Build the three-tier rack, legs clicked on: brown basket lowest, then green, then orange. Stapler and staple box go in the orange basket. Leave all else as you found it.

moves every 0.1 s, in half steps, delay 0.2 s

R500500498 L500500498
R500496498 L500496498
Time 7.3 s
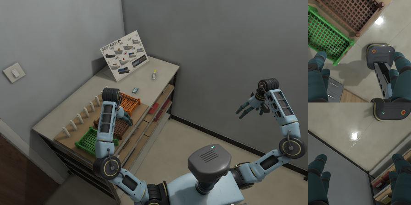C549 R646705412500600500402500478112t519434631i519566631m481566631r481434631e659678341 L457703386500600500598500522112t519566631i519434631m481434631r481566631e458684318

R500490498e498492502 L500490498e500492502
R502482498e500482500 L502482498e500482500
R502472498e500472500 L502472498e500472500
R501462496e500462500 L501462496e500462500
R500452498e498454502 L500452498e500454502
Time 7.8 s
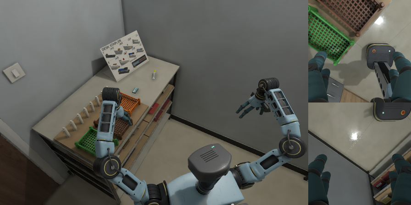C549 R646704412500600500402500478112t519434631i519566631m481566631r481434631e659677341 L457702386500600500598500522112t519566631i519434631m481434631r481566631e458683319

R500444498e497448503 L500444498e503448503
R500436498e493444506 L500436498e506444507
R500436498e495444503 L502436498e505444505
R500440498e498446502 L502442498e503446503
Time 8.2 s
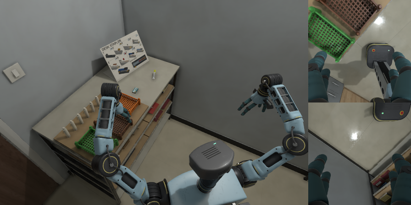C549 R647696412500600500402500478112t519434631i519566631m481566631r481434631e658670341 L457694386500600500598500522112t519566631i519434631m481434631r481566631e458675319

R500446498e500446502 L502446498e500448502
R502448498e500448500 L500448498e500448500
R502446498e498446500 L500446498e500448502
R502444498e498446500 L500444498e500446502
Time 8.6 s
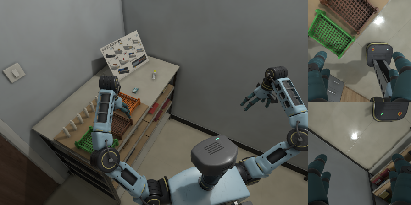C549 R646686412500600500402500478112t519434631i519566631m481566631r481434631e658660342 L457683386500600500598500522112t519566631i519434631m481434631r481566631e459666319

R499444496e498446502 L500444498e500446502
R499446496e500446502 L499446496e500446500
R500446498e498446502 L501446496e500446502
R500446498e498446502 L502446498e500446500
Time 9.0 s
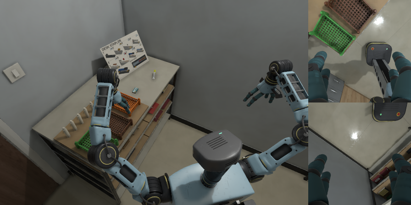C549 R647676412500600500402500478112t519434631i519566631m481566631r481434631e658651342 L457674386500600500598500522112t519566631i519434631m481434631r481566631e459657319

R500444498e498446502 L502444498e500446502
R502446498e500446502 L500446498e500446502
R502444498e498446502 L500446498e500446502
R502448498e500446500 L500448498e500448500
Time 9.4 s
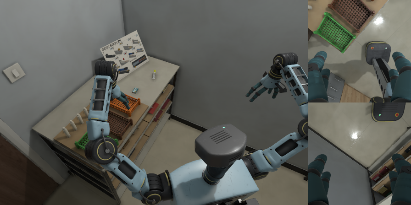C549 R646667412500600500402500478112t519434631i519566631m481566631r481434631e658642342 L457665386500600500598500522112t519566631i519434631m481434631r481566631e459647319

R499446496e498446500 L502446498e500446502
R499448496e500448500 L501448496e500448500
R499446496e498448502 L499446496e500448502
R500446498e498448502 L499446496e500448502
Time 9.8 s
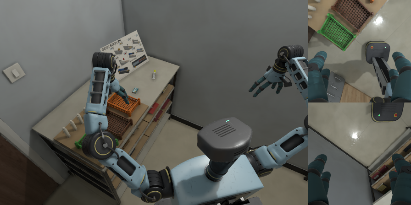C549 R647659412500600500402500478112t519434631i519566631m481566631r481434631e658632342 L457657386500600500598500522112t519566631i519434631m481434631r481566631e459638319

R500446498e498448502 L500446498e500448502
R502448498e500448502 L502448498e500448502
R502448498e500448502 L502448498e500448502
R502448498e500448502 L502448498e500448502
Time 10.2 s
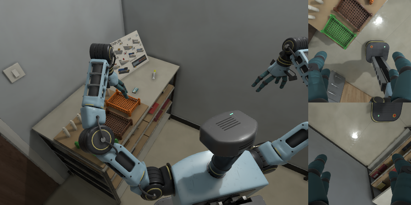C549 R646649412500600500402500478112t519434631i519566631m481566631r481434631e658623342 L457647386500600500598500522112t519566631i519434631m481434631r481566631e459629319

R500446498e498446502 L500446498e500448502
R499446496e498446502 L500446498e500446502
R499446496e498446500 L499446496e500446502
R501450496e500448500 L499450496e498448500
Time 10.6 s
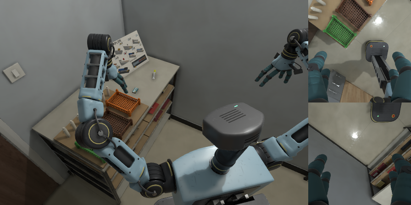C549 R647641412500600500402500478112t519434631i519566631m481566631r481434631e658614342 L457639386500600500598500522112t519566631i519434631m481434631r481566631e458620319

R502458498e504450499 L501458496e495452497
R502466498e504460501 L502468498e495460497
R500478498e502472502 L502478498e498472498
hold
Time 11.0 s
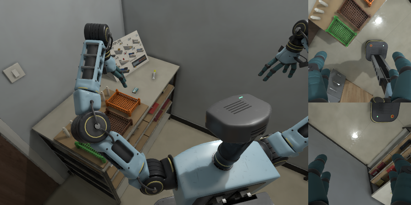C549 R646632411500600500402500478112t519434631i519566631m481566631r481434631e658605341 L457630386500600500598500522112t519566631i519434631m481434631r481566631e458611319

R500494498
hold
L499496496
hold
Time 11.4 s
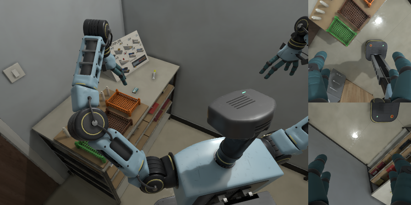C549 R646629412500600500402500478112t519434631i519566631m481566631r481434631e659602341 L457627386500600500598500522112t519566631i519434631m481434631r481566631e458608318

hold
hold
B502500502
B506498510
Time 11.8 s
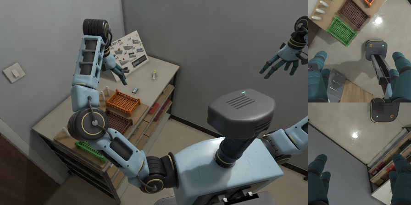C549 R646629412500600500402500478112t519434631i519566631m481566631r481434631e659602341 L457627386500600500598500522112t519566631i519434631m481434631r481566631e458608318

L500500500 B512496521
B519495531
B526494541
B532492550
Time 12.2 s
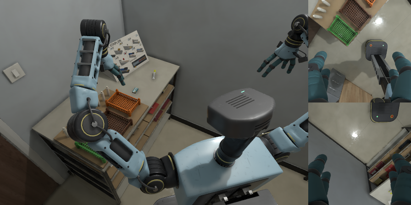C549 R643629416500600500403500475112t519434631i519566631m481566631r481434631e657602347 L454626384500600500597500525112t519566631i519434631m481434631r481566631e457608318

B537491558
B542491565
B545490571
B547489575
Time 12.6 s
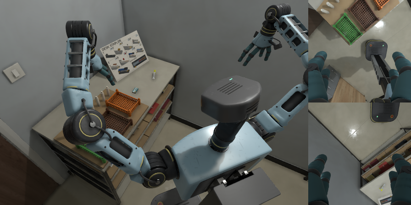C549 R628629437500600500407500464112t519434631i519566631m481566631r481434631e649602374 L444627382500600500593500536112t519566631i519434631m481434631r481566631e455608316

B549489577
B550490578
B549490578
B548490577
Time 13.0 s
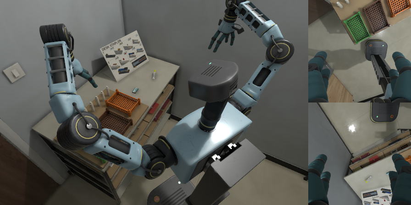C549 R590629472500600500419500442112t519434631i519566631m481566631r481434631e629602412 L426627373500600500581500558112t519566631i519434631m481434631r481566631e453608312

B546490573
B543490568
B538491561
R505498495 B534492554
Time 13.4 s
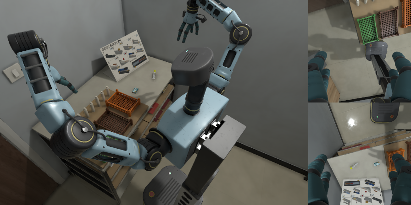C549 R547629495500600500435500424112t519434631i519566631m481566631r481434631e599602445 L410627361500600500565500576112t519566631i519434631m481434631r481566631e452608306

B529493546
B523494536
B516496526
B509498515
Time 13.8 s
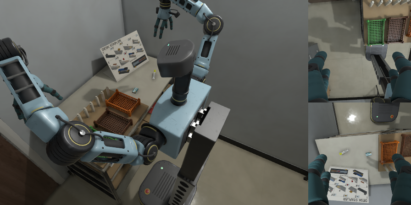C549 R514629504500600500448500414112t519434631i519566631m481566631r481434631e574602464 L402627349500600500552500586112t519566631i519434631m481434631r481566631e452608303

hold
hold
hold
hold
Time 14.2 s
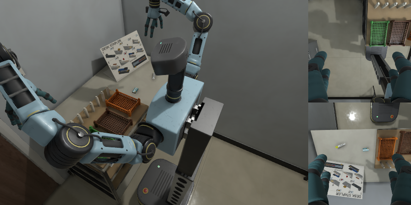C549 R503629506500600500453500412112t519434631i519566631m481566631r481434631e565602469 L399627345500600500547500588112t519566631i519434631m481434631r481566631e452608301

hold
hold
hold
hold
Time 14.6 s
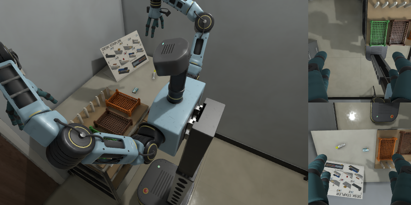C549 R504629506500600500453500412112t519434631i519566631m481566631r481434631e565602469 L400627345500600500547500588112t519566631i519434631m481434631r481566631e451608302

hold
hold
hold
hold
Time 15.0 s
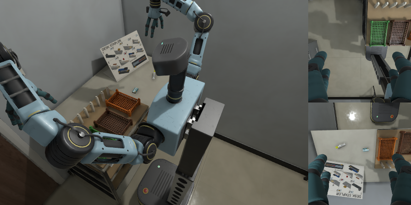C549 R504629506500600500453500412112t519434631i519566631m481566631r481434631e565602469 L399627345500600500547500588112t519566631i519434631m481434631r481566631e451608302

hold
R508502498498498500500
R519506496494492501500e513504501
R533514492489486505500e527508500
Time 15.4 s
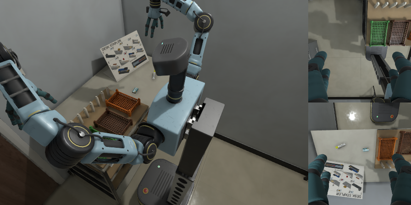C549 R504629506500600500453500412112t519434631i519566631m481566631r481434631e565602469 L399627345500600500547500588112t519566631i519434631m481434631r481566631e451608302

R547524489483478506500e541514499
R560536484476468510500e555522500
R568548476469458515500e566530501
R572562463460448524500e574542501
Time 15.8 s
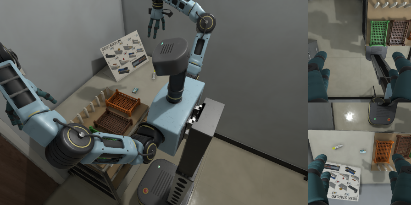C549 R508631505498600494459494409112t519434631i519566631m481566631r481434631e569603469 L399627345500600500547500588112t519566631i519434631m481434631r481566631e451608302

R568572447454438531500e579554504
R562578430448428543500e580568508
R549582411443418554500e579582513
R524584398439416572500e567600524
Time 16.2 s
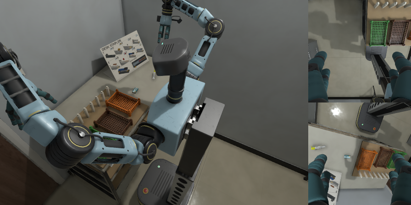C549 R519641499490596472488471405112t519434631i519566631m481566631r481434631e582610469 L399627345500600500547500588112t519566631i519434631m481434631r481566631e451608302

R464592416439436582500e539624553
R390596443441468581500e497642583
R334600458447488574500e455648599
R321612463476476573500e424640596
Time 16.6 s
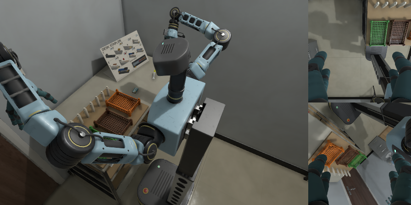C549 R523655483478573435545449427112t519434631i519566631m481566631r481434631e595627472 L400627345500600500547500588112t519566631i519434631m481434631r481566631e451608302

R342624463518448580500e398618585
R365628457557422587500e378590569
R379622454580406588500e367552555 Le500500500
R386608459589394584500e360518543 Le498500500
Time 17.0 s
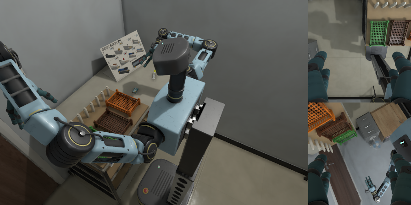C549 R495674477465546419577464447112t519434631i519566631m481566631r481434631e584651489 L399627346500600500547500588112t519566631i519434631m481434631r481566631e451608302

R390590470598388576500e357484529 Le498500502
R399572488602384567500e362456515
R412550510597390554500e382442503
R424528528592396542500e395428491
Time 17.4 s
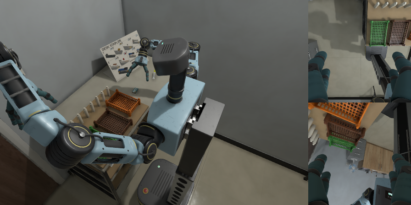C549 R476693471483570430597524500112t519434631i519566631m481566631r481434631e561657497 L400626345500600500547500588112t519566631i519434631m481434631r481566631e451608302

R435510540585406532500e416428484
R445496547577418523500e430430479
R456486549567432515500e450438479
R467482545554448510500e463450480
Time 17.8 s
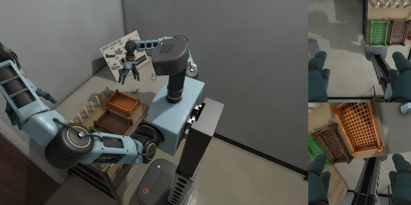C549 R463701474493593463571531563112t519434631i519566631m481566631r481434631e543646497 L399627345500600500547500588112t519566631i519434631m481434631r481566631e452608302

R477484532538466506500e472464484
R488490519521480503500
R496494509511492502500
hold
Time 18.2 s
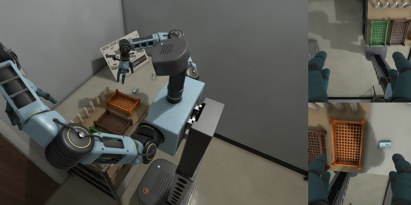C549 R455699483492600499537504593112t519434631i519566631m481566631r481434631e536637494 L399627345500600500547500588112t519566631i519434631m481434631r481566631e452608302

hold
hold
hold
hold
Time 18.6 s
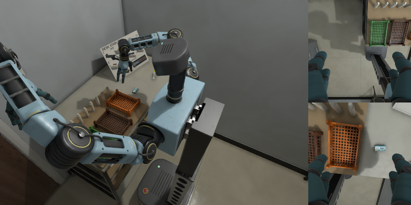C549 R455698484492600503533500594112t519434631i519566631m481566631r481434631e535636494 L399627345500600500547500588112t519566631i519434631m481434631r481566631e452608302

hold
R506498499
hold
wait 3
R495502497t500512500i500488500m500488500r500512500 L501516514t500488500i500512500m500512500r500488500
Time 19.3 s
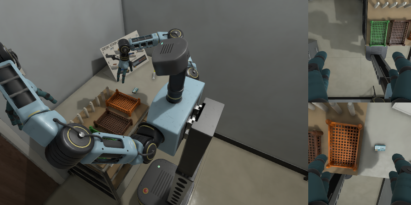C549 R455698484492600503533500594112t519434631i519566631m481566631r481434631e535636494 L399627345500600500547500588112t519566631i519434631m481434631r481566631e452608302

R488506494 L501534531500502502500e482516500
R480512494500500502500t500511500i500489500m500489500r500511500 L498558554503502503500t500489500i500511500m500511500r500489500
R476514493t500510499i500490499m500490499r500510499 L496574571503502503500t500489499i500510499m500510499r500490499
R469518491t500511500i500489500m500489500r500511500 L496588581503504503500t500489500i500511500m500511500r500489500
R465520490501500504500t500511500i500489500m500489500r500511500 L497594587503504505500t500489500i500511500m500511500r500489500
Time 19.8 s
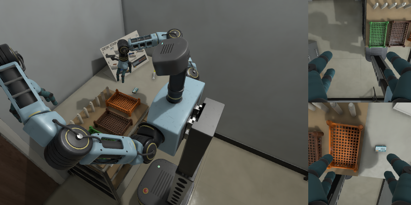C549 R453699483492600503533500594093t519446631i519555632m481555632r481445632e533636493 L399632350499600500548500588094t519554631i519445631m481445631r481555631e449609302

R460524489t500512500i500489500m500489500r500511500 L498596589505504505500t500488500i500512500m500512500r500488500
R456526488501500504500t500512500i500489500m500489500r500511500 L498598591505504505500t500488500i500511500m500511500r500489500
R454526486501500504500t500512500i500489500m500489500r500511500 L496598591505504505500t500488500i500511500m500511500r500489500e462526542
R451528485501500504500t500505500i500489500m500489500r500511500 L496598591505504505500t500495500i500511500m500511500r500489500
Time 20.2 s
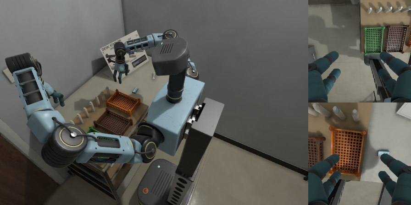C549 R447703482491600503533500594069t519458631i519543631m481543631r481457631e528637492 L398647364497600501550501587069t519541631i519456631m481456631r481544631e445612305

R451528485t500505500i500495500m500495500r500505500 L494598592505504505500t500495500i500505500m500505500r500495500
R452528486501500504500i500495500m500495500r500505500 L496600591505504505500i500505500m500505500r500495500
R452528486501500506500t500512497i500485496m500485496r500515496 L496598591505504505500t500488498i500515497m500515497r500485497
R452528486t500502499i500497499m500497499r500503499 L496598591505504505500t500498500i500502500m500502500r500498500
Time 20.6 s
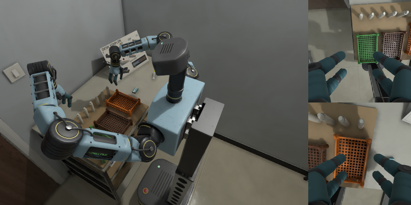C549 R438708480489599504533500594047t519468631i519532631m481532631r481468631e519639489 L397664380495600503552500586047t519531631i519468631m481468631r481532631e439616312

R454530486t500499500 L496598591505504505500t500501500
R451528485501500504500i500505501m500505501r500495501 L496598591506504507500t500505501i500495501m500495501r500505501e480534585
R451528485503500505500 L497600593506504507500
R453528484 L496598591504504507500
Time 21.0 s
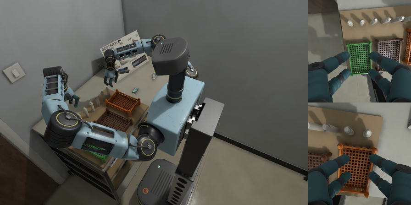C549 R430713478487599504533500594036t519474630i519526630m481526630r481474630e511642485 L396681395493600505553500584036t519526631i519474631m481474631r481526631e435621324

R456530486 L496598591504504507500
R458532487501498504500 L494598592505504505500
R467536489 L494598592505504505500
R473536492501500504500 L494598590506504507500
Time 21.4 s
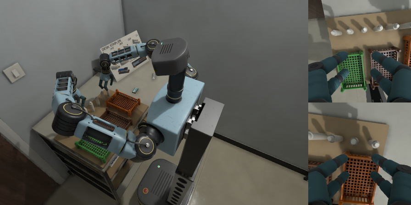C549 R421718476486599505533500594041t519472631i519529631m481529631r481471631e504647480 L395698411490599506555501583041t519529631i519471631m481471631r481529631e433628339

R484536493 L497600583
R493532495 L500598570504504507500
R499526496 L501588547503502505500
R502520498 L501570524
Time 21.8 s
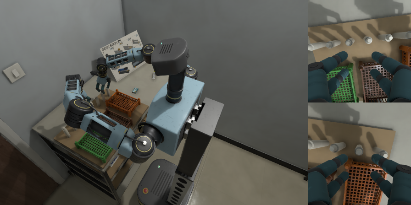C549 R415724475484599505533500594041t519472631i519529631m481529631r481471631e499651475 L394715427488599508557500582041t519529631i519471631m481471631r481529631e434641355

R502512498 L500544508
L500520500
hold
hold
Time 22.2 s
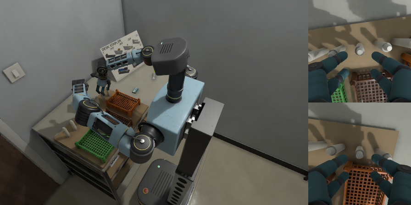C549 R415728475484599505533500594041t519472631i519529631m481529631r481471631e498654475 L394727433486599509558500582041t519529631i519471631m481471631r481529631e436652363

hold
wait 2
L503496495
L505496495
hold
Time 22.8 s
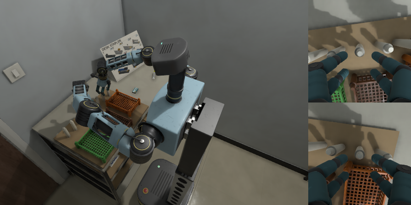C549 R415729475484599506533500594041t519472631i519529631m481529631r481471631e498654474 L393729433486598510558500582041t519529631i519471631m481471631r481529631e436652363

hold
hold
R502516500500500502500t500504500i500496500m500496500r500504500 L502516498t500496500i500504500m500504500r500496500
R502532500t500512498i500482496m500482496r500518496 L500534500t500487497i500519495m500519495r500481495
R502544498t500503500i500496500m500496500r500504500 L500546500t500496500i500504500m500504500r500496500
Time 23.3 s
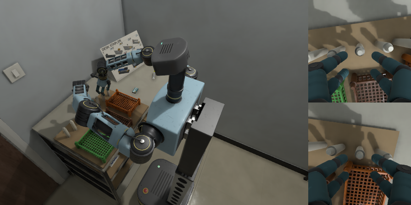C549 R415729475484599506533500594041t519472631i519529631m481529631r481471631e498654474 L394729433486598510558500582041t519529631i519471631m481471631r481529631e436652362

R502544498t500516495i500476492m500476492r500524492 L502546500t500484495i500523492m500523492r500477492
R504530499t500496501i500506502m500506502r500494502 L502532498t500504501i500494502m500494502r500506502
R503516497
Rt500493503i500511503 Lt500508502i500490502
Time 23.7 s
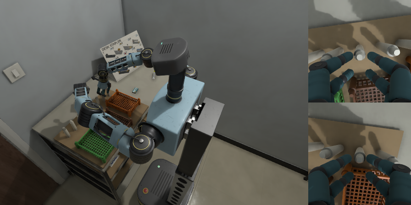C549 R414735475483598506533500594022t519480630i519518629m481518629r481482629e497657474 L393735434486599510558500582021t519520630i519482629m481482629r481518629e437657364

Rt500497501i500506501 Lt500504501i500494501
Ri500502500 Lt500501500i500498500
R504498499
hold
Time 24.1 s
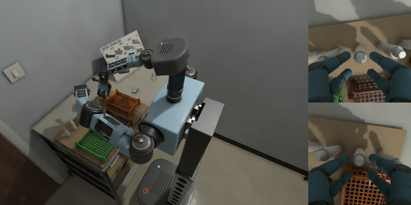C549 R415737475483598506533500594033t519475632i519525631m481524631r481476631e497659473 L393737434486598510558500582033t519525631i519476631m481477631r481523631e437658365

hold
Rt500512500i500488500m500489500r500511500 Lt500489500i500512500m500511500r500489500
Rt500505499i500494499m500493499r500507499 Lt500496499i500506499m500507498r500493498
Rt500504500i500496500m500496500r500504500 Lt500497500i500503500m500504500r500495500
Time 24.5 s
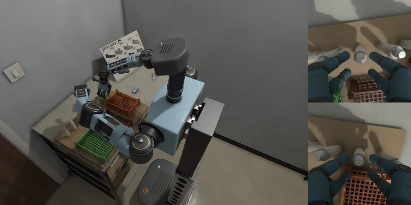C549 R415737475483598506533500594033t519475631i519525631m481524631r481476631e497658474 L393737434486598510558500582033t519525631i519475631m481476631r481524631e437658365

Rt500505500i500495500m500495500r500505500 Lt500496500i500505500m500505500r500495500
Rt500507498i500491497m500491497r500509497 Lt500496501i500504501
Rt500513495i500482493m500482493r500518493 Lt500496500i500504500
Rt500517492i500474487m500477488r500523488 Lt500496499i500507498m500506498r500494498
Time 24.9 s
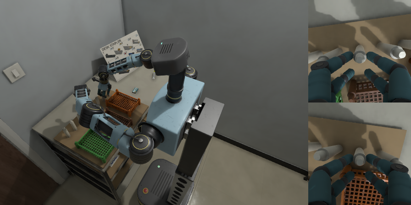C549 R415737475483598506533500594019t519483631i519518631m481517631r481483631e497658474 L393737434486598510558500582019t519518631i519482631m481484631r481516631e437658365

Rt500516493i500475488m500482491r500518491 Lt500490495i500517492m500514493r500486493
Rt500517493i500474488m500486493r500514493 Lt500484492i500525487m500522488r500478488
Rt500516493 Li500525487
R503486497 L503486495t500483493i500525488m500515492r500484492
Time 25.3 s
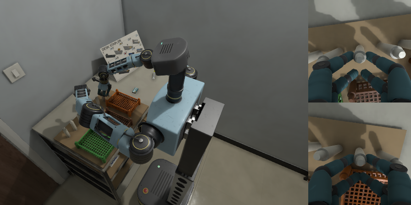C549 R415737475483598506533500594015t519485630i519517631m481506627r481494627e497658474 L393737434486598510558500582017t519517631i519483631m481490629r481510629e437658365

R503464497e498480500 L503466495
R510436491500498500500 L512438491500502500500r500485492
R524414478500494500500 L527414482502506500500m500515492
R544406461500490500500 L548406466500510500500
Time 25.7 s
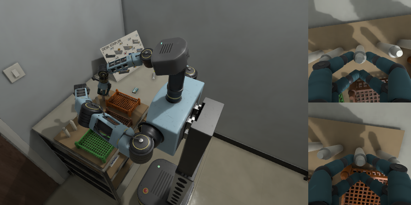C549 R415736475483598506533500594015t519485630i519517631m481505627r481495627e497657474 L393736433486598510558500582015t519516630i519484631m481494627r481505627e437657364

R567412444500486500500 L568412449500514498500
R586430427500482500500 L588430437500518498500
R596452416500478498500e555450533 L602452427500522498500
R603474411500476498500e549460528 L609472421500524498500e498436418
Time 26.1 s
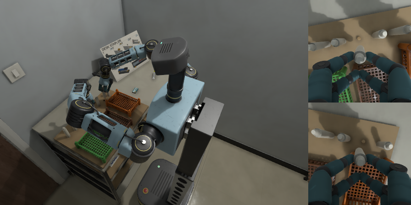C549 R422720468482598505527500596015t519485630i519517631m481505627r481495627e504646479 L401720428486598511563500578015t519516630i519484631m481494627r481505627e433642355

R605490410500476498500e544470523 L613488421500524498500e503446425
R606498408500476498500e537478518 L613496421498524498500e505454433
R606502408498476498500e530484514 L613502421498524498500e506464439
R606502408498476498500e525486511 L613502421497524497500e509468442
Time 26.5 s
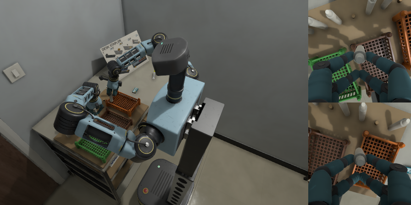C549 R439715453481598503514499599015t519485630i519517631m481505627r481495627e513638485 L419715415487598514573500568015t519516630i519484631m481494627r481505627e432630340

R608502407498476498500e520484506 L613504419499524496500
R605502410500476498500 L613502421500524498500
R603502413499476496500 L610502423498524498500
R591502422499478496500 L597502432498520498500
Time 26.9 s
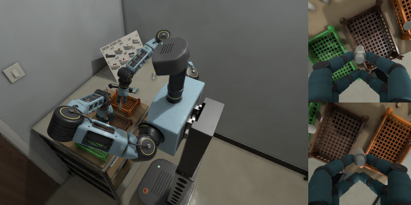C549 R456715437481598500500500600015t519485630i519517631m481505627r481495627e518635487 L438715402490598515582500558015t519516630i519484631m481494627r481505627e434623329

R573502436500482498500 L578502445498516498500
R549502456 L553502463500512498500
R527500475498494498500 L530502481
R512500491
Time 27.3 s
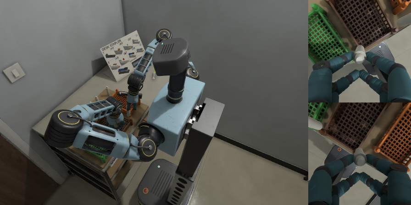C549 R469716426482598498489500599015t519485630i519517631m481505627r481495627e518633486 L452716392491598516587500549015t519516630i519484631m481494627r481505627e436620323

hold
hold
hold
hold
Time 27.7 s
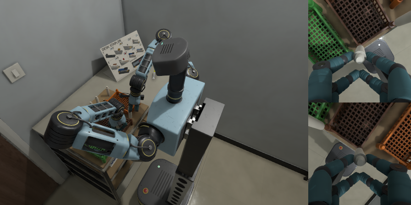C549 R473716423482598497486501599015t519485630i519517631m481505627r481495627e518633486 L455716389492598516589500546015t519516630i519484631m481494627r481505627e436619321

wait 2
L500500500t500484494i500526487
Rt500516494i500473487
L502500500
hold
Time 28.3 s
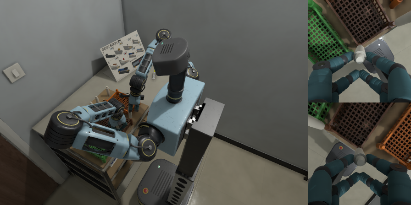C549 R473716423482598497486501599015t519485630i519517631m481505627r481495627e518633486 L455716389492598516589499546015t519516630i519484631m481494627r481505627e436620321

hold
R501516496504500501500 L502516500498500502500
R501532496506500501500 L502530500e499502533
R501538496506500501500 L502534498497498503500e495504532
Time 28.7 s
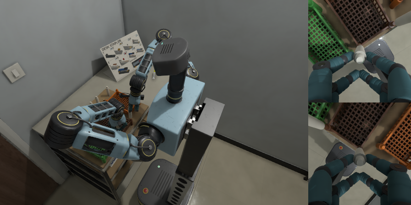C549 R473716423482598497486501599015t519485631i519516631m481505627r481495627e518633486 L455716389492598516589500546015t519516630i519484631m481494627r481505627e436620322

R502530498 L500528498498498502500
R504522499 L502522500
R504518499 L504518499e489520505
R504514499 L503516497e485526499
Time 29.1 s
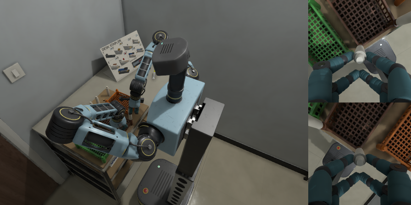C549 R472722423482598500487497599015t519485631i519516631m481505627r481495627e514635484 L455722389491599514588501547015t519516630i519484631m481494627r481505627e435620326

R502512498 L502512498e485528495
R502508498 L502508498e489520496
hold
hold
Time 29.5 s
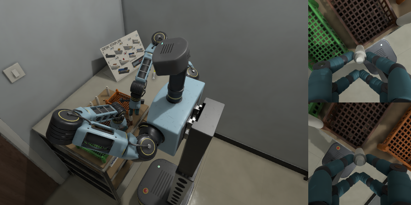C549 R473724422482598500486497599015t519485631i519516631m481505627r481495627e513636484 L455724389491599514588502547015t519516630i519484631m481494627r481505627e433624327

hold
R502500500t500512495i500480491m500490494r500510494 L502500500t500488495i500520491m500512494r500489494
R502504500t500504499i500493498m500496499r500504499 L502504500t500496499i500507498m500504498r500496498
R500512500500500498500t500499500i500501500m500501500r500499500 L500512502498492498500t500501500i500499500m500499500r500501500
R498520500499502496500t500497500i500503500m500503500r500497500 L501522504497482497500t500503500i500497500m500497500r500503500
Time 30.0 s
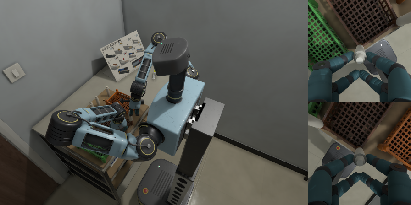C549 R473725422482598500486497599015t519485631i519516631m481505627r481495627e512637484 L455725389491598514588502547016t519516630i519484631m481494627r481505627e433625327

R494534499500502492500t500495500i500505500m500505500r500495500 L501534506494472493500t500505500i500495500m500495500r500505500
R492540500500500490500t500492500i500507500m500512502r500488502 L502540508492466492500t500508500i500493500m500489502r500512502
R491544498499500488500t500494500m500513503r500487503e475522487 L502544508492464492500t500505501i500495500m500488503r500513503
R491544498499500488500t500497500i500502500m500511503r500489503e474522485 L502544508492462492500t500502501m500489503r500512503
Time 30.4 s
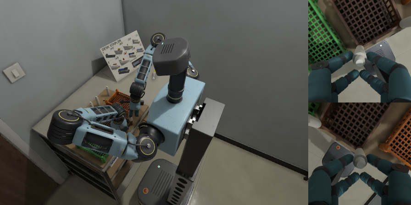C549 R472728423484599500487498599022t519481631i519520631m481508628r481492628e511638483 L455728390491599512584501554022t519519630i519481631m481491628r481508628e432627330

R494542499499500488500m500507502r500493502 L502540508494464493500m500493502
R496538499500500490500m500504501r500496501 L502536508495468495500t500499500m500495501
R498532498 L501532504497478497500r500503500
R498528500m500502500r500498500 L500530502e492532508
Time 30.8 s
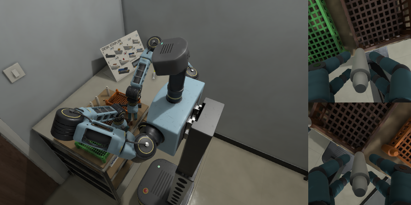C549 R471735422491600500487499599032t519476631i519524631m481520630r481480630e506642481 L455735391494600506572500569032t519524631i519476631m481480630r481520630e430633336

R498524500 L500524500e492532500
R500522500 L500520500500500500500e491532498
R500524502 L498524500
R497526505 L494526501
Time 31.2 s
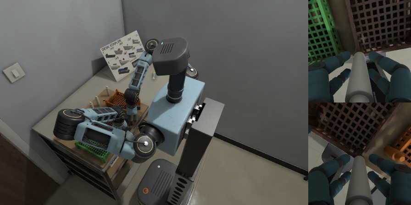C549 R470740423494600499487500599032t519476631i519524631m481523631r481477631e504645480 L455740392496600504563500577031t519523631i519476631m481477631r481523631e429637338

R495526505
L498524498
L498524498
hold
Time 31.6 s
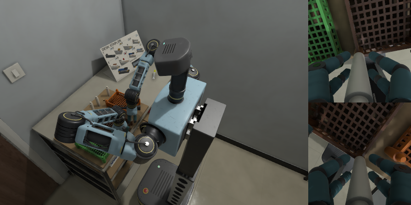C549 R470740422493600499487500599032t519476631i519524631m481524631r481476631e504646480 L455741392495600505563500577031t519523631i519476631m481477631r481524631e428639337

hold
R500518502t500495500i500505500m500505500r500495500 L498518498t500506500i500495500m500494500r500505500
R500512502 L500510500
R500504500m500505500r500495500 L502502500
R502492500 L502492500
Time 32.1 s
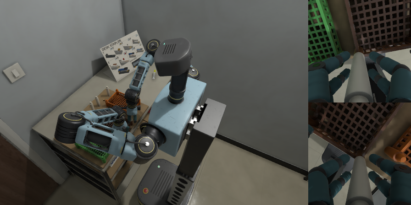C549 R470740422493600499487500599035t519474631i519526631m481525631r481475631e504646480 L455740392495600505563499577035t519526631i519474631m481475631r481525631e428639337

R502474500 L502472500
R504452499 L502450502
R503424497 L504420499
R505402497 L505398497
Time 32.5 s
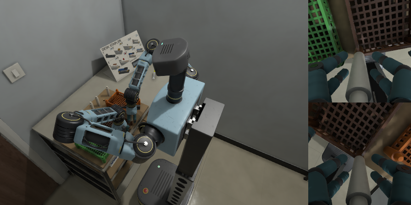C549 R469738423494600499487500599041t519471631i519529631m481529631r481471631e505645480 L455738393496600504563500577042t519529631i519472631m481471631r481528631e429639336

R502386498e532442507 L500384498
R490384502500502500500 L486384501
R458412516500508500500 L448414508500498502500
R422448528500516502500 L413452514e503494469
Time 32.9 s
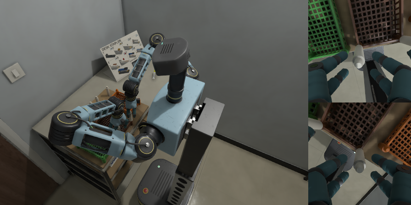C549 R470724422494600499487500599041t519471631i519529631m481529631r481471631e509637482 L455723392495600504563500577042t519529631i519471631m481471631r481529631e430631330

R396480538501520504500 L386484520503496503500e497508480
R384498541501522506500 L373500521503496505500
R382506541502524508500 L372506521504496507500
R384508541502524508500 L372508521504498507500
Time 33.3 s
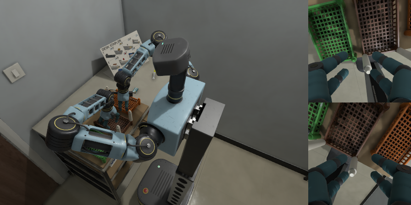C549 R456713427493600500496500600041t519471631i519529631m481529631r481471631e510634481 L440713395495600505562500578042t519529631i519471631m481471631r481529631e431628323

R384508541502524508500 L373508521504498507500
R383508543500524508500e452526460 L373508519504496507500
R383508543500524510500 L371508519506496507500
R383510543502524510500 L372510521506496507500
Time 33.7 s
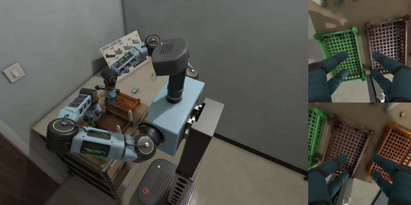C549 R439714434491600501508499600041t519471631i519529631m481529631r481471631e503638477 L421714399492600506561500579042t519529631i519471631m481471631r481529631e430632324

R382516541502524510500 L373516521506498507500
R384524541502524510500 L378524522504498507500
R398542538502520508500 L388540520504498507500
R415556532502516508500 L406554518504496507500
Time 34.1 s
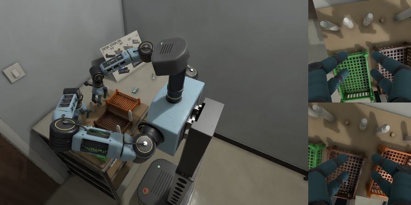C549 R416716442487599503524500597041t519471631i519529631m481529631r481471631e494643468 L396716404489599509559499581042t519529631i519471631m481471631r481529631e428638329

R445562521501512506500 L437560510
R472556511 L466556506
R493538504 L488538503
hold
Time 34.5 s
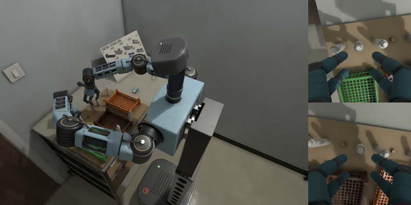C549 R401725447485599504533501594041t519471631i519529631m481529631r481471631e486655455 L380725406487599510558499582042t519529631i519471631m481471631r481529631e427648337

R504506501
L504502501
hold
hold
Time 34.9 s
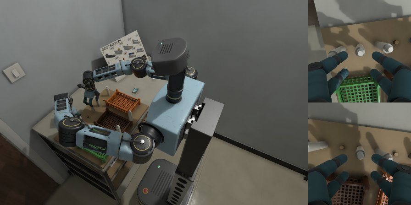C549 R401728448484599505533500594041t519471631i519529631m481529631r481471631e485658452 L379728407486599510558500582042t519529631i519471631m481471631r481529631e427651339

hold
hold
R508498500
hold
L504498501
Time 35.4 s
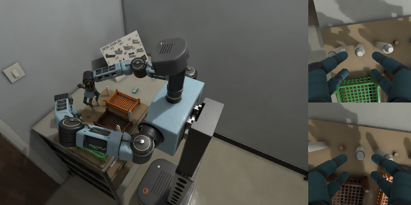C549 R401729448484599505533500594041t519471631i519529631m481529631r481471631e485659452 L379729407486598510558500582042t519529631i519471631m481471631r481529631e427651339

Le502498510
hold
hold
hold
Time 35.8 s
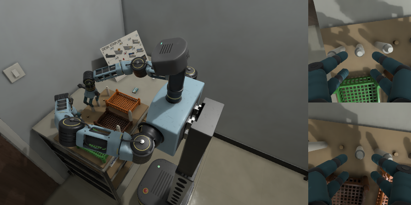C549 R401729448484599505533500594041t519471631i519529631m481529631r481471631e485658452 L380729407486598510558500582042t519529631i519471631m481471631r481529631e427651339

R504514501502500502500t500502500i500497500m500497500r500503500 L504514499t500498500i500503500m500503500r500497500
R504532501t500507499i500489498m500489498r500511498 L502532498t500492498i500512498m500512498r500489498
R504546501t500502500i500496500m500496500r500504500 L502546498t500497499i500504499m500504499r500496499
R504546499t500509498i500487497m500487497r500513497 L502548500t500490498i500513497m500514497r500487497
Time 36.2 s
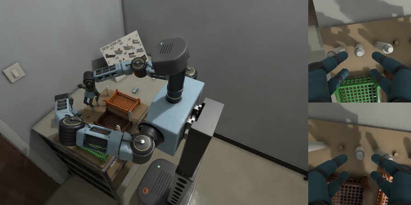C549 R401730448484598506533500594040t519472631i519528631m481528631r481472631e485659452 L380730407486598510558500582040t519529631i519472631m481472631r481528631e427650340

R506532501t500503500i500496500m500496500r500504500 L504532499t500500501i500497501m500498501r500502501
Rt500500501i500503501m500502501r500498501 Li500497501
hold
hold
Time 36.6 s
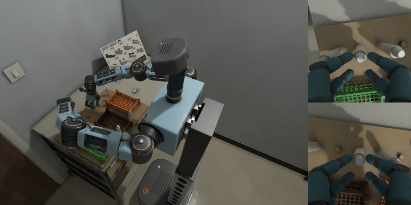C549 R401737448484598506534499594023t519479630i519518630m481518630r481482630e485663450 L379737407486599510558500582025t519522630i519480630m481480630r481520630e427655341

hold
hold
Rt500511500i500489500m500490500r500510500 L502500500t500489500i500511500m500511500r500489500
Rt500505498i500493498m500493498r500507498 Lt500496499i500506499m500507498r500494499
Rt500504500i500496500m500496500r500504500 Lt500496500i500503500m500504500r500497500
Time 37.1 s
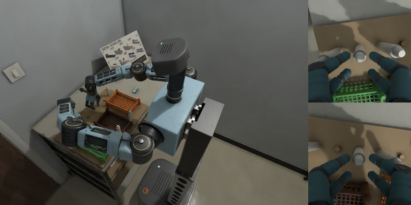C549 R401737448483598506533499594032t519476631i519524631m481524631r481476631e485663450 L380737407486598510558500582032t519524631i519476631m481476631r481524631e427655341

Rt500502500m500495500r500505500 Lm500505500r500496500
Rt500499501m500497501r500503501 Lt500501501m500503501
Rt500499500m500496500r500504500 Lt500501500m500504500
Rt500507498i500490497m500492497r500508497 Lt500496499i500505499m500504499r500496499
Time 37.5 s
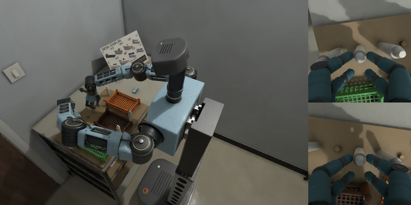C549 R401737448484598506533499594021t519482631i519519631m481517631r481483631e485663450 L379737407486598510558500582021t519519631i519481631m481483631r481518631e427655341

Rt500514494i500480492m500484492r500516492 Lt500489496i500515495m500513494r500487495
Rt500519492i500473488m500477488r500523488 Lt500495500i500504500m500501500r500499500
Rm500482491r500518491 Lt500497499i500505499m500504499r500496499
Rt500516494i500474488m500486493r500514493 Lt500491496i500515494m500509496r500491496
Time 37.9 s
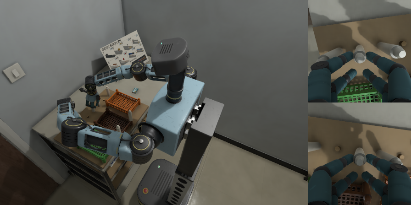C549 R401737448483598506533499594018t519483631i519517631m481511630r481489630e485663450 L379737407486598510558500582019t519518631i519482631m481487631r481514630e427655341

Lt500485493i500525488m500519490r500481490
R504488499m500486492r500514492 L504488499m500518490r500482490
R504470499 L504468499t500485494i500525488m500517491r500483491
R510444500500496500500 L511442502498504500500
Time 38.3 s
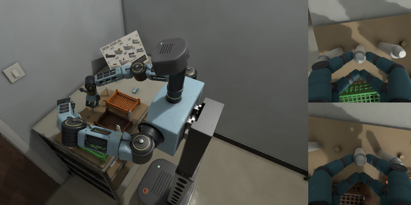C549 R401737448483598506533499594015t519485630i519517631m481505627r481495627e485663450 L379737407486598510558500582016t519516630i519483631m481495628r481506628e427655341

R522420499500492500500 L521416503498508500500
R541408501500482500500 L543406507500516500500
R565410497498472500500 L566408511500526500500
R583424495498462500500 L587426513500536500500
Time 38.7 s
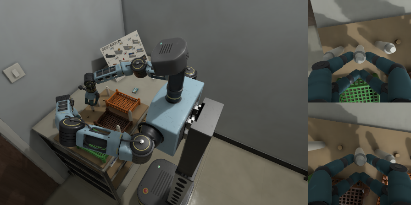C549 R401732448483598506532499595015t519485630i519517631m481505627r481495627e486658454 L380732407486599510559500581016t519515630i519484630m481495628r481506628e427650339

R591448495498458500500e560442581 L598450516500542500500e505458476
R591470495500458498500 L603474517500544500500
R587490494500460498500 L598492516500542498500
R577498495500464498500 L588500515500538498500
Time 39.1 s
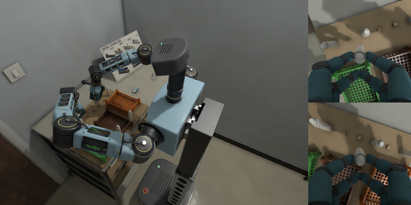C549 R413717447481598503513499599015t519485630i519517631m481505627r481495627e495646469 L393716409487598513573500568016t519515630i519484630m481495628r481506628e427641333

R560502494500470498500 L571502512500530498500
R542502496500480498500 L551502507500520500500
R524502499
L512500499
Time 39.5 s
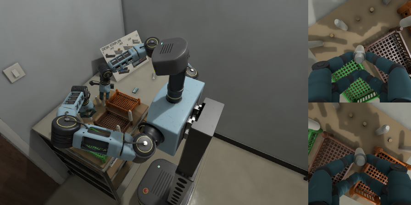C549 R426715446481598499491499600015t519485630i519517631m481505627r481495627e504641478 L408716412491598515586501550016t519515630i519484630m481495628r481506628e428638331

R504500499500498498500 L504500499500502498500
hold
hold
hold
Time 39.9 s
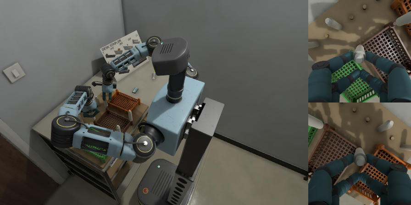C549 R429716446482598498487499599015t519485630i519517631m481505627r481495627e505641480 L411716412491598515589501546016t519515630i519484630m481495628r481506628e428638331

hold
hold
R502498498
hold
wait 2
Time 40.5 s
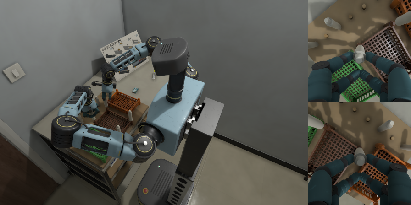C549 R429716446482598498486500599015t519485630i519517631m481505627r481495627e505641480 L411716412492599515589500546016t519515630i519484630m481495628r481506628e428638332

R502516498502500502500 L502514500498500502500
R501532496 L502530500499498504500
R501536496502500502500 L502534500499498504500
R502530498 L503530497
R504522499 L503522497
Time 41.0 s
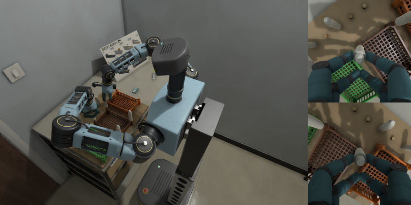C549 R429718445482598499486499599015t519485630i519517631m481505627r481495627e504642479 L411718412491598515589501546016t519515630i519484630m481495628r481506628e428639332

R504518499 L503518497
R504514499 L502514500
R502512500 L502512500
R502508500 L502508500
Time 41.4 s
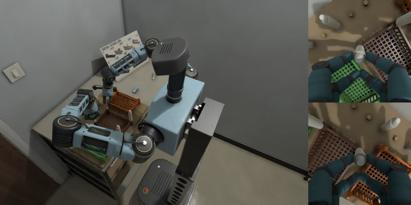C549 R428722445482598499486498599015t519485630i519517631m481505627r481495627e504644479 L411722412490598514588502547016t519515630i519484630m481495628r481506628e427641333

hold
hold
hold
R504500499t500512495i500480491m500489494r500511494 L502500498t500489496i500520491m500513493r500487493
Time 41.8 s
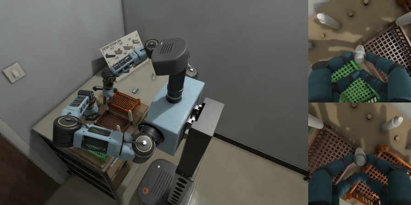C549 R428725445482598499486498599015t519485630i519517631m481505627r481495627e503645479 L411724412490598514588502547016t519515630i519484630m481495628r481506628e427641334

R502504500t500504499i500493498m500496499r500504499 L502504500t500496499i500507498m500504498r500496498
R500512498502500498500t500499500i500501500m500501500r500499500 L502512502498492498500t500501500i500499500m500499500r500501500
R498520498501500494500t500497500i500503500m500503500r500497500 L503522503495484497500t500503500i500497500m500497500r500503500
R496534499500500490500t500495500i500505500m500505500r500495500 L501534506494474493500t500505500i500495500m500495500r500505500
R494540499499500488500t500492500i500507500m500512502r500488502 L500542508494466491500t500508500i500493500m500487501r500512501
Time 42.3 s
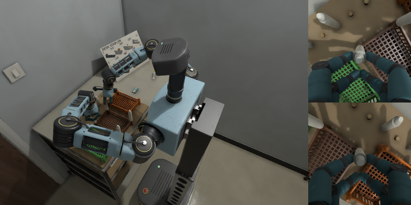C549 R428725445482598500486498599017t519484631i519518631m481506628r481494628e503645479 L411725412490598514588502548018t519516630i519483631m481494628r481507628e427642334

R493546497499500488500t500494500i500505500m500513502r500487502 L502544508492462492500m500486502r500513502
R493546497501500487500t500497500i500502500m500511502r500489502 L503544505492462492500t500502500i500498500m500488502r500511502
R493542497502502489500m500507501r500493501 L503540505492464494500t500500501r500507502
R496536499502502491500i500499500m500504501r500496501 L503536505494468493500m500496501
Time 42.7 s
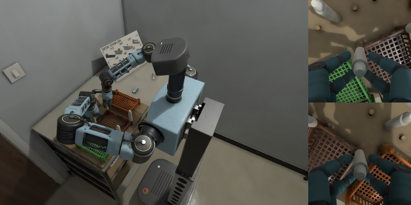C549 R427732445489599499486499599031t519477631i519524631m481516629r481484629e499650476 L411732413492599509578501562031t519524630i519476631m481484629r481516629e428646339

R498532498501500494500m500503501r500497501 L501532504
R500528500 L502530502498490498500
R500524500 L500526500r500501500
R500522500 L500522500
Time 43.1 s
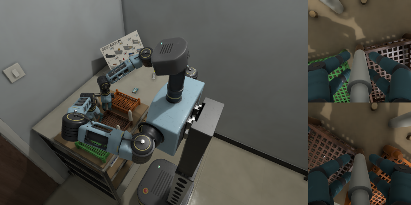C549 R426738445494600500487500599031t519476631i519524631m481522630r481478630e495655471 L411738414495600504566500575031t519524631i519476631m481478631r481522631e428650345

R500526500500500500500 L500526500
R497530503 L496530501500500498500
Le502512510
hold
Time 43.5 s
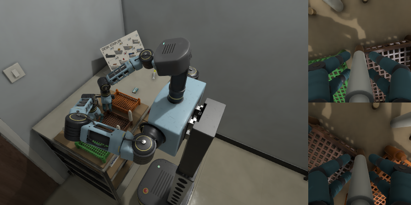C549 R426740445494600500487499599031t519476631i519524631m481523631r481477631e495657470 L412740415495600503564501577031t519524631i519476631m481477631r481523631e429652346

hold
hold
R500520502t500495500i500505500m500506500r500494500 L500520498t500506500i500494500m500493500r500506500
R502514500 L500512498t500518500i500482500m500482500r500518500
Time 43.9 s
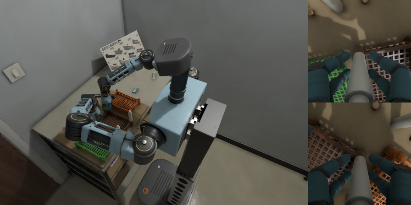C549 R426740445494600499487500599031t519476631i519524631m481523631r481477631e495657470 L411741415495600504563500577031t519524631i519476631m481477631r481523631e429652347

R502504500i500505500 L502504498t500529500i500471500m500471500r500529500
R502492500 L502492500t500528500i500471500m500470500r500530500
R502476500 L502472500
R503458497 L504448499r500511499
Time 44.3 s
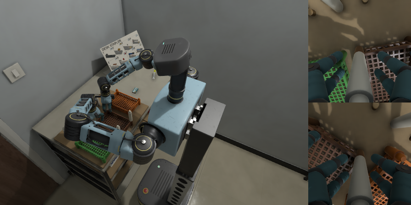C549 R426740445494600499487500599040t519472631i519528631m481529631r481471631e495657471 L411740415495600504563500577071t519545632i519458632m481458632r481542632e429651346

R505430497 L505414497
R507410496 L507390494i500498500
R506394499e509446504 L508378488
R504390499 L509382475500496498500
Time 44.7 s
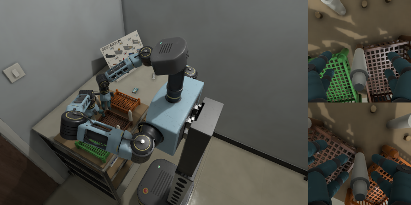C549 R426733445495600500487500599041t519471631i519529631m481529631r481471631e496653472 L411731415496600503564500577098t519557632i519443631m481442631r481557631e428647344

R504394509 L513416440497490497500e503452440
R510404518 L519456403497484497500e503458413
R514424524 L526490379497480495500
R516444525 L530508370497478495500
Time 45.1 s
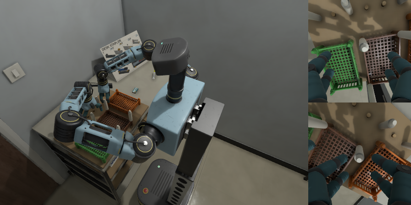C549 R426714446495600500487500599041t519471631i519529631m481529631r481471631e499643473 L413713409496600503561500579099t519558632i519442631m481442631r481558631e429637337

R512468518 L531532376495478495500
L530558390495480495500e503530413
R503496503 L523586423497484495500e495552444
L516602455e489558480
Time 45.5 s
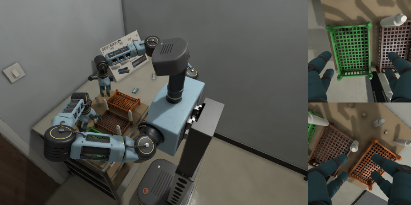C549 R428705449495600500487500599041t519471631i519529631m481529631r481471631e502639476 L417715388498600501551500586099t519558632i519442631m481442631r481558631e430634318

L511596483e486560501
L507578496e488550509
L506548501e492538508
hold
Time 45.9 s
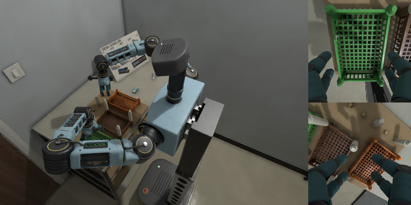C549 R428705450495600500487500599041t519471631i519529631m481529631r481471631e503639476 L419731380500600500546500589099t519558632i519442631m481442631r481558631e428642311

hold
L504500499
hold
hold
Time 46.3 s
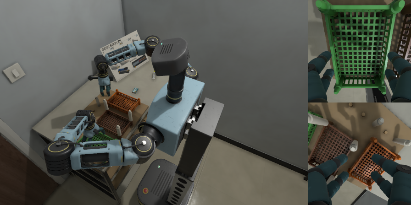C549 R428705450495600500487500599041t519471631i519529631m481529631r481471631e503639476 L419736380500600500546500589099t519558632i519442631m481442631r481558631e427647312

hold
Lt500501499
Lt500507498i500494499m500494499r500506499
Lt500519494i500481494m500482494r500519494
Lt500529487i500470487m500470487r500530487
Lt500529484i500469483m500469483r500531483
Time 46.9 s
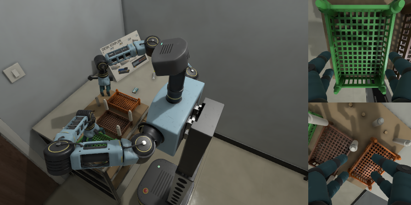C549 R428705450495600500487500599041t519471631i519529631m481529631r481471631e503639476 L419736380500600500546500589105t519561630i519440631m481439631r481560631e427647312

Lt500520487
Li500489491m500489491
hold
Lr500502498
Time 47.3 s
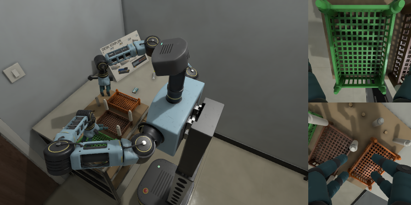C549 R428705450495600500487500599041t519471631i519529631m481529631r481471631e503639476 L419736380500600500546500589112t519593614i519408616m481408616r481592616e427647312

L502502500t500494504i500505503m500505503r500495503
L502514500500498500500
L502530502m500505504
L502542502t500497502i500504502m500503502r500496502
L502550502t500497502i500504503m500506504r500495504
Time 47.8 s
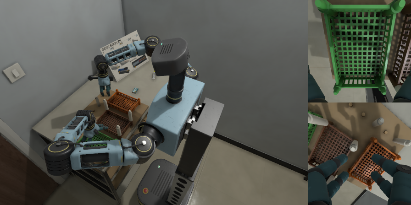C549 R428705450495600500487500599041t519471631i519529631m481529631r481471631e503639476 L419736380500600500546500589112t519592615i519408615m481408615r481592615e427647312

L502550502t500499500i500501500m500501500r500499500
L502544500t500499500m500501500r500501499
L502528500m500498499
Li500499499
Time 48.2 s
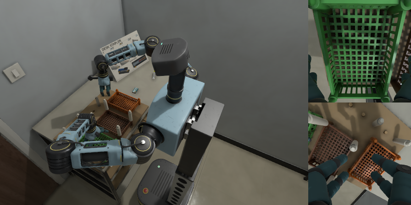C549 R428705450495600500487500599041t519471631i519529631m481529631r481471631e503639476 L419743381500600500545500589112t519587619i519414619m481414619r481585620e426651314

Lt500502499
Li500498499
hold
hold
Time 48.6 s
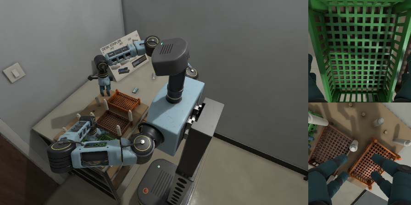C549 R428705450495600500487500599041t519471631i519529631m481529631r481471631e503639476 L419748380500600500545500589112t519585619i519415619m481413618r481585619e426653315

Lt500488508i500512508m500511507r500488508
hold
Lm500510506
Lt500494503i500509505m500507504r500492504
Li500507503m500506503r500495502
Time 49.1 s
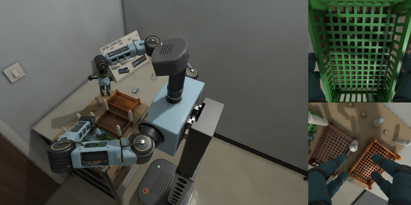C549 R428705450495600500487500599041t519471631i519529631m481529631r481471631e503639476 L419748381500600500545500589112t519577625i519421624m481421624r481577625e426653315

Lt500492504i500512506m500511506r500489505
Lt500489505i500518507m500517507r500484506
Lt500488505i500519508m500517507r500483507
R502502510500502502500 L502490498
R498510527498506502500 L502470498i500517507
R495520550499510504500 L501440496
R490528574499514506500 L501410494
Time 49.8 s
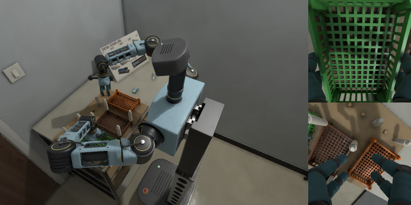C549 R428705451495600500487500599041t519471631i519529631m481529631r481471631e503639476 L419747380500600500545500589112t519575626i519423625m481423625r481575626e426653315

R488536591500518510500 L501386494e513450468
R486540602500520510500 L498374492
R486542608501520512500 L498368492
R485544612501520512500 L499366494
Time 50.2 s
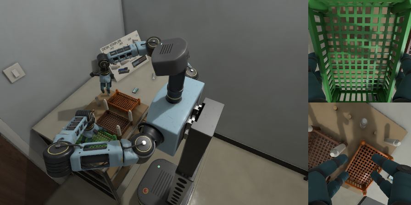C549 R426711463491600500496500600041t519471631i519529631m481529631r481471631e505642479 L419732379500600501545500589112t519575626i519423625m481423625r481575626e428647310

R485550606500520510500 L509382514
R487556593500518510500 L526408549
R492560572502514508500 L542440583e491462578
R496558544 L551468605
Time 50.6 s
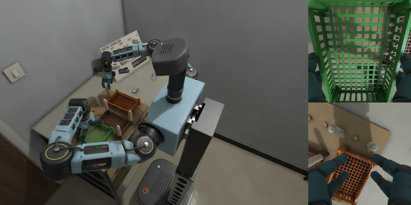C549 R423719481485599501508501600041t519471631i519529631m481529631r481471631e507648482 L419711380500600501545500589112t519575626i519423625m481423625r481575626e431639305

R499546523501504504500 L558488616
R501526506500502502500 L560498618500500500500
L561498615
L559498612
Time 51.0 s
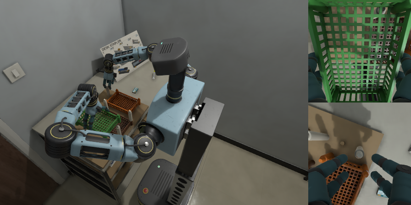C549 R422728489483599502513501599041t519471631i519529631m481529631r481471631e506654482 L427706398500600499545501589112t519575626i519423625m481423625r481575626e429634320

L551506595
L537516570
L522522542e509510547
hold
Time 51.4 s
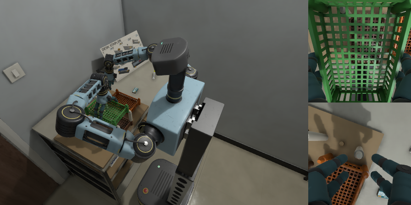C549 R422729489483598502513500599041t519471631i519529631m481529631r481471631e506654482 L437706416500600499545501589112t519575626i519423625m481423625r481575626e431634340

hold
L502500498
hold
hold
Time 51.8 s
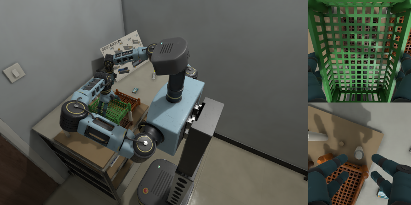C549 R422729489483598502513500599041t519471631i519529631m481529631r481471631e506654482 L438709420500600499545501589112t519575626i519423625m481423625r481575626e432635346

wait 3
L499498496
Li500518507m500515506
hold
hold
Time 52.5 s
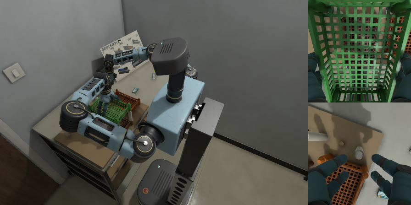C549 R422729489483598502513501599041t519471631i519529631m481529631r481471631e506654482 L438709420500600500545500589112t519575626i519423625m481423625r481575626e432635345

hold
L503500497500502500500
L505504497
L503508497502502500500
L503510497
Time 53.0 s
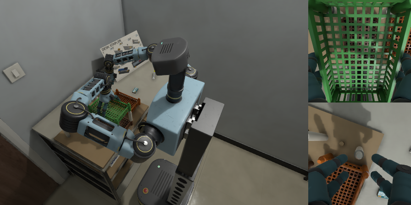C549 R422729489483598502513501599041t519471631i519529631m481529631r481471631e506654482 L438709419500600500546500589112t519575626i519423625m481423625r481575626e432635345

L502512498
L502512498
L502512498
L502512498
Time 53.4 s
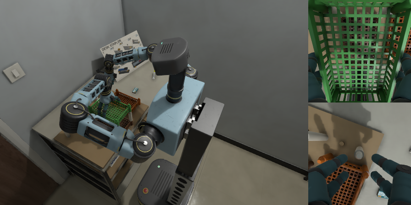C549 R422729489483598502513500599041t519471631i519529631m481529631r481471631e506654482 L438710419500600500546500589112t519575626i519423625m481423625r481575626e431636345

L502514498
L502514498
L502512498
hold
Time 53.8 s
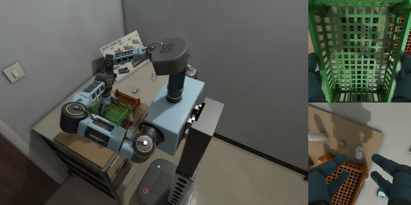C549 R422729489483598502513500599041t519471631i519529631m481529631r481471631e506654482 L438713419500600501546500589112t519575626i519423625m481423625r481575626e431637345

hold
L502502498t500491504i500516507m500513506r500487506
L502500498t500496502i500507504m500505503r500495503
Lt500501500i500499500m500499500r500501500
L502496498t500503498i500497498m500497498r500503498
L502480498t500505497i500496497m500496497r500504497
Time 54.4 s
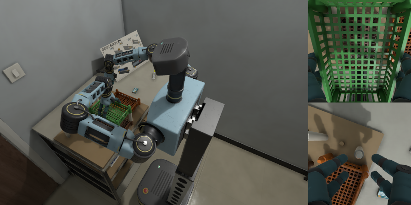C549 R422729489483598502513500599041t519471631i519529631m481529631r481471631e506654482 L438714420500600501546500589112t519575626i519422624m481422624r481576625e431638346

L502460498t500509493i500492494m500492494r500508493
L502438498t500507495i500494496m500495496r500507495
L503428497i500497498m500497498
L503442497
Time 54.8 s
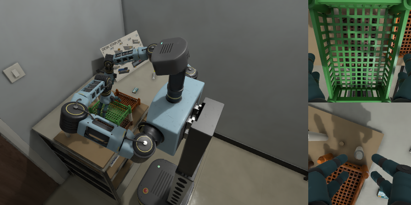C549 R422729489483598502513501599041t519471631i519529631m481529631r481471631e506654482 L438710419500600501546499589112t519583621i519417621m481417620r481582621e431636345

hold
hold
hold
hold
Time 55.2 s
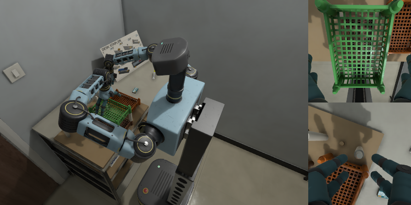C549 R422729489483598502513500599041t519471631i519529631m481529631r481471631e506654482 L439702419500600501546499589112t519584620i519415619m481415619r481585620e432633344

L469500482500504502500t500488508i500512507m500512508r500488508
L436500470503510503500
L401500455504514507500t500489507i500511507m500511507r500489507
L385500446506518507500t500486506i500513507m500513507r500487507
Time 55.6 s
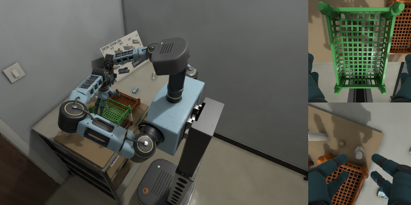C549 R422729489483598502513501599041t519471631i519529631m481529631r481471631e506654482 L436702419499600501547500588112t519580623i519419622m481419622r481581622e432633343

L376498444506518509500t500487504i500511506m500514505r500486505e488512447
L374498443506520509500t500489503i500511504m500513504r500487504e491512453
L374500443504520509500t500487501i500510502m500510502r500490502
L376506444504520509500t500487500i500513500m500513500r500487500
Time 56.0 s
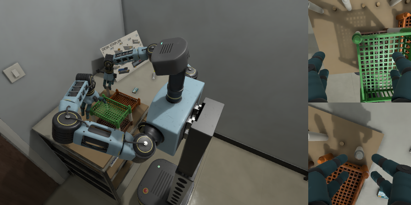C549 R422729489483598502513500599041t519471631i519529631m481529631r481471631e506654482 L416702411496600504556498583112t519563631i519433630m481434630r481566630e429635334

L379520446504518509500t500488500i500512500m500512500r500488500
L381538447504516509500t500489500i500511500m500511500r500489500
L388560450504516509500t500488500i500512500m500511500r500489500
L397576454504516509500t500488500i500512500m500512500r500489500
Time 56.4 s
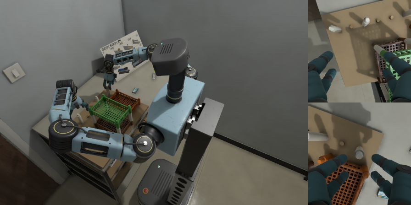C549 R422729489483598502513500599041t519471631i519529631m481529631r481471631e506654482 L394704402493599508565499576086t519549631i519447631m481448631r481552631e428638327

L413590461504514509500t500488500i500511500m500511500r500489500
L429596467504512507500t500489500i500512500m500511500r500489500
L454588478t500495500i500512500m500512500r500489500
L475572487t500499500i500501500m500502500r500499500
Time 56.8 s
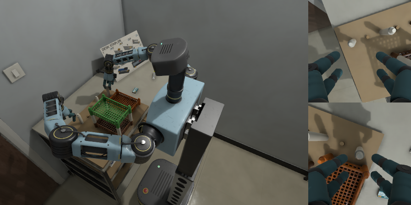C549 R422729489483598502513500599041t519471631i519529631m481529631r481471631e506654482 L377717395490599511572500569059t519535631i519459631m481460631r481540631e426647326

L493546495t500495499i500506499m500507499r500493499
Lt500498500i500505500m500504500r500495500
Lt500497499i500506499m500506499r500494499
Lt500501500i500503500m500502500r500497500
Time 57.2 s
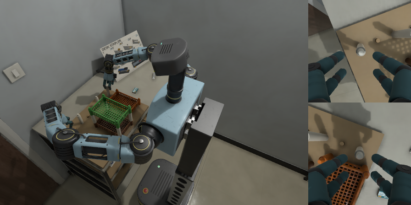C549 R422729489483598502513500599041t519471631i519529631m481529631r481471631e506654482 L371728392489599512574500568047t519529631i519466631m481468631r481533631e425654328

Lr500499500
L502500500
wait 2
R504516499t500501500i500498500m500498500r500502500 L504516501502500502500t500496500i500505500m500505500r500495500
R503534497t500504500i500493499m500493499r500507499 L506532501
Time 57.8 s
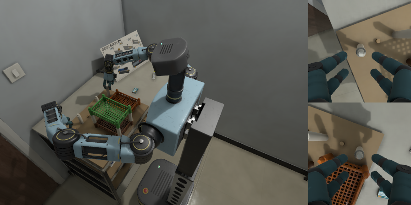C549 R422729489483598502513500599041t519471631i519529631m481529631r481471631e506654482 L371729392488599512573500568042t519529631i519470631m481471631r481529631e425655328

R502546498502500500500t500500501i500499500m500499500r500501500 L506546501t500500501i500501500m500501500r500499500
R502546498t500504500i500493499m500494499r500506499 L504546501t500496500i500506499m500506499r500494499
R502532500t500502500i500499500m500499500r500501500 L502532500t500500501i500501500m500501500r500499500
R504516499t500504499i500495499m500495499r500505499 Lt500496499i500506499m500506499r500494499
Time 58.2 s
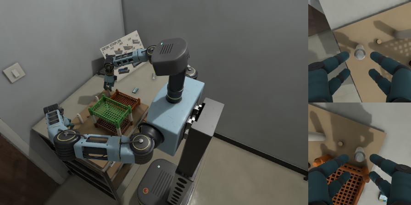C549 R422734489483599502513500599036t519473631i519526631m481526631r481474631e505657482 L372734393488598513573500568037t519527631i519474631m481474631r481526631e425657328

Rt500500501i500501501m500501501r500499501 Lt500499500i500499501m500499501r500501501
Rt500500501m500501501r500499501 Lt500499500
Rt500499500i500502501 L504498499t500501500
Li500499500m500499500r500501500
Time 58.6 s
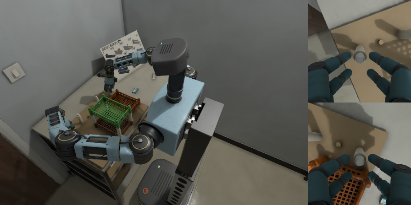C549 R422737489483599503513500599030t519476631i519523630m481523630r481477630e504659481 L372737393488598513573500568030t519524631i519477630m481478631r481522631e425659329

hold
hold
L504498501
hold
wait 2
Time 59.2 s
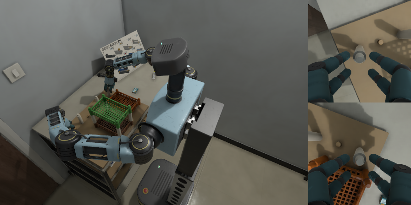C549 R422737489483599503513500599033t519475631i519524631m481525631r481475631e504659481 L372737393488598513573500568033t519525631i519476631m481476631r481524631e425659329

hold
Rt500511500i500489500m500488500r500512500 Lt500488500i500511500m500511500r500489500
Lt500496499i500506498m500507498r500493498
Rt500506501i500495500m500494500r500506500 Lt500497500i500504500m500504500r500496500
Rt500503498i500492497m500493497r500507497 Lt500495500i500505500m500505500r500495500
Rt500509495i500483492m500486493r500514493 Lt500501501i500503501m500503501r500497501
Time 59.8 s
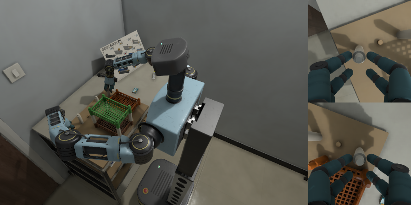C549 R422737489483598503513500599024t519480631i519520631m481521631r481479631e504659481 L372737393488598513573500568024t519520631i519479631m481480631r481520631e425659329

Rt500515492i500474487m500477488r500523488 Li500504500m500504500r500496500
Rm500481490r500519490 Lt500495498i500508497m500506497r500494497
Rt500516494m500487493r500513493 Lt500487495i500516493m500515493r500485493
Lt500480491i500523488m500522488r500478488
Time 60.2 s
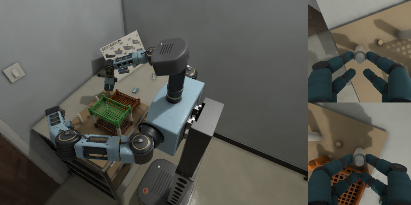C549 R422737489483598503513500599016t519483630i519516630m481506627r481494627e504659481 L372737393488598513573500568020t519519632i519483631m481485631r481515631e425659329

Lt500482493m500518491
R504486499 L504486499i500524488r500486493
R504464499e498478500 L504464499m500514493
R504434499 L504434499i500525488
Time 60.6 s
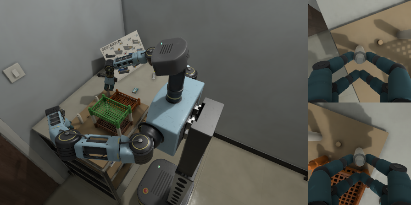C549 R422737489483599503513500599016t519484630i519516630m481506626r481494626e504659481 L372737393488598513573500568016t519516630i519484631m481494627r481505627e425659329

R502404500 L503404497
R503382497 L505382497e502442491
R506370492 L510370498500502500500
R513366487500498500500 L518366498
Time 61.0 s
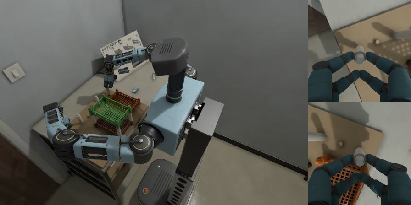C549 R422728489483598503513500599016t519484630i519516630m481506626r481494626e506653482 L372728393488598513573500568016t519516630i519484631m481495627r481505627e425654327

R521366477 L530366497
R529370465500496500500 L547370497500504498500
R537374455500494500500 L559374497500506498500
R548386442500494500500 L575386497500508500500
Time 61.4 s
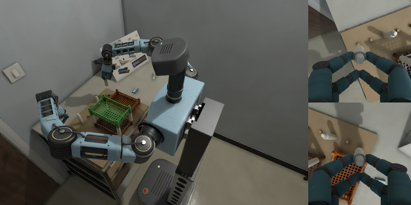C549 R423706487482598503512499599016t519484630i519516630m481506626r481494626e510643484 L374706393487598513574500567016t519516630i519484631m481495627r481506627e427643323

R558402429500492498500e540448505 L594402497500508500500
R569428416500490498500e545456508 L610428497500510498500
R578458404498488498500e543468511 L624458496500510498500
R584484394498488498500 L634484494500512498500
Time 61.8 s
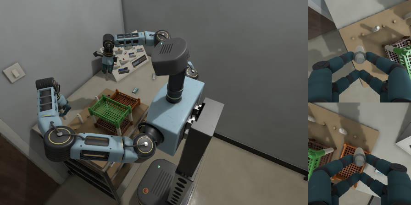C549 R430686478482598503509499600016t519484630i519516630m481506626r481494626e517634485 L386686393488598514577500564016t519516630i519484631m481495627r481506627e429635317

R588496392498488498500 L638496495500512498500e514486464
R588502392500488498500 L640502494500512498500e514486472
R588502392500488498500 L641502496500514498500e512486481
R587504390498488498500 L642504494500514498500e510488490
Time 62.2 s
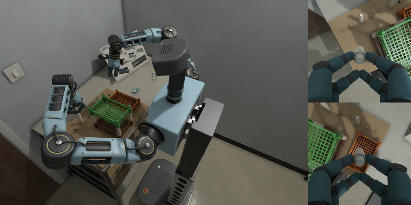C549 R443681461481598501502499600016t519484630i519516630m481506626r481494626e525629488 L407681392488598515581500559016t519516630i519484631m481495627r481506627e432631309

R587502390498486498500 L642502494500514498500e509484496
R588504392498486498500 L638502495500512498500e507482505
R585502396498488498500 L634502496499512496500e507478513
R575502407498490498500 L620504497499510496500
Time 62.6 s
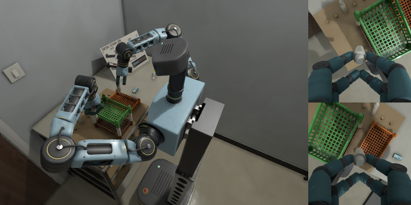C549 R457682443481598500495499600016t519484630i519516630m481506626r481494626e529626488 L431681391489598516585501553016t519516630i519484631m481495627r481506627e434628306

R561502424498492498500 L598504496500510498500
R543502447499494496500 L567502497500506498500
R524502470
R509502488498498498500 L516500500
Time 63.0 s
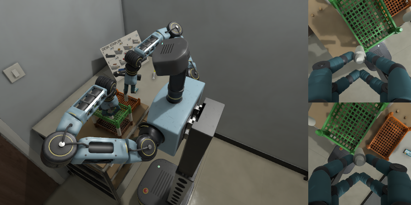C549 R469682428481598499489499599016t519484630i519516630m481506626r481494626e529622486 L449682390490598516588501548016t519516630i519484631m481495627r481506627e436625308

hold
hold
R504498499
R503500497 L503502497
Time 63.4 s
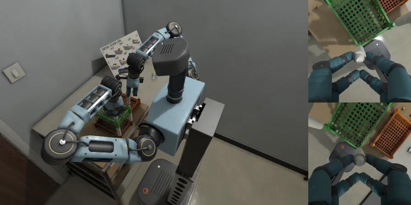C549 R472682423482598498487500599016t519484630i519516630m481506626r481494626e528622485 L455682390491598516589500546016t519516630i519484631m481495627r481506627e436624309

R503514495502500500500 L502516498
R503530495504498499500 L500530498
R503534495 L500532498
R503530497 L500528498
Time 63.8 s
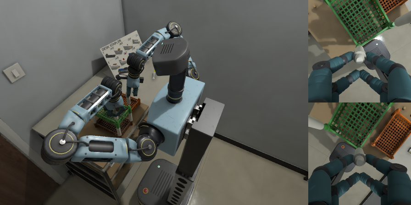C549 R473682423482598498487500599016t519484630i519516630m481506626r481494626e528622485 L456682390492598516589500546016t519516630i519484631m481495627r481506627e436624309

R504522499e496500499 L502522498
R504518499 L504518499
R504514499 L504516499
R502512500 L504512499
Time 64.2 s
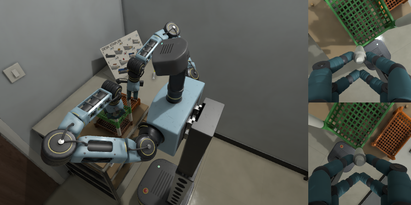C549 R473688422483599499486499599016t519484630i519516630m481506626r481494626e526623485 L455688390492598516589500546016t519516630i519484631m481495627r481506627e434626309

R502508500 L502508500
hold
hold
hold
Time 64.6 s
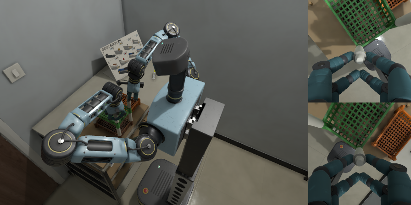C549 R473691423483599499486498599016t519484630i519516630m481506626r481494626e525623485 L455690390491598516589500546016t519516630i519484631m481495627r481506627e434627310

R502502500t500511496i500481492m500490495r500510495 L502500500t500488495i500520491m500511494r500489494
R502504500t500504499i500493498m500497499r500503499 L502504500t500496499i500507498m500504499r500496499
R500516498500502498500t500499500i500501500m500501500r500499500 L500516502497500497500t500501500i500499500m500499500r500501500
R496530499501502494500t500497500i500503500m500503500r500497500 L499530504493500495500t500503500i500497500m500497500r500503500
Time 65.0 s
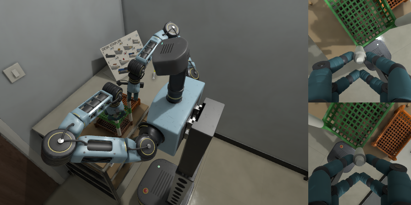C549 R473691423483599499486498599016t519484630i519516630m481506626r481494626e525623485 L455691390492598516589500546016t519516630i519484631m481495627r481506627e434627310

R491548498501502487500t500495500i500505500m500505500r500495500 L497548507488500494500t500505500i500495500m500495500r500505500
R487558499501500485500t500493500i500506500m500511502r500489502 L495558507486500493500t500507500i500493500m500488502r500512502e487512540
R487558499501500485500t500495501m500512503r500488503 L496558509486500493500t500505501i500495500m500487503r500513503
R491552498499500488500t500498501i500503500m500511503r500489503 L497552507488500492500t500502500m500489502r500511502
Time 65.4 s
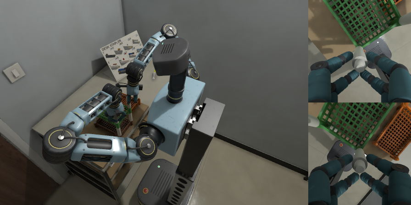C549 R472697422488599499487499599024t519480630i519520631m481509627r481491627e522624484 L455696390494599511589500546024t519520630i519480631m481491628r481509628e432628313

R495542497i500501500m500508502r500492502 L499542504m500493501r500507501
R498532498 L500534502m500496501r500504501
R500526500m500503501r500497501 L498526500
R498522502 L498522500m500498501
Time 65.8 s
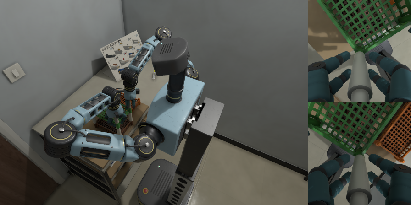C549 R470705422494600499487500599031t519476631i519524631m481521630r481479630e516628482 L454705392498600505589499546031t519523631i519476631m481479630r481521630e430631319

R498524502 L496524501
R495526505 L495526503r500501500
R495526505 L495526503498500498500
hold
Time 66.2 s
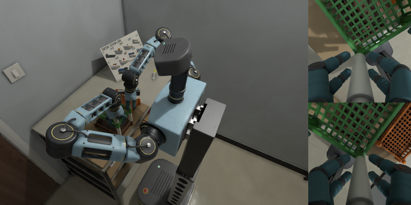C549 R470707422493600499487500599031t519477631i519524631m481523631r481477631e515629483 L454707392497600506589500546031t519523631i519476631m481477631r481523631e430632320

hold
R498518502t500494500i500505500m500506500r500494500 L498518500t500506500i500495500m500494500r500506500
R500512502 L498512500
R500504500i500505500 L500502500m500495500
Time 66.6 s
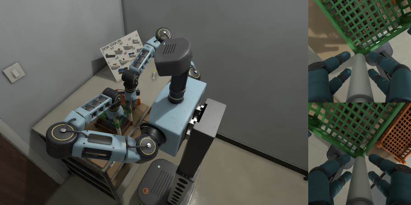C549 R470707422493600499487500599031t519476631i519524631m481523631r481477631e515630483 L454707392497600506589500546031t519523631i519476631m481477631r481524631e430632320

R502492500e503486493 L502492500r500502500
R502474500e507482494 L504472499
R504450499 L504450499
R505418497 L505418497
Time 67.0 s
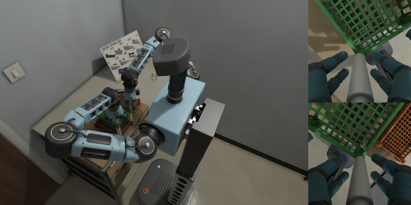C549 R470706422494600499487500599042t519471631i519529631m481529631r481471631e515629482 L454706392498600505589499546041t519529631i519471631m481471631r481529631e430632320

R505394497 L503396497e519460485
R498380500500502500500 L498382500e522458487
R486382509500504500500 L485382507500496500500e521460493
R455414529500510502500 L452412521500490502500
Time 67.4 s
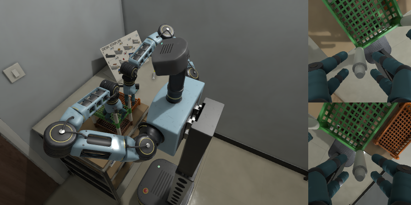C549 R470695422494600499487500599042t519471631i519529631m481529631r481471631e519625482 L454695392498600505589500546042t519529631i519471631m481471631r481529631e432628317

R423450549501518504500 L415450534503482503500
R399482562501522504500 L389480544503478503500
R389496569501524506500e468510485 L380496548505476505500
R387502569502524508500e463510482 L378502549505476505500e492510539
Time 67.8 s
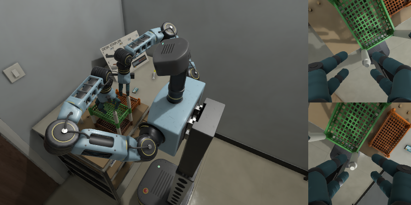C549 R461678427493600499494500600042t519471631i519529631m481529631r481471631e521621481 L445678396497600506585500552042t519529631i519471631m481471631r481529631e434623317

R389502571502526510500e460512478 L380502548506476507500
R393502570502526510500e453516476 L379502546506474507500
R393504570502526510500e448520471 L379504546506474507500
R391518568502524508500e443528466 L379518546506476507500
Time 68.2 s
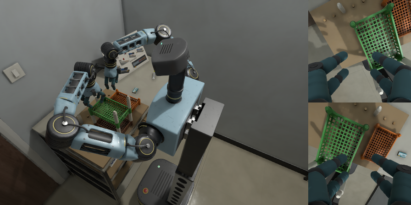C549 R442678440490599501508500600042t519471631i519529631m481529631r481471631e515623478 L424678405494600507577500564042t519529631i519471631m481471631r481529631e433625323

R394534565502524508500 L383536545506476507500
R408562556502520508500 L398564540506480507500
R425586548504516507500 L417588533504484507500
R445608535504512507500 L440608524504488507500
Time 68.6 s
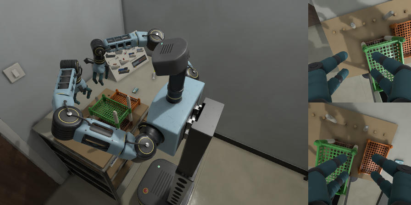C549 R425681450487599502521500598042t519471631i519529631m481529631r481471631e505627473 L406680412492599509568499573042t519529631i519471631m481471631r481529631e432628333

R459618528503510505500 L455620519503490505500
R468626522501508504500 L462626515503492503500
R470628519501508504500 L466628512503492503500
R473626516501506504500 L470626511501494504500
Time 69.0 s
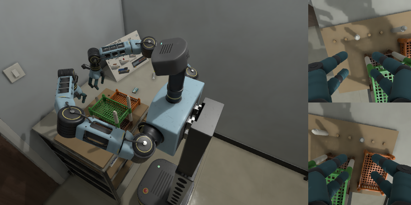C549 R414697457485599505529500596042t519471631i519529631m481529631r481471631e498637470 L393697417488599510562500578042t519529631i519471631m481471631r481529631e430637341

R478620513501506504500 L478620509501494504500
R488600509 L487602505
R495578505 L496578501
R500548502 L500546498
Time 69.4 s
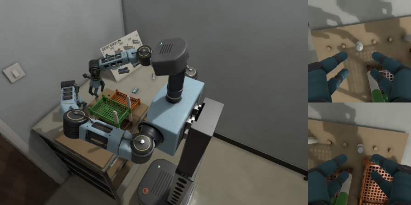C549 R409718460484599505533500594042t519471631i519529631m481529631r481471631e493649467 L387718420487599509559500581042t519529631i519471631m481471631r481529631e429649347

L502522498
hold
hold
hold
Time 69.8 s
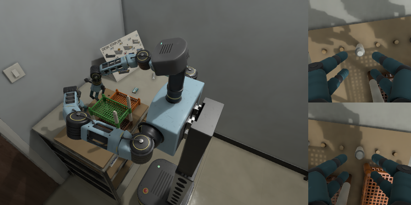C549 R408728461484598506534500594042t519471631i519529631m481529631r481471631e491655465 L386728420486599510558500581042t519529631i519471631m481471631r481529631e429654349

hold
R504516499t500502500i500498500m500498500r500502500 L504516499t500496500i500504500m500504500r500496500
R506534499502498500500t500507499i500489498m500489498r500511498 L504534499
R506546499t500502500i500497500m500497500r500503500 L504546499t500496500m500504500r500496500
R504546499t500508498i500488497m500488497r500512497 L502546500t500496500i500507499m500507499r500493499
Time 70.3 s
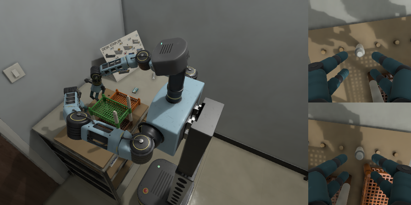C549 R408730461483598506534500594041t519471631i519528631m481529631r481471631e491655465 L386730420486599510558500581039t519528631i519473631m481472631r481528631e430655349

R504532499t500500501i500501501m500501501r500499501 L504532499502500502500t500500501i500501500m500501500r500499500
Rt500507499i500491498m500491498r500509498 Lt500494498i500511497m500511497r500489497
Rt500498501i500504502m500504502r500496502 L503504497t500501500i500498500m500498500r500502500
Ri500504501m500504501r500496501
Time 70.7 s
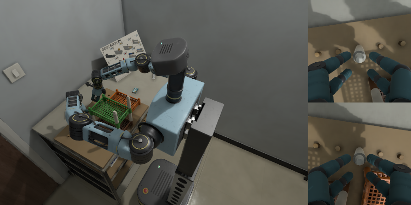C549 R408737461484599506533500594027t519477631i519521630m481521630r481479630e490659464 L386737420486599510558500581031t519524631i519477631m481477631r481523631e430659351

Lt500503501
Li500497501r500503501
Rt500511500i500490500m500490500r500510500 Lt500489501i500510501m500510501r500490501
Rt500505499i500493499m500493499r500507499 Lt500498500i500504500m500504500r500496500
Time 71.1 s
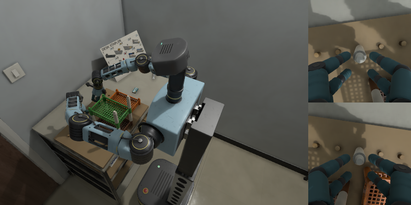C549 R408737461484598506533499594031t519476631i519523631m481524631r481476631e490660464 L386738420486598511558500581032t519525631i519476630m481476631r481524630e430659350

Rt500504500i500497500m500497500r500503500 Lt500492497i500513496m500513496r500487496
Rt500501500i500501500m500496500r500504500 Lt500494500i500505500m500506500r500495500
Rt500499500 Lt500496501m500504501
Lt500503501i500497501m500501502r500499502
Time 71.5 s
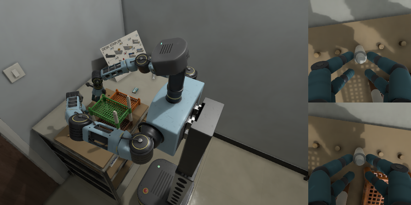C549 R408737461484598506533499594020t519481631i519518631m481518630r481482630e490660464 L386738420486598511558500581021t519519631i519482630m481482631r481518630e430659350

Rt500504499i500495499m500496499r500504499 Lt500497498i500509497m500505498r500495498
Rt500511497i500485495m500488495r500512495 Lt500490495i500519492m500515493r500485493
Rt500504500i500496500m500499500r500501500 Lt500483493i500525488m500522488r500478488
Rt500503499i500493498m500495499r500505499 Lt500484493m500517490r500483490
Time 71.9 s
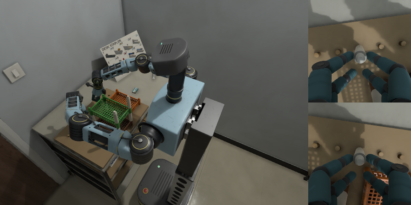C549 R408737461484598506533499594019t519483631i519518631m481514630r481486630e490660464 L386737420486598511558500581018t519518631i519484631m481488630r481512630e430659350

Rt500509497i500484494m500490496r500510496 Lt500483493i500524488m500515492r500485492
Rt500515493i500475488m500480489r500520489
R504488499 L504486499
R503466497t500516493i500475488m500483491r500517491 L504464499
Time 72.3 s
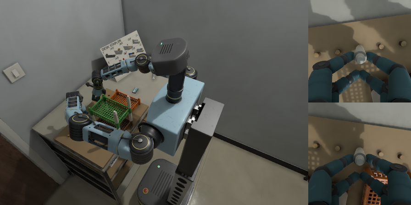C549 R408737461484598506533499594017t519484631i519517631m481508629r481492629e490660464 L386738420486598511558500581016t519517630i519485630m481495627r481506627e430659350

R503436497 L503436497
R504406499e506448507 L503406497e497452495
R504384499 L503384497e500440492
R507372496 L505372497498502500500e505436493
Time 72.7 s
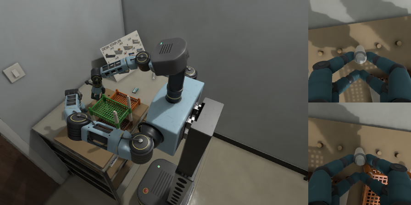C549 R408731461484598506533499594015t519485630i519516631m481505628r481495628e491657465 L386731420486598511558500582016t519517630i519485630m481495627r481506627e429656349

R513368493500496500500 L513368495500506500500
R520368487500490500500 L523368493500510500500
R528368481500482500500 L534368488500516498500
R539372475500478500500 L544372486498522498500
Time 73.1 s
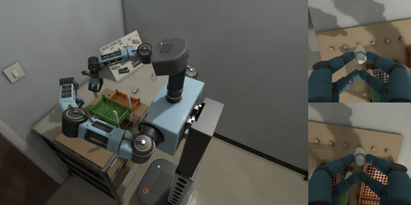C549 R409710461483598506532499595015t519485630i519516631m481505628r481495628e493645467 L387710420486598511559500580016t519517630i519485630m481495627r481506627e429645346

R550382466500472500500 L557382481498528498500
R560400459500464498500 L569400478500536500500
R567428454500458498500 L579428476500542500500
R569462451500456498500 L580462473500544500500
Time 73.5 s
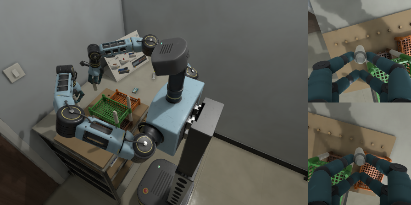C549 R415688456482598504519499598015t519485630i519516631m481505628r481495628e499634470 L395688418487598512570500572016t519517630i519485630m481495627r481506627e430635340

R563486455500460498500 L575488477500540498500
R553500463498468498500e525492521 L561500482500532498500e501494469
R537502475498478498500 L544504486500522498500
R521502485 L525502492
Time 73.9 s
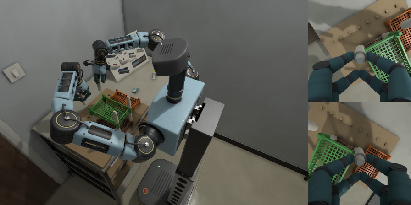C549 R426682448482598500494499600015t519485630i519516631m481505628r481495628e507629475 L408682413490598516585500553016t519517630i519485630m481495627r481506627e431630331

hold
R503500497500498500500
hold
hold
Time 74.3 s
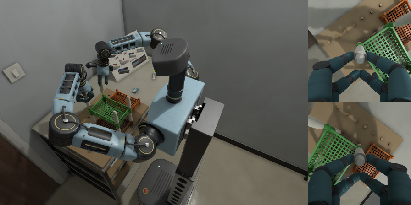C549 R429682446482598498487500599015t519485630i519516631m481505628r481495628e509628477 L412682412492598516588500547016t519517630i519485630m481495627r481506627e431630328

R504516499502500500500 L502516498498502500500
R504532499504500499500 L500532498
R504536499 L500536498
R502530498 L500528500
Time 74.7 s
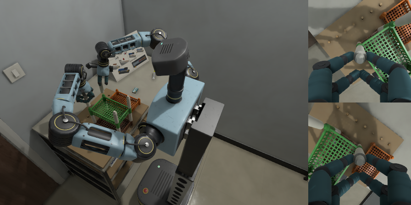C549 R429683446482598499487499599015t519485630i519516631m481505628r481495628e509628477 L412683412492598516589500546016t519517630i519485630m481495627r481506627e431630328

R502522500 L502522500
R504518499 L504518499
R504516499500500502500 L503516497
R503512497 L503512497
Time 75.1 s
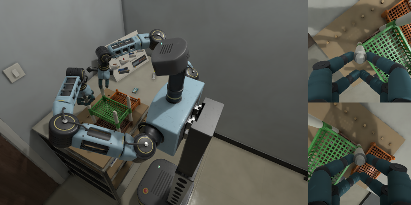C549 R429689446483598500487498599015t519485630i519516631m481505628r481495628e508630478 L411689412492599515589500546016t519517630i519485630m481495627r481506627e430632328

R502508500 L502508498
hold
hold
hold
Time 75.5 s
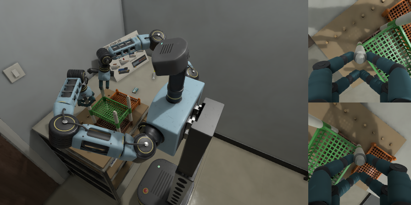C549 R429691445482598500487498599015t519485630i519516631m481505628r481495628e508631478 L411691412492599515589500546016t519517630i519485630m481495627r481506627e429633328

R504500499t500512496i500480491m500487493r500513493 L504500499t500488496i500519492m500511495r500489495
R502504500t500504499i500493498m500496498r500504498 L502504502498500500500t500496499i500507498m500504498r500496498
R500516498501500496500t500499500i500501500m500501500r500499500 L500516502496500499500t500501500i500499500m500499500r500501500
R496532499500500492500t500497500i500503500m500503500r500497500 L501530506493500497500t500503500i500497500m500497500r500503500
R491550498499500486500t500495500i500505500m500505500r500495500 L498548509490500494500t500505500i500495500m500495500r500505500
R487558499498500484500t500492500i500507500m500513501r500487501 L496556511488500492500t500507500i500494500m500488502r500512502
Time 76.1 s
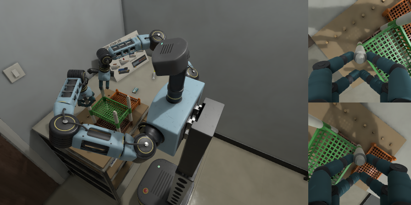C549 R429691445482598500487498599017t519484630i519517631m481506628r481494628e508631478 L411691412492599515589500546017t519517630i519484631m481494628r481506628e429633329

R489556496498500484500i500505500m500513502r500487502 L496558511488500492500t500505500m500487502r500513502
R491552496499500488500t500498500i500502500m500511502r500489502 L500552508488500494500t500501500m500489502r500511502
R495542497500500492500t500500501m500507502r500493502 L501542506t500499501m500493502r500507502
R500534498 L502534502m500496501
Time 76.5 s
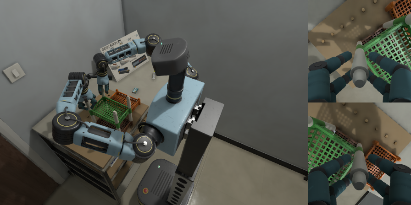C549 R427701445491600499487500599031t519476630i519523631m481516629r481484629e502636475 L410701414496600508589500546030t519524630i519478631m481484629r481516629e429637335

R502526500 L502526500m500497501r500503501
R502524500 L502522500
R498526502m500501500r500499500 L498526500
R495530503 L494530501
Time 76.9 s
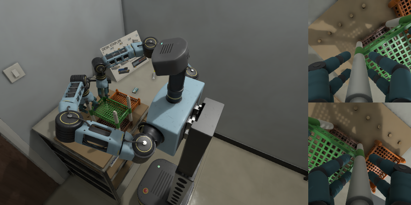C549 R426706445495600499487500599031t519476631i519524631m481523631r481478631e500639473 L410706415497600505589500546030t519523631i519477631m481478631r481522631e428640338

hold
L492528502
R498528502
hold
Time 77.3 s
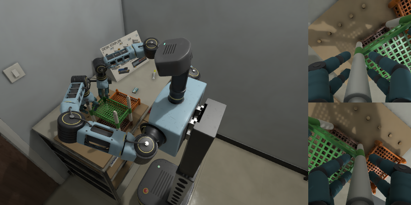C549 R426707445494600499487500599031t519476631i519524631m481523631r481477631e499640473 L410707415497600506589500546030t519523631i519477631m481477631r481523631e428641339

hold
R500520502t500489500i500512500m500512500r500488500 L498520500t500506500i500494500m500494500r500506500
R500514502t500477500i500523500m500524500r500476500 L500512500
R502504500t500467500i500533500m500533500r500467500 L502504500r500505500
R502492500 L502492500
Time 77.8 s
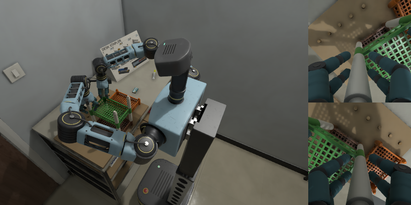C549 R426707445494600499487500599034t519474631i519525631m481525631r481475631e499640473 L410707415497600506589500546032t519524631i519476631m481476631r481524631e428641339

R503472497t500486499 L502476500498500500500e504482501
R503450497 L504456499e507474503
R505416497e506460490 L506430499
R508392498 L508410498
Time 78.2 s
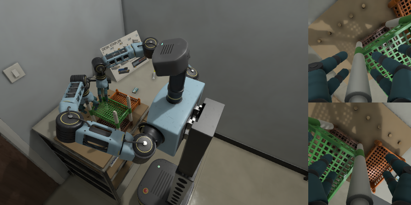C549 R426706445495600499487500599096t519443632i519555631m481555632r481445632e500639473 L410706415497600505589500546042t519529631i519471631m481471631r481529631e429640338

R511378502500504500500 L505396497
R514380509500508500500 L503390495
R529414526500520498500 L498394490
R544456541499534496500 L492404481
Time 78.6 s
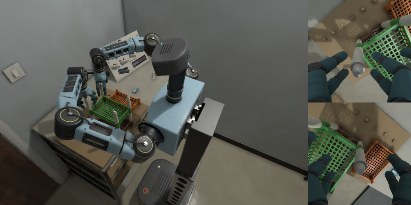C549 R427689445495600499487500599099t519442631i519558631m481557631r481443631e502632472 L411692415497600505589501546042t519529631i519471631m481471631r481529631e430634337

R555488553501544496500 L490424476
R561500558501546494500 L490444474
R561504558499546494500e550494538 L493468479
R560510556499546494500
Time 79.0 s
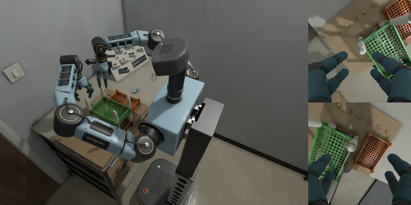C549 R432679451496600500504501600099t519442631i519558631m481558631r481442631e508627476 L409675412497600505589500546042t519529631i519471631m481471631r481529631e432628336

R560528554499546496500
R557552552501544496500
R544584541501534496500
R528610524499520496500
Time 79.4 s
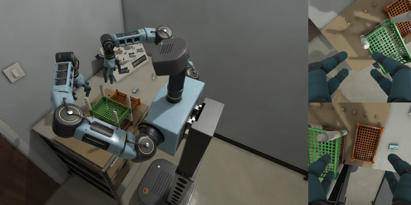C549 R443680461498600500531501595099t519442631i519558631m481558631r481442631e517627483 L408671410497600505589500546042t519529631i519471631m481471631r481529631e433627335

R515626511500510498500e495542515
R507632503
R504632499
R503632497
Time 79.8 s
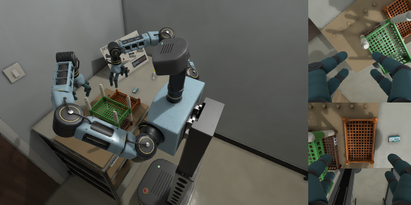C549 R448694466500600500545500589099t519442631i519558631m481558631r481442631e521633488 L408671410497600504589500546042t519529631i519471631m481471631r481529631e433627335

R503628497
R503622497
R502602498e474540494
R502578498
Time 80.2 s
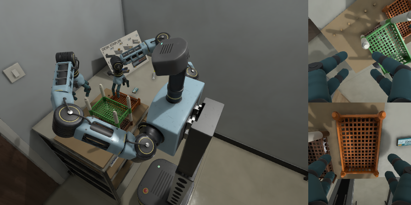C549 R449717466501600500546500589099t519442631i519558631m481558631r481442631e518641489 L408671410497600504589500546042t519529631i519471631m481471631r481529631e433627335

R502544498
R503520497
hold
hold
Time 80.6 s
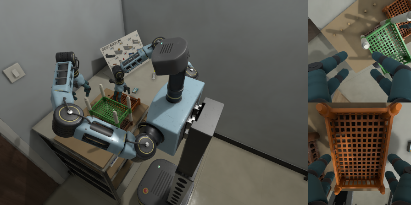C549 R449735466501600500546500589099t519442631i519558631m481558631r481442631e515647488 L408671410497600504589500546042t519529631i519471631m481471631r481529631e433627335

hold
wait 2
R500498498
hold
hold
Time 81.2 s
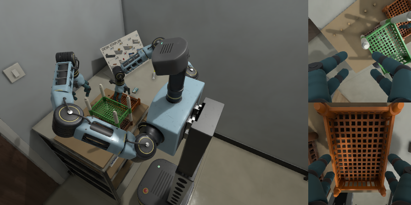C549 R449736466500600500546500589099t519442631i519558631m481558631r481442631e515647488 L408671410497600504589500546042t519529631i519471631m481471631r481529631e433627335

L502500498
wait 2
Rt500498499i500503499m500503499r500497499
Rt500488497i500512497m500512497r500488497
Rt500475490i500525490m500525490r500475490
Rt500469484i500532484m500532484r500468484
Rt500475484i500527484m500527484r500473484
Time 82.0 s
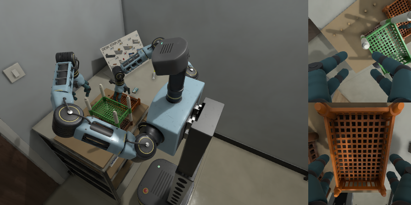C549 R448736466500600500546500589112t519435630i519563630m481563630r481437630e514647488 L408672410497600504589500546042t519529631i519471631m481471631r481529631e433627335

hold
hold
hold
hold
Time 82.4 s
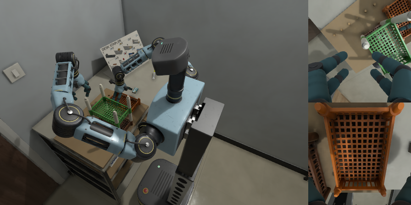C549 R448736466500600500546500589112t519409615i519593614m481593614r481407614e514647488 L408672410497600504589500546042t519529631i519471631m481471631r481529631e433627335

R502514498t500505503i500494504m500495503r500505503
R502530498m500495504r500505504
R502544500i500494504r500505504
R504550499t500502501i500498502m500498502
R503550497t500499500m500497502r500503502
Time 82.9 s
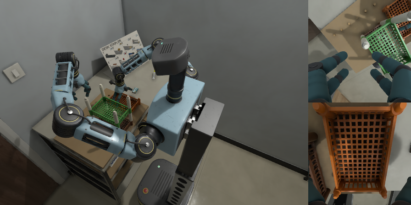C549 R448738466500600500546500589112t519413618i519589617m481591616r481410616e514648488 L408671410497600504589500546042t519529631i519471631m481471631r481529631e433627335

R503544497
R502528498t500499499i500499500
R502514500
hold
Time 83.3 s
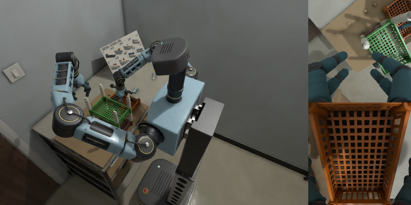C549 R448746466500600500546500589112t519414619i519587618m481587618r481413618e512653487 L408672410497600504589500546042t519529631i519471631m481471631r481529631e433627335

hold
hold
Rt500506504i500494504m500494503r500506503
Rt500512508i500488508m500488507r500512507
Rt500512508i500488508m500488507r500512507
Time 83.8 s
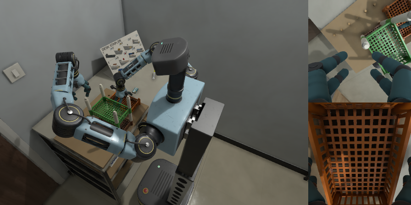C549 R449748466500600500546500589112t519415619i519586619m481587619r481414619e511654486 L408672410497600504589500546042t519529631i519471631m481471631r481529631e433627335

Ri500491506m500489507r500511507
Rt500501500i500498501m500499500r500505503
Rt500506502i500492503m500496502r500503501
Rt500509504i500486506m500490504r500508503
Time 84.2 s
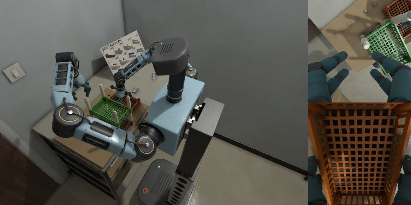C549 R448748466500600500546500589112t519423625i519579624m481578624r481423625e511654487 L408671410497600504589500546042t519529631i519471631m481471631r481529631e433627335

Rt500512506i500481508m500484507r500513506
R502496498 L501498496
R502478498m500486506r500512505 L496498481
R502456500 L487498462
R502422500 L477500437
R503396497 L471498416
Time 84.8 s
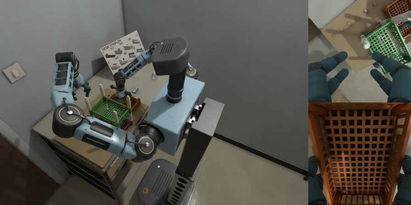C549 R449747466500600500546500589112t519424626i519577625m481576624r481424625e512653487 L408671409497600504589500546042t519529631i519471631m481471631r481529631e432627334

R501376496 L463498400e499506426
R502366498e523442503 L459498393e503508423
R502364498e522442499 L460500396e504510429
R502364500e522444497 L463500404
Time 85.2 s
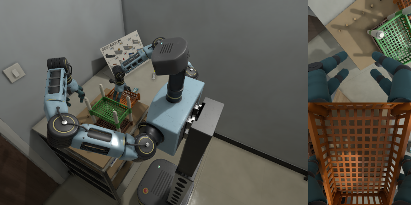C549 R448732466499600500546500589112t519424626i519577625m481576624r481425625e516646488 L402671397497600505589500546042t519529631i519471631m481471631r481529631e431628323

R502364500e519448494 L469500421
R502364500 L478500439
R502364500 L488498464
R504364499 L496498482
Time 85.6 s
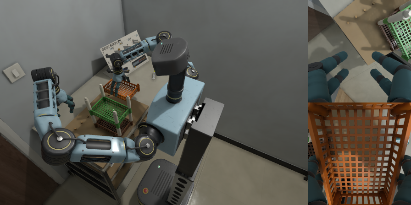C549 R448709466499600500546500589112t519425626i519577625m481576624r481425625e520636488 L395671381497600505589500546042t519529631i519471631m481471631r481529631e432630311

R503364495
R500370484
R493398450e480456466
R485432415e463460455
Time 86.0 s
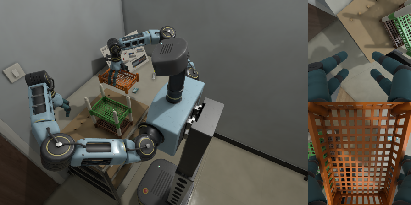C549 R448686466499600500546500589112t519425626i519577625m481576624r481425625e523629487 L393671376497600505589500546042t519529631i519471631m481471631r481529631e433630308

R480464386
R477484372
R476494368
R478498370
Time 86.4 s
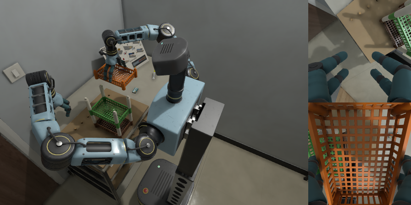C549 R446672455500600500546500589112t519424626i519577625m481576624r481425625e518622480 L393671376497600504589500546042t519529631i519471631m481471631r481529631e433630308

R479500373
R481502381e447490432
R485512407
R491520436
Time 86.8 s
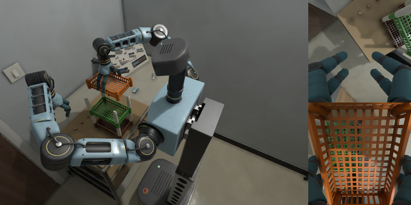C549 R441672432500600501546499589112t519424626i519577625m481576624r481425625e508619470 L393672376497600504589500546042t519529631i519471631m481471631r481529631e433630308

R497518468
R502510489
hold
hold
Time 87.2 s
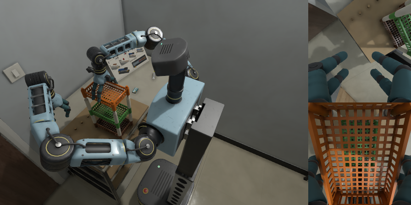C549 R438674419500600500546499589112t519424626i519577625m481576624r481425625e502619462 L393672376497600505589500546042t519529631i519471631m481471631r481529631e433630308

hold
hold
hold
hold
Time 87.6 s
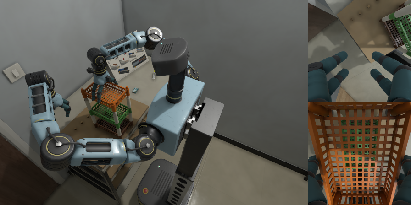C549 R438675419500600500546500589112t519424626i519577625m481576624r481425625e502619462 L393672376497600504589500546042t519529631i519471631m481471631r481529631e433630308

R505500503 L505498503
hold
hold
hold
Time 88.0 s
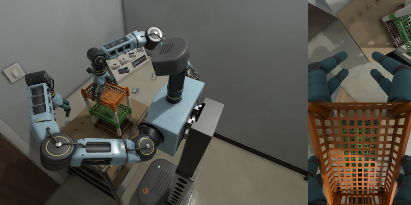C549 R438675419500600500546500589112t519424626i519577625m481576624r481425625e502619462 L393672376497600505589500546042t519529631i519471631m481471631r481529631e433630308

R504498501 L504498501
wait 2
R504498501500500502500t500512505r500510505
R504500501
R504504501501500504500
R504508501
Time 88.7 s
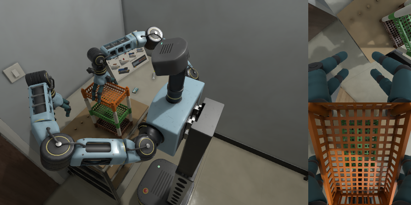C549 R439675419500600500546500589112t519425626i519577625m481576624r481425625e502619463 L393671376497600505589500546042t519529631i519471631m481471631r481529631e433630308

R502512502
R502512502
R502512502
R504512501
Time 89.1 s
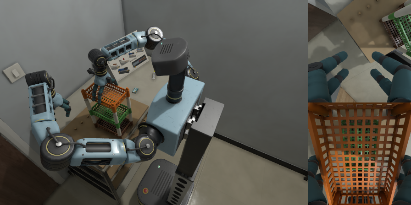C549 R439677419498600500546500589112t519425626i519577625m481576624r481424625e502619463 L393671376497600505589500546042t519529631i519471631m481471631r481529631e433630308

R504514501
R504514501
R504514501
hold
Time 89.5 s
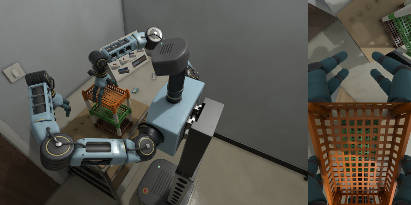C549 R438679419498600500546500589112t519425626i519577625m481576624r481424625e502620464 L393671376497600505589500546042t519529631i519471631m481471631r481529631e433630308

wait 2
Rt500507503i500490505m500492504r500506503
R502498502t500501501i500498501m500499501r500501501
Rt500498499i500502499m500502499r500498499
R504496501t500496497i500504497m500504497r500496497
R504480499t500491494i500508495m500509495r500492495
R504460499t500491493i500508494m500509494r500492494
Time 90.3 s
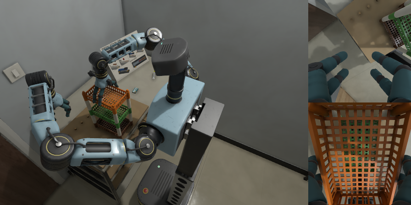C549 R438680419499600500546500589112t519423625i519578624m481578624r481423625e502621464 L393671376497600505589500546042t519529631i519471631m481471631r481529631e433630308

R504438499t500495496i500505496m500504497r500495496
R504426501t500499499i500502499r500498498
R504444501
R504468501
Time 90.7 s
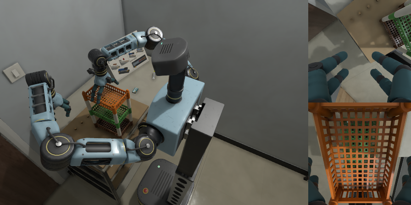C549 R439676419498600500546500589112t519415619i519585620m481585619r481416620e503619463 L393671376497600504589500546042t519529631i519471631m481471631r481529631e433630308

hold
Ri500499500
R502500502
hold
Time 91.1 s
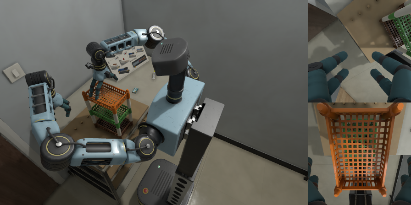C549 R439668419498600500546501589112t519415619i519586619m481583620r481416620e503617462 L393671376497600505589500546042t519529631i519471631m481471631r481529631e433630308

R508500519500506500500t500512508i500490507m500488508r500512508
R517500547498516500500i500488508
R527498582498528500500i500489507e542496548
R537500606498536498500t500513506i500488507m500487506r500514506
R542498622500542498500t500513504i500486505m500488504r500513504
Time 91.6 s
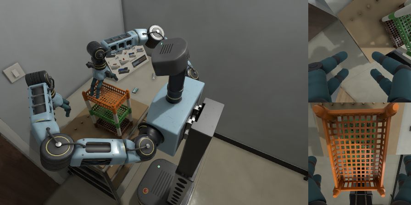C549 R439668422498600500549501587112t519423625i519579624m481577625r481423625e505617464 L393671376497600505589500546042t519529631i519471631m481471631r481529631e433630308

R543500625500544498500t500512503i500487504m500489503r500511503
R542502628502546498500t500512501i500489501m500488501r500511501
R541506626502546498500t500513501i500487501m500487501r500514501e563512551
R540520622502546500500t500513500i500488500m500488500r500513500e560516546
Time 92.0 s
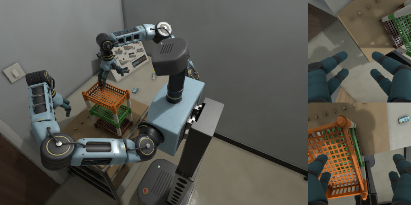C549 R445668438499600499565501576112t519436630i519566630m481565630r481435630e515617475 L394671376497600505589500546042t519529631i519471631m481471631r481529631e433630308

R539538614500546500500t500512500i500488500m500488500r500513500e555522543
R534560605500546500500t500511500i500489500m500489500r500512500
R532578593502546498500t500512500i500488500m500488500r500513500
R527594582502544498500t500505500i500488500m500488500r500511500
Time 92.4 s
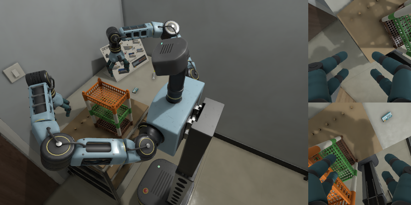C549 R451670459499600499583501556085t519451631i519552631m481551631r481449631e527620483 L393671376497600505589500546042t519529631i519471631m481471631r481529631e433630308

R526602576502544500500t500505500i500495500m500495500r500505500
R525608572502542500500t500503500i500495500m500495500r500504500
R526608570500542500500t500502500r500503500e521554528
R526608570500542500500t500505499i500492499m500492499r500509499e516556525
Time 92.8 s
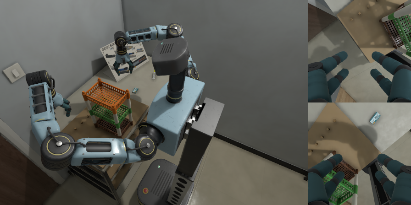C549 R456684475500600499595501531061t519462631i519540631m481538631r481462631e533627489 L394671377497600505589500546042t519529631i519471631m481471631r481529631e433630308

R526608570500544500500t500502500i500497500m500497500r500503500e514562524
R525608572502544500500t499500500i500499500m500501500r500499500e515564521
R525608572502544500500t500498500m500502500e510558516
R524608570502542502500m500502500e507556513
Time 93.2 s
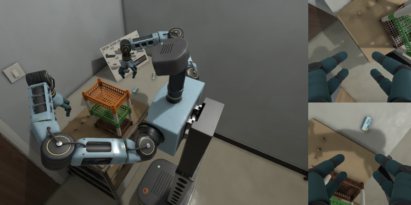C549 R461705489500600499600500503051t519467631i519534631m481533631r481468631e537636494 L394671376497600504589500546042t519529631i519471631m481471631r481529631e433630308

R524608568502542502500e502556510
R522610559502536502500e493550506
R517610547500530502500
R512602532500520502500
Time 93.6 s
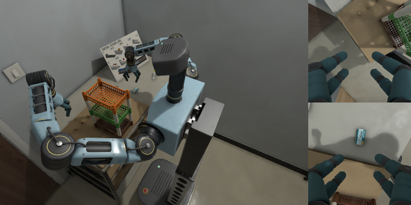C549 R465724502500600499597500478054t519465631i519535631m481535631r481465631e539646497 L394671377497600504589500546042t519529631i519471631m481471631r481529631e433630308

R506584517
R503558505502504502500
R502530500
hold
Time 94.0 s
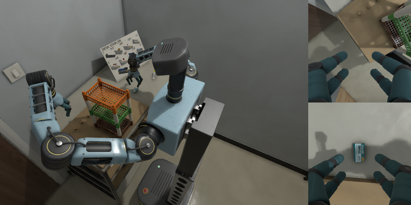C549 R467740508500600499593500464054t519465631i519535631m481535631r481465631e536654497 L394671377497600504589500546042t519529631i519471631m481471631r481529631e433630308

hold
R502498498500500500500
hold
R500500500
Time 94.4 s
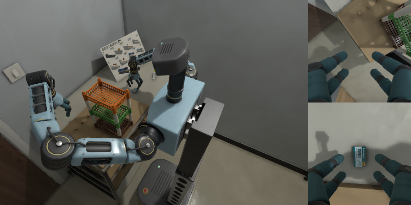C549 R467746509499600500593500463054t519465631i519535631m481535631r481465631e535655497 L394671376497600504589500546042t519529631i519471631m481471631r481529631e433630308

R500512498
R499528496
R501544496
R502552498
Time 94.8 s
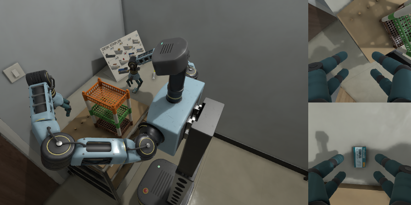C549 R467746509500600500593500463054t519465631i519535631m481535631r481465631e535656497 L394671377497600504589500546042t519529631i519471631m481471631r481529631e433630308

R502550498500500500500
R500542498
R502526498
hold
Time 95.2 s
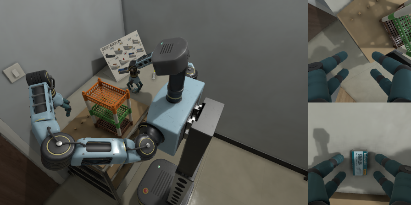C549 R467755509500600499593500464054t519465631i519535631m481535631r481465631e532659496 L394671377497600504589500546042t519529631i519471631m481471631r481529631e433630308

R502502498
hold
hold
hold
hold
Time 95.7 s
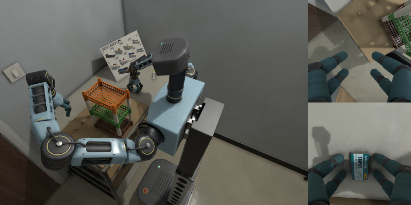C549 R467758509500600500593500463054t519465631i519535631m481535631r481465631e530661495 L394671377497600504589500546042t519529631i519471631m481471631r481529631e433630308

R501498496
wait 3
Rt500506500i500494500m500494500r500506500
Rt500512500i500488500m500488500r500512500
Rt500512500i500488500m500488500r500512500
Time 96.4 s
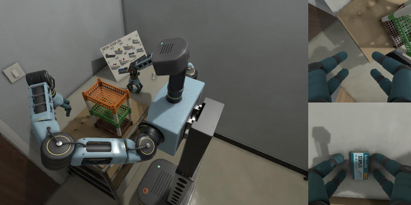C549 R467758508500600500593500463054t519465631i519535631m481535631r481465631e530661495 L394671377497600504589500546042t519529631i519471631m481471631r481529631e433630308

Rt500512500i500488500m500488500r500512500
Rt500502500i500495499m500495499r500504499
Rt500506498i500490497m500490497r500510497
Rt500509497i500485495m500485495r500514495
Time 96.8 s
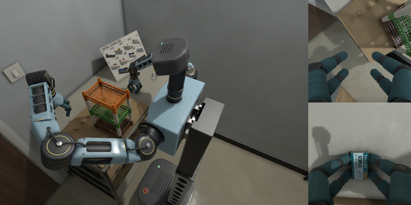C549 R467758508500600500593500463028t519478631i519522631m481522631r481478631e530661495 L394671377497600504589500546042t519529631i519471631m481471631r481529631e433630308

Rt500511497i500484495m500485495r500516495
R502494500
R502476500i500486495
R502452498
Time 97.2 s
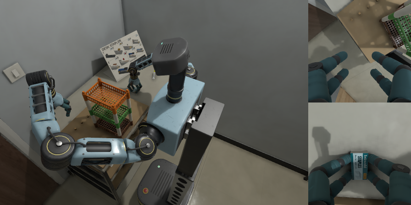C549 R467758508500600500593500463024t519480630i519520630m481520630r481479630e530661495 L394671377497600504589500546042t519529631i519471631m481471631r481529631e433630308

R500422492500496500500
R500398484500492498500
R497384470500482498500e524452505
R494378458500474498500e521446501
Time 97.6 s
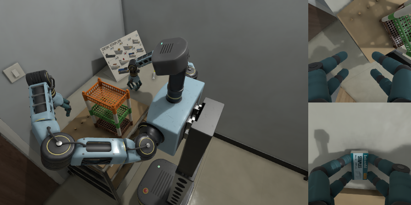C549 R467751508500600500593500464024t519480630i519520630m481520630r481480630e533658496 L394671377497600504589500546042t519529631i519471631m481471631r481529631e433630308

R494378446500466500500
R492378440500462500500
R493380436500460498500
R491380436500460498500
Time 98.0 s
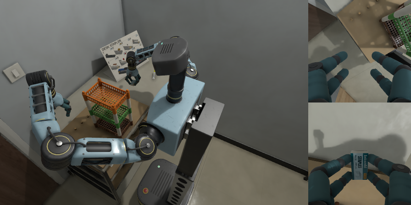C549 R465729501500600500598500479024t519480630i519520630m481520630r481480630e538649497 L394671377497600504589500546042t519529631i519471631m481471631r481529631e433630308

R491380434500460498500
R491380434500458498500
R493380434500458498500
R493380434498458498500e482454484
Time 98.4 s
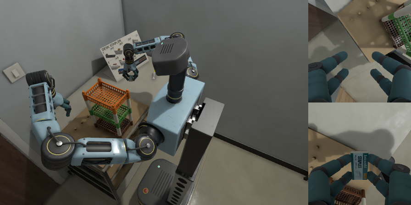C549 R463708490500600500600500502024t519480630i519520630m481520630r481480630e540643496 L394671377497600504589500546042t519529631i519471631m481471631r481529631e433630308

R493380434498460498500e477450481
R491382434498460498500
R490384430500458500500
R490390422500458500500
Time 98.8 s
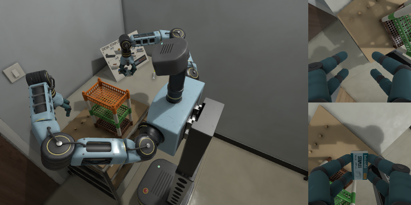C549 R462691481500600500597500524024t519480630i519520630m481520630r481480630e538635494 L394671377497600504589500546042t519529631i519471631m481471631r481529631e433630308

R487406409500456500500
R486426394500456498500
R483454381500456498500e444464460
R483476373498458498500e441468456
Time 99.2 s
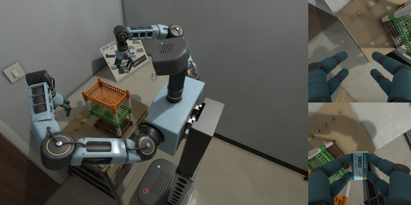C549 R460672468500600500588500547024t519480630i519520630m481520630r481480630e532628490 L394671377497600504589500546042t519529631i519471631m481471631r481529631e433630308

R482490367498460500500
R482498367498462500500
R482500367498462500500
R482502367498462500500
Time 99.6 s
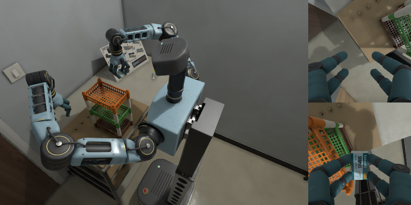C549 R456666447501600501574499568024t519480630i519520630m481520630r481480630e523622483 L393671376497600504589500546042t519529631i519471631m481471631r481529631e433630308

R483506371498464500500
R483512383498466500500
R488526412498474500500e456502453
R494536448
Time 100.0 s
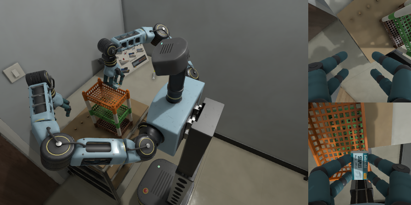C549 R452666422501600501555499584024t519480630i519520630m481520630r481480630e511619472 L393671376497600504589500546042t519529631i519471631m481471631r481529631e433630308

R501532477498494502500
hold
hold
R502500502498500500500
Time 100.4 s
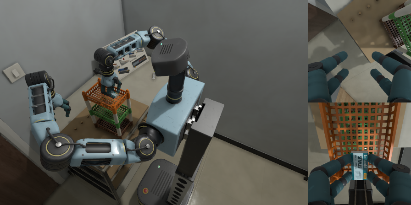C549 R450671413501600501547499588024t519480630i519520630m481520630r481480630e504620466 L393671376497600505589500546042t519529631i519471631m481471631r481529631e433630308

hold
hold
R503516503
R503532505500498500500
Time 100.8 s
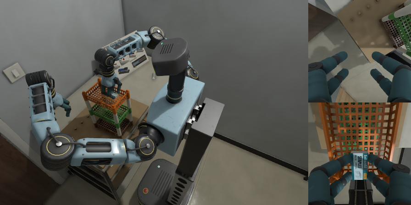C549 R450671413501600500546500589024t519480630i519520630m481520630r481480630e504620466 L393671376497600505589500546042t519529631i519471631m481471631r481529631e433630308

R505546505
R505548503
R504540501
R504530501
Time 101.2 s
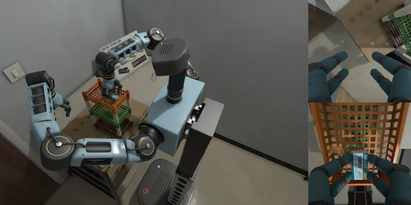C549 R450677413501600500546500589024t519480630i519520630m481520630r481480630e504622467 L393671376497600505589500546042t519529631i519471631m481471631r481529631e433630308

R502520502
R502516502
hold
R504506501
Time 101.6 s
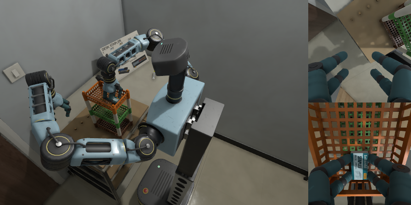C549 R450682413501600500546500589024t519480630i519520630m481520630r481480630e503624468 L393671376497600505589500546042t519529631i519471631m481471631r481529631e433630308

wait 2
Rt500507498i500489497m500490497r500510497
Rt500502499i500496499m500496499r500503499
R504500499t500499500i500501500m500501500r500499500
Rt500497500i500503500m500503500r500497500
Rt500495500i500505500m500505500r500495500
R502500502
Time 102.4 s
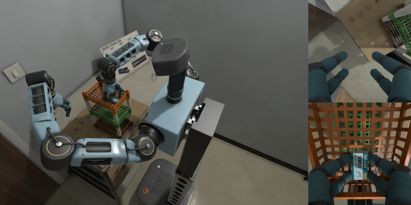C549 R450683413501600500546500589027t519478630i519522631m481521631r481478630e503625469 L393671376497600505589500546042t519529631i519471631m481471631r481529631e433630308

Ri500504500r500498500
hold
Ri500502500
Ri500502500
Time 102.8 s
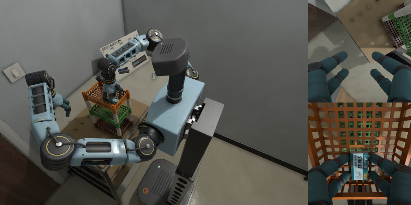C549 R450683413501600500546500589035t519474630i519526631m481526631r481474630e503625468 L393671376497600505589500546042t519529631i519471631m481471631r481529631e433630308

R504496501
R504476501
R504452501m500501500r500499500
R506420507500502502500t500499500
R511404520500506502500t500499501m500502501r500498501
R525418554502516502500e544470521
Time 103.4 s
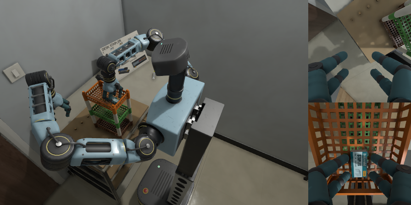C549 R450680413501600500546500589037t519474630i519527631m481526631r481474630e503624468 L393671376497600504589500546042t519529631i519471631m481471631r481529631e433630308

R537446588505526503500t500499501e562480545
R547474614507534503500e576492561
R550490626507538503500
R552498630509538502500
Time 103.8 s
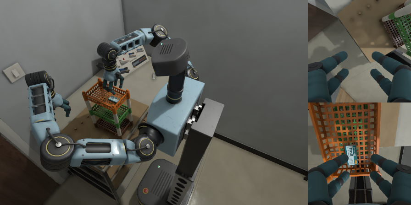C549 R453666420499600501552499585038t519473631i519527631m481528631r481472631e510619471 L393671376497600505589500546042t519529631i519471631m481471631r481529631e433630308

R552502630509538504500
R552508628509538504500
R552518626509536502500e583528549
R549532622509534502500
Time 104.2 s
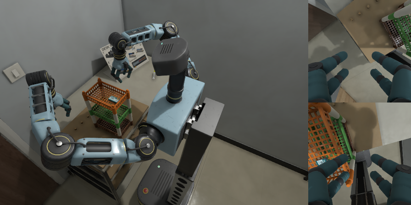C549 R461665442498600505570498572039t519472631i519527631m481528631r481472631e525620483 L394671376497600505589500546042t519529631i519471631m481471631r481529631e433630308

R548546620509532502500
R545560615509528502500
R544568611506526501500
R544572609506524501500
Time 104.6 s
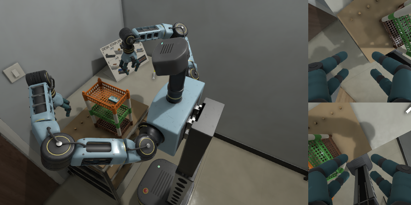C549 R469669463497599510583497556039t519472631i519527631m481528631r481472631e539626491 L394671376497600505589500546042t519529631i519471631m481471631r481529631e433630308

R546574609507524503500
R546576609507524503500
R545576607507524503500e557546507
R543574607507526503500
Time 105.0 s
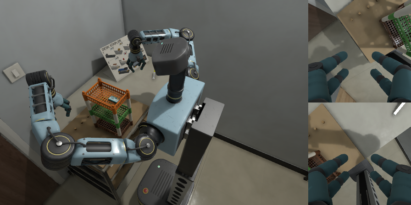C549 R477681482498599513590497543039t519472631i519527631m481528631r481472631e551636495 L394671377497600505589500546042t519529631i519471631m481471631r481529631e433630308

R543574607507526503500
R543574607509524502500
R544574609508524500500
R544574609509524502500
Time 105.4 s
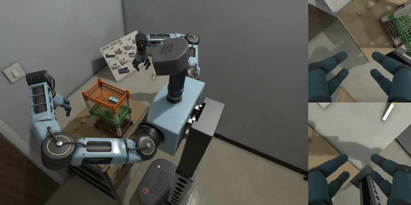C549 R484694501498599516596497529039t519472631i519527631m481528631r481472631e561645496 L394671377497600504589500546042t519529631i519471631m481471631r481529631e433630308

R544574609507524503500
R545574607507524503500
R545574607507524503500
R545574607509524502500
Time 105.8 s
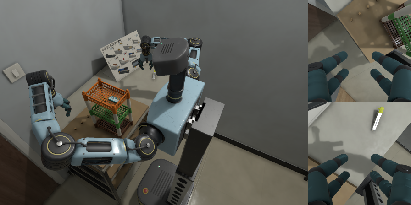C549 R491706519500598519599497515039t519472631i519527631m481528631r481472631e567651496 L394671377497600504589500546042t519529631i519471631m481471631r481529631e433630308

R543574607509524502500
R543574607509524502500
R543576605507524503500
R535584590507520503500
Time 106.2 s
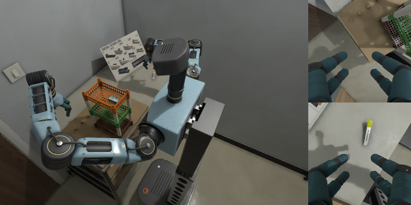C549 R498719538502598522600498500039t519472631i519527631m481528631r481472631e567653496 L394671377497600504589500546042t519529631i519471631m481471631r481529631e433630308

R529592571507516503500
R520588543
R511572522
R506546507504502501500
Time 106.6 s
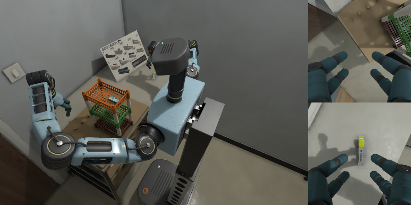C549 R504733554503597524599500488039t519472631i519527631m481528631r481472631e561655497 L394671377497600504589501546042t519529631i519471631m481471631r481529631e433630308

hold
hold
hold
hold
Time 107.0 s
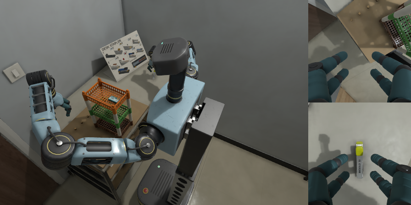C549 R506743557504597525599500485039t519472631i519527631m481528631r481472631e557657498 L394671377497600504589500546042t519529631i519471631m481471631r481529631e433630308

R499512496
R499528494
R500544492498498500500
R501552494
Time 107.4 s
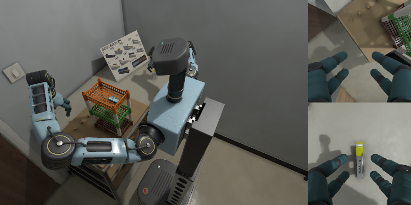C549 R506744557503597526599500485039t519472631i519527631m481528631r481472631e557657498 L394671377497600504589500546042t519529631i519471631m481471631r481529631e433630308

R501550496
R501542496500500500500
R501526496
hold
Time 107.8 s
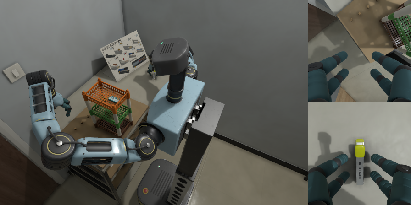C549 R505753556503597525599500486039t519472631i519527631m481528631r481472631e554660498 L394671377497600504589500546042t519529631i519471631m481471631r481529631e433630308

hold
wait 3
Rt500513500i500489501m500487500r500512500
hold
Rt500513500i500489501m500487500r500513500
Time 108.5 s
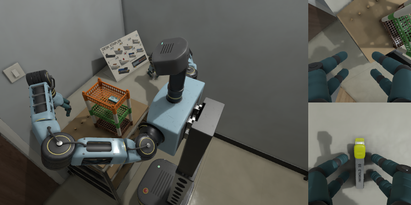C549 R506755556503597525599500486039t519472631i519527631m481528631r481472631e552662498 L394671377497600504589500546042t519529631i519471631m481471631r481529631e433630308

R502498498i500494500r500506500
Rt500504500i500494500m500495500r500506500
Rt500505498i500493498m500493498r500506498
Rt500511495i500484493m500484493r500515493
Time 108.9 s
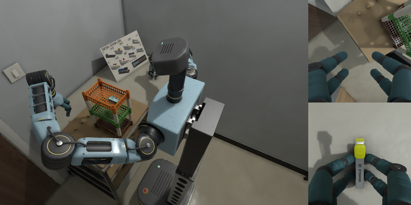C549 R506755556503597525599500486014t519486632i519517632m481515632r481485631e552662498 L394671377497600504589500546042t519529631i519471631m481471631r481529631e433630308

Rt500516492i500477488m500476487r500523488
R500486498t500514493i500478489m500478488r500521489
R502464498t500515493i500476488m500476487r500522489
R498436490i500476487m500476487r500523488
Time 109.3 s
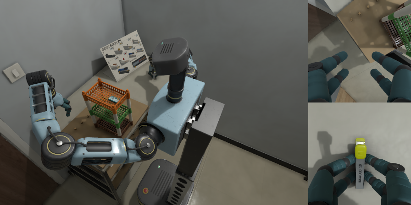C549 R506755556503597525599500486009t519489630i519514631m481512631r481488630e552662498 L394671377497600504589500546042t519529631i519471631m481471631r481529631e433630308

R493410479500502500500t500515493
R481396461
R468396440500504500500
R457404420500506498500
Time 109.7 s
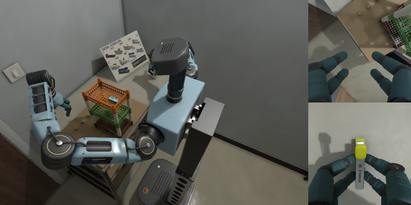C549 R505749556503597525599500486008t519489630i519513631m481512631r481488630e556659498 L394671377497600504589500546042t519529631i519471631m481471631r481529631e433630308

R450410409500506498500
R449416403500506498500
R447418401500506500500
R448418399500506500500
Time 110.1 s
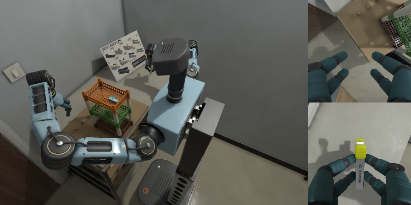C549 R498730544504597525599500483008t519489630i519513631m481512631r481488630e562655497 L394671377497600504589500546042t519529631i519471631m481471631r481529631e433630308

R448418399498506500500
R446420400498506498500e464468502
R447420401498506498500e449462501
R446420400500506498500
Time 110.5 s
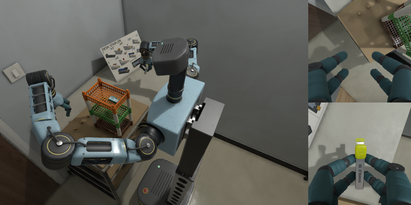C549 R489716528505597526598501480008t519489630i519513631m481512631r481488630e561652497 L394671377497600504589500546042t519529631i519471631m481471631r481529631e433630308

R446418400500506500500
R448420399500506500500
R448418399498506500500
R448420399498506498500
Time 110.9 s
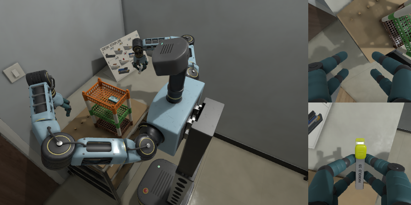C549 R480703511506597525597500476008t519489630i519513631m481512631r481488630e553646497 L394671377497600504589500546042t519529631i519471631m481471631r481529631e433630308

R446420400498506498500
R446420400498508498500
R448420399498506500500e421448467
R448420401500506500500
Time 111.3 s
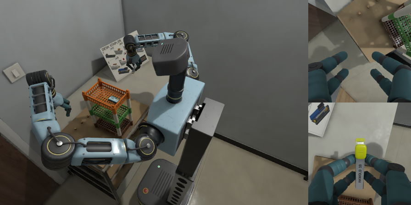C549 R470689495507597525596500473008t519489630i519513631m481512631r481488630e542639496 L394671377497600504589501546042t519529631i519471631m481471631r481529631e433630308

R448420401500506500500
R448424399500506500500e423438440
R445430396498506500500e427436431
R444442392498508500500e428434418
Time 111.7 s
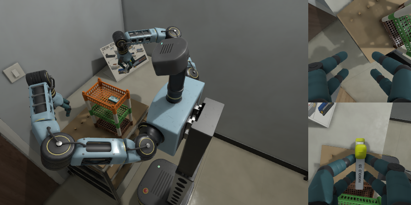C549 R461676478508597525595500469008t519489630i519513631m481512631r481488630e528631490 L394671376497600504589500546042t519529631i519471631m481471631r481529631e433630308

R441454388498508502500e424450413
R439470387500510502500e422468411
R438484383500510502500
R438494383500510500500
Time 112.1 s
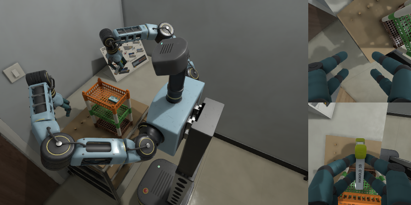C549 R450665460509597524594500465008t519489630i519513631m481512631r481488630e516620477 L393671376497600504589500546042t519529631i519471631m481471631r481529631e433630308

R438500381498510500500
R439504385498510502500
R441506388498510502500
R454518408
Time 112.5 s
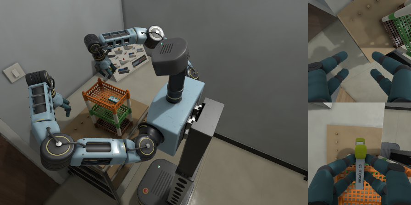C549 R440663443511597524592499460008t519489630i519513631m481512631r481488630e502618461 L393671376497600504589500546042t519529631i519471631m481471631r481529631e433630308

R469534437500504502500
R485538471
R496526491498502502500
hold
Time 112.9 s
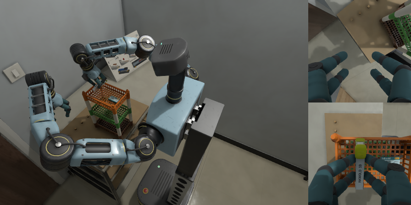C549 R430666424512597523589499455008t519489630i519513631m481512631r481488630e492622445 L393671376497600505589500546042t519529631i519471631m481471631r481529631e433630308

hold
hold
hold
hold
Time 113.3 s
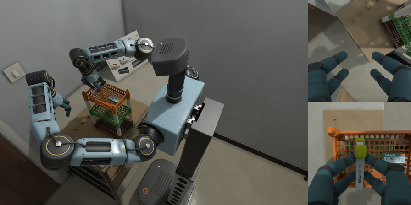C549 R429669423512597522589500454008t519489630i519513631m481512631r481488630e491624444 L393671377497600504589500546042t519529631i519471631m481471631r481529631e433630308

hold
R507500505
hold
R507498505
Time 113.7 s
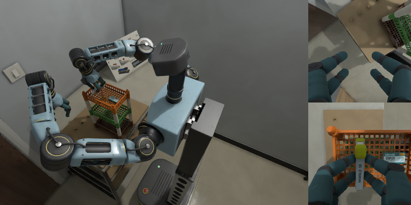C549 R428669422512597522589500454008t519489630i519513631m481512631r481488630e491624444 L393671376497600505589500546042t519529631i519471631m481471631r481529631e433630308

R505498503
hold
hold
R504516501500498500500
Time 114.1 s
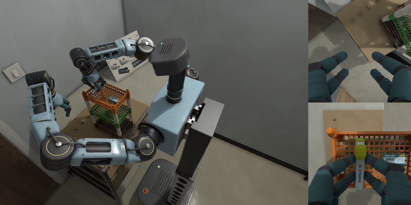C549 R429669423511597522589500454008t519489630i519513631m481512631r481488630e491624445 L393671376497600505589500546042t519529631i519471631m481471631r481529631e433630308

R505532503500496500500
R505544503500496500500
R505546503500496500500
R505540503
R504530501
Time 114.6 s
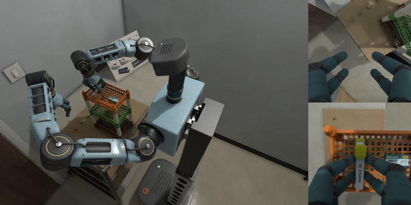C549 R429673423511597523590500456008t519489630i519513631m481512631r481488630e491625446 L393671376497600505589500546042t519529631i519471631m481471631r481529631e433630308

R504520501
R504516501
hold
R504504501
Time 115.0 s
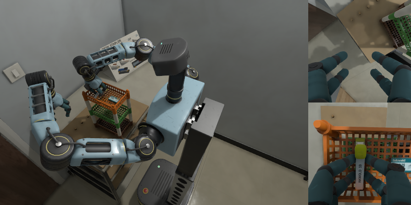C549 R429679423511597523590500457008t519489630i519513631m481512631r481488630e490627448 L393671376497600505589500546042t519529631i519471631m481471631r481529631e433630308

hold
hold
Rt500507497i500487494m500487494r500512495
Rt499500500i500501500m500501500r500501500
Rt500498500i500502500m500502500r500498500
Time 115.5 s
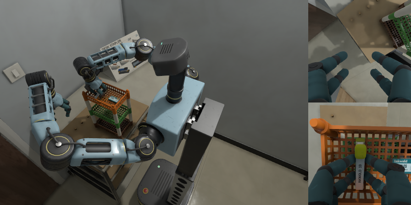C549 R429681423511597522590500457008t519489630i519513631m481512631r481488630e490627448 L393671376497600505589500546042t519529631i519471631m481471631r481529631e433630308

Rt500496500i500504500m500504500r500496500
Rt500489500i500510500m500510500r500490500
Rt500488500i500510500m500511500r500488500
Rt500492500i500506500m500508500r500492500
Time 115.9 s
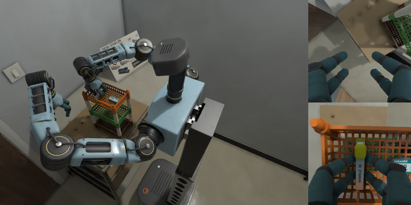C549 R429681423511597523590500457013t518486631i519516631m481515631r481485631e490627448 L393671376497600505589500546042t519529631i519471631m481471631r481529631e433630308

Rm500503500r500497500
hold
hold
R504490501
R504470501
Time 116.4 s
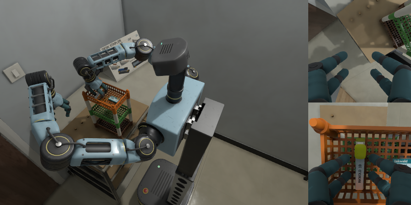C549 R429681423511597523590500457032t518476631i519524631m481524631r481476631e490627448 L393671376497600505589500546042t519529631i519471631m481471631r481529631e433630308

R504444501
R507418505
R517410519
R535416543
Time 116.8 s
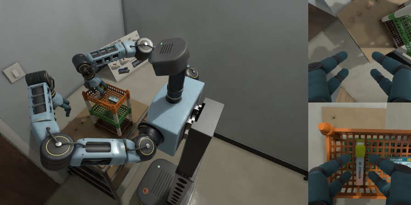C549 R429675423511597522590500457032t518476631i519524631m481524631r481476631e491626447 L393671376497600504589500546042t519529631i519471631m481471631r481529631e433630308

R553434570e550452550
R566454590e565450567
R571468594
R571476593
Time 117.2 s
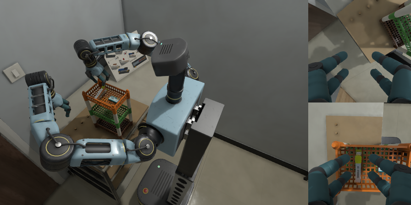C549 R434662431510597523590500457032t518476631i519524631m481524631r481476631e496619451 L393672376497600505589500546042t519529631i519471631m481471631r481529631e433630308

R562482580
R550486564
R535490545
R520494524
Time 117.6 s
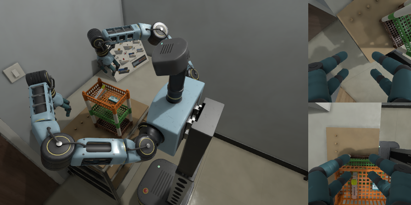C549 R446658446510597522590500457032t518476631i519524631m481524631r481476631e508614464 L394671376497600505589500546042t519529631i519471631m481471631r481529631e433630308

hold
hold
hold
hold
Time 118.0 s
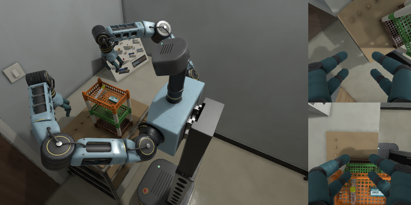C549 R449657450511597522590500457032t518476631i519524631m481524631r481476631e513613468 L393671376497600504589500546042t519529631i519471631m481471631r481529631e433630308

hold
hold
hold
hold
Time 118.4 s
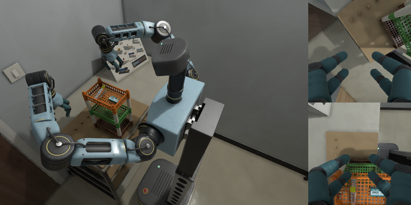C549 R449657450511597523590500457032t518476631i519524631m481524631r481476631e512613468 L393671376497600504589500546042t519529631i519471631m481471631r481529631e433630308

hold
hold
hold
hold
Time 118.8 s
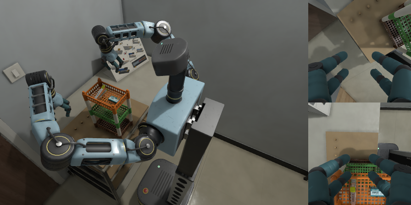C549 R449657450511597523590500457032t518476631i519524631m481524631r481476631e512613468 L393671376497600505589500546042t519529631i519471631m481471631r481529631e433630308

done
